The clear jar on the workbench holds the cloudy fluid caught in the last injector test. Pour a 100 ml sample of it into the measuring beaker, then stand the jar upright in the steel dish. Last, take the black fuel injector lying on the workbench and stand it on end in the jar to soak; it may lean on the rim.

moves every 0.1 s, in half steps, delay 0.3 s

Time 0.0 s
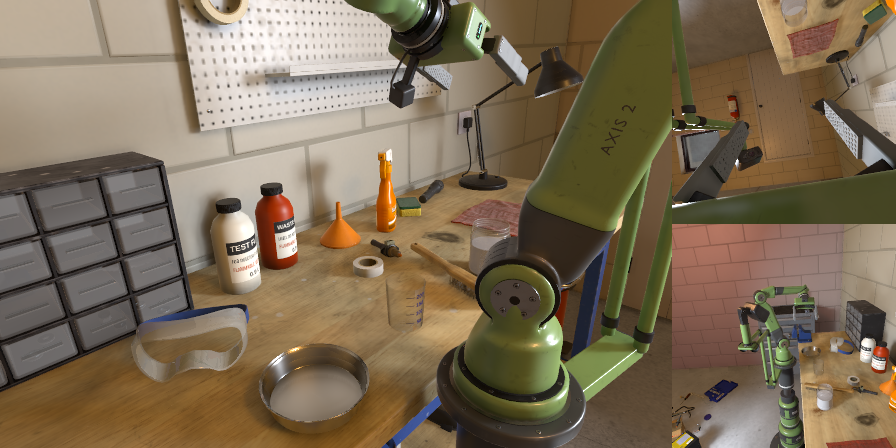C520 R554505410568545558433505574104

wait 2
R499502506498500498500
R497508512496500496500
R496514522491500495500
R497522530487502493500
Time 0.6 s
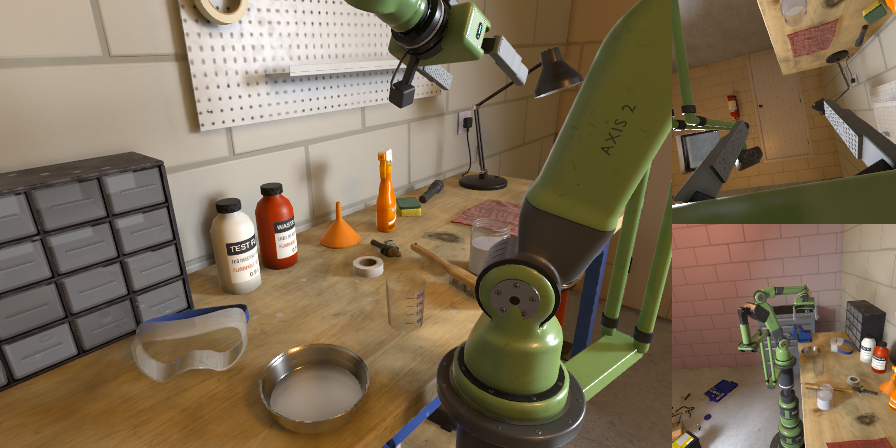C520 R554505410568545558433505574104

R498532540483502493500
R498544548482502496500
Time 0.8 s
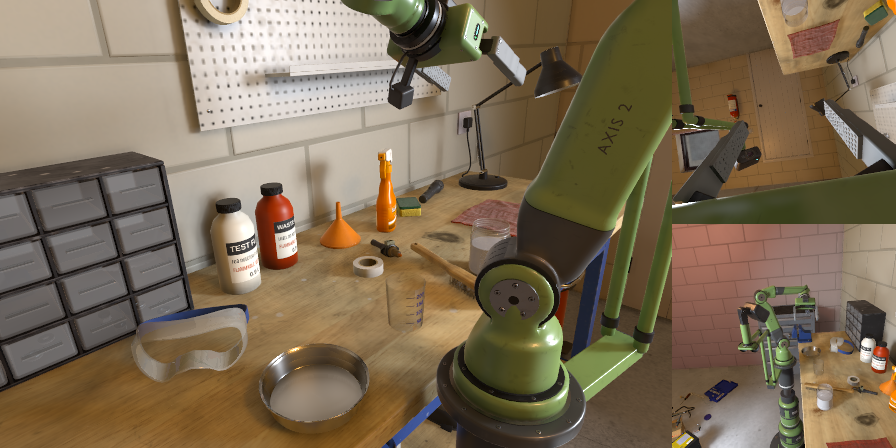C520 R553506412569546557434508574104

R501558556478502500500
R506574562476502504500
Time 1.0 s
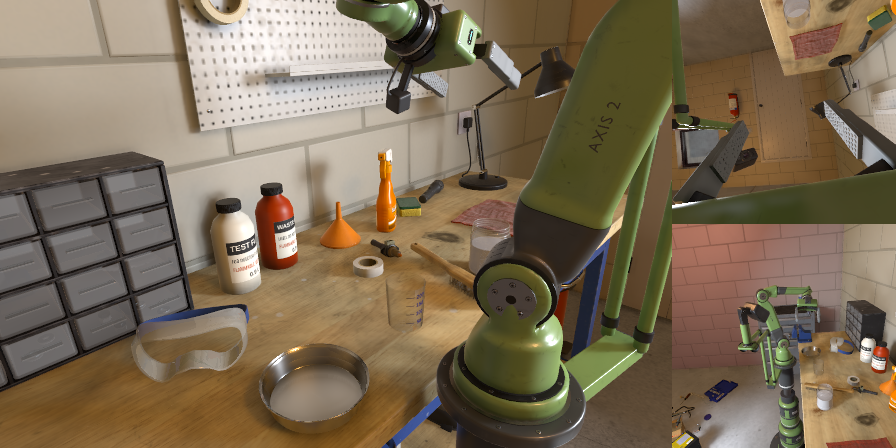C520 R553508415570547554435514574104

R512588565477504512500
R518598563478506518500
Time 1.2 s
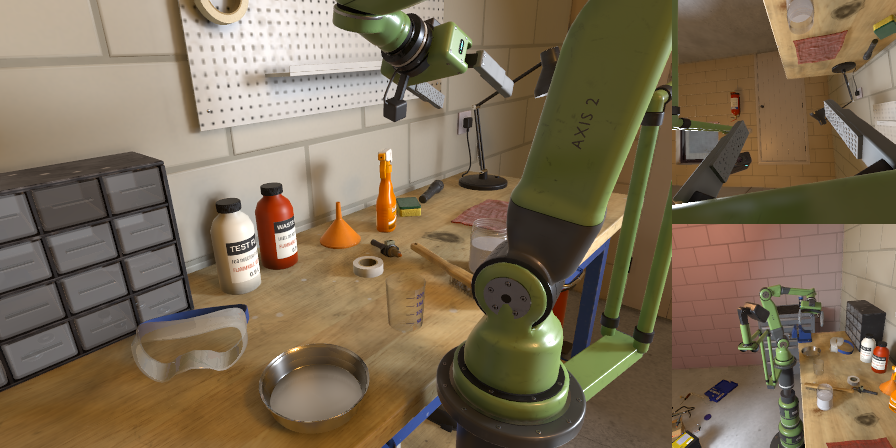C520 R553514421572549549436520574104

R524606562480510524500
R529612558485512530500
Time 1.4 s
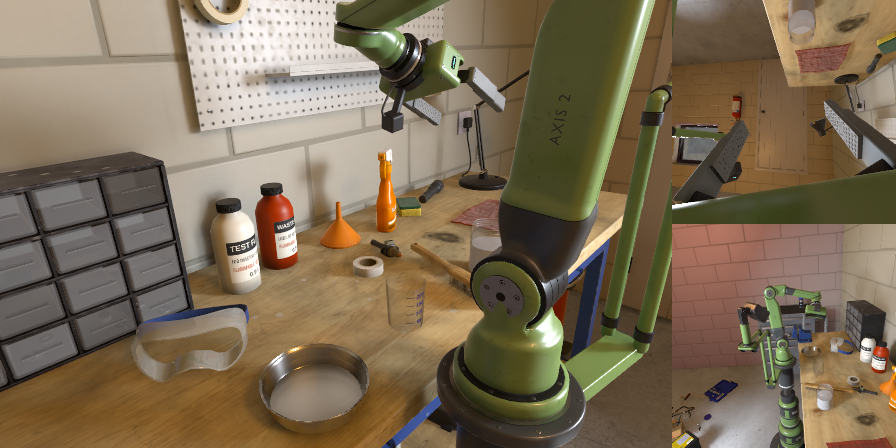C520 R554522427571555544436525573104

R533610551489514533500
R536606545495516535500
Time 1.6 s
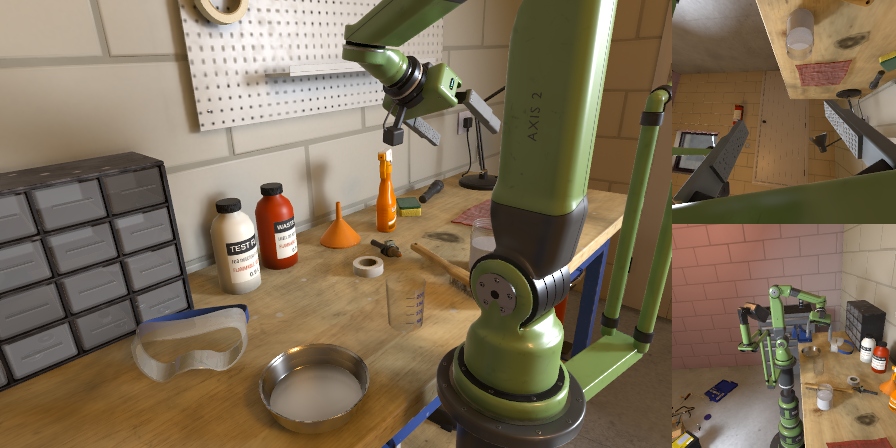C520 R556533434568563537436526572104

R536596541499520534500
R537586535503520532500
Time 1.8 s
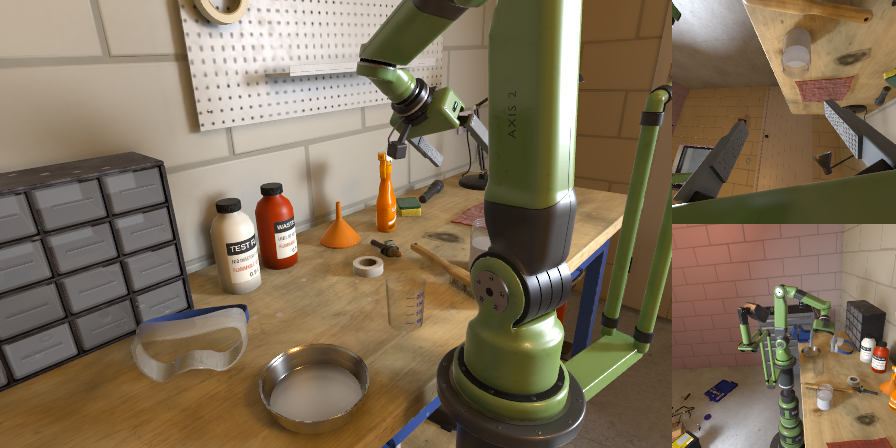C520 R560545440562572530437523575104

R535572529505518528500
R530558521506516524500
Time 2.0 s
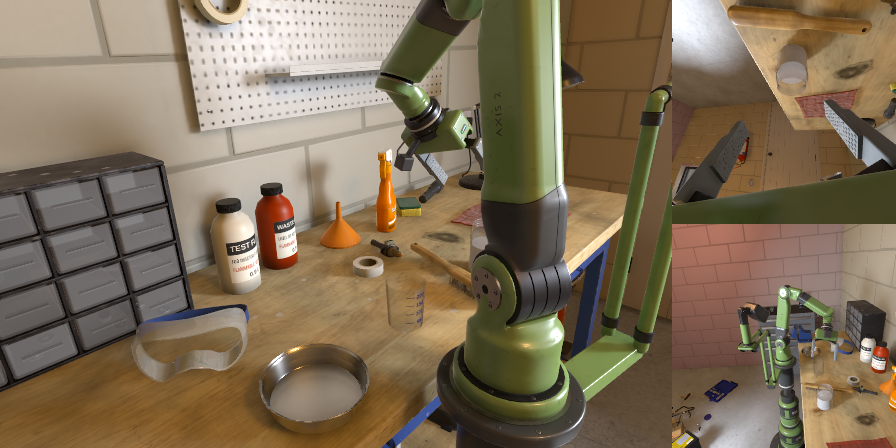C520 R564556445555580524440517578104

R524542518508514517500
R517528510505510512500
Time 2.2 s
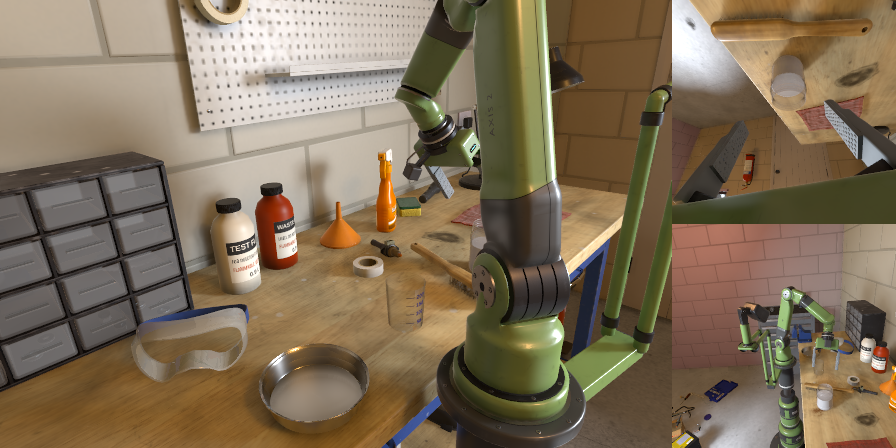C520 R568565448547586521445510583104

R509514505
hold
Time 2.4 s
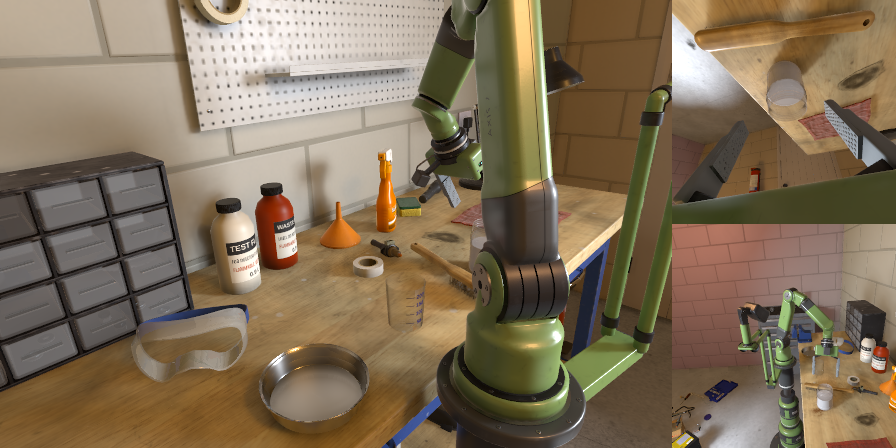C520 R571570450541589521449503586104

R500500500500500500500
hold
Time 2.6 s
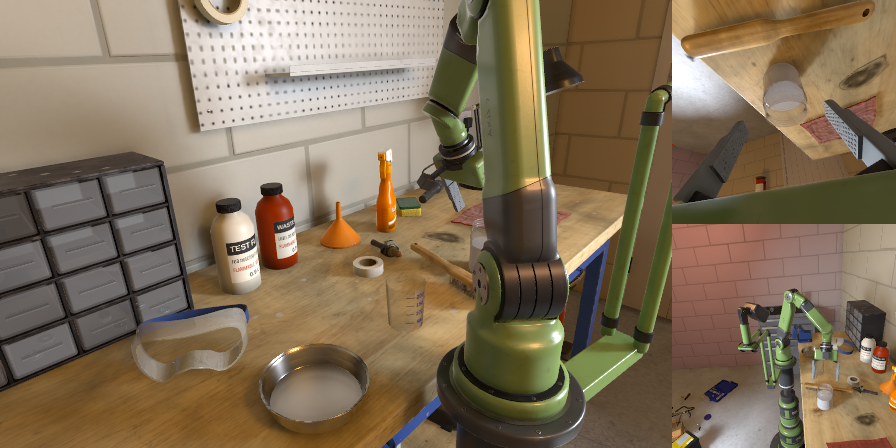C520 R572573451539590521452500588104

hold
R504506502
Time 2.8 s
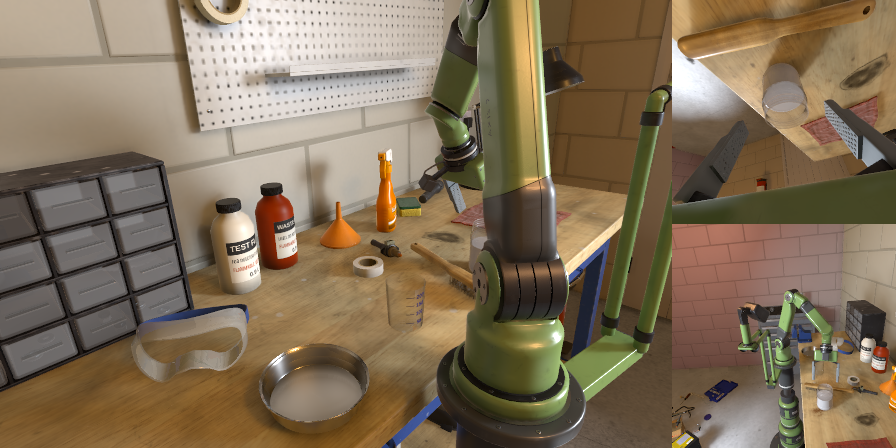C520 R572573452538590521452500588104

R506514503
R513530507
R517542510
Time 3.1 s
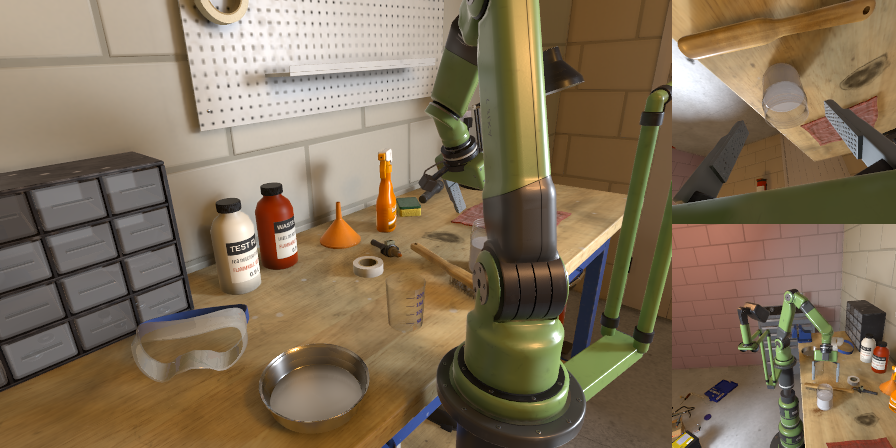C520 R573573452538590521452500588104

R523554514
R528560516
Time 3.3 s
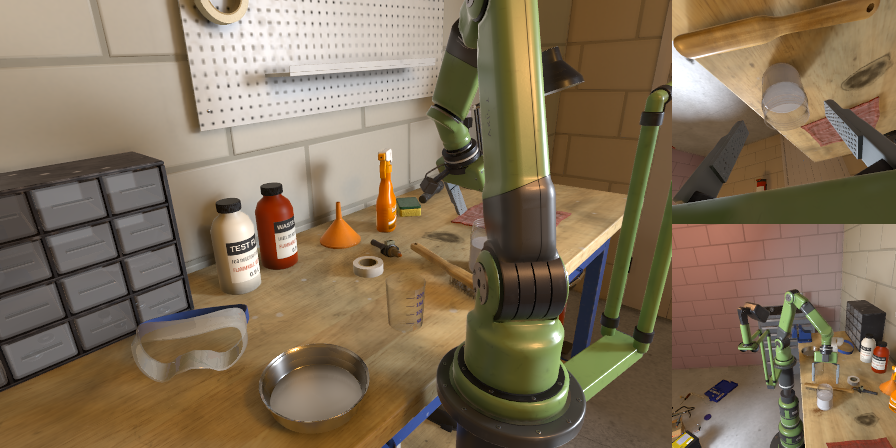C520 R574576452538590521452500588104

R525560514
R523554512
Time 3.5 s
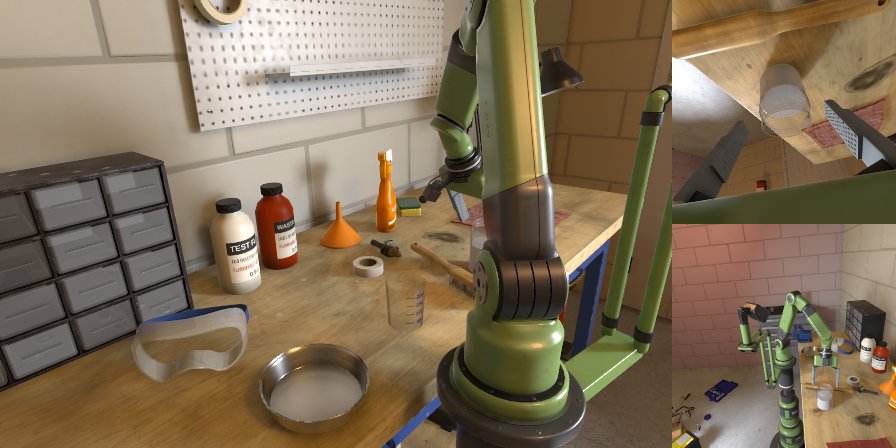C520 R576582454538590521452500588104

R517544510
R513532509
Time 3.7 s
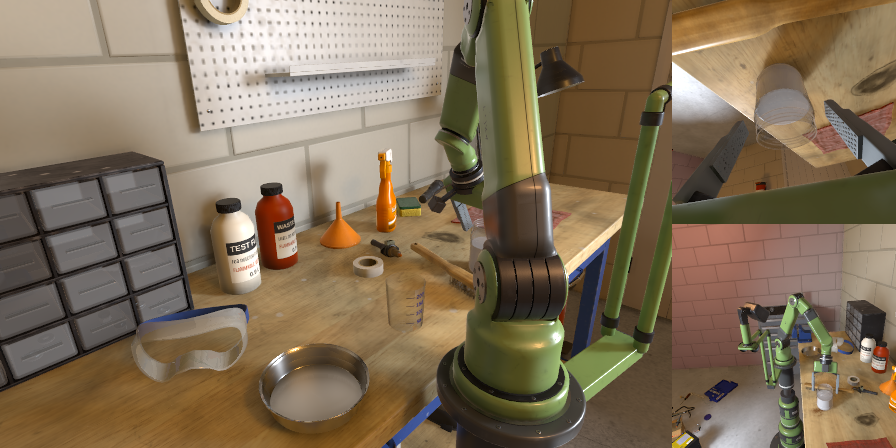C520 R579588455538590521452500588104

R509518505
R506510503
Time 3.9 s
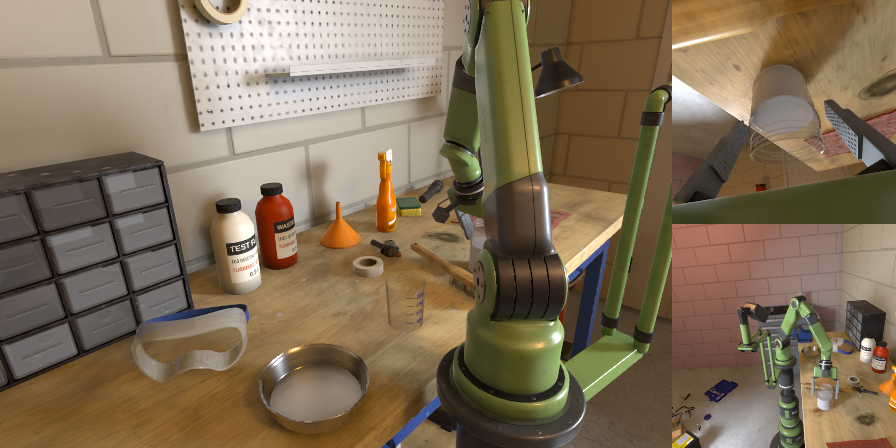C520 R581593457538590521452500588104

hold
hold
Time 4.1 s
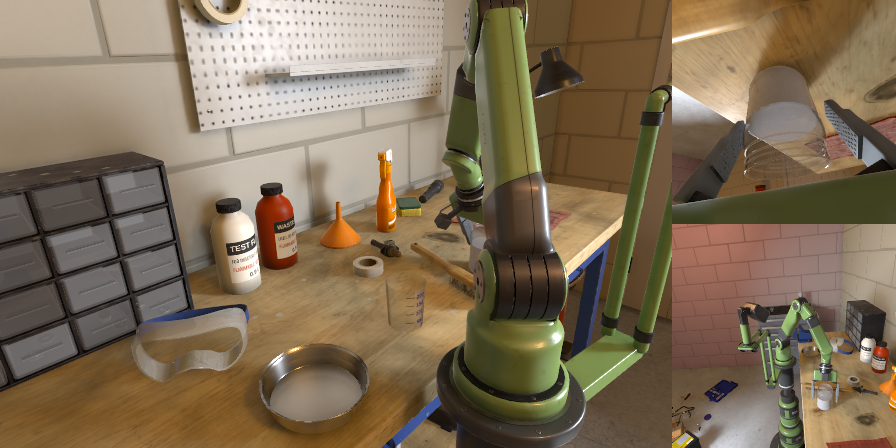C520 R582595457538590521452500588104

hold
R500500500500500500467
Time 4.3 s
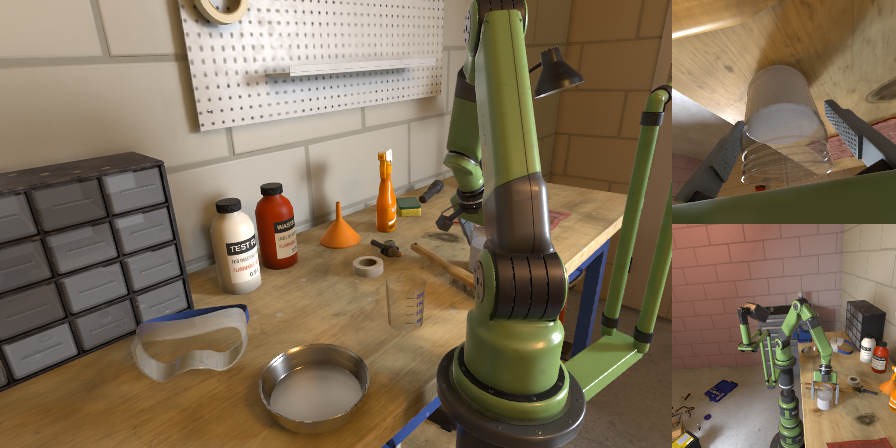C520 R582596457538590521452500588104

hold
hold
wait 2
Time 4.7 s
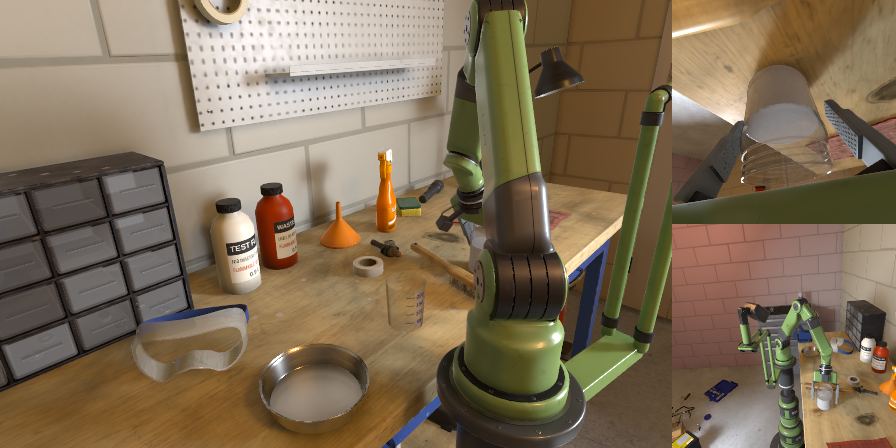C520 R582596457538590521452500588104

hold
hold
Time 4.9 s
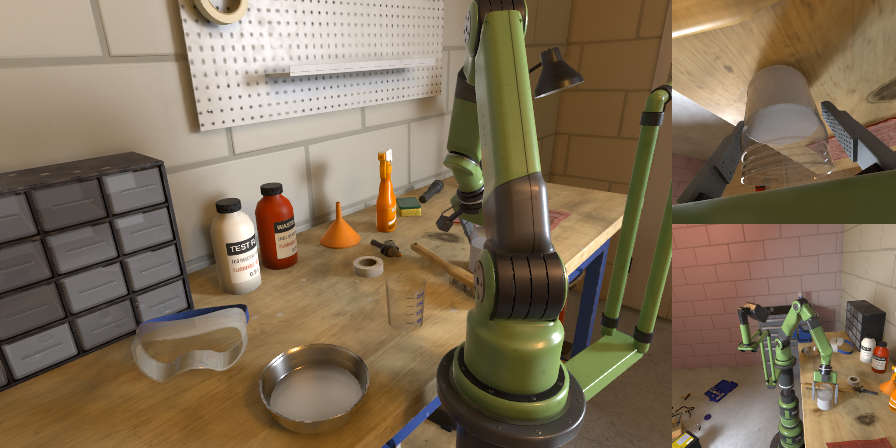C520 R582596457538590521452500588083

R500500500500500500492
R498496498
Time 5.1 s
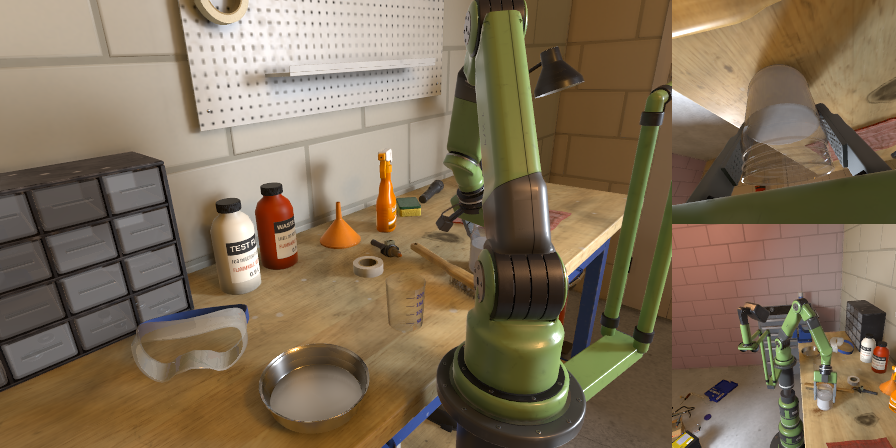C520 R582596457538590521452500588079

R498490498
R496476496
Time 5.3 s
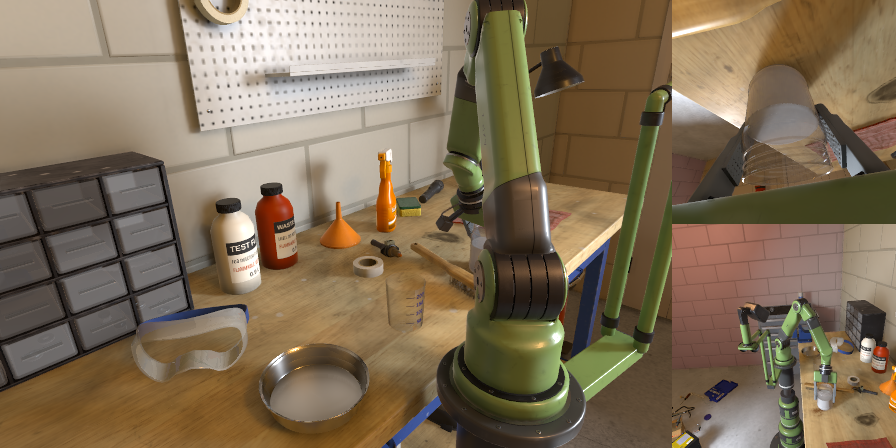C520 R582596457538590521452500588078

R491462495
R489452493
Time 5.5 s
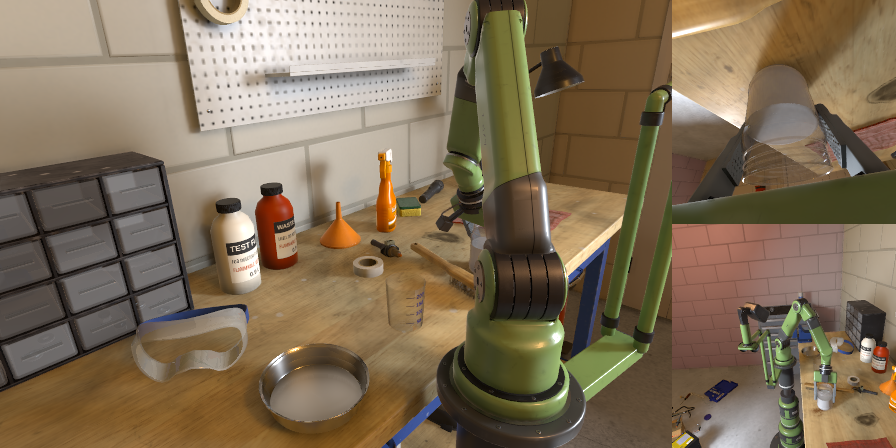C520 R582596457538590521452500588078

R489450491
R491456493
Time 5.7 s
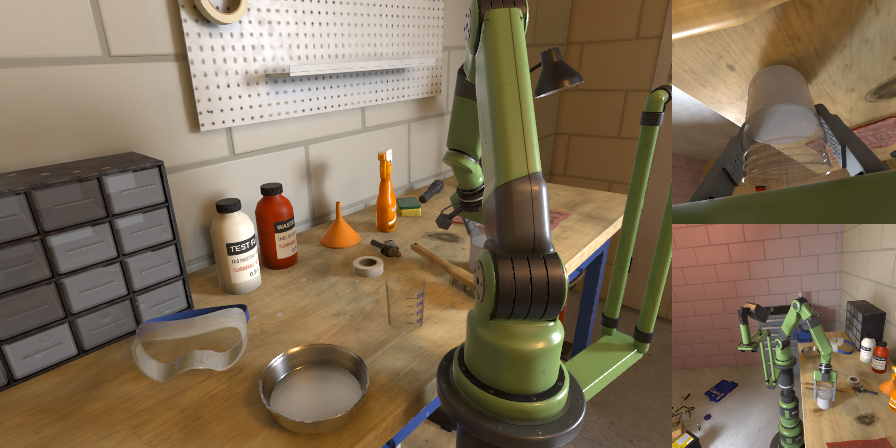C520 R582593457538590521452500588078

R495470494
R498482498
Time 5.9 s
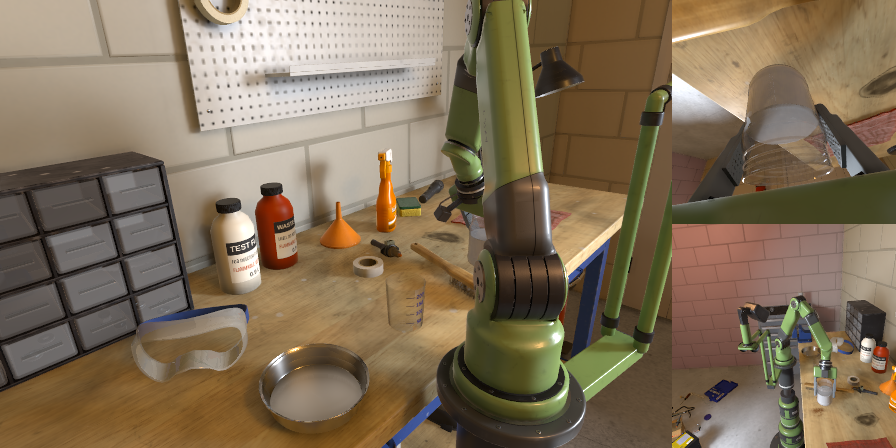C520 R581588456538590521452500588078

hold
hold
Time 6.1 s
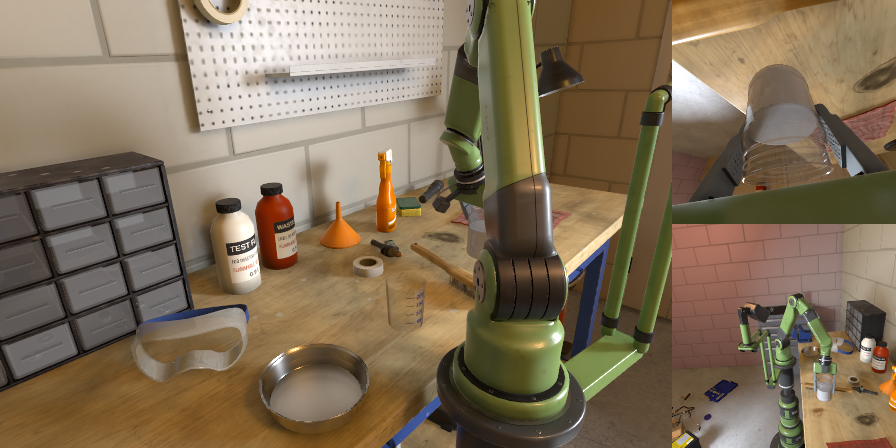C520 R580584455538590521452500588078

hold
R496496496500502500490
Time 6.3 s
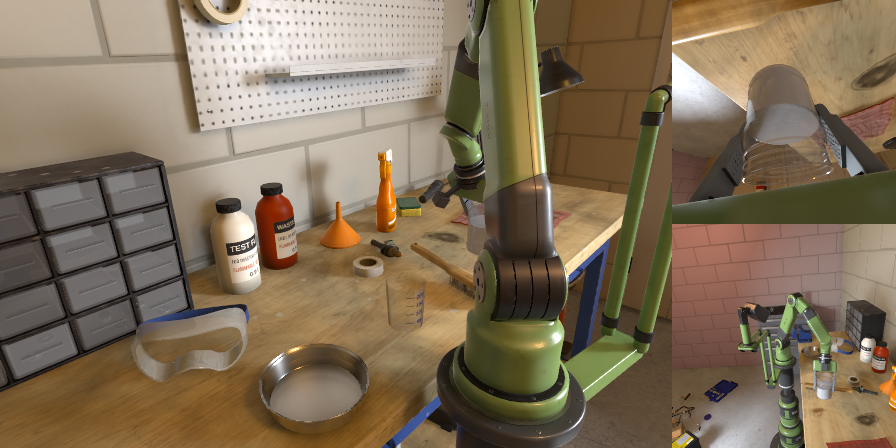C520 R580582455538590521452500588078

R491490493500504502500
R483480490498506504500
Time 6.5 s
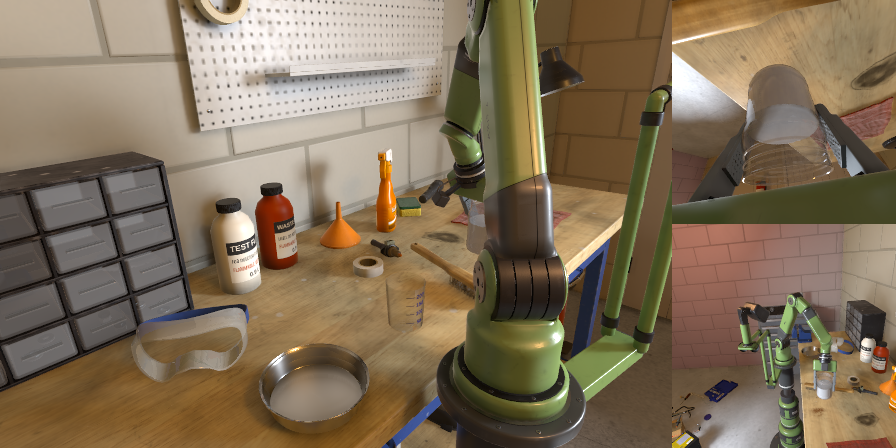C520 R580582455538590521452500588078

R479474486497508506500
R470466481495512509500
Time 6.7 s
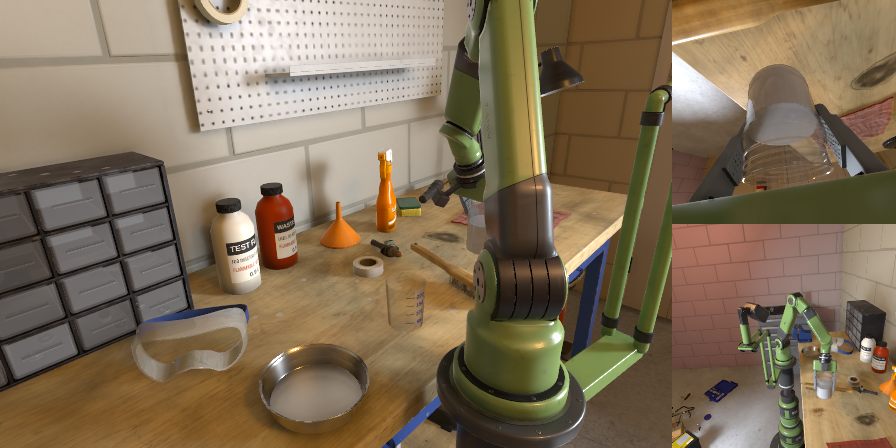C520 R579582454539590520453500588078

R463460473495514511500
R453452466493518511500
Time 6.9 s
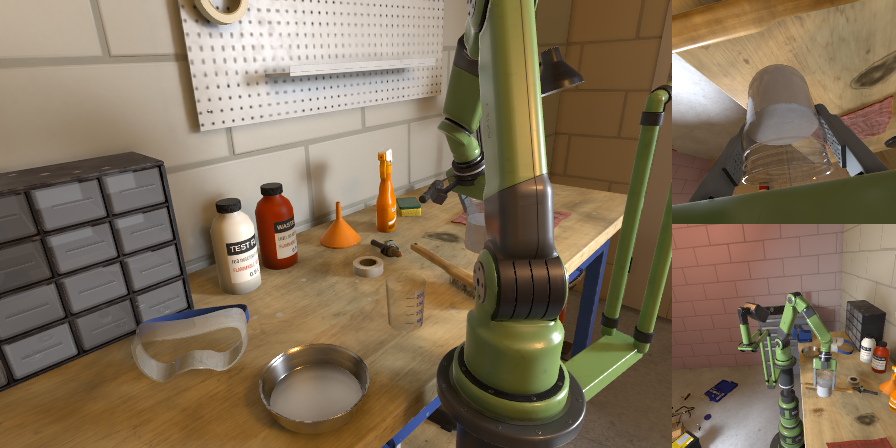C520 R577580453537591519455500589077

R446446463491520513500
R440446459491522515500
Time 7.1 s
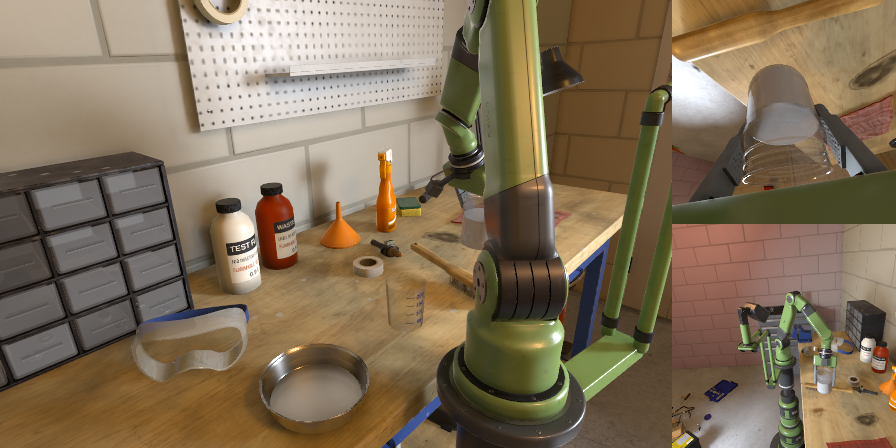C520 R573575450534593514461500592077

R436450456491524517500
R432456454490526517500
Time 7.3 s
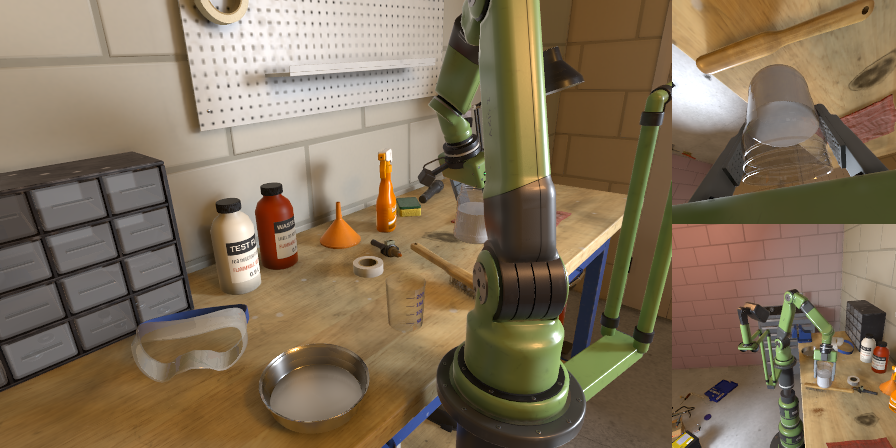C520 R568571447532594510466501594077

R432462454490528519500
R430474454490528519500
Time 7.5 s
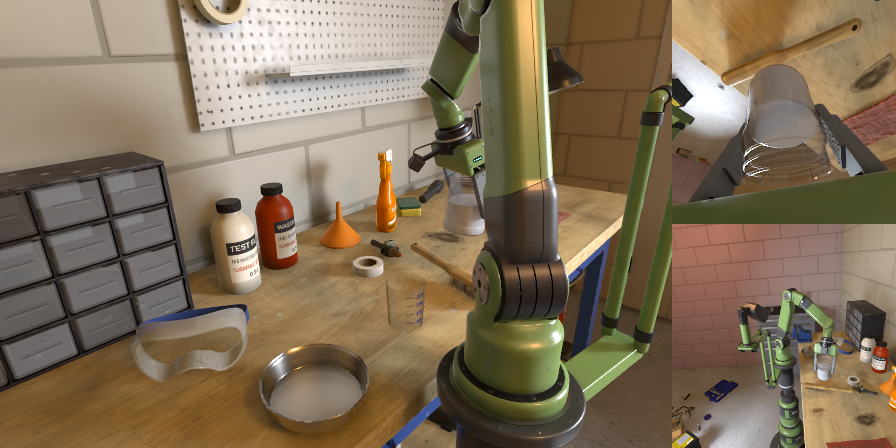C520 R562565443527596505473502596077

R427484452490528519500
R427498452488526517500
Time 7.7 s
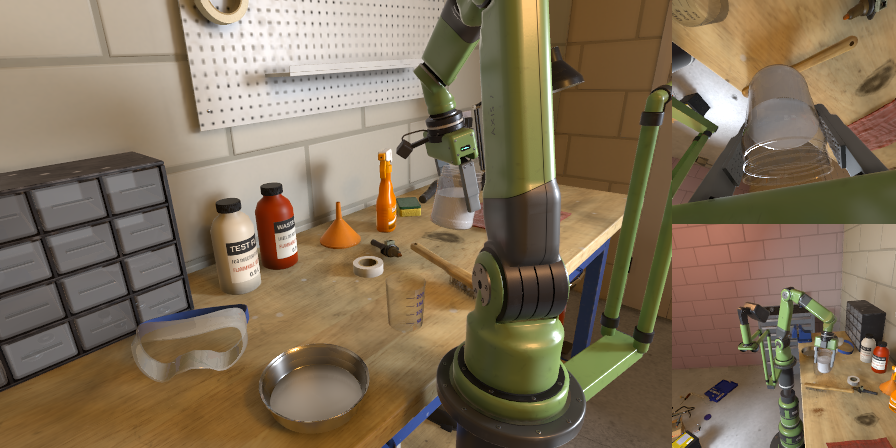C520 R555560438521598499483505598077

R427508452488528519500
R428522454490528519500
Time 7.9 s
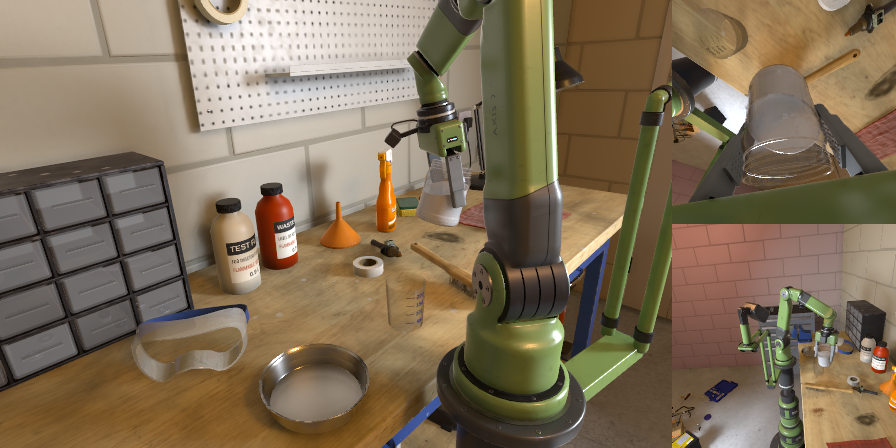C520 R547558433514599494492507599077

R428532454490526519500
R430542456490526517500
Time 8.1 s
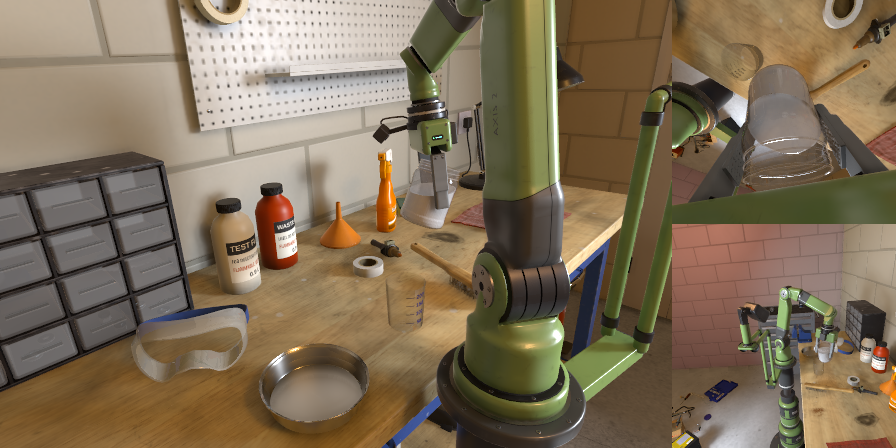C520 R539558428507599489501511599077

R434546458490526517500
R436552460490524517500
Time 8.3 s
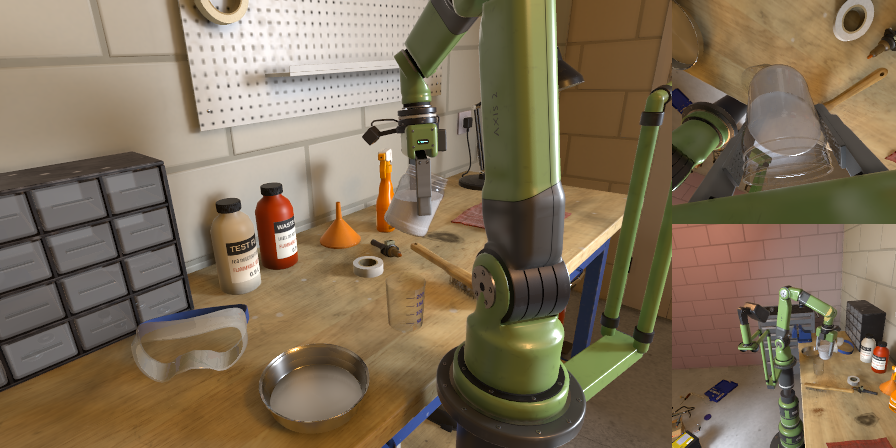C520 R532561423499599485511515598077

R440552463491522515500
R449550469493520513500
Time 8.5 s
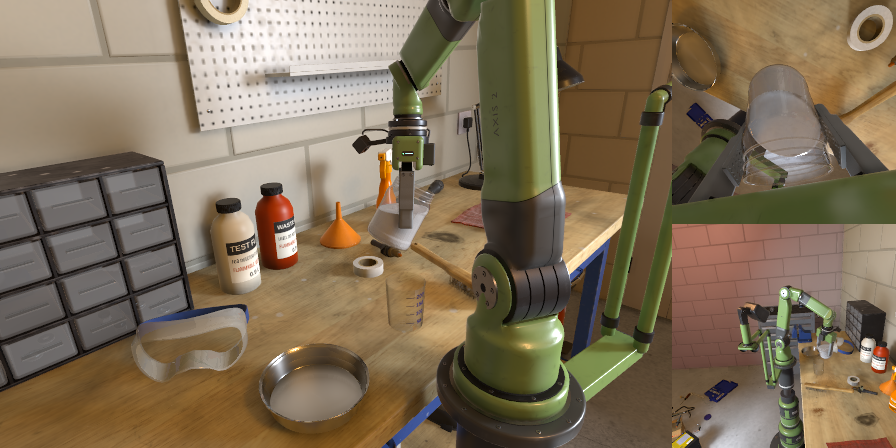C520 R524566418491598482519520596077

R457544474493516511500
R466536481495512511500
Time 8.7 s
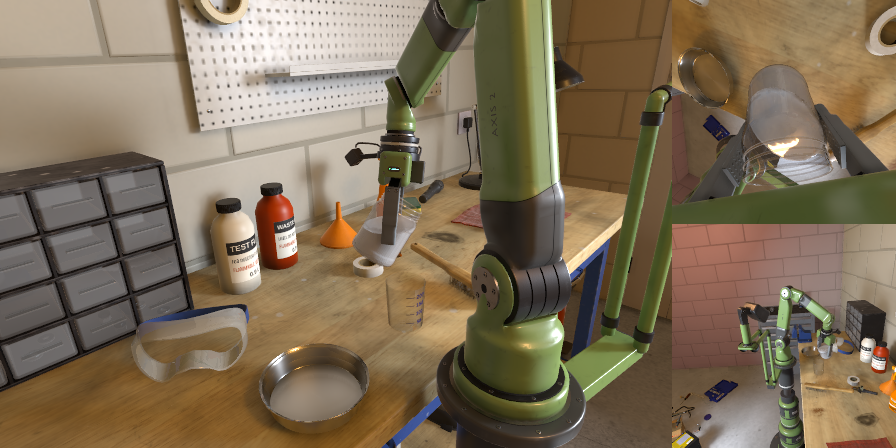C520 R517571414484596479525525594077

R472528484497510508500
R481520490498508504500
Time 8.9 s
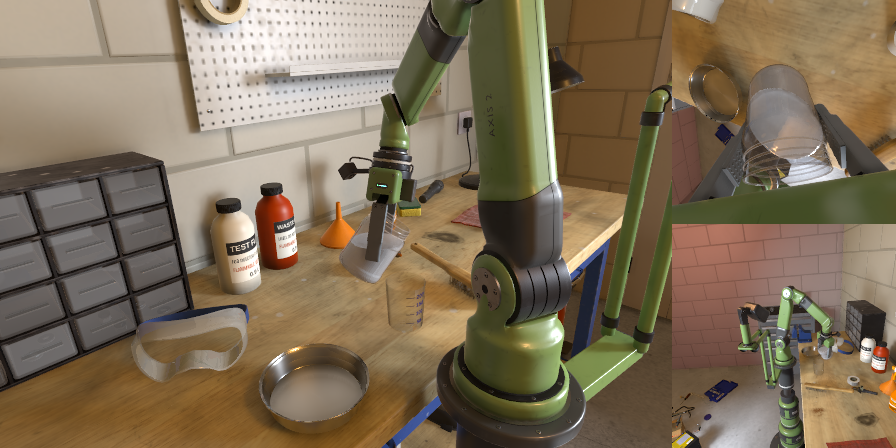C520 R512577411478595478531528591077

R489512493498504502500
hold
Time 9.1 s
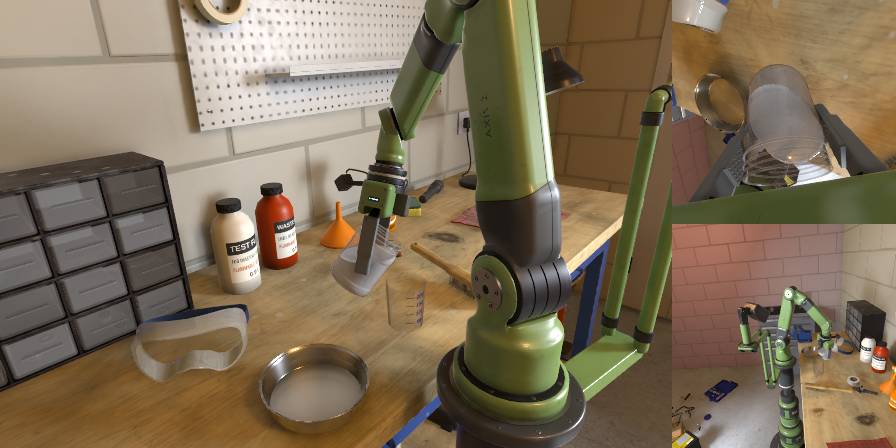C520 R509580409474594477533531589077

hold
hold
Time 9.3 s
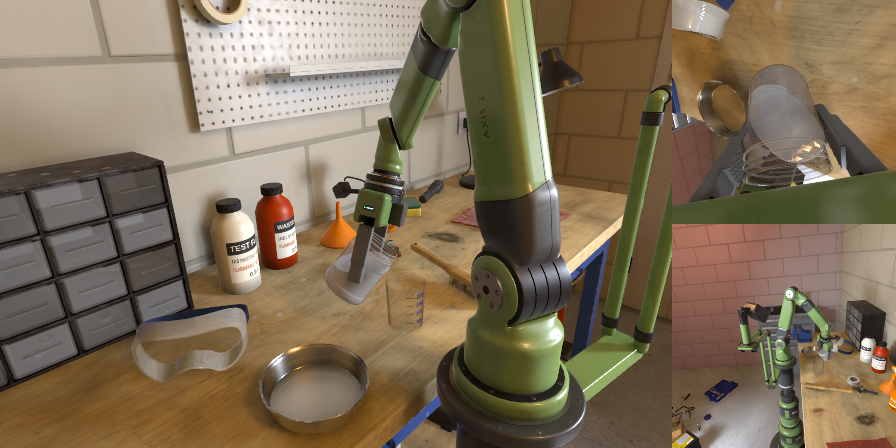C520 R507582408473594477536532588077

R500500500
hold
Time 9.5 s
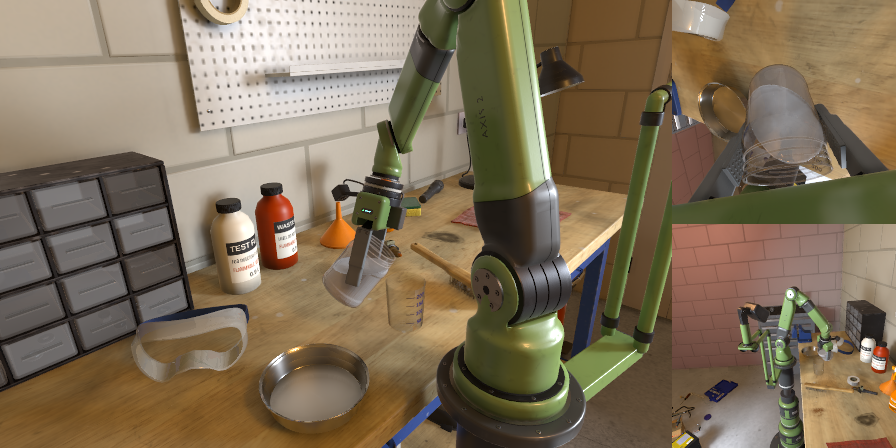C520 R507583408472593477535532588077

hold
R500498500
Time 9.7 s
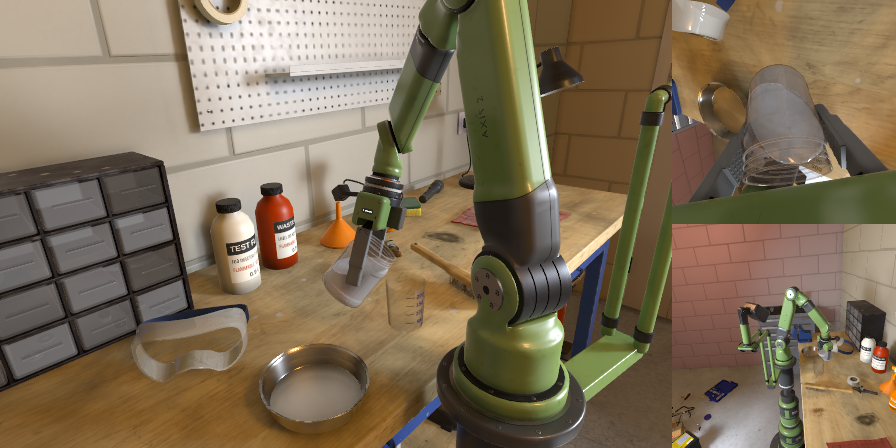C520 R507583408472593477535532588077

hold
hold
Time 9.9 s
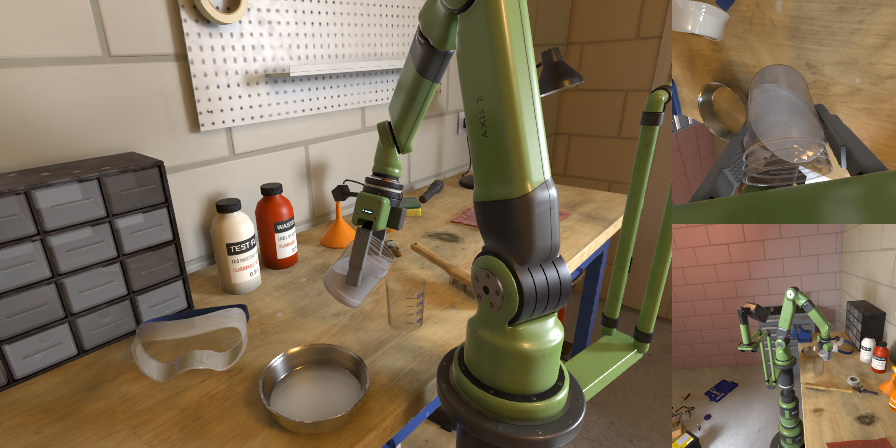C520 R507583408472593477535532588077

R500498500
hold
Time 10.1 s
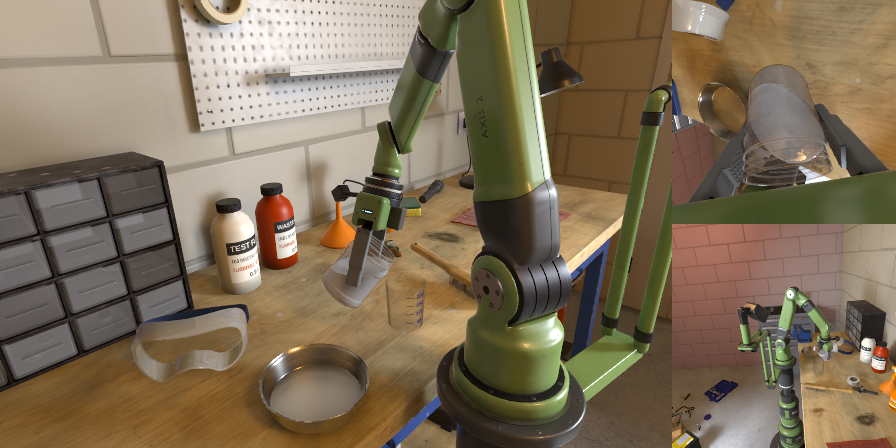C520 R507583408472593477535532588077

hold
hold
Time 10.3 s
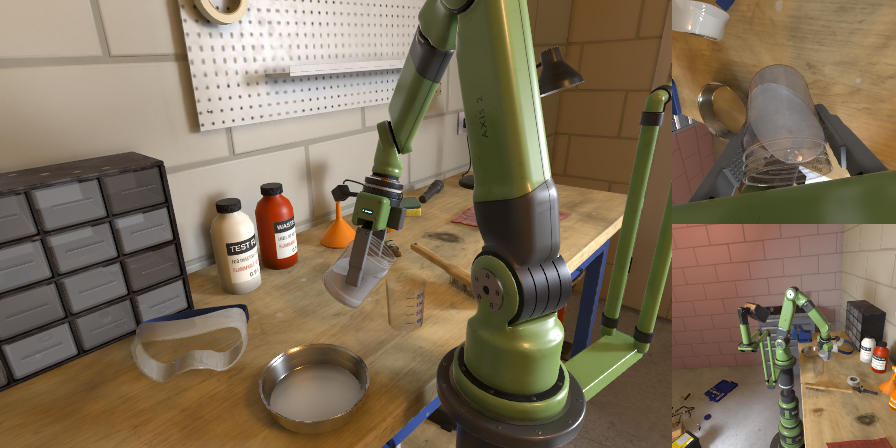C520 R507583408472593477535532588077

hold
hold
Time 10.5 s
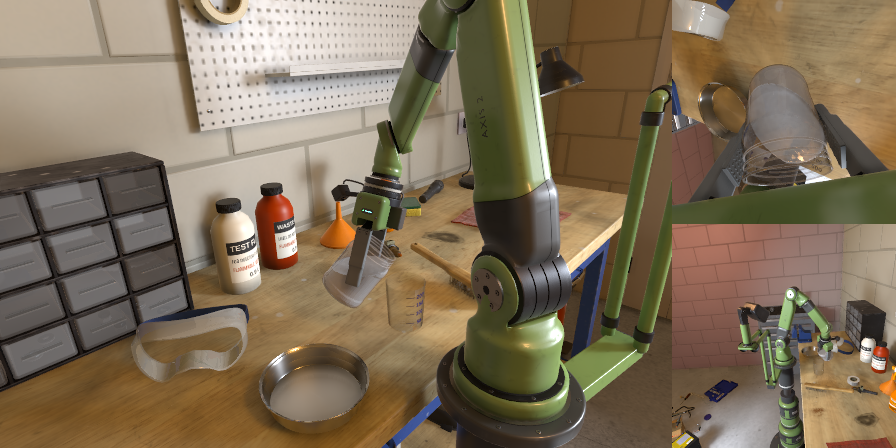C520 R507583408472593477535532588077

hold
hold
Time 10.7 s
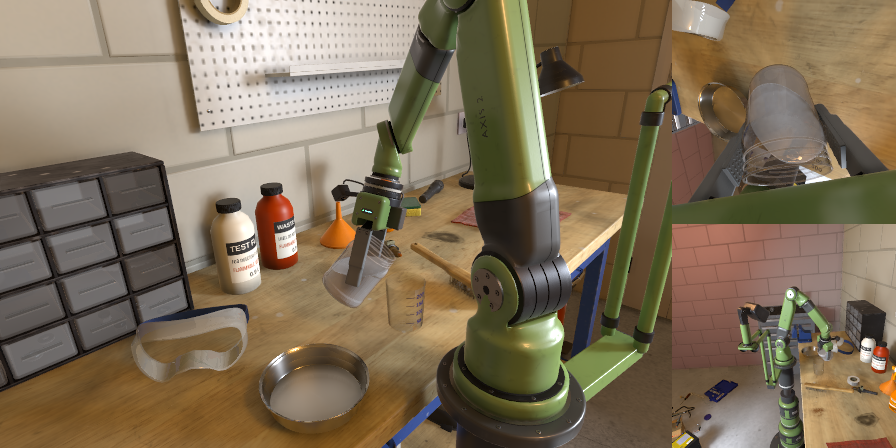C520 R507583408472593477535532588077

hold
hold
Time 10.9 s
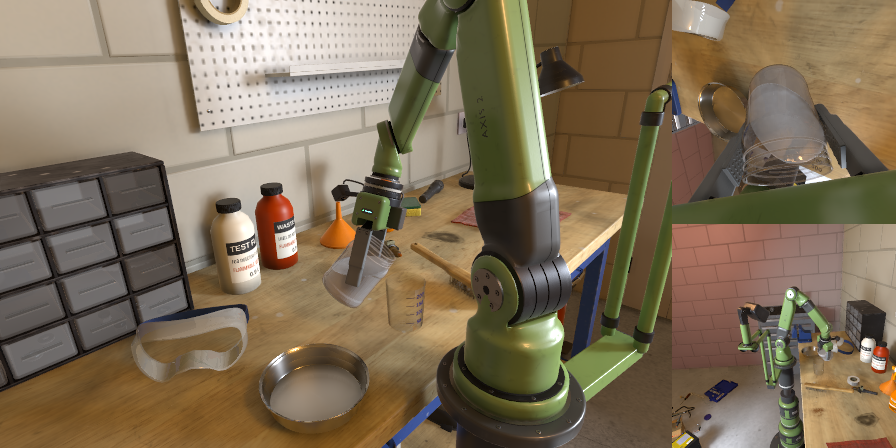C520 R507583408472593477535532588077

hold
R506498499499500508500
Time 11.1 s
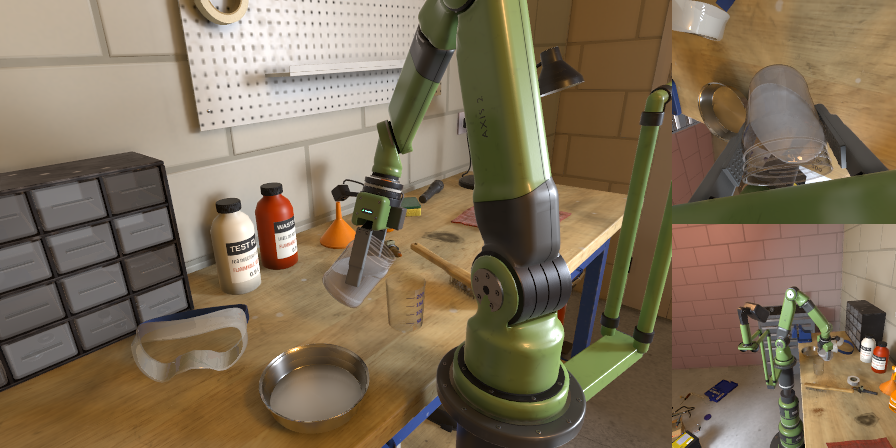C520 R507583408472593477535532588077

R510498499499500516500
R510498501500502520500
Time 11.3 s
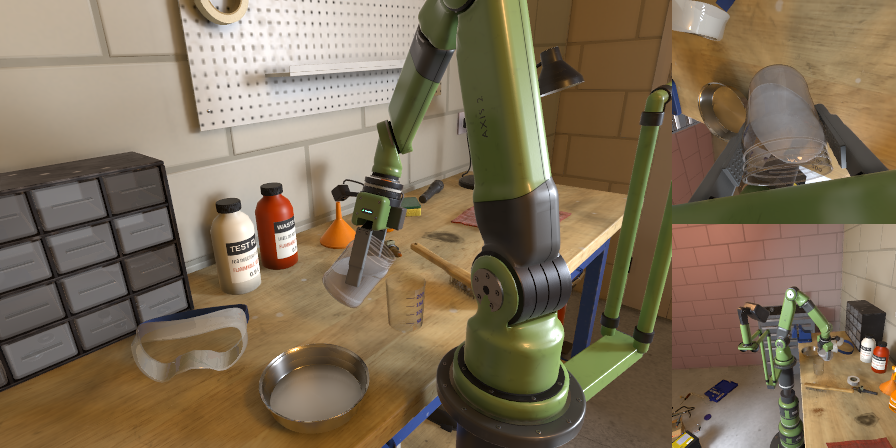C520 R507583408472593477535532588077

R506498501500502522500
R504498500500500522500
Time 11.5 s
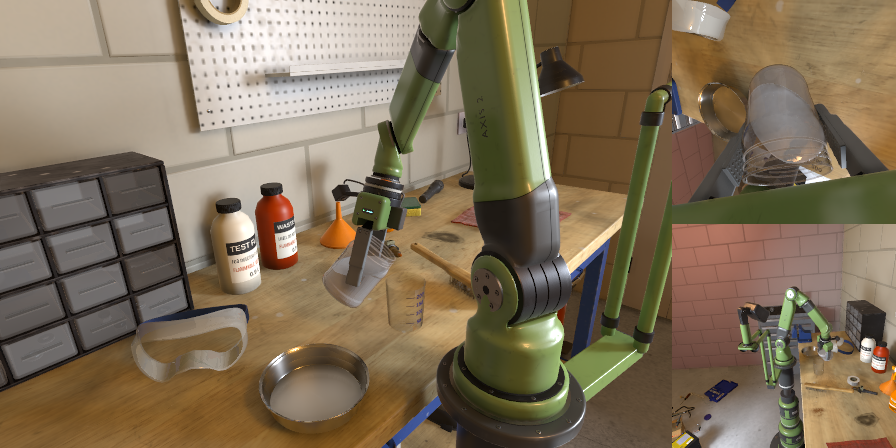C520 R507583407469592477534534588077

R500496500500500522500
R498496500500500522500
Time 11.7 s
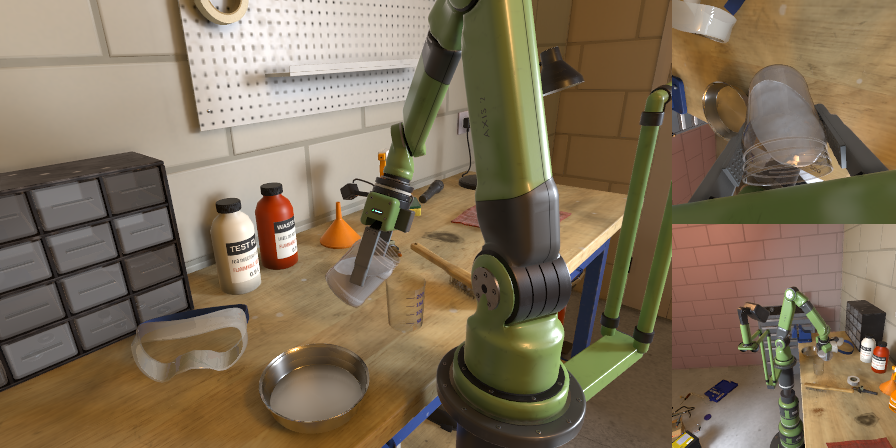C520 R508582408462589477532536587077

R498496500500500522500
R498496500500500518500
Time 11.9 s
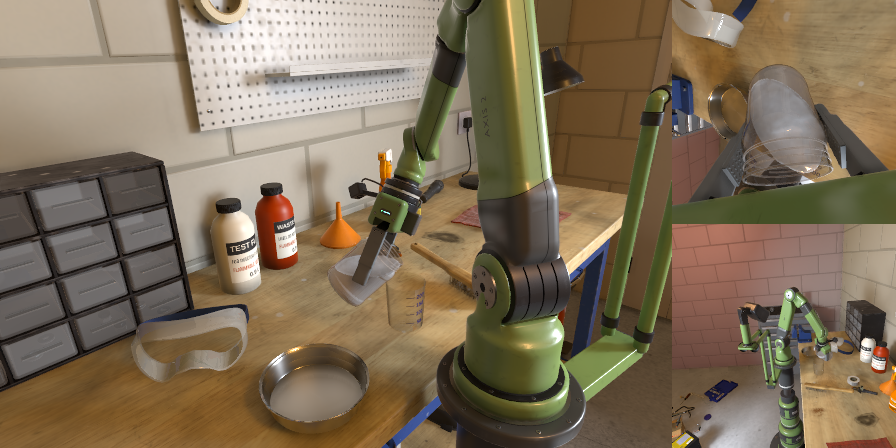C520 R509582408454586477529539588077

R498496500499500514500
R498496500499500508500
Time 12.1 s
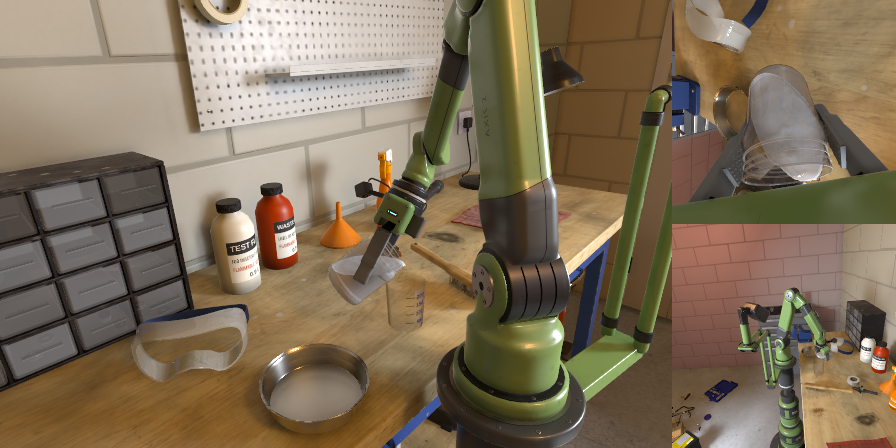C520 R508582408446581477525542587077

R500498500499500506500
hold
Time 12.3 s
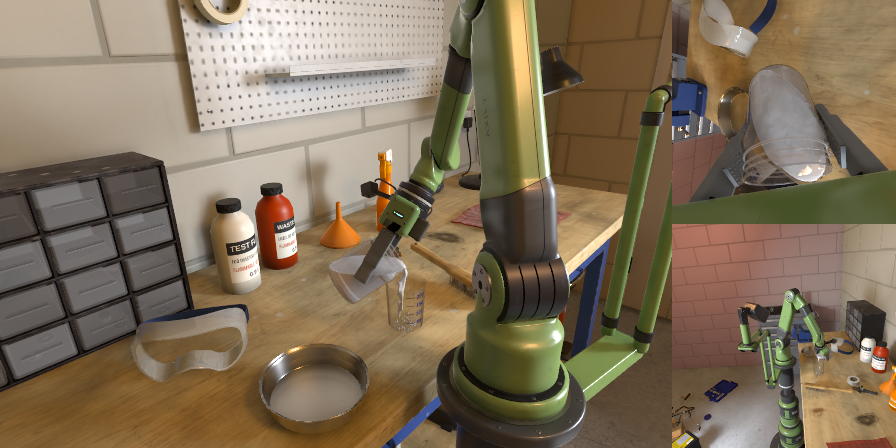C520 R508582408442578477523543587077

R500498498500500504500
R500498498500500504500
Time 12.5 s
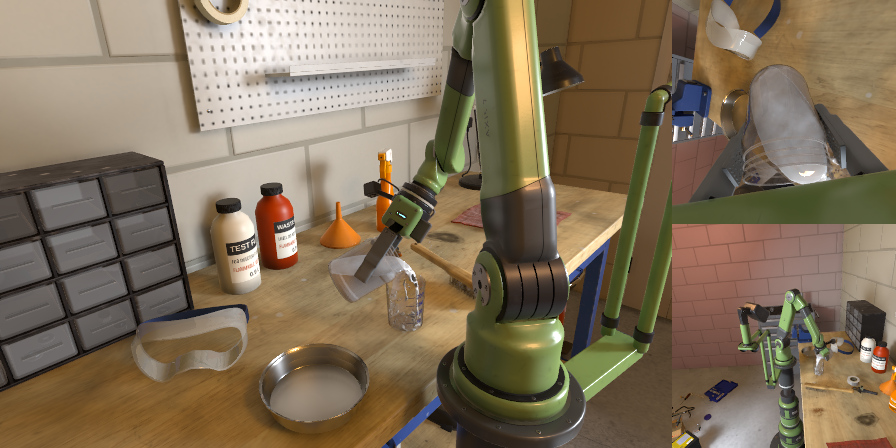C520 R508581408440577477522544587077

R500498500500500504500
R500498500498500504500
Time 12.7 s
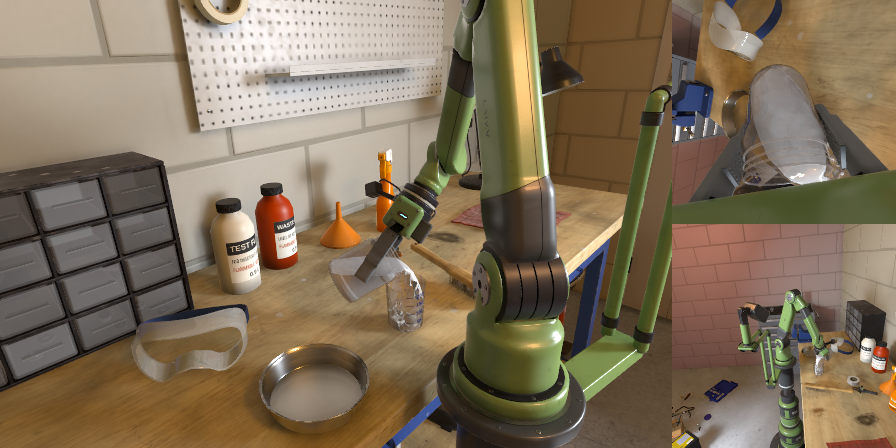C520 R508582408439576476521544587077

R500498500500500504500
R500498502500500504500
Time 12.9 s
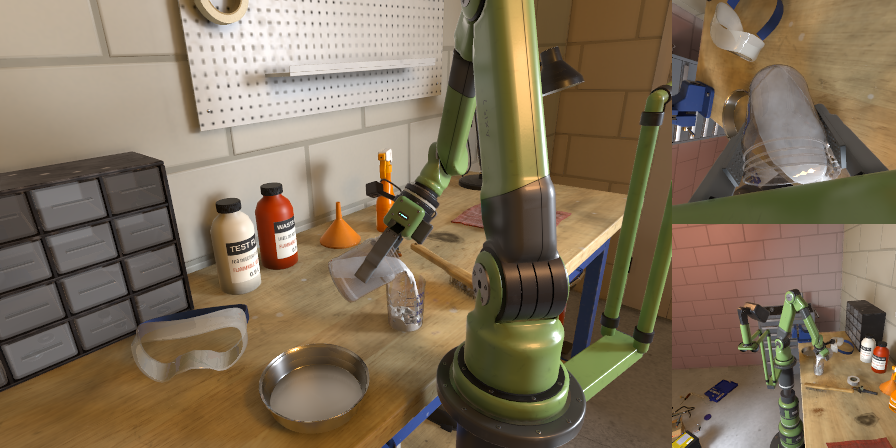C520 R508581407438575477521544587077

R500498500500500504500
R500498500500498504500
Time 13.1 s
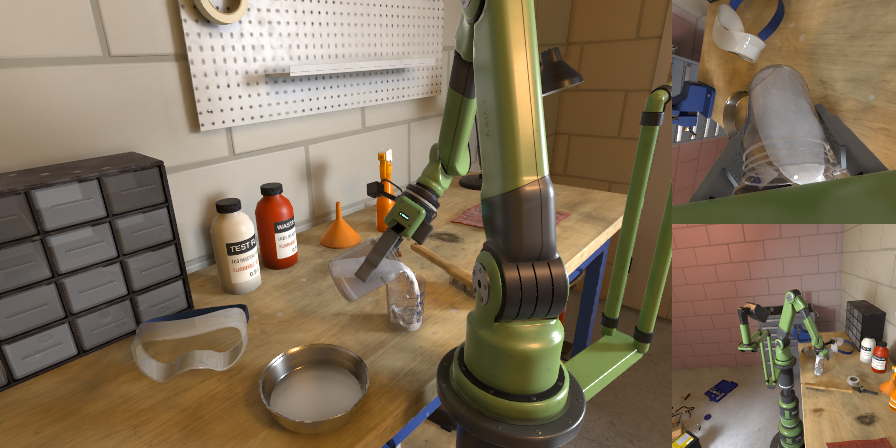C520 R508581407437574476520545587077

R500498500498500504500
R500498500498500504500
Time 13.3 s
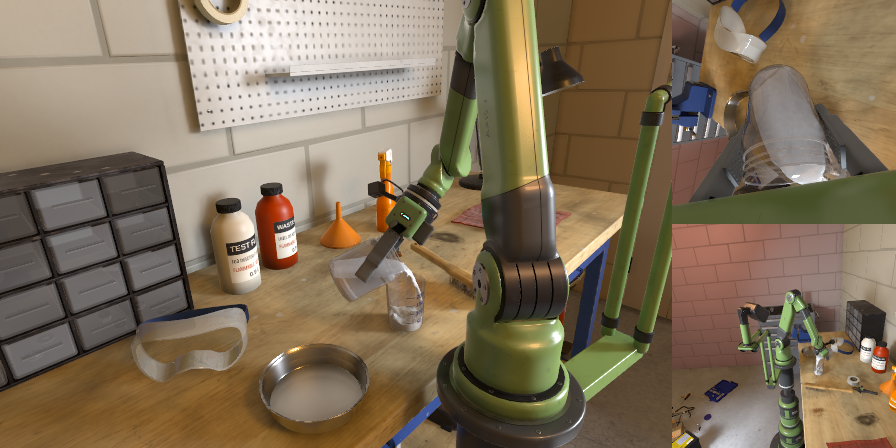C520 R508581408436573476519545587077

R500498500500500504500
R500498500500500504500
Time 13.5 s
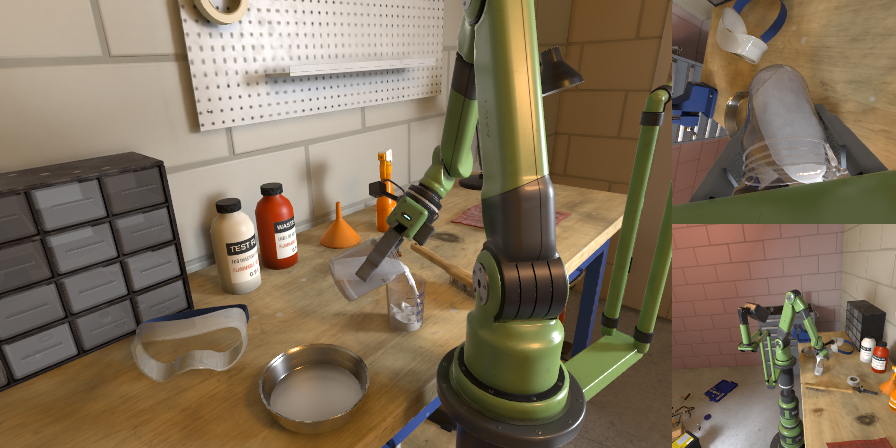C520 R508581407435572476518545587077

R500498500500500504500
R500498500500500504500
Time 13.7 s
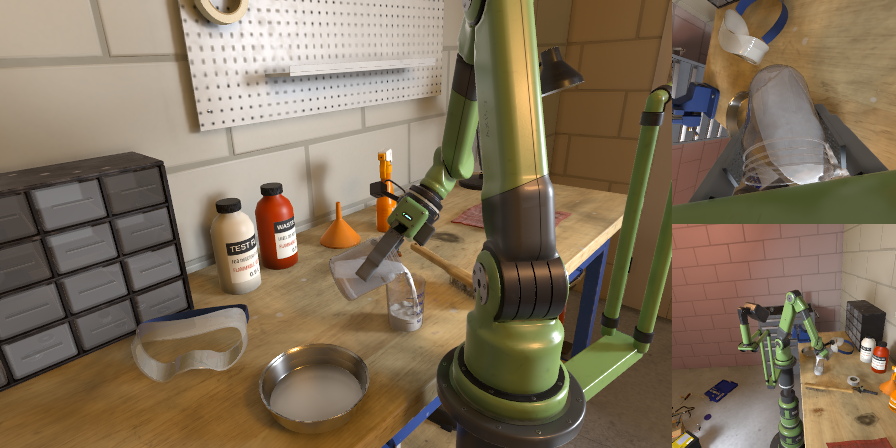C520 R508581407434571476518546587077

R500498500500500504500
hold
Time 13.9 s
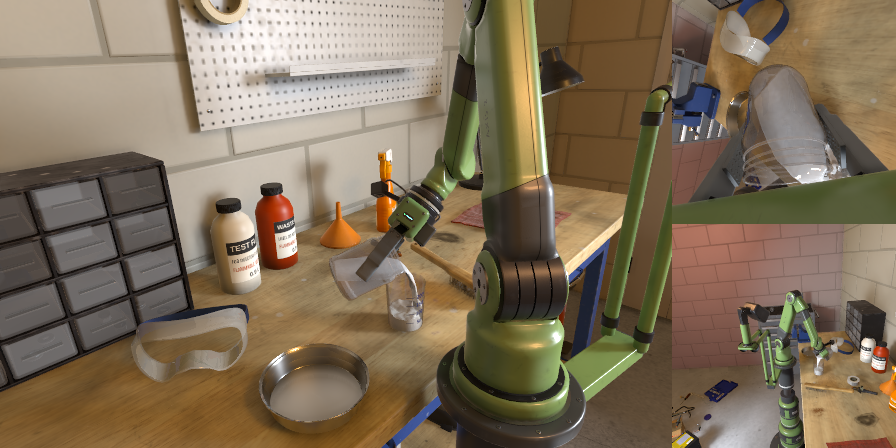C520 R508581407433570476517546587077

hold
R500502500499500492500
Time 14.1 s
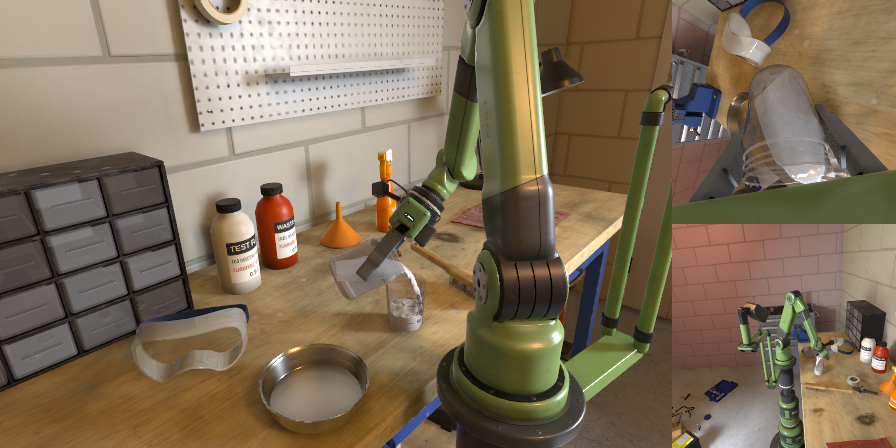C520 R508581407432570476517546587077

R500504500500500482500
R502506500500500476500
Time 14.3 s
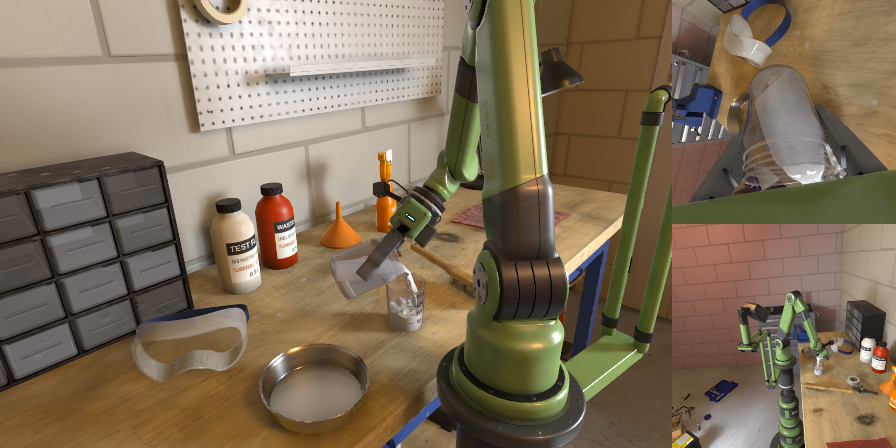C520 R508581407432569476516546587077

R504506500501500472500
R504504500501500468500
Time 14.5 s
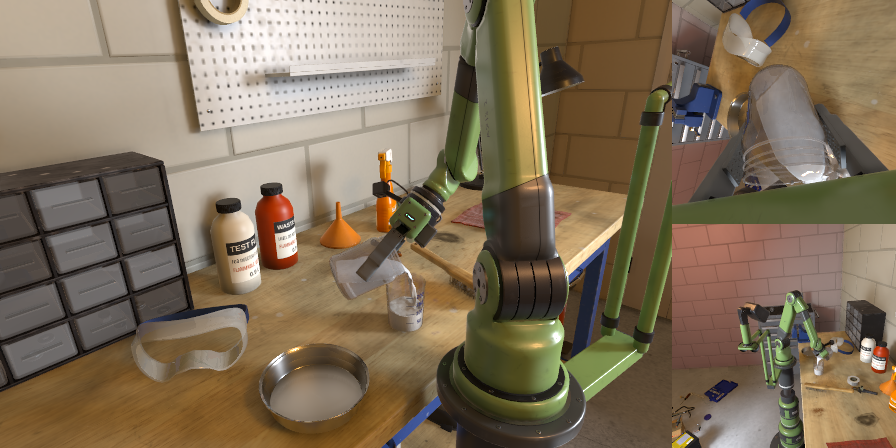C520 R508581407435572476518546587077

R502502500501500468500
R498500500501500470500
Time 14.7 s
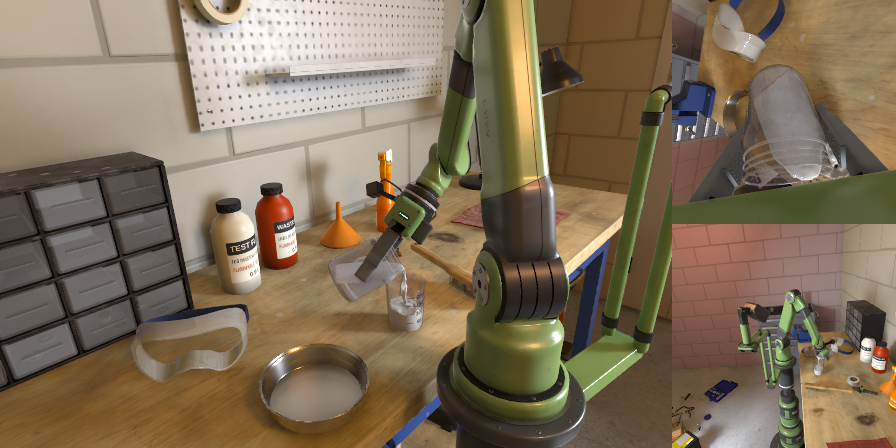C520 R508582407444580476524543587077

R496500500501500470500
R494498501500500476500
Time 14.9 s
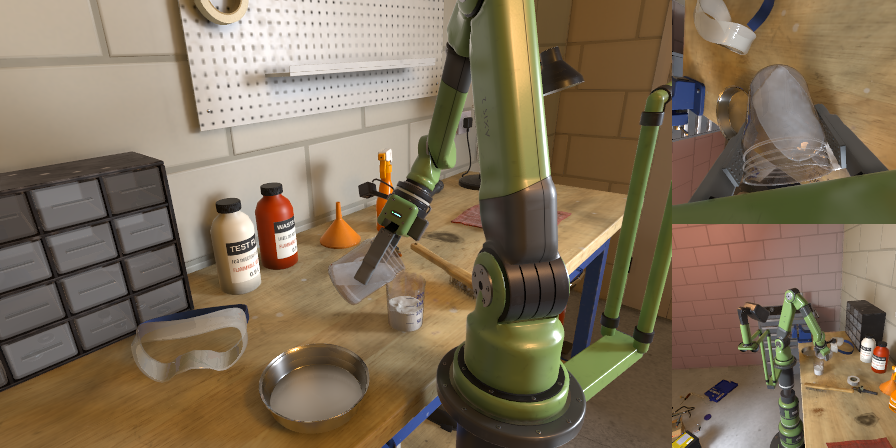C520 R508582407452584476527540587077

R494498501501500484500
hold
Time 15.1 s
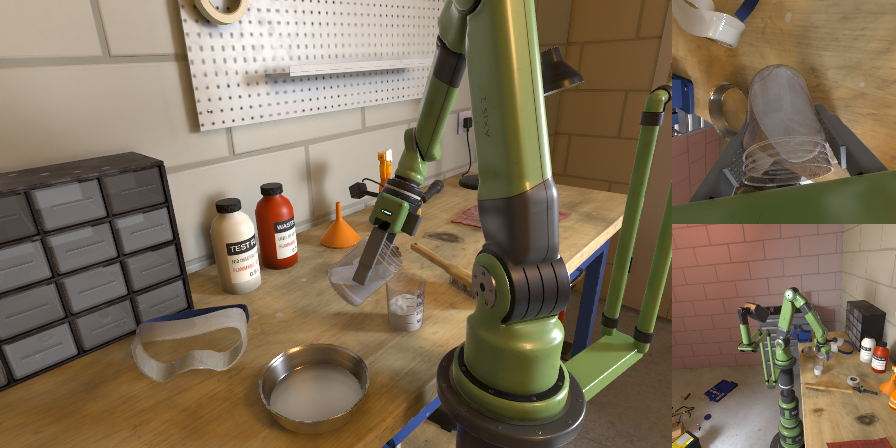C520 R508582407462589477532536588077

R500500500500502498500
hold
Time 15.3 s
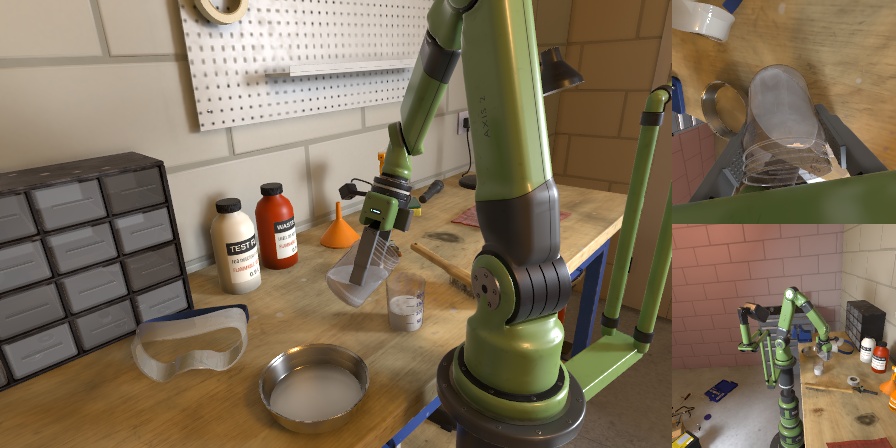C520 R507582407470592477534533588077

hold
R500498500
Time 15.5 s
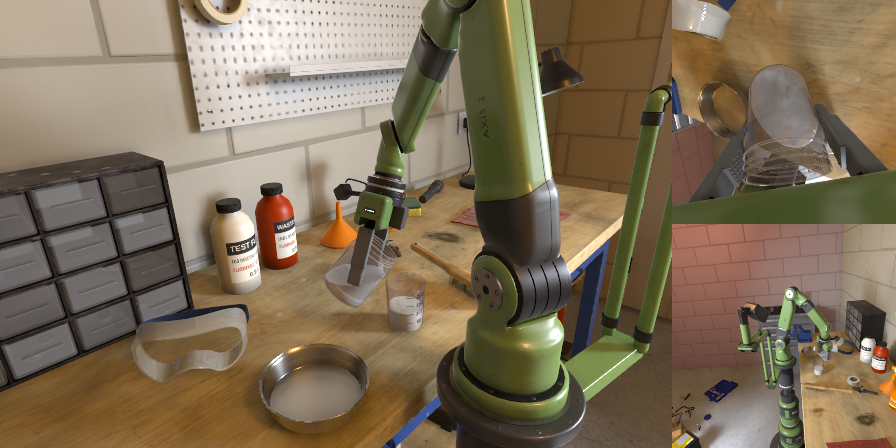C520 R507582407471593477535532588077

hold
R498498498500502498500
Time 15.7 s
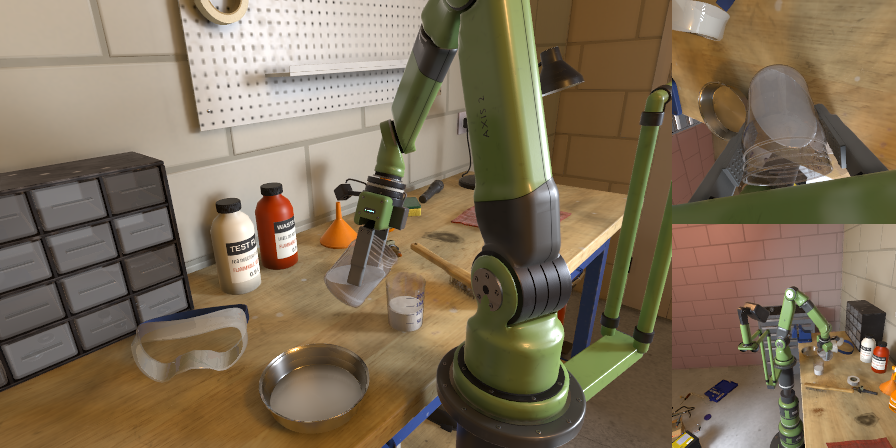C520 R507582407471593477536532588077

R497498494498504498500
R495496488498508496500
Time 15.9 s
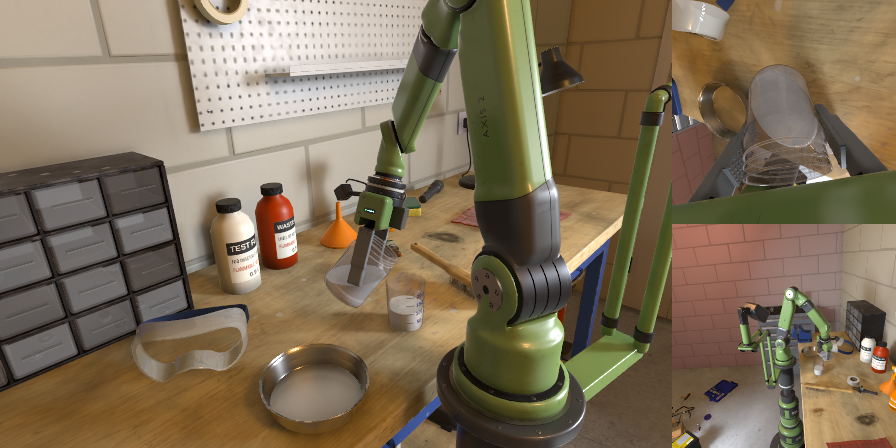C520 R507582407471593477536532588077

R492494483495514494500
R490494477493518491500
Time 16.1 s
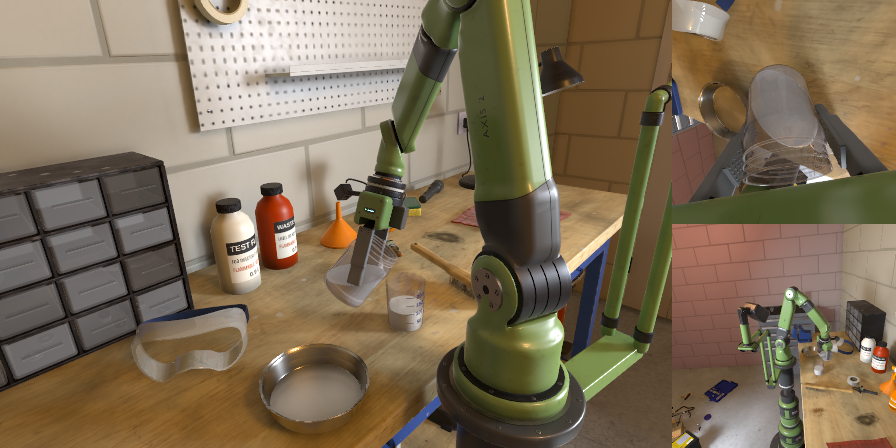C520 R507582407472593477537532587077

R488492473491522489500
R485492467491524487500
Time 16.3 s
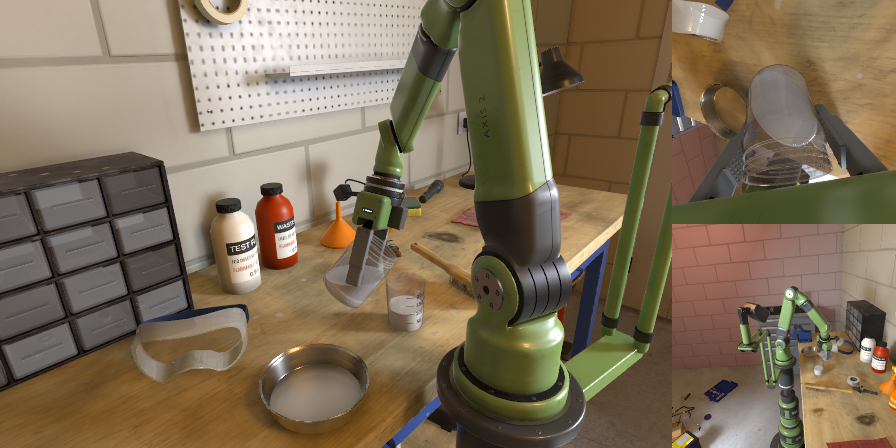C520 R507582406473593477541533585077

R483490463491528487500
R482490461489530487500
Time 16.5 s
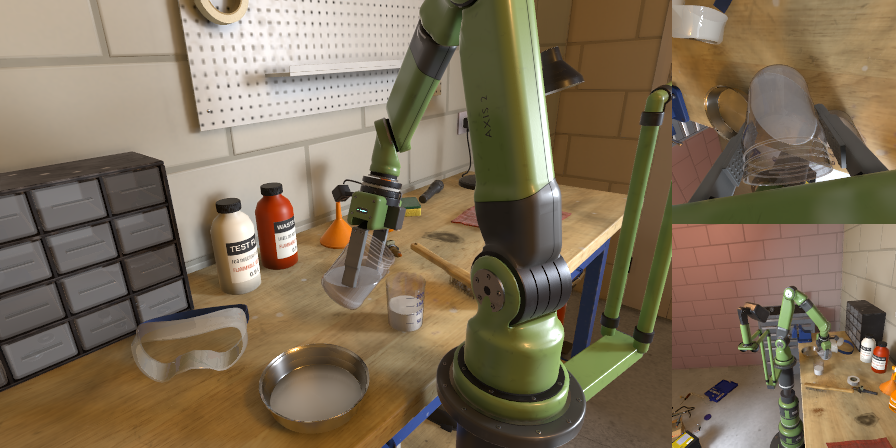C520 R505581403475594477548533581077

R482492461489530485500
R482494461489530485500
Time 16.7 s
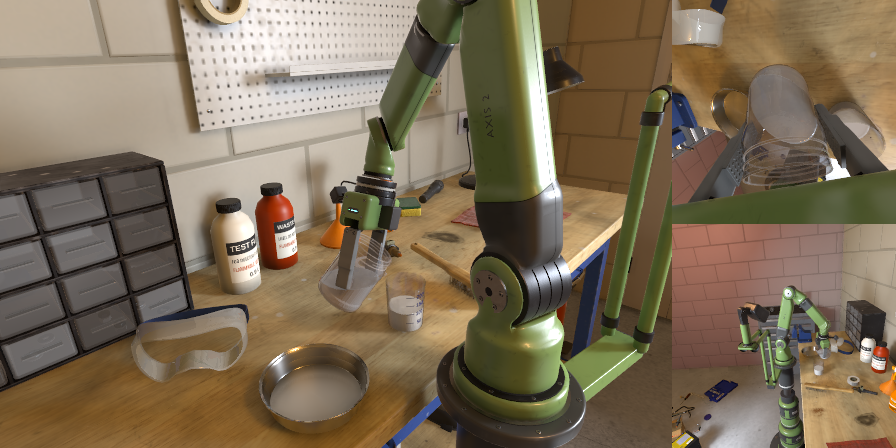C520 R504580400477594476557533575077

R480494460489532485500
R480494460489532485500
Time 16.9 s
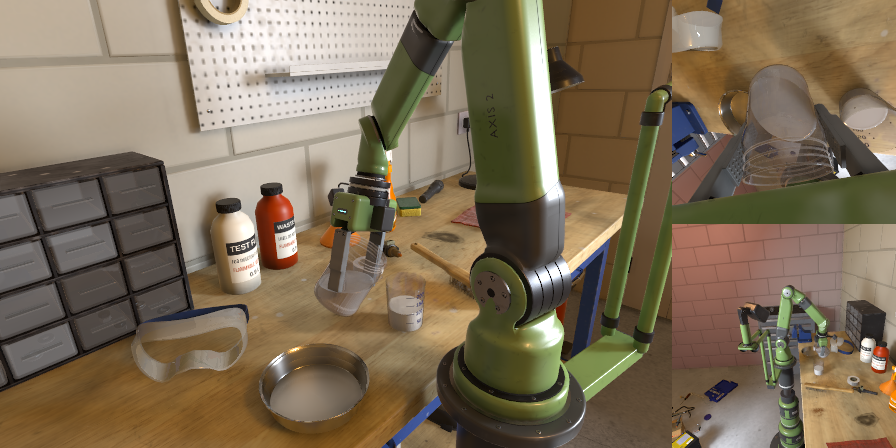C520 R502580395479594474567533567077

R482496461489530485500
R482498461489530485500
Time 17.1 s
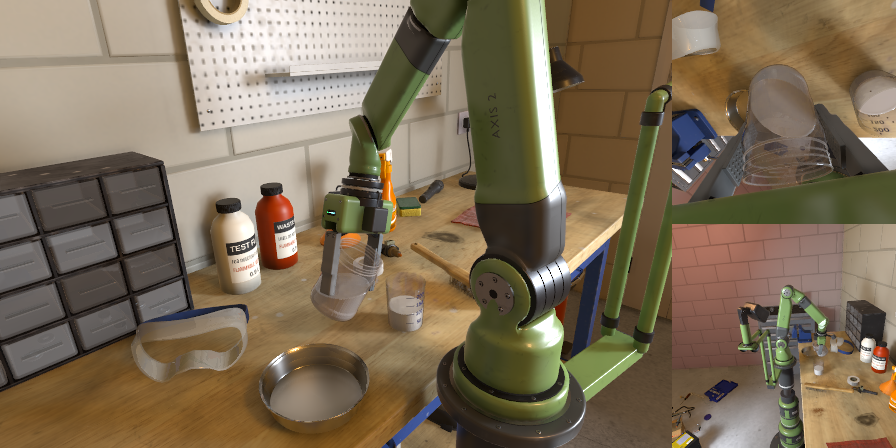C520 R500579391482595473576531558077

R482500461489530487500
R482500461489530487500
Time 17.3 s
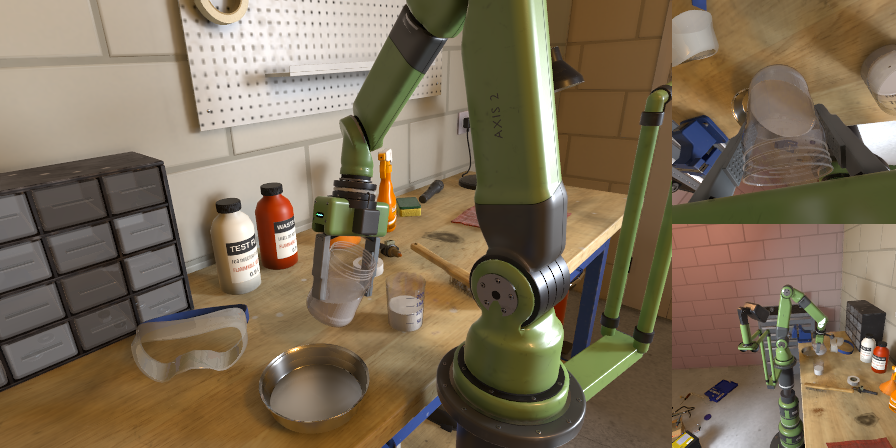C520 R497579386485594470585527545077

R482502461489530485500
R480502460489530485500
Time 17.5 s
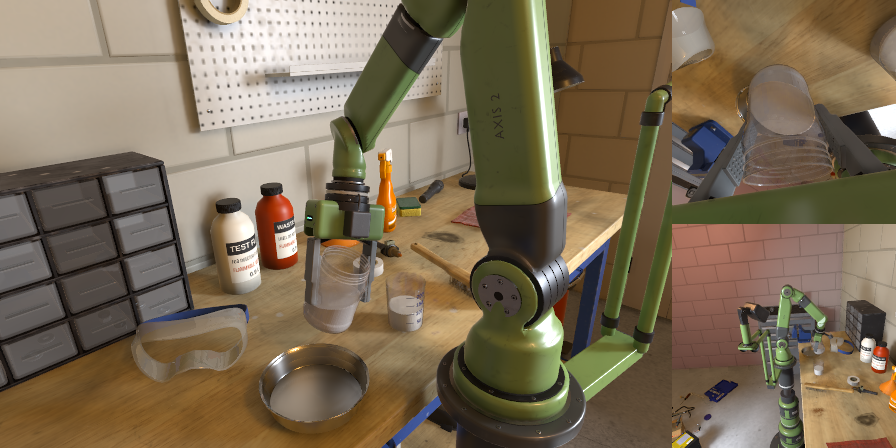C520 R496579383487594469590525537077

R480504462491530485500
R480504462489532485500
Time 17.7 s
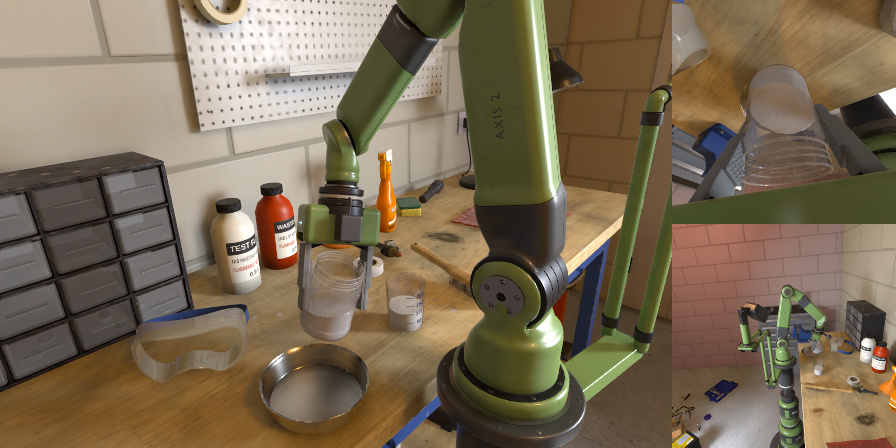C520 R494579379488593467594521526077

R482506461489530485500
R483506463491528487500
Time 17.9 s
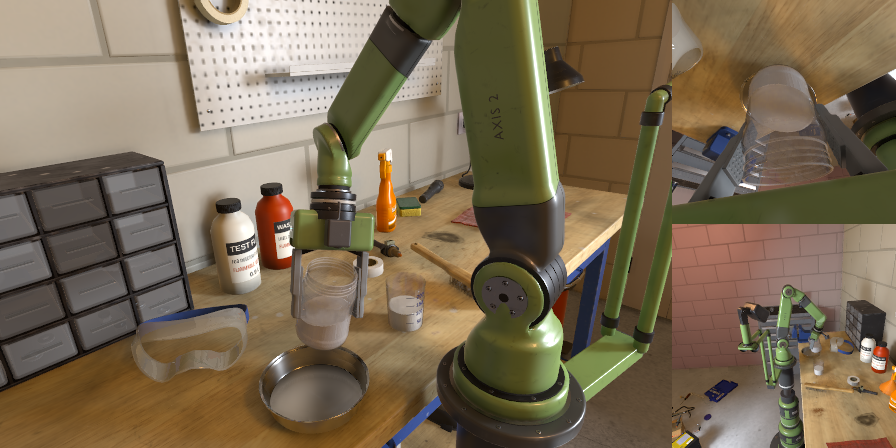C520 R492579374489593464598517514077

R485506469491524489500
R488504475493520491500
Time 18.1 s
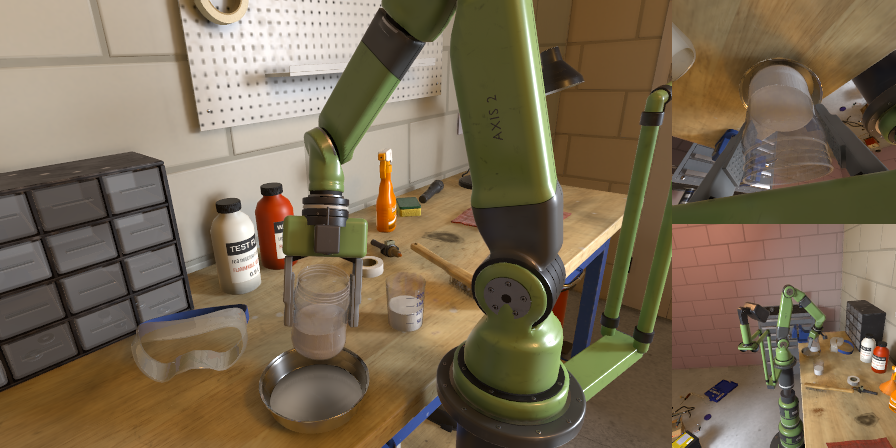C520 R490580370490592462599511502077

R490502479493516493500
R493500487495510494500
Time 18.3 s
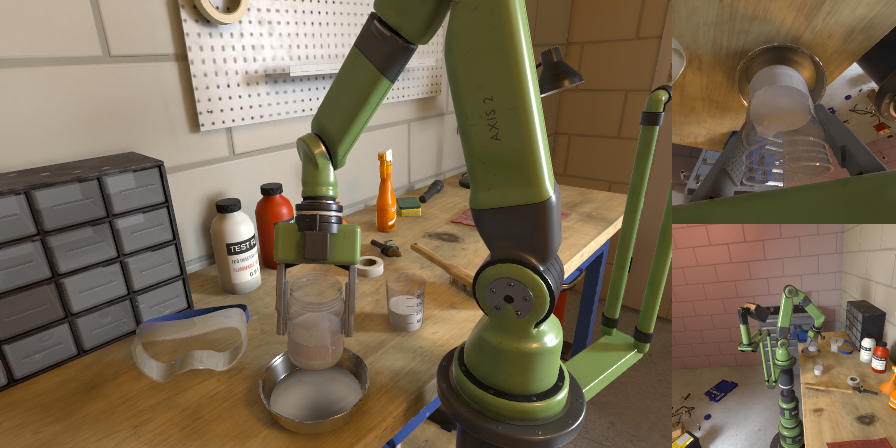C520 R488581366491591460600506492077

R495500492498506496500
R498500496
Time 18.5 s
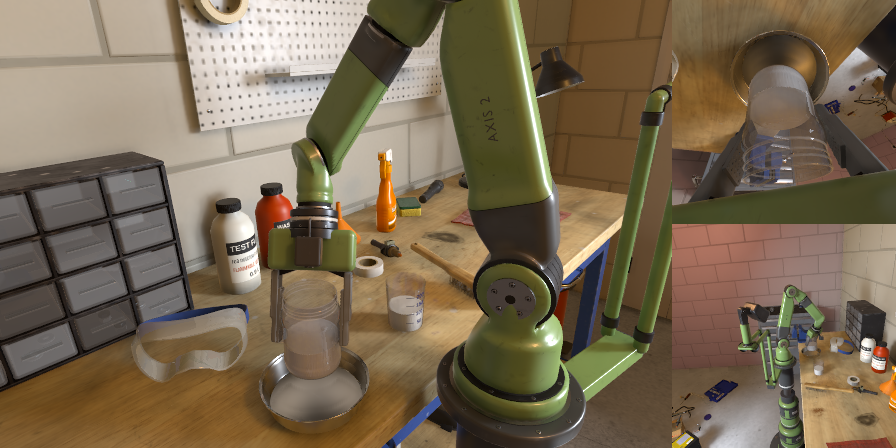C520 R487581364492590458599502485077

R500500498500502500500
hold
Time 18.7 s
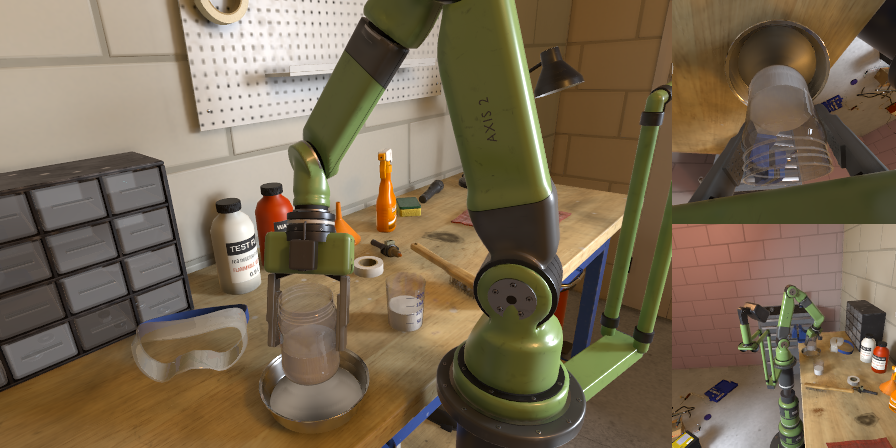C520 R486581363492590457598500482077

hold
R500504500
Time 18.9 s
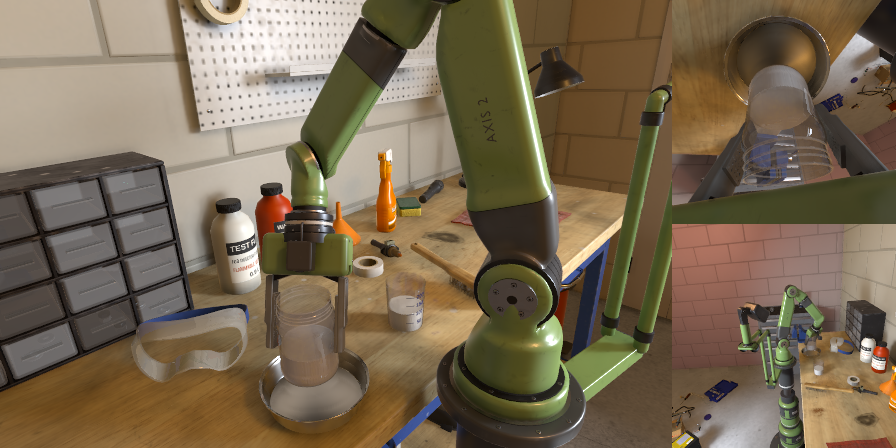C520 R486581362492590457598500481077

R500510500
R500522500
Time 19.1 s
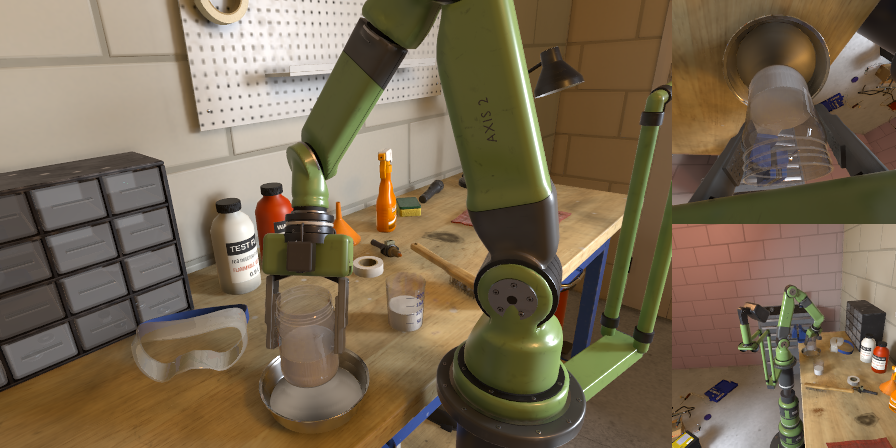C520 R486581362492590457598500481077

R500530502
R500532502
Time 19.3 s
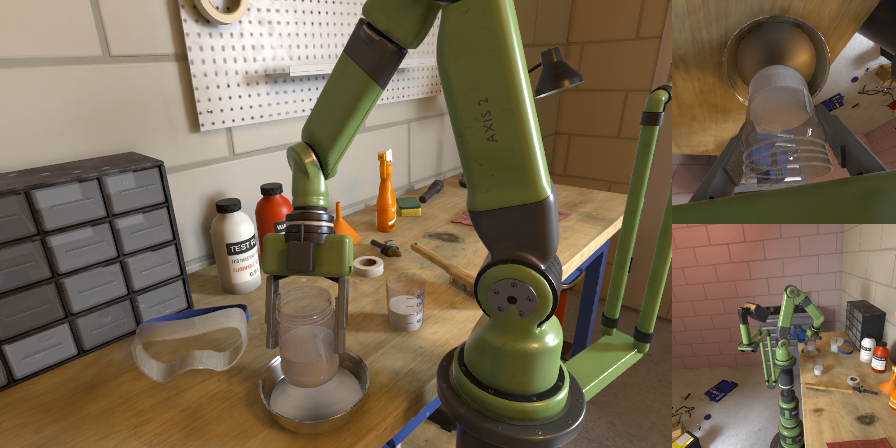C520 R486583362492590457598500481077

R500532500
R500526500
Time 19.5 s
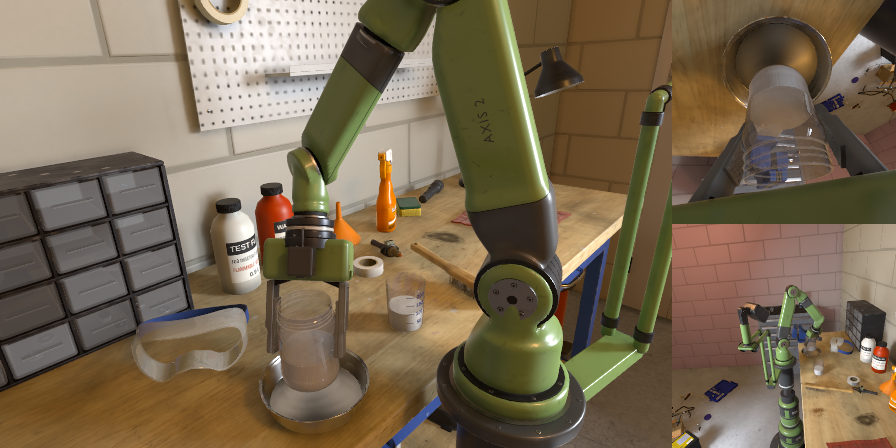C520 R486585362492590457598500481077

R500520500
R500512500
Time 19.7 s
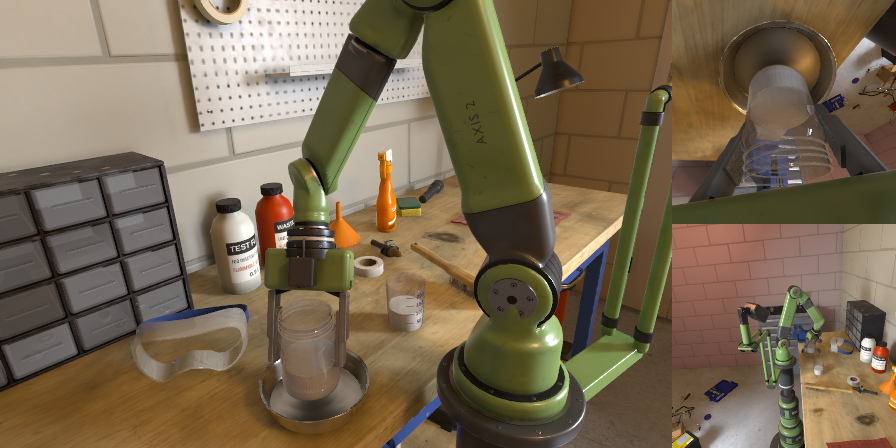C520 R486588362492590457598500481077

R500506500500500500527
R500502500
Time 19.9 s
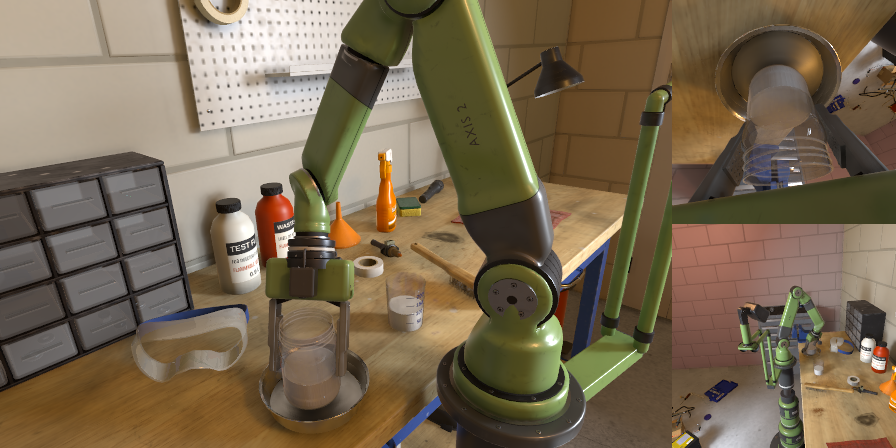C520 R486591362492590457598500481077

hold
hold
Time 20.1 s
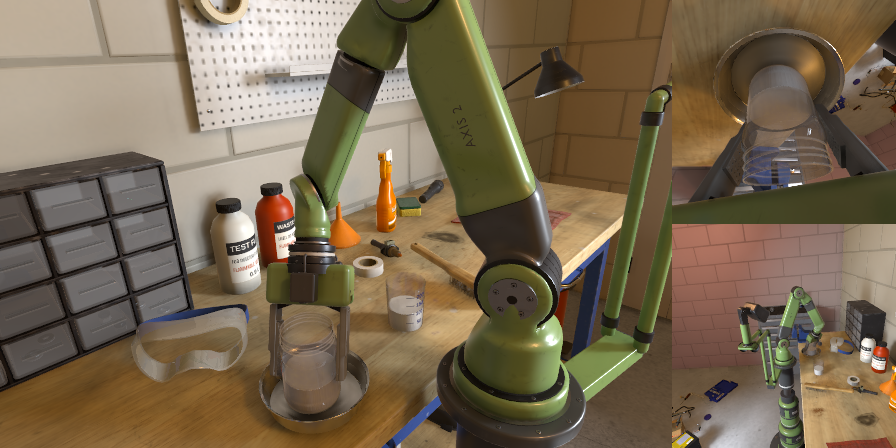C520 R486592362491590457598500481077

hold
hold
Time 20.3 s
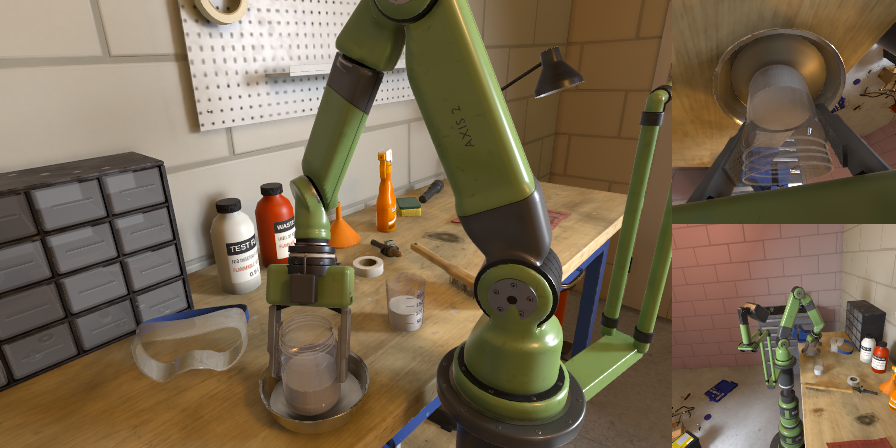C520 R486593362492590457598500481090

hold
hold
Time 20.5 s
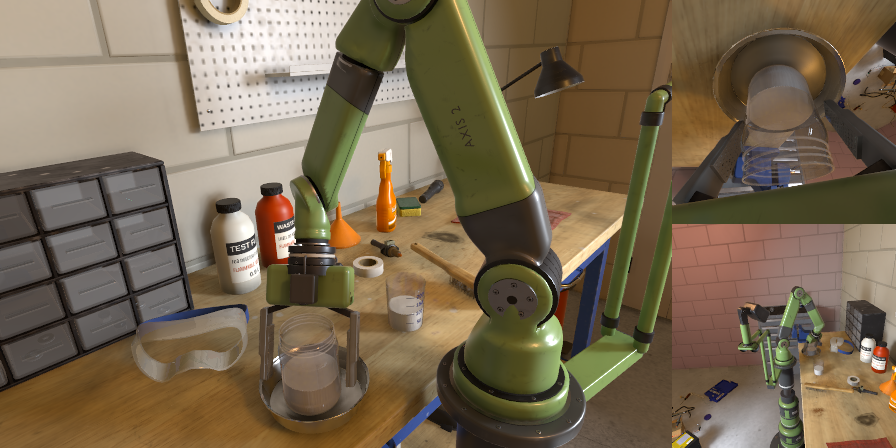C520 R486593362492590457598500481104

R500492502
R502484504
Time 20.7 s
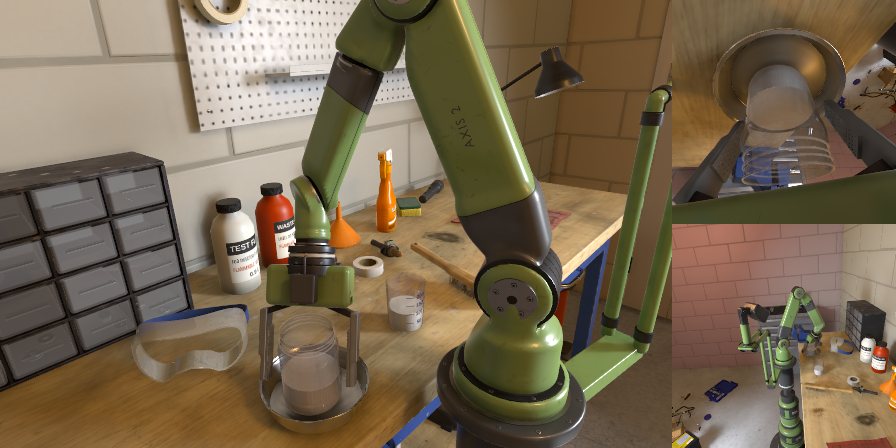C520 R486593362492590457598500481104

R503470506
R501456508
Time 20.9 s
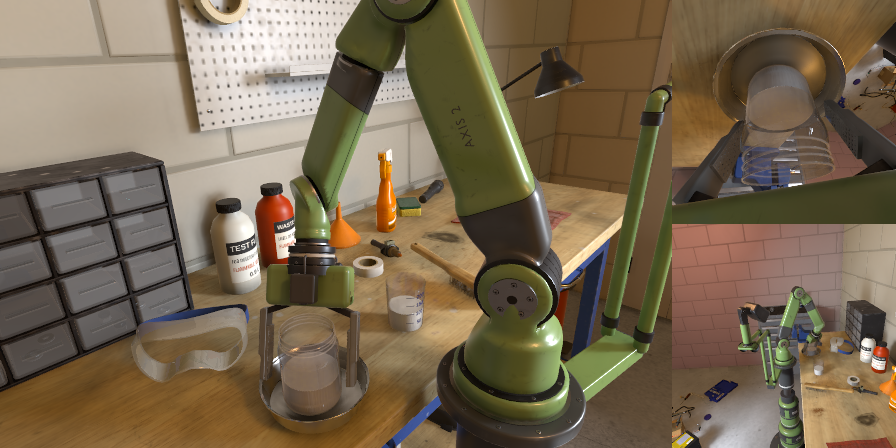C520 R486592362492590457598500481104

R501438514
R504428518
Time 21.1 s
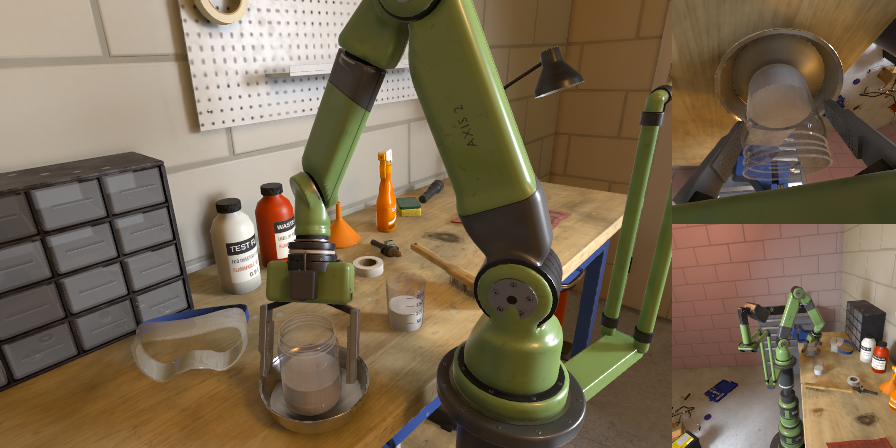C520 R487590363492590457598500481104

R506430526502498500500
R509440535502496500500
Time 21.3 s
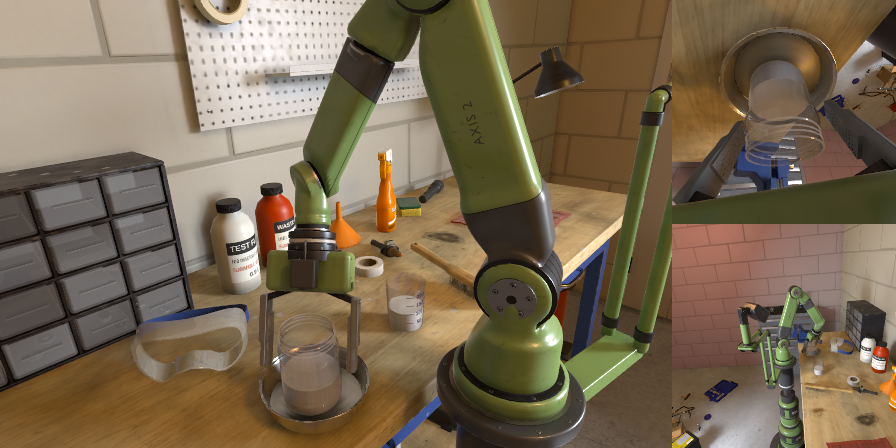C520 R487585364491590457598500481104

R513458551504494500500
R516476567506492501500
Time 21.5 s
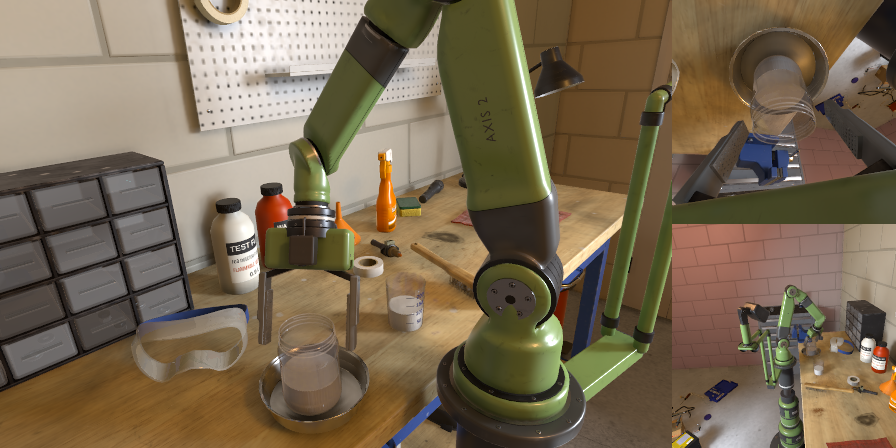C520 R487575367492590458598500481104

R522496582508488501500
R525512594510486501500
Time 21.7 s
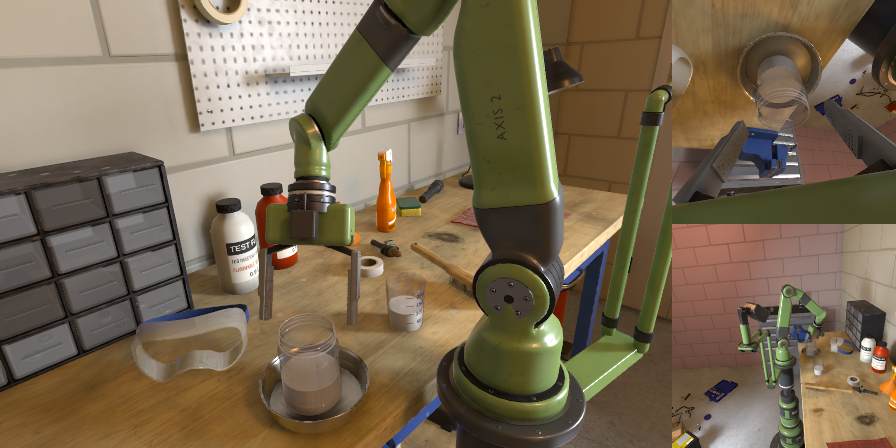C520 R488571370492590458598500482104

R527520602512486501500
R528524604514486501460
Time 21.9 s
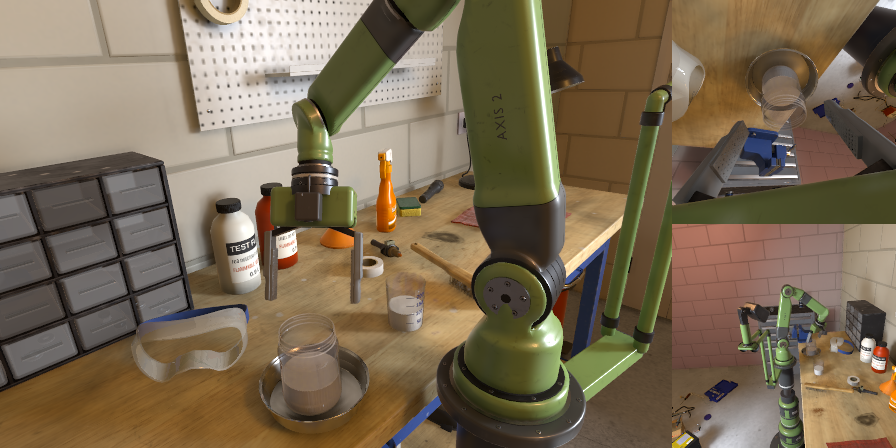C520 R490569378493591460599502486104

R528524604514486501460
R528524604512486501460
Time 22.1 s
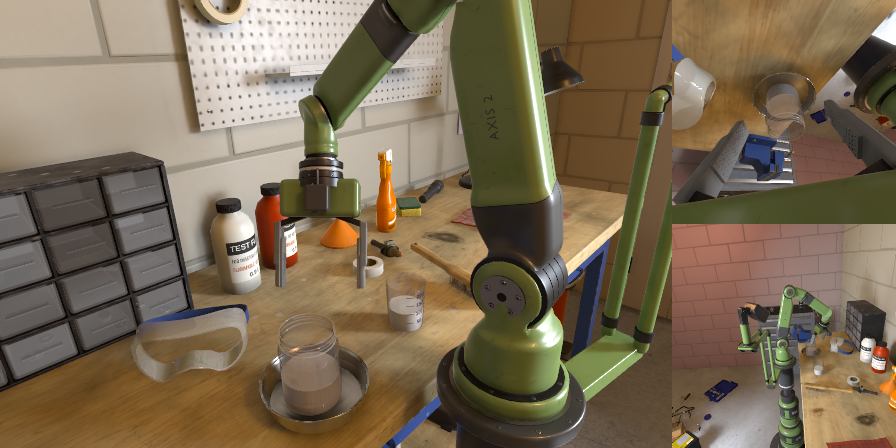C520 R493570388494593463600503491104

R528526608512486501460
R528526606514484501460
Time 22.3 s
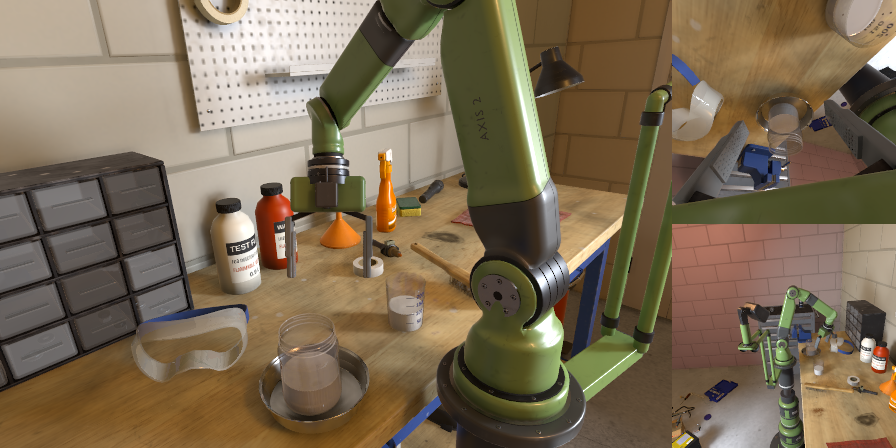C520 R496573399496594467600503496104

R528524606514484501460
R526524606514486501464
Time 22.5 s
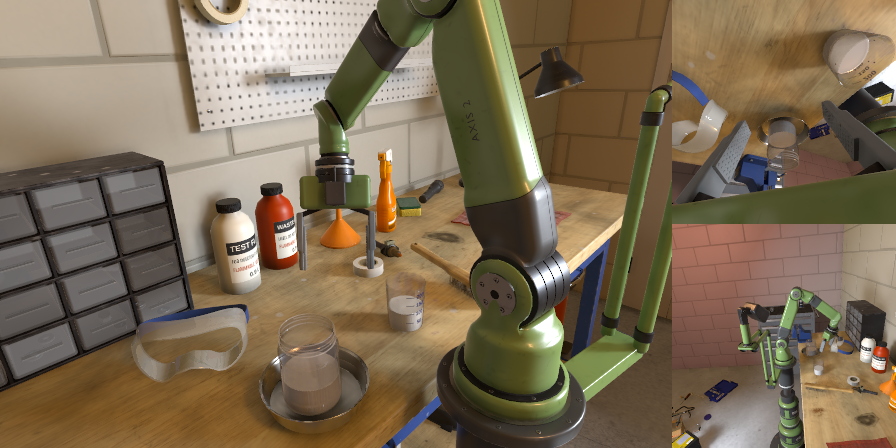C520 R500576413497596472600504503078

R526524606514486501500
R526524608514486503500
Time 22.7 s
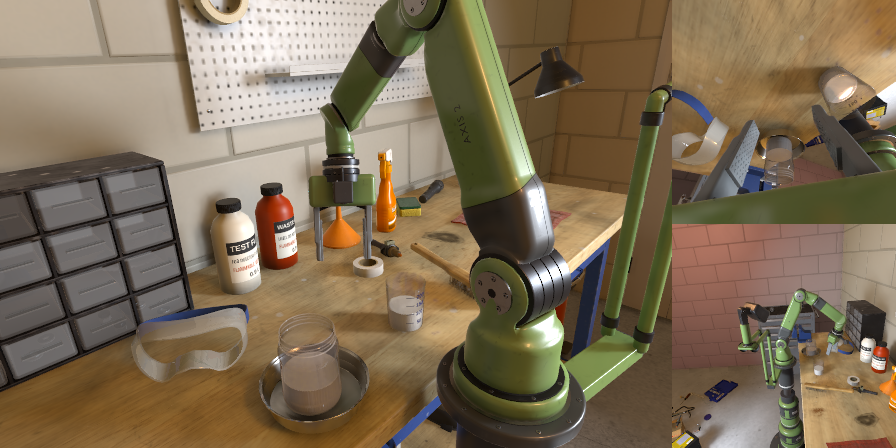C520 R502578422498597475600504507057

R526524606512486503500
R528524606512486501500
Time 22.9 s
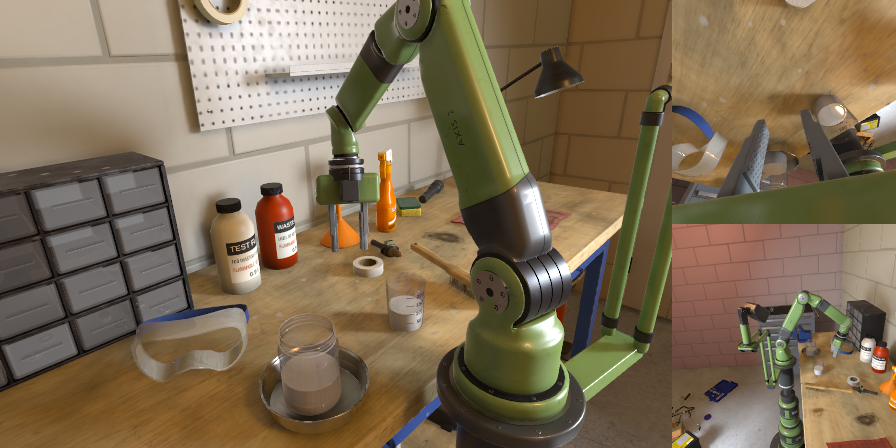C520 R505580433499598480599504513029

R526524606514484501500
R526524608514484501500
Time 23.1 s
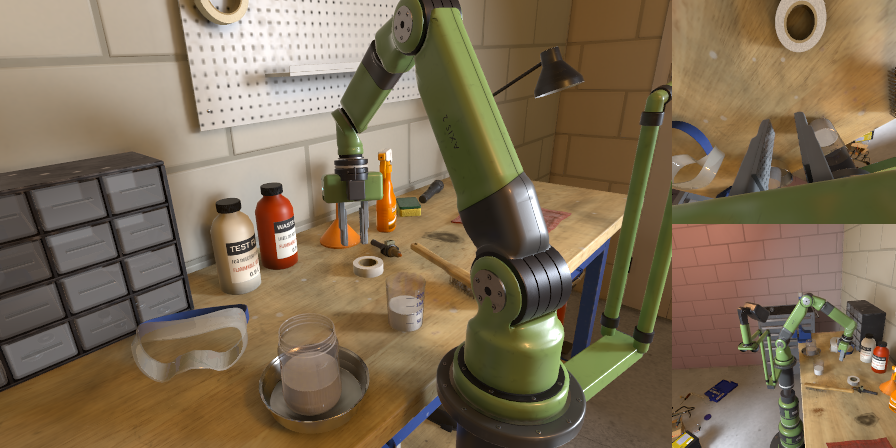C520 R508583444499599484598504518028

R526522606514486501500
R526522604514486501500
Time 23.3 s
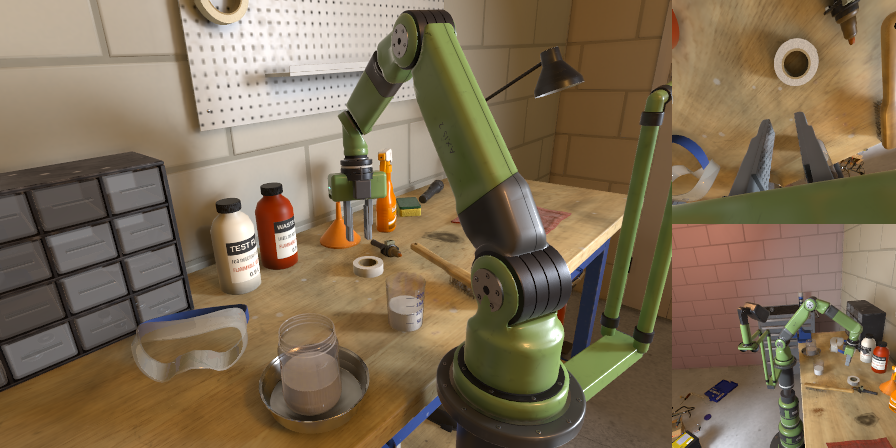C520 R511585455499599488597504523028

R523522602512486503500
R523522598512486503500
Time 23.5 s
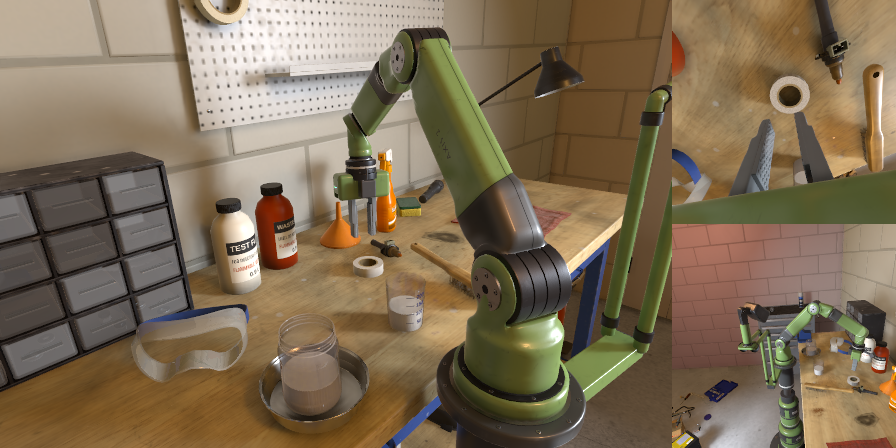C520 R513588467499600492596503529028

R520518583510488501500
R514514565508492501500
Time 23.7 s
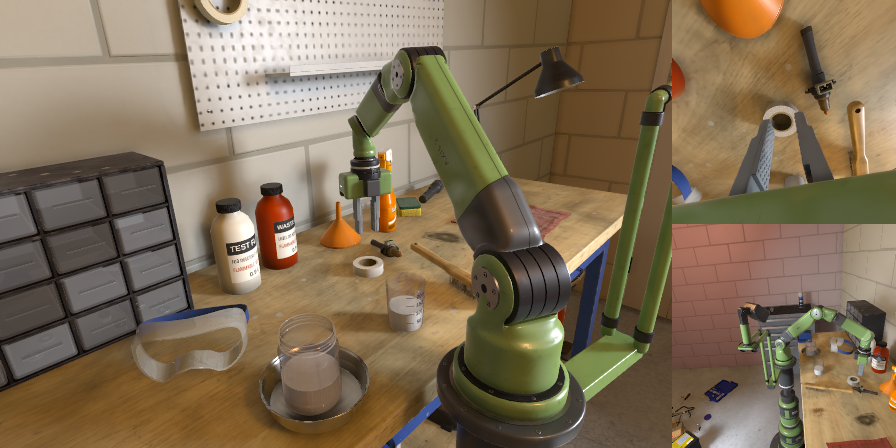C520 R516590478499600497594502534028

R508508543506494501500
R507506528506496499500
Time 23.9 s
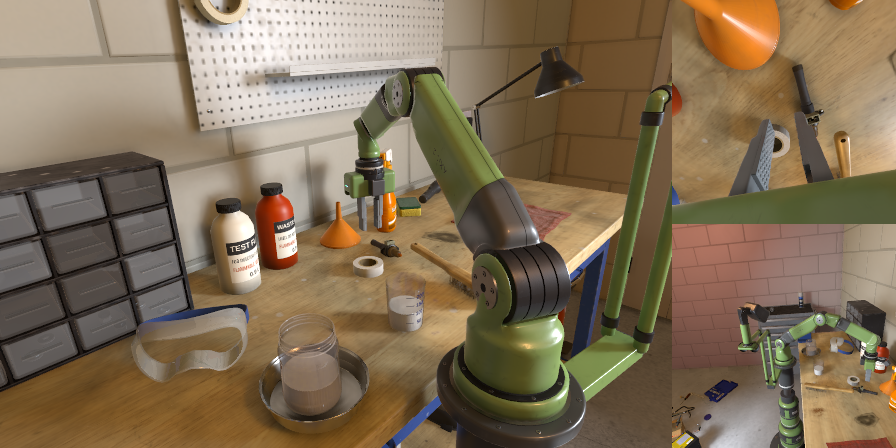C520 R519592488498600501592501539028

R503502514
hold
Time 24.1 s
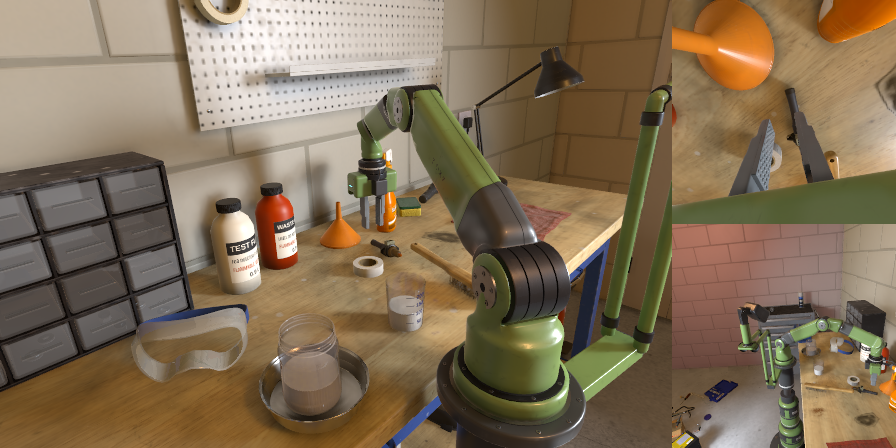C520 R520594494498600503591501541028

hold
hold
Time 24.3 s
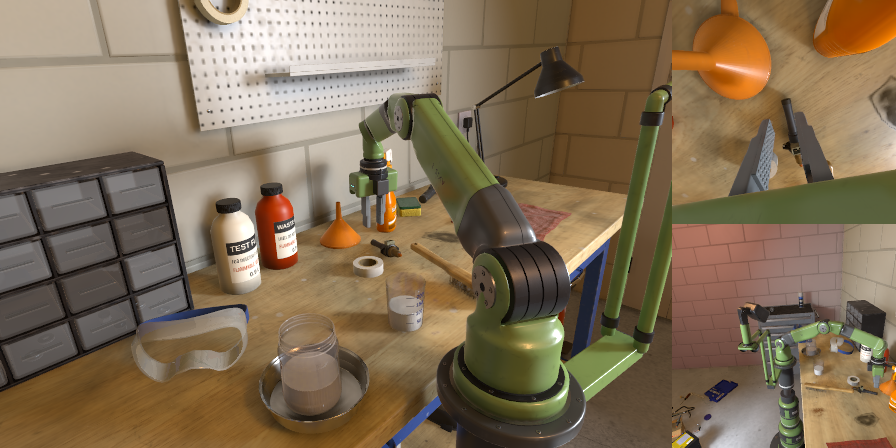C520 R521594496498600505591500542028

R498506500
R500512502
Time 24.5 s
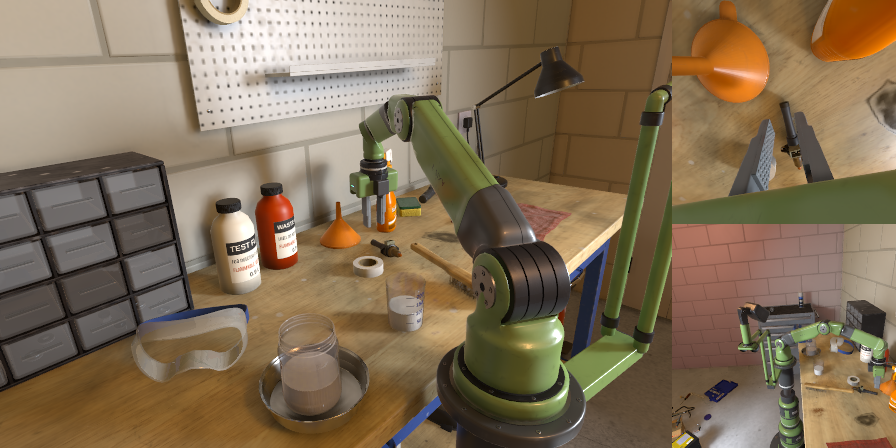C520 R521594496498600505591499542028

R500522502500502500500
R502530504
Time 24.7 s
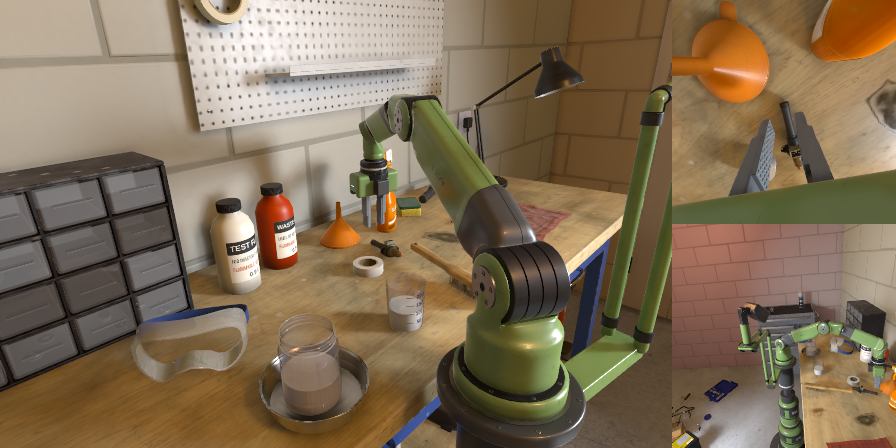C520 R521594496498600505591499542028

R502538504500502500500
R502540502500504500500
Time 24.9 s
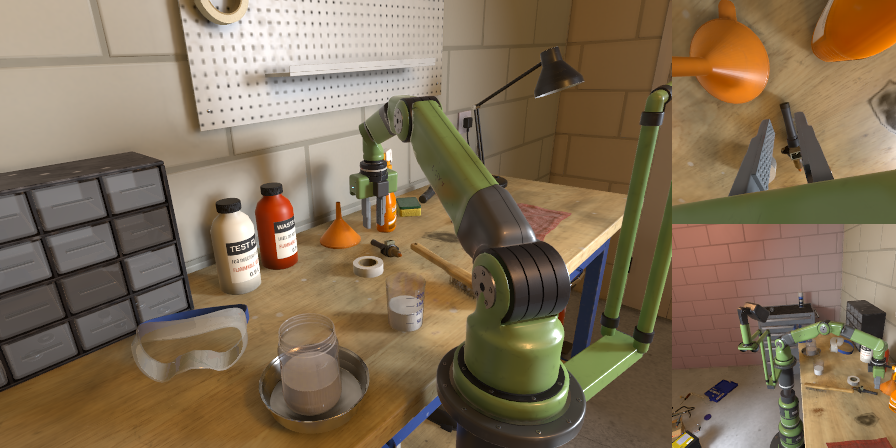C520 R521597497498600505591500542028

R502536502
R500532502
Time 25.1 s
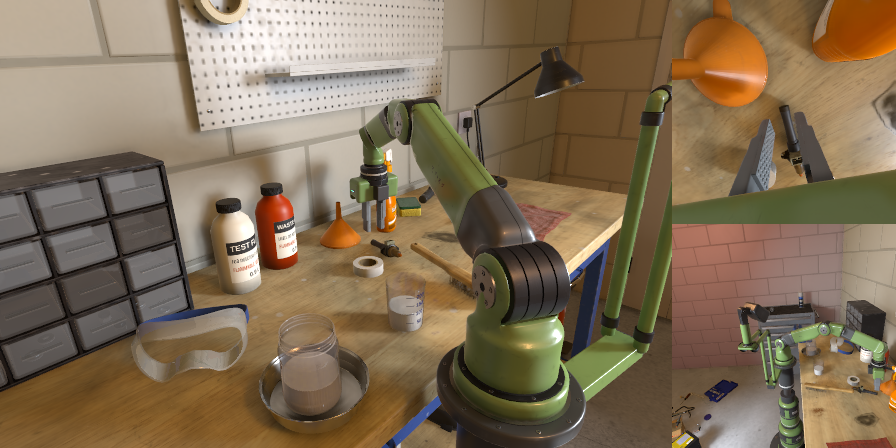C520 R521599497498600505591499541028

R500524502
R500518502
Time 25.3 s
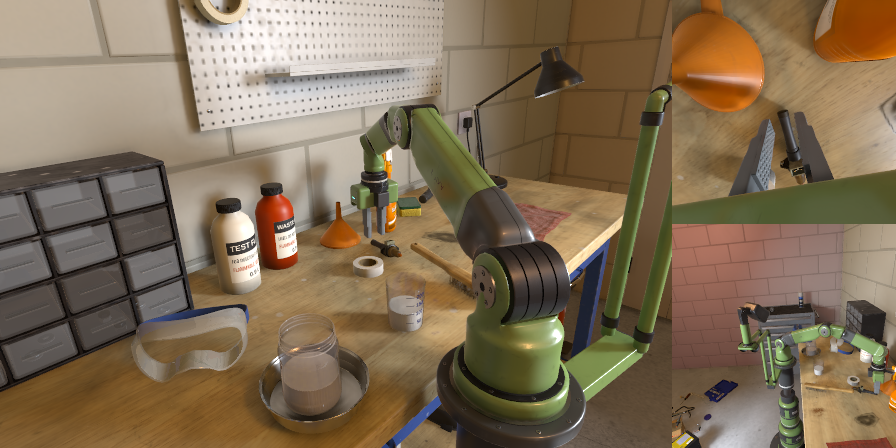C520 R521605497498600505592500540028

R500512502
R500508500
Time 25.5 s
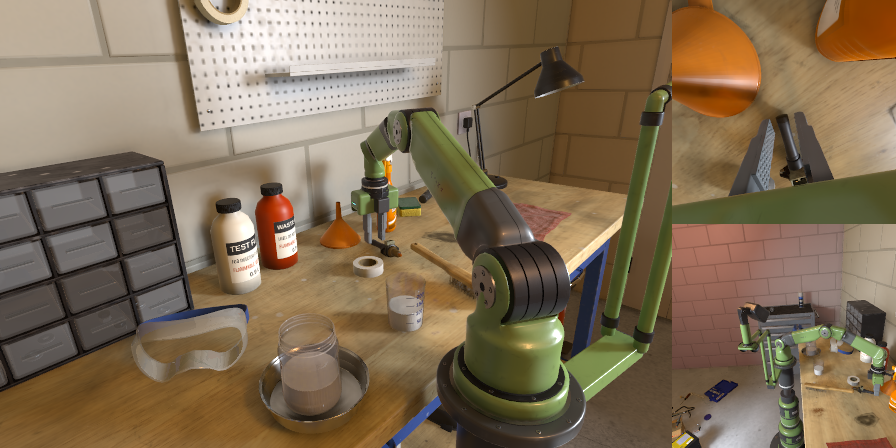C520 R521607497498600505592500540028

hold
hold
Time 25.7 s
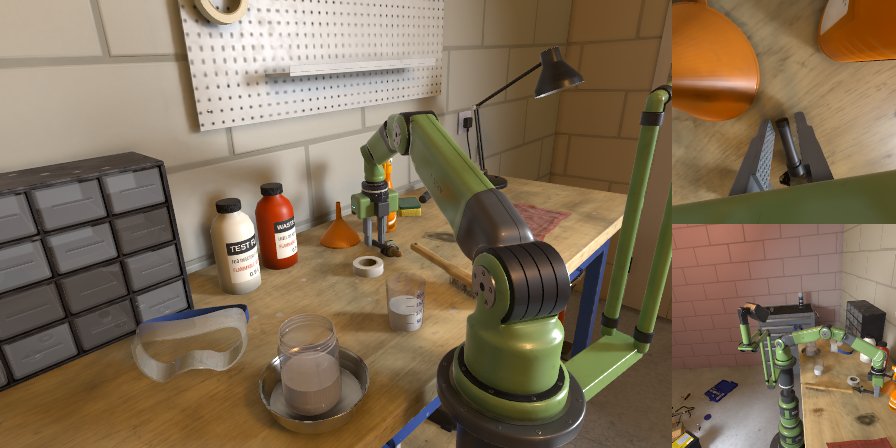C520 R521609497498600505592500540028

R500502500500500500472
hold
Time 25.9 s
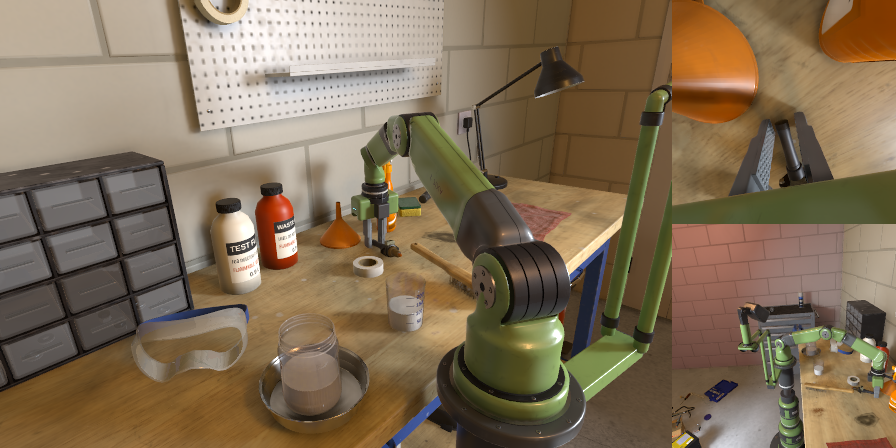C520 R521609497498600505592500540028

hold
hold
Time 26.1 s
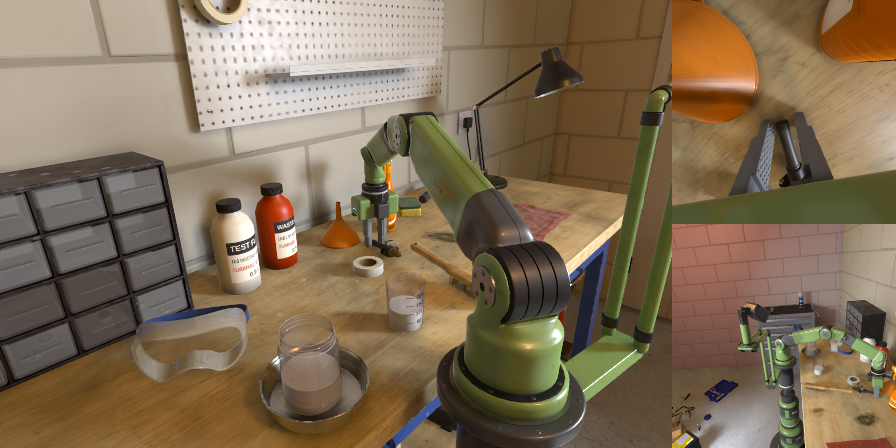C520 R521609497498600505592500540028

hold
hold
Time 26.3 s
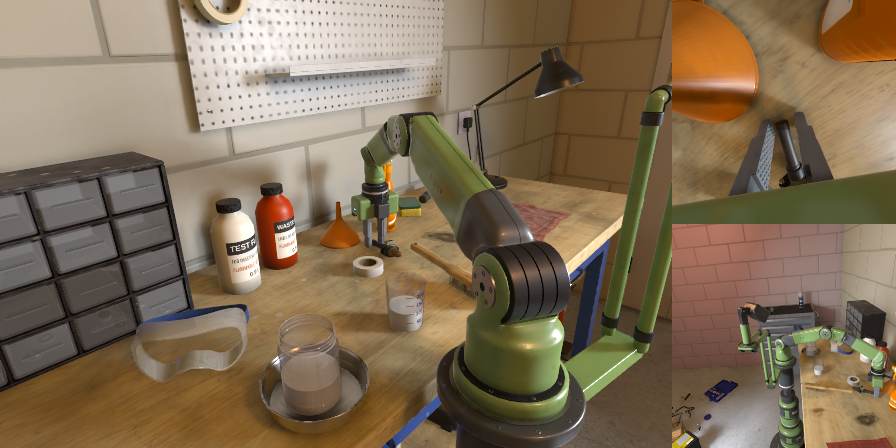C520 R521609497498600505592500540022

hold
hold
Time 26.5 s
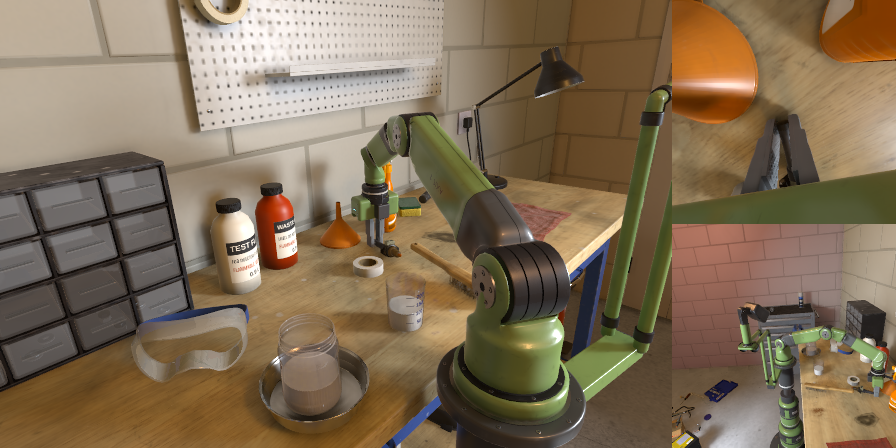C520 R521609497498600505592500540014

hold
R500494500
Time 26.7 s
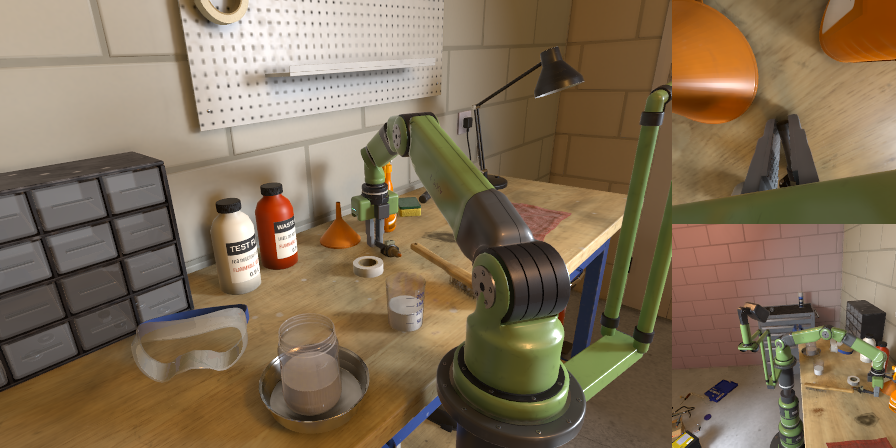C520 R521609497498600505592500540014

R500486498
R500472496
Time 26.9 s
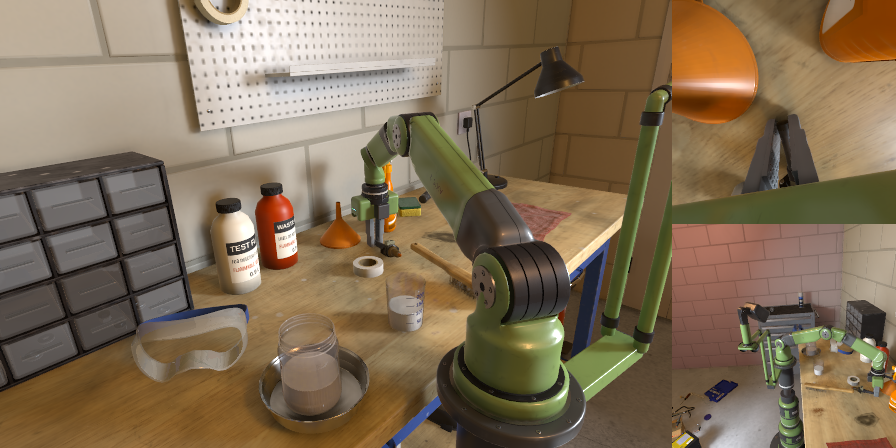C520 R521609497498600505592500540013

R502462496
R502454496
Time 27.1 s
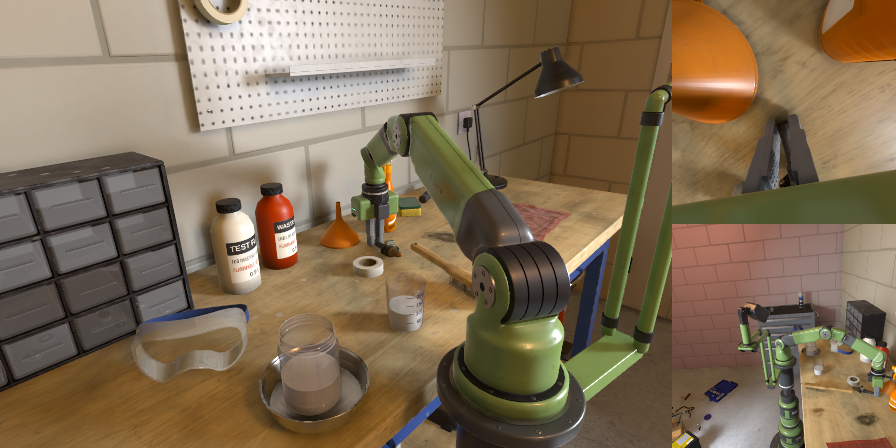C520 R521608498498600505592500540013

R502456496498500500500
R500466496
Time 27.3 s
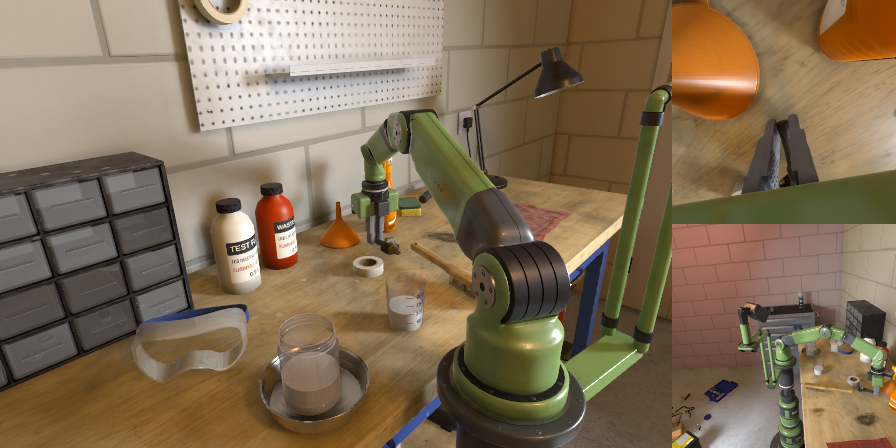C520 R521605497498600505592500540013

R500480498
hold
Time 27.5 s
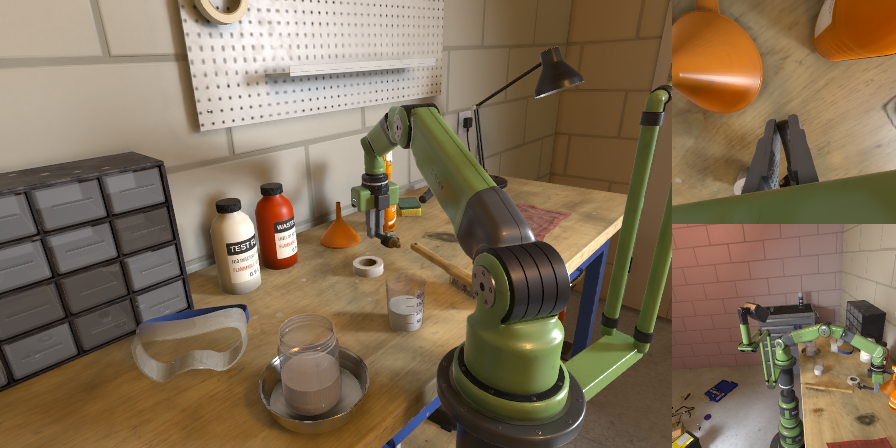C520 R522600497498600505592500540013

R500496500
hold
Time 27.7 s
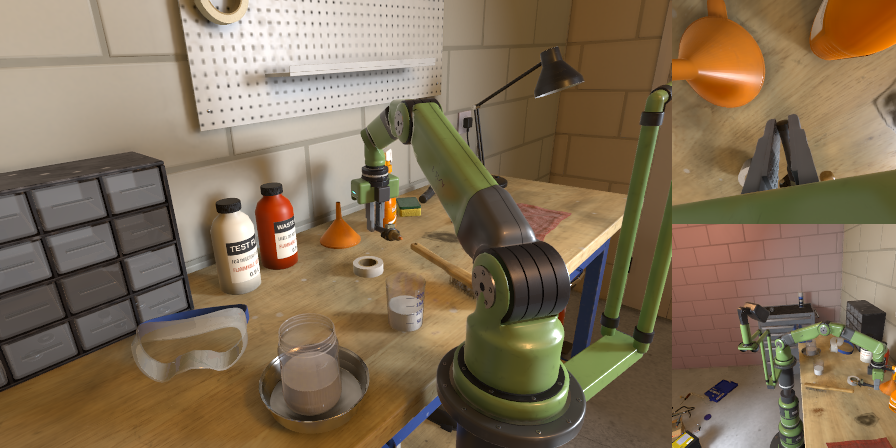C520 R521597496498600505592500540013

hold
R497500492498504500500
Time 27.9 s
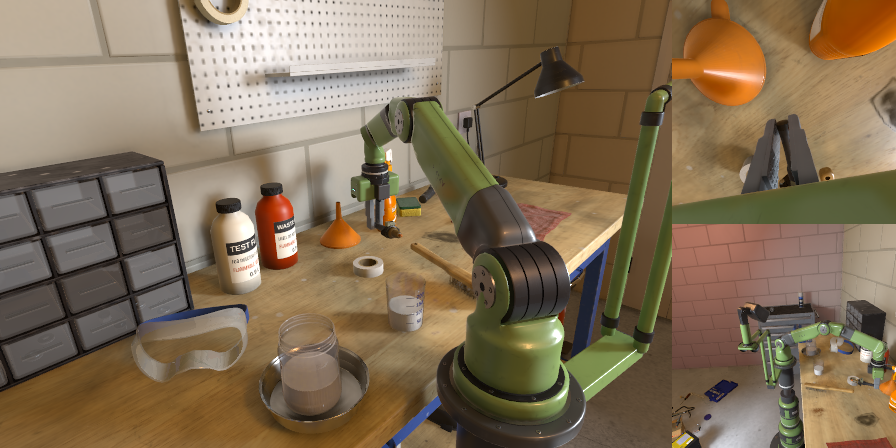C520 R521597496498600505592500540013

R493500485494510501500
R483498471490516501500
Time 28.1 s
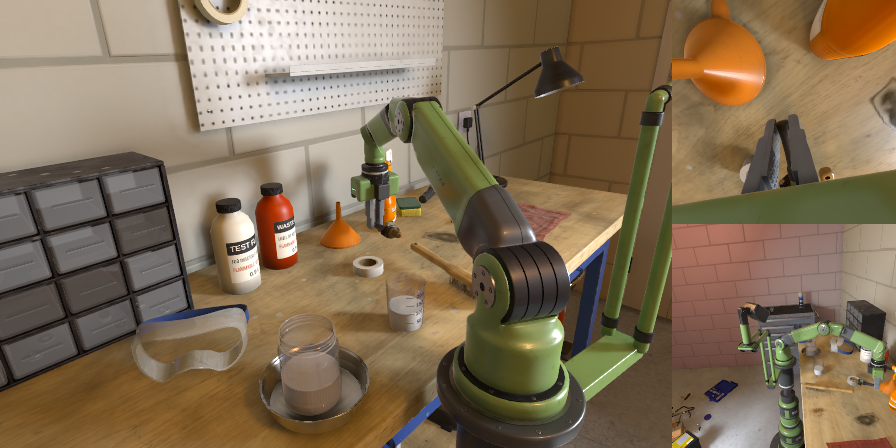C520 R521597496498600505592500540013

R476498460486524499500
R469498445482534500500
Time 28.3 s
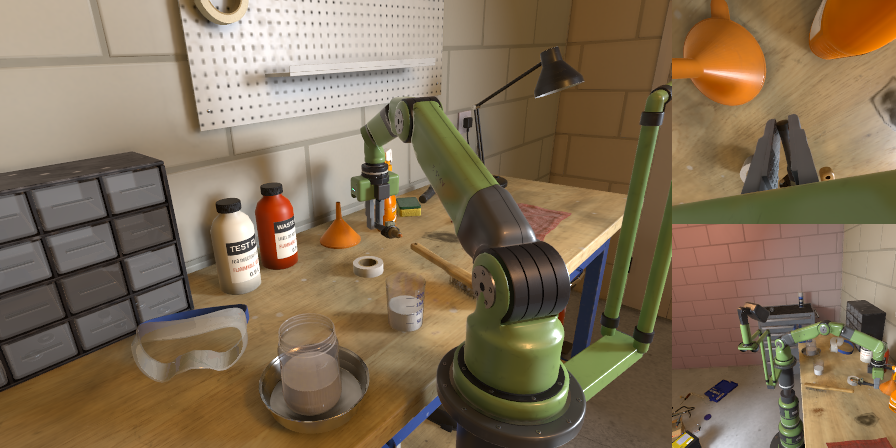C520 R521597495498600504592500538013

R464498431478540498500
R458494417474548496500
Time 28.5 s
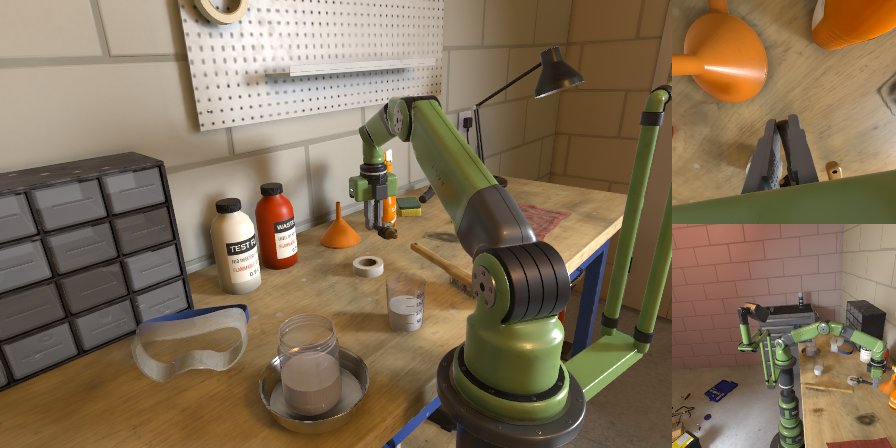C520 R519596492498600500595502532013

R456492412469552495500
R458488409469552493500
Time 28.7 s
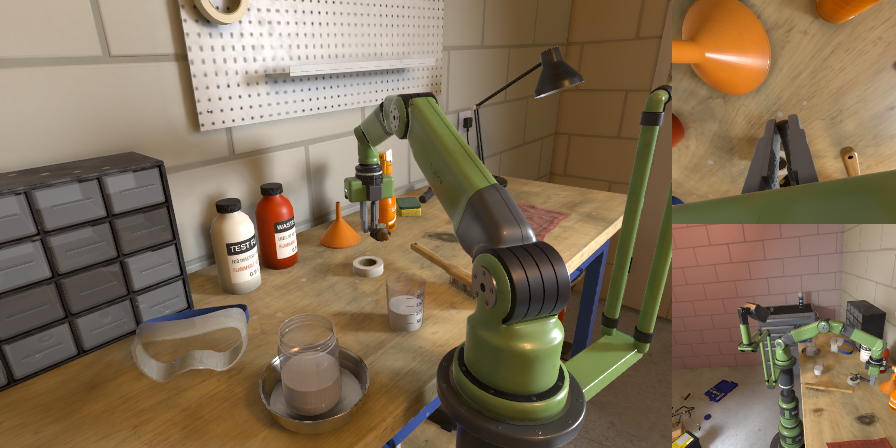C520 R516596486498600494598504518013

R459486407469552489500
R461482405468552485500
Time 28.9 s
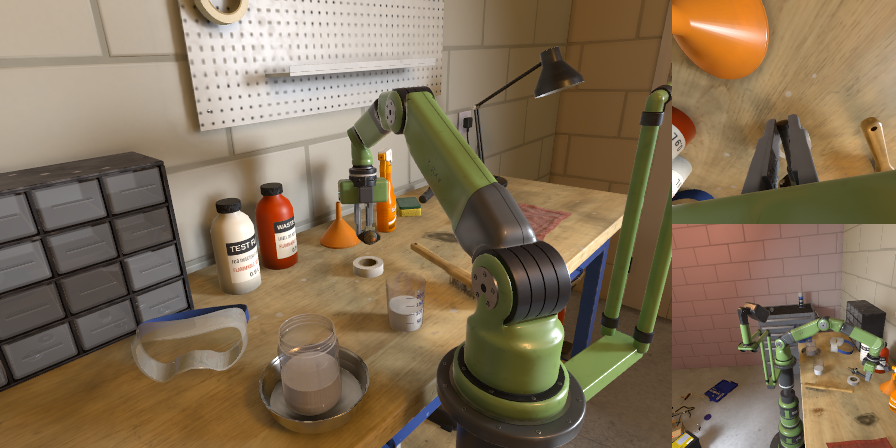C520 R511596477497599485600503500013

R463480405468552481500
R468478409470550479500
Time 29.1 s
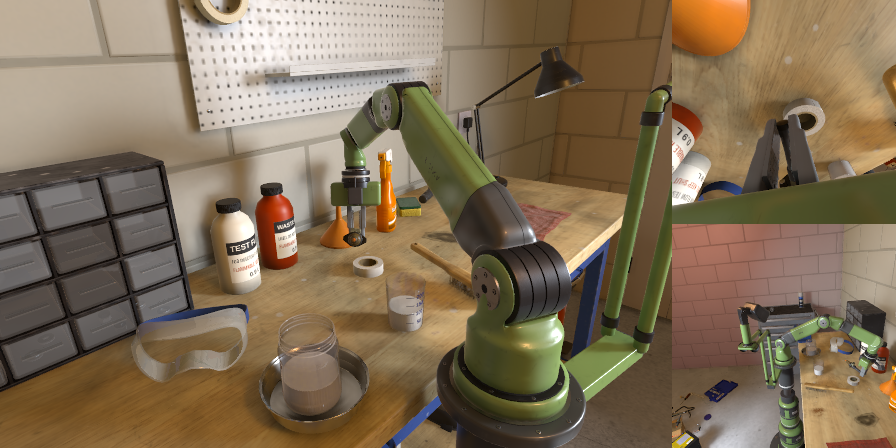C520 R507595467496597475598499481013

R470476408470550475500
R472472410469548473500
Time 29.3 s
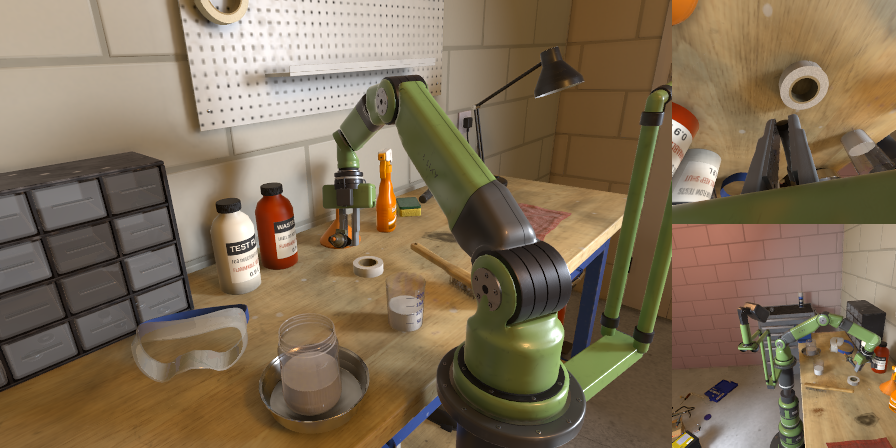C520 R503593457496593465592490463013

R474470410469546471500
R478468412471544468500
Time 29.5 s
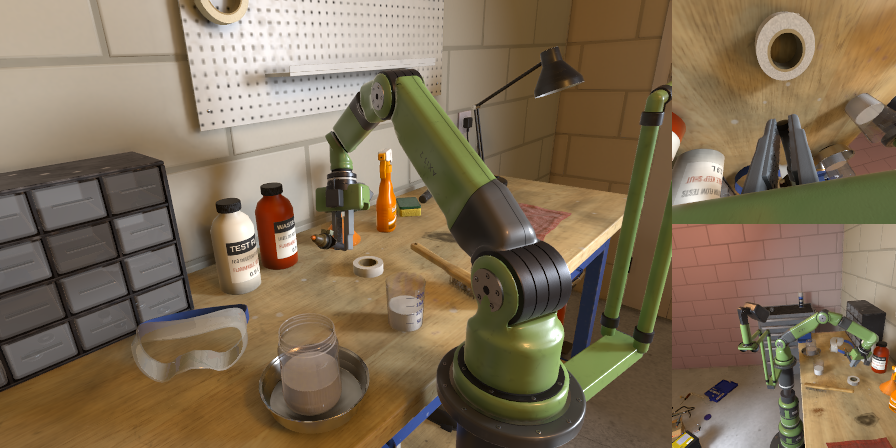C520 R499590448497589455582477448013

R480468413471542465500
R480466415472540462500
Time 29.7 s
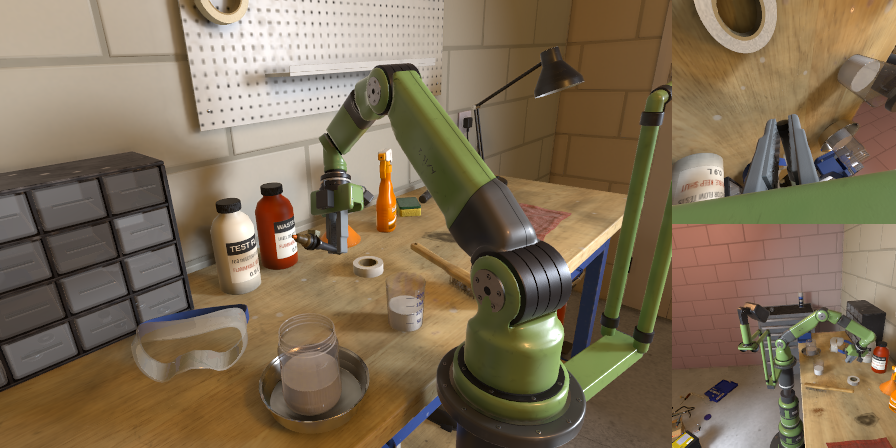C520 R496587438497584446569463438013

R482464415472540460500
R484462417474538458500
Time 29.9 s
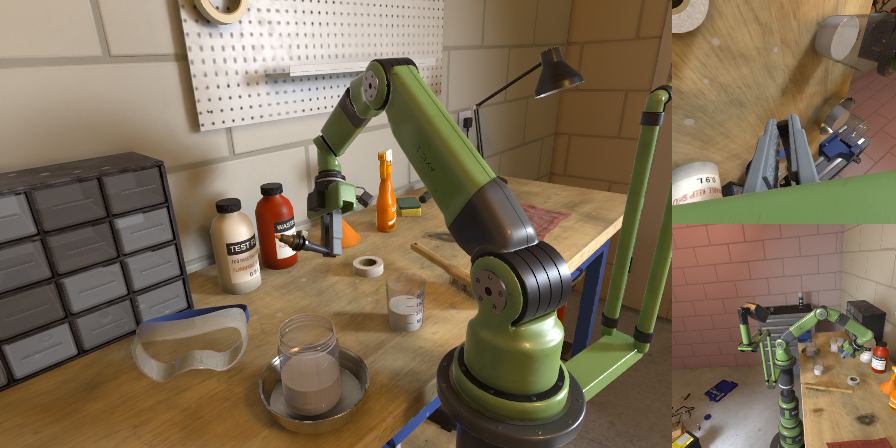C520 R494584429498579438553449433013

R487460421474536456500
R489458423474534454500
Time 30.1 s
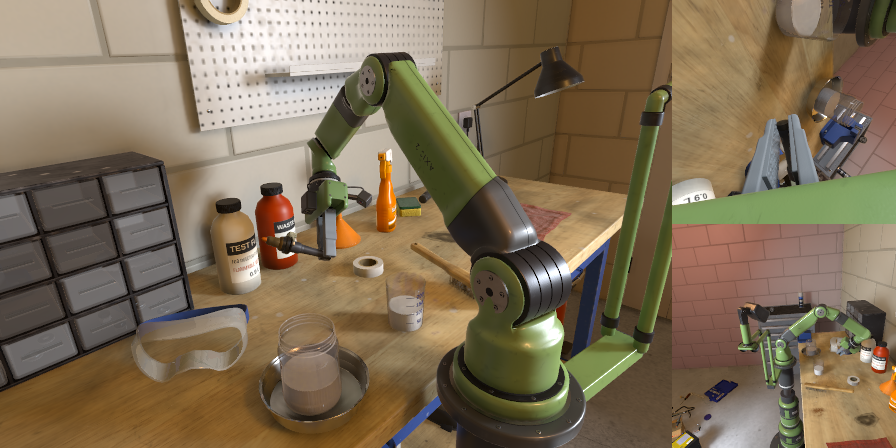C520 R492580419499572431535435432013

R491458424476532454500
R491458426476530452500
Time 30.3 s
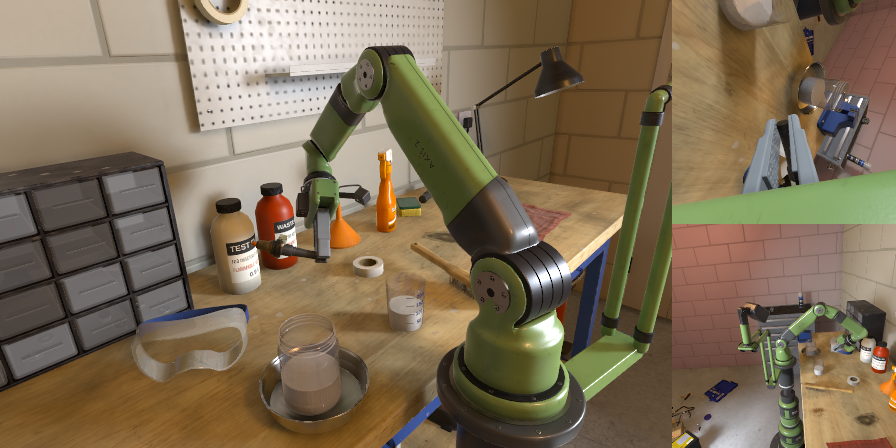C520 R490576411500566425514425435013

R491458428475528450500
R494458432477526448500
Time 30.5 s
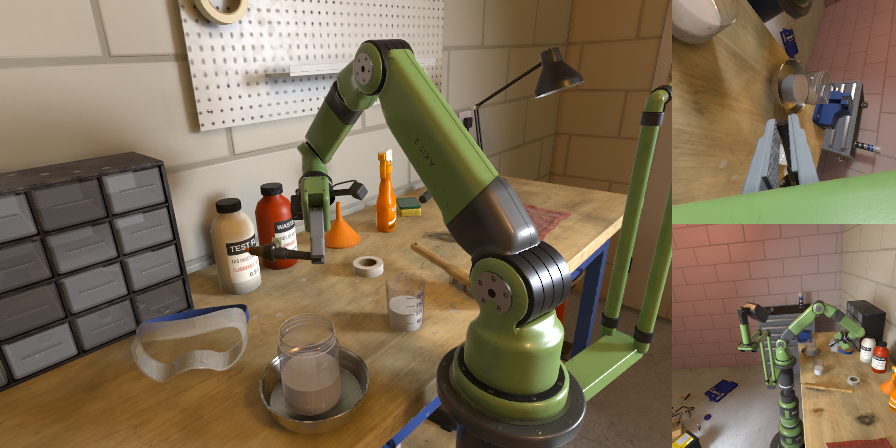C520 R489572402501558419493419442013

R496458434479522448500
R496456436479520448500
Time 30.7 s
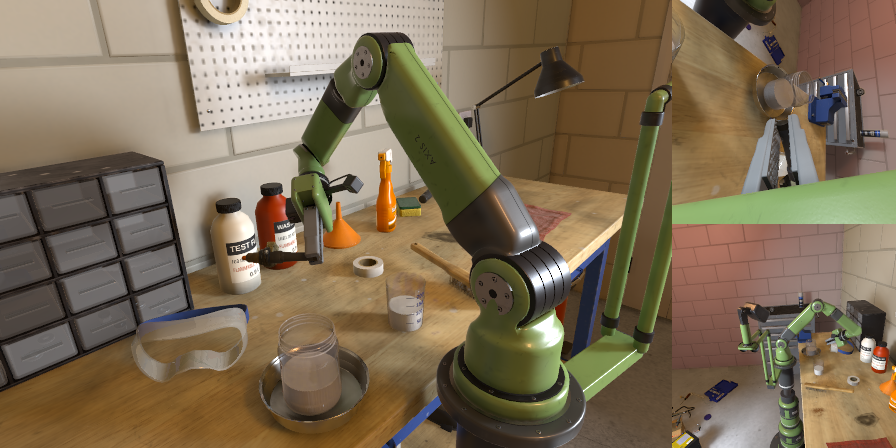C520 R488568395502551414472417451013

R496456438479520446500
R499456440479518444500
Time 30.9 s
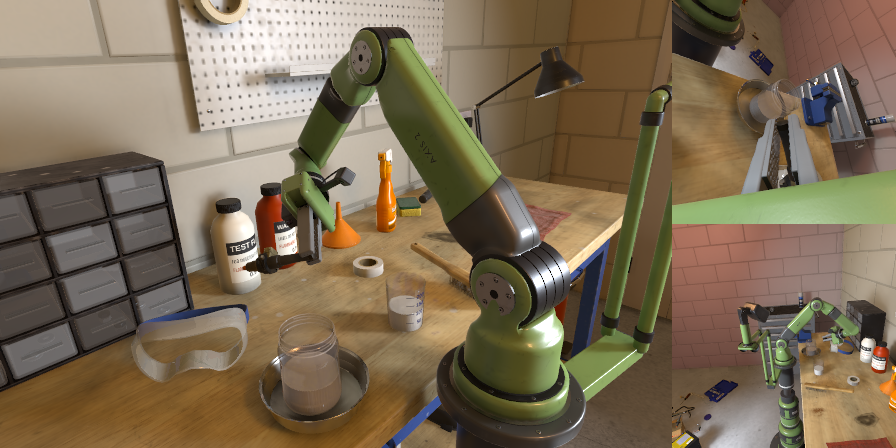C520 R488563387503543410452421461013

R499456442479516444500
R499456444481514444500
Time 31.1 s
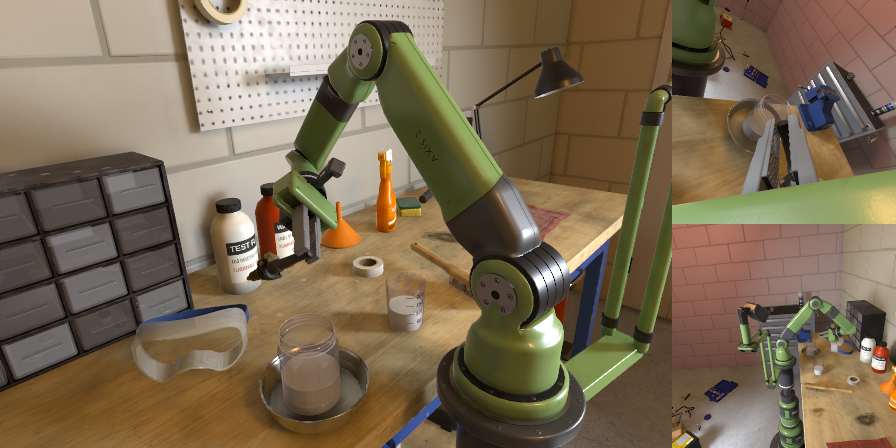C520 R487558381504535407435430471013

R499458446481512444500
R500460452483510447500
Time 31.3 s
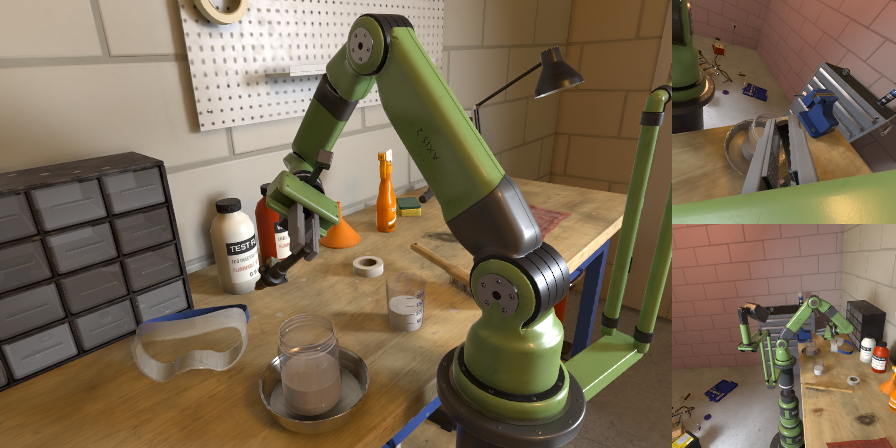C520 R487554374504527404420444480013

R500464460486508453500
R501472468486506461500
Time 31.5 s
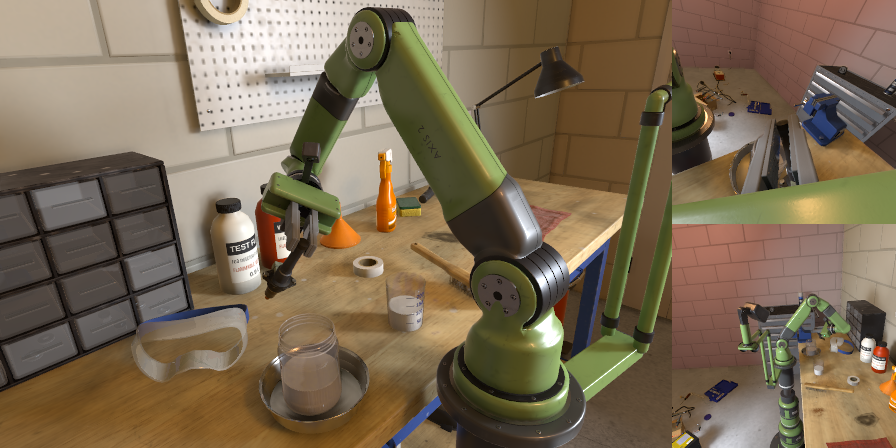C520 R487549368504519402409461488013

R500478474489504469500
R501486484494502478500
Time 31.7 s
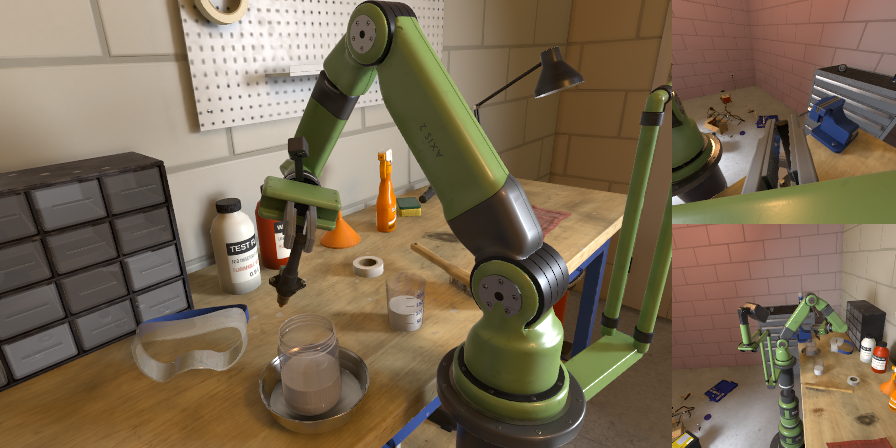C520 R487545363504513401403478493013

R501490490497502486500
hold
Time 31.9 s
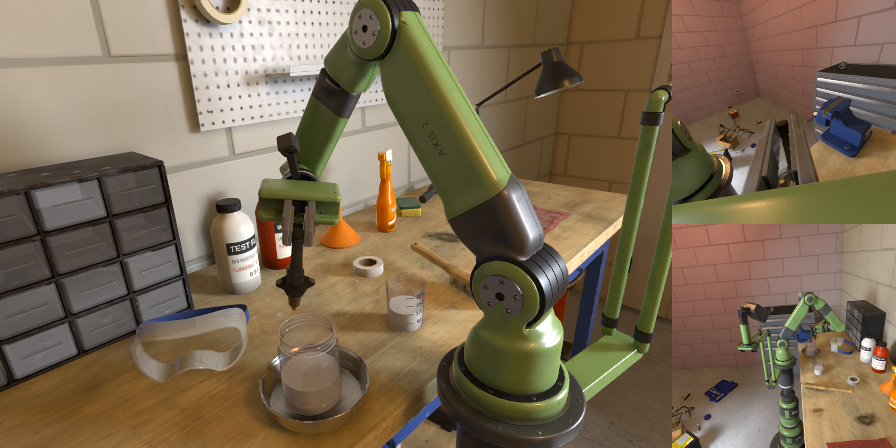C520 R487542360503507400400491496013

R500498498
hold
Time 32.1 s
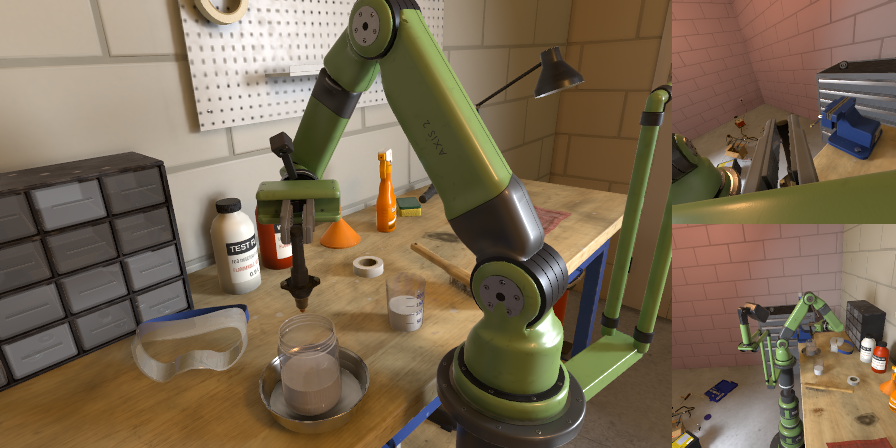C520 R487541358503505400400498497013

hold
R500508500
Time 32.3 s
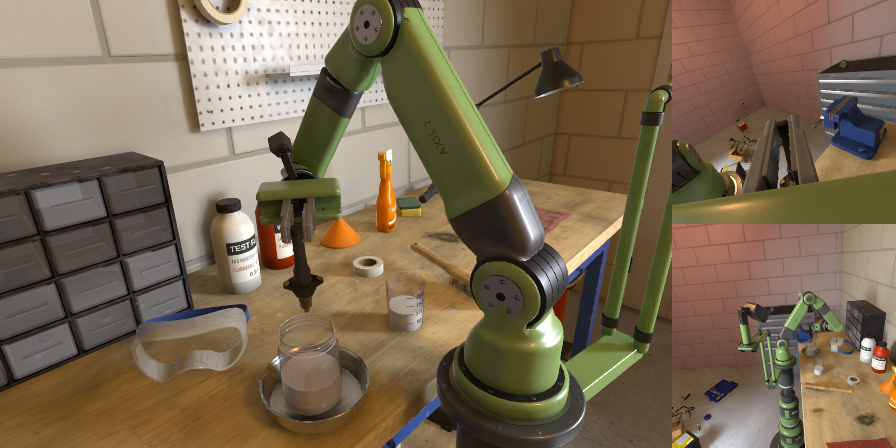C520 R487541358503505400400500497013

R500516500
R500530500
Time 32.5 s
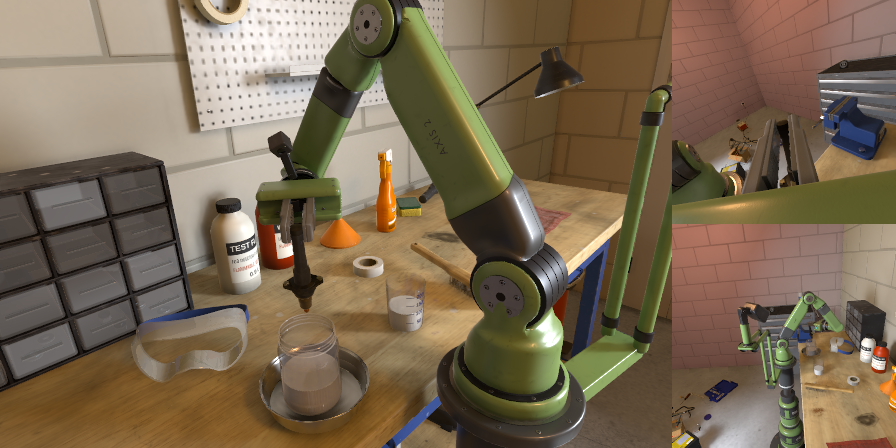C520 R487541358503505400400500497013

R500544500
R500556500
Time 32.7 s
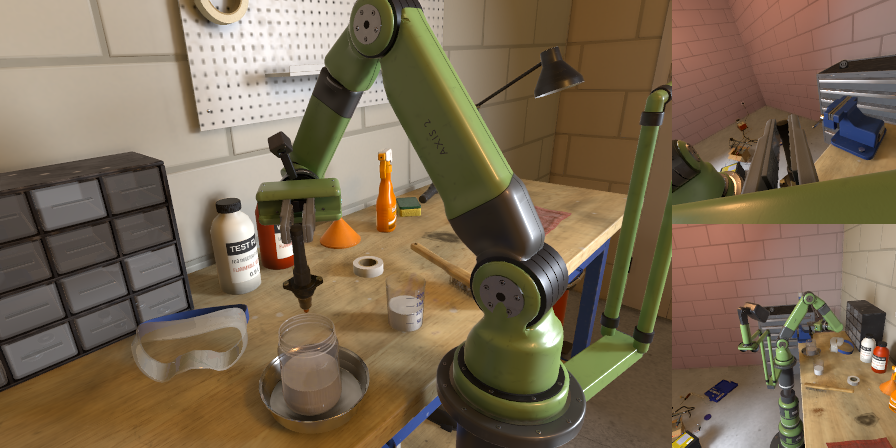C520 R487542358503505400400500497013

R500560500
R500562500
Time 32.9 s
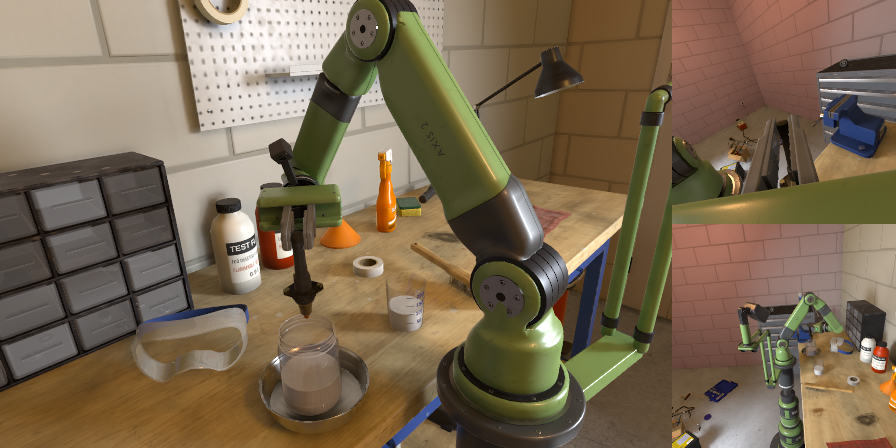C520 R487545358503505400400500497013

R500562500
R500556498
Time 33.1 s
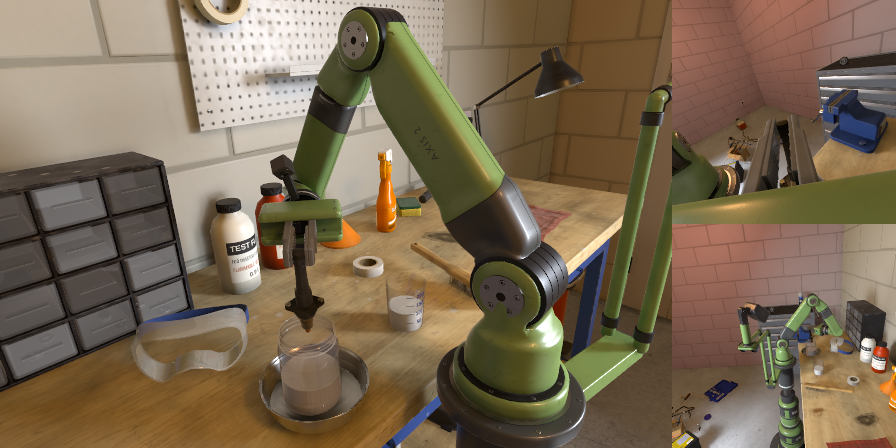C520 R487551358503504400400500497013

R499550494
R501540490
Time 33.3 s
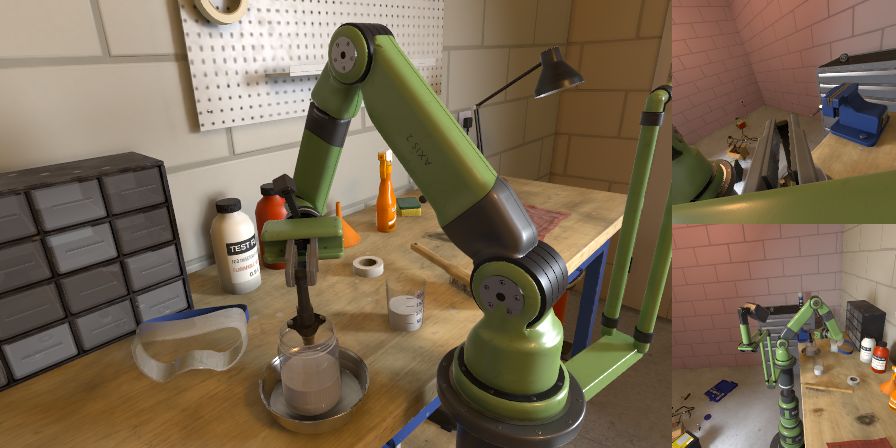C520 R487558358503504400400500497013

R501532490
R499524492
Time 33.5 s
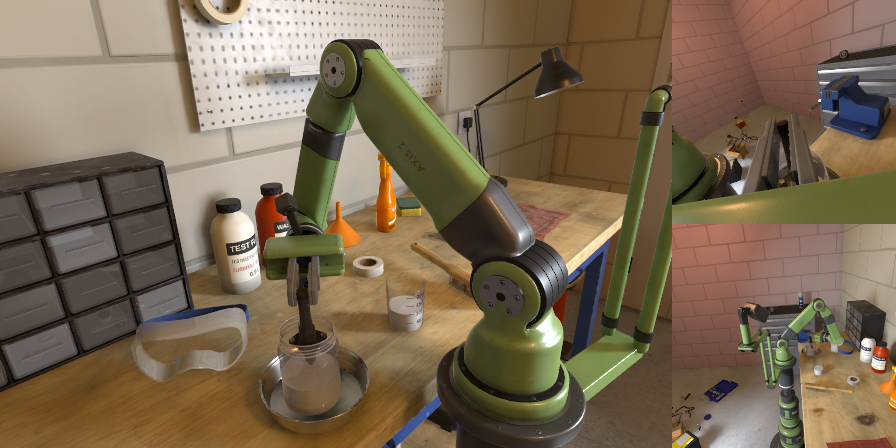C520 R487564357503504400400500497013

R499518494
R500510498
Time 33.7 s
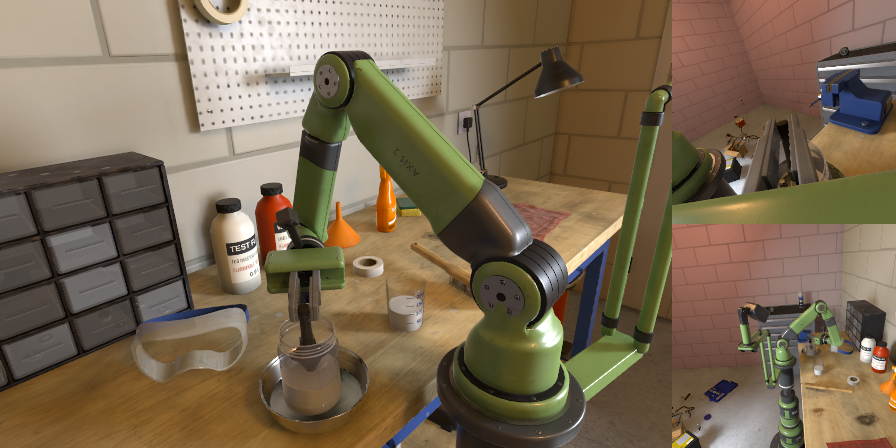C520 R487568356503505400400500497013

R502506500500500500512
hold
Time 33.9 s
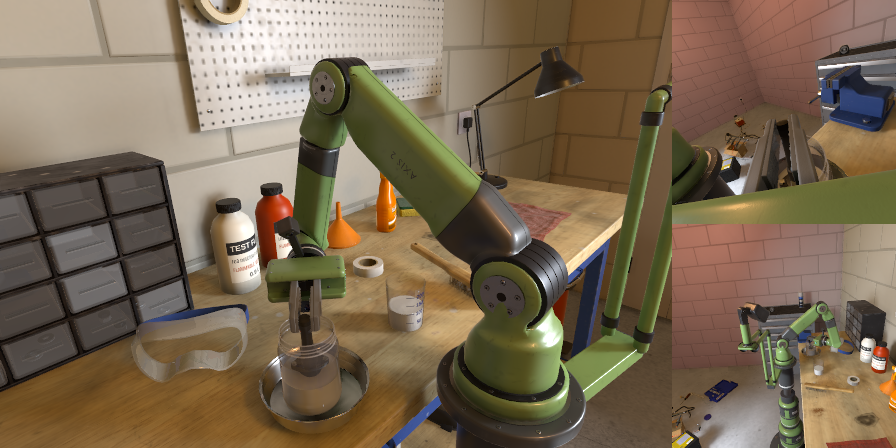C520 R487570355503505400400500497013

hold
hold
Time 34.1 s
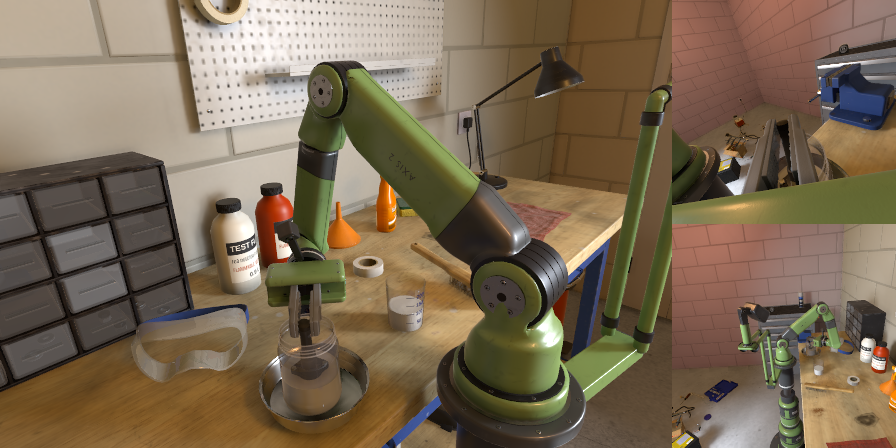C520 R487571355503505400400500497013

hold
hold
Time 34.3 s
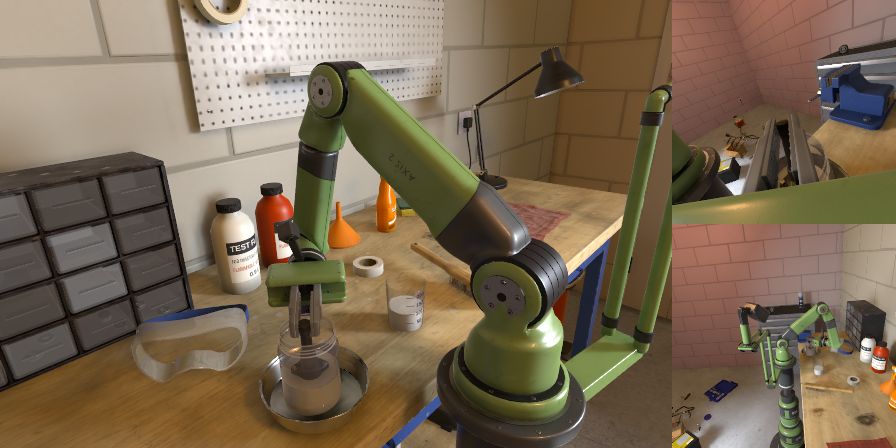C520 R487571355503505400400500497021

hold
R498496502
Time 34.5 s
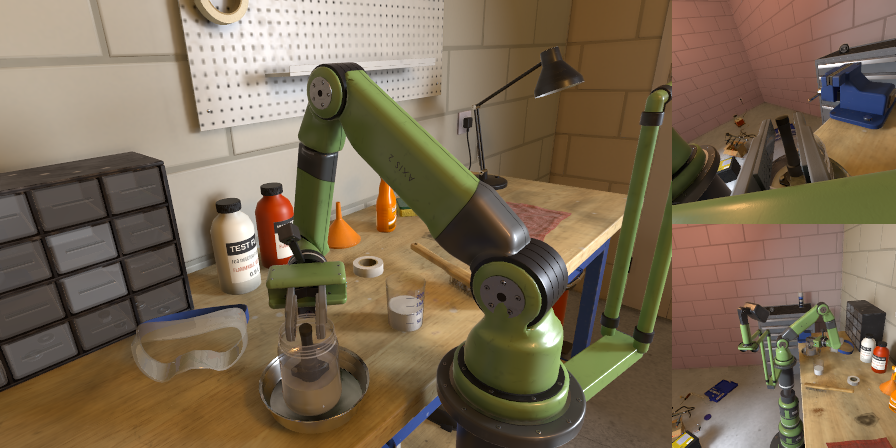C520 R487572355503505400400500497026

R499492506
R499484510
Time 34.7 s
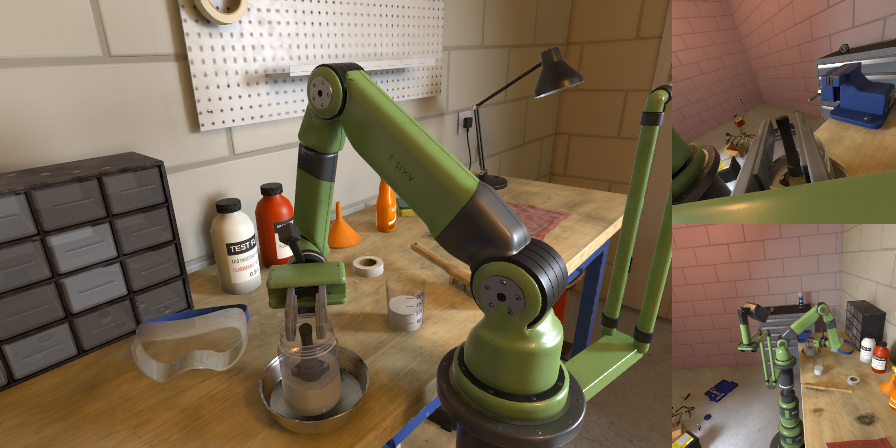C520 R487572355503505400400500497026

R499476516500500500540
R501464528500500500540
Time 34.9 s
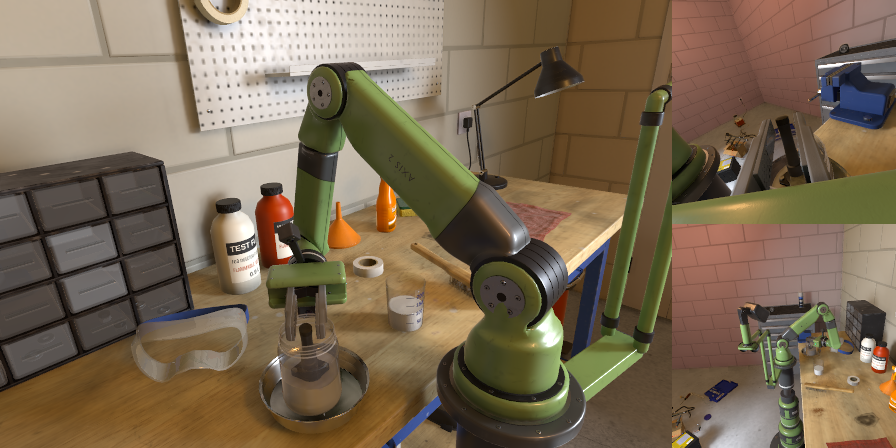C520 R487571355503505400400500497026

R499458536500500500540
R499458538500500500540
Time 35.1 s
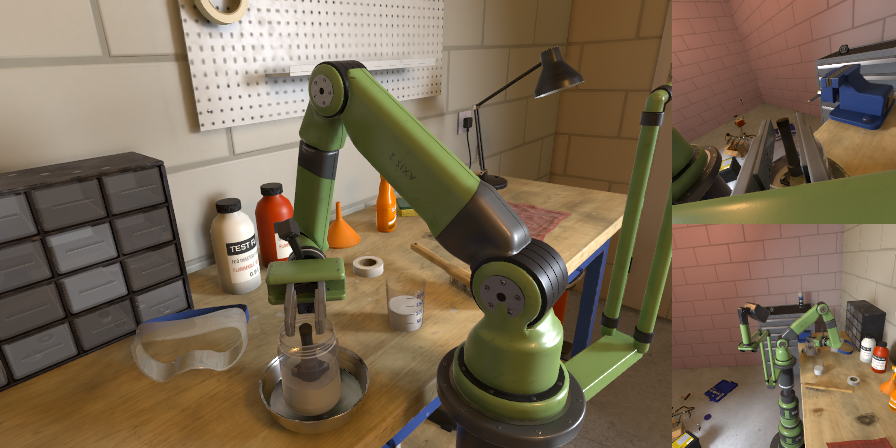C520 R487569357503505400400500497026

R499462536500500500540
R499472528500500500540
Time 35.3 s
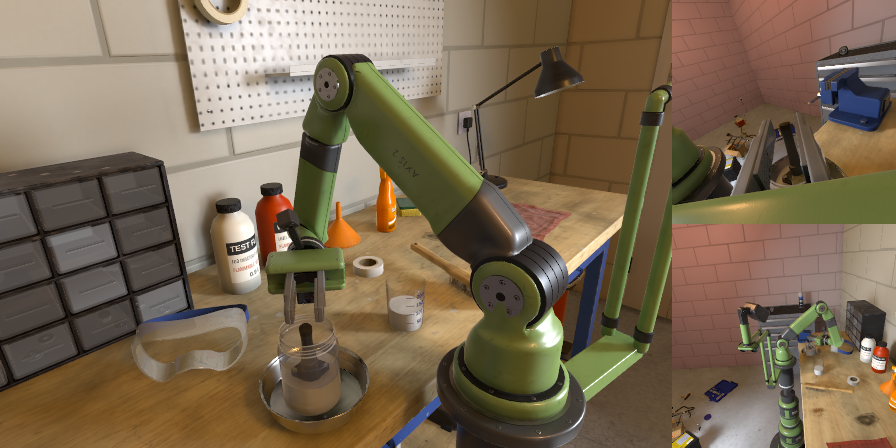C520 R487565360503505400400500497030

R498480520498500500540
R499490508498500500527
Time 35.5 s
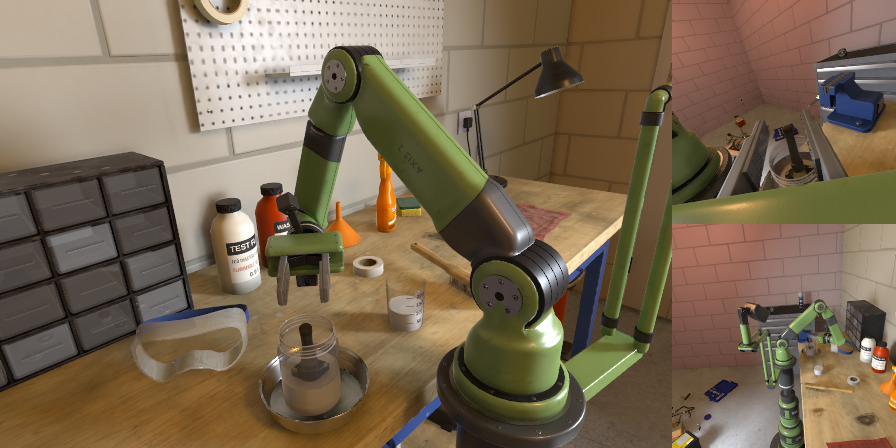C520 R487561364503505400400500497055

R500498502
hold
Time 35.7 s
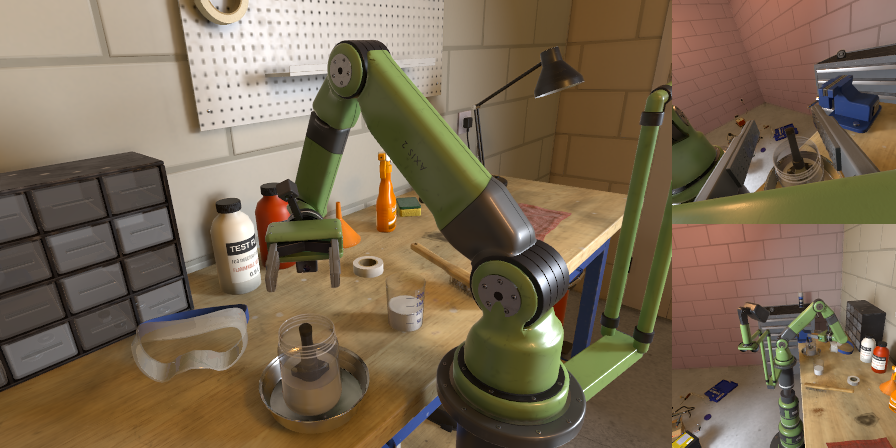C520 R487558367503505400400500497084

hold
hold
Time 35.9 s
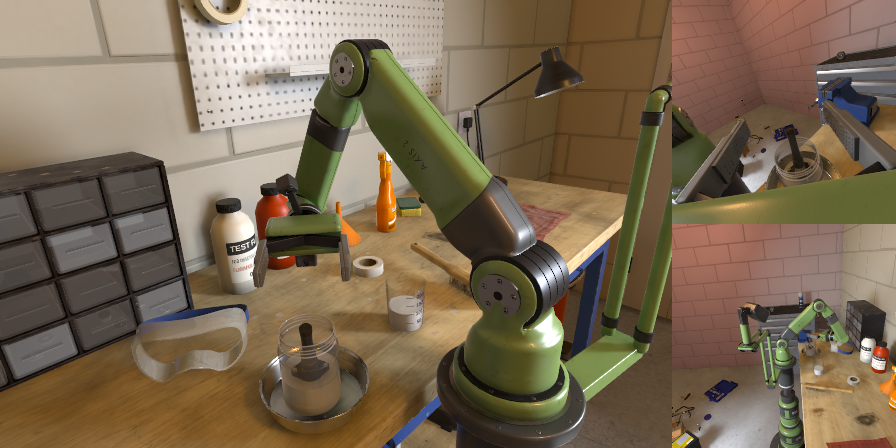C520 R487557368502505400400500497104

hold
hold
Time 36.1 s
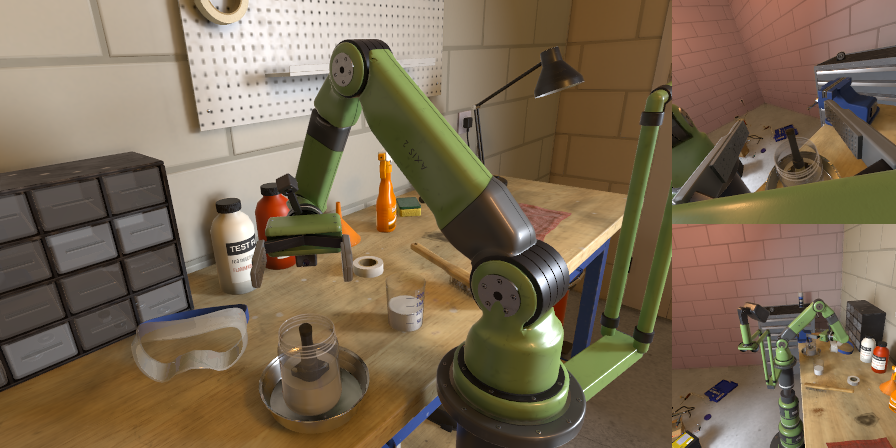C520 R487557368503505400400500497104

hold
hold
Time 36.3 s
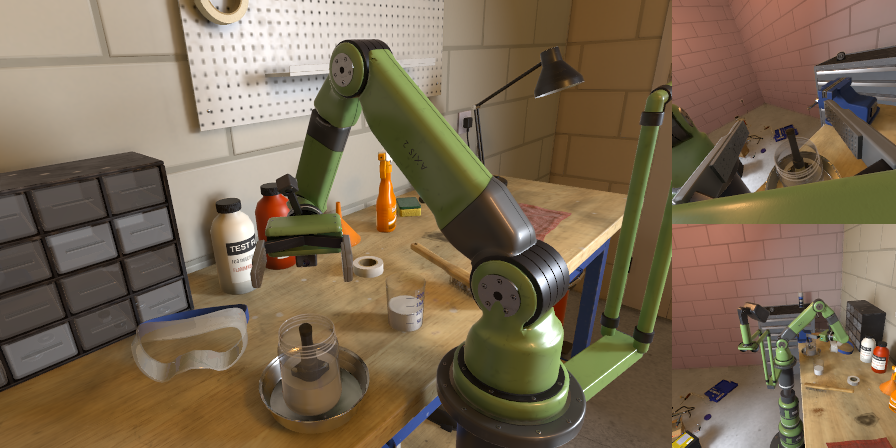C520 R487557368503505400400500497104

hold
hold
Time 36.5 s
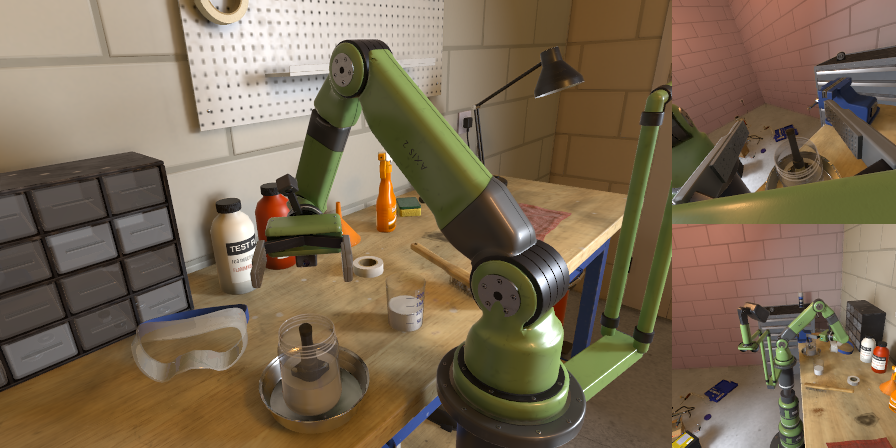C520 R487557368503505400400500497104

hold
hold
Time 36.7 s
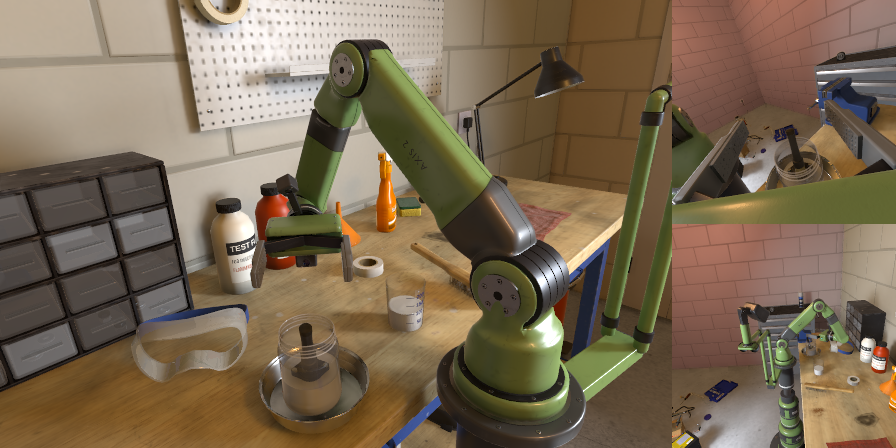C520 R487557368503505400400500497104

hold
hold
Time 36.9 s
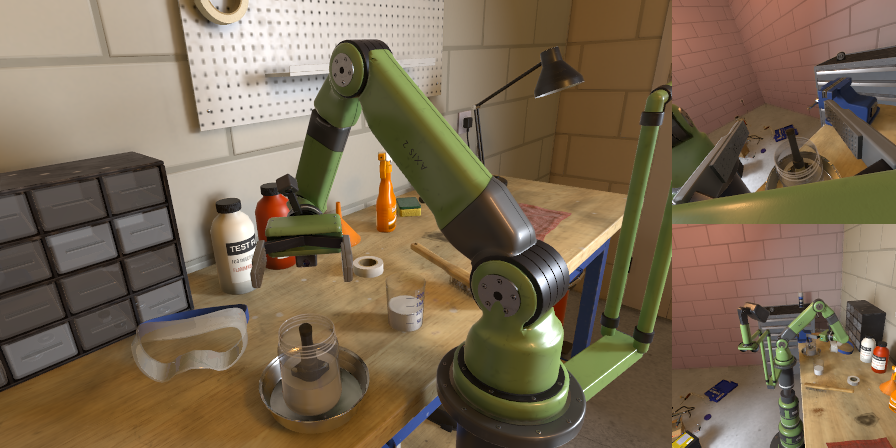C520 R487557368503505400400500497104

hold
hold
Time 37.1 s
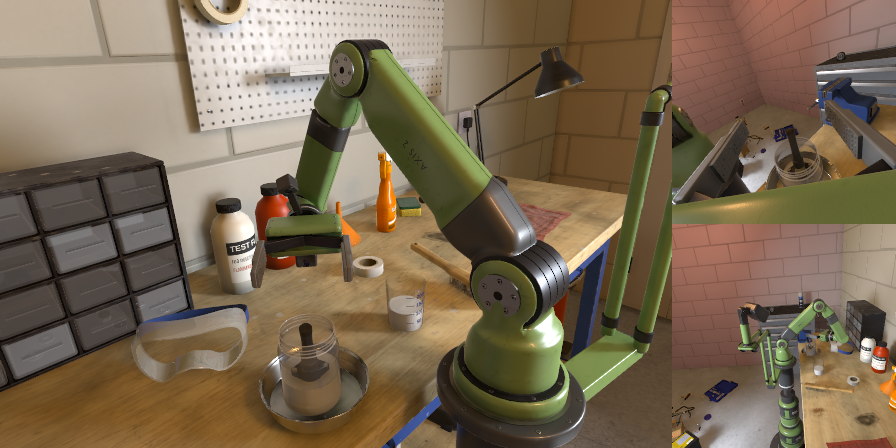C520 R487557368503505400400500497104

hold
hold
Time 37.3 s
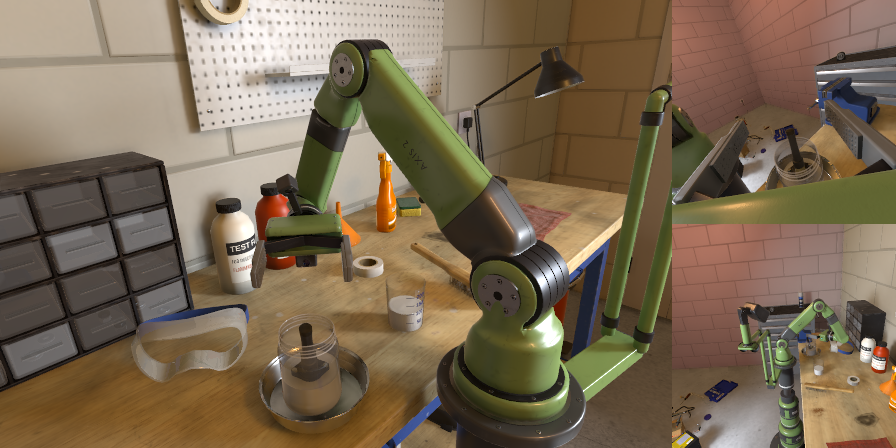C520 R487557368503505400400500497104

done
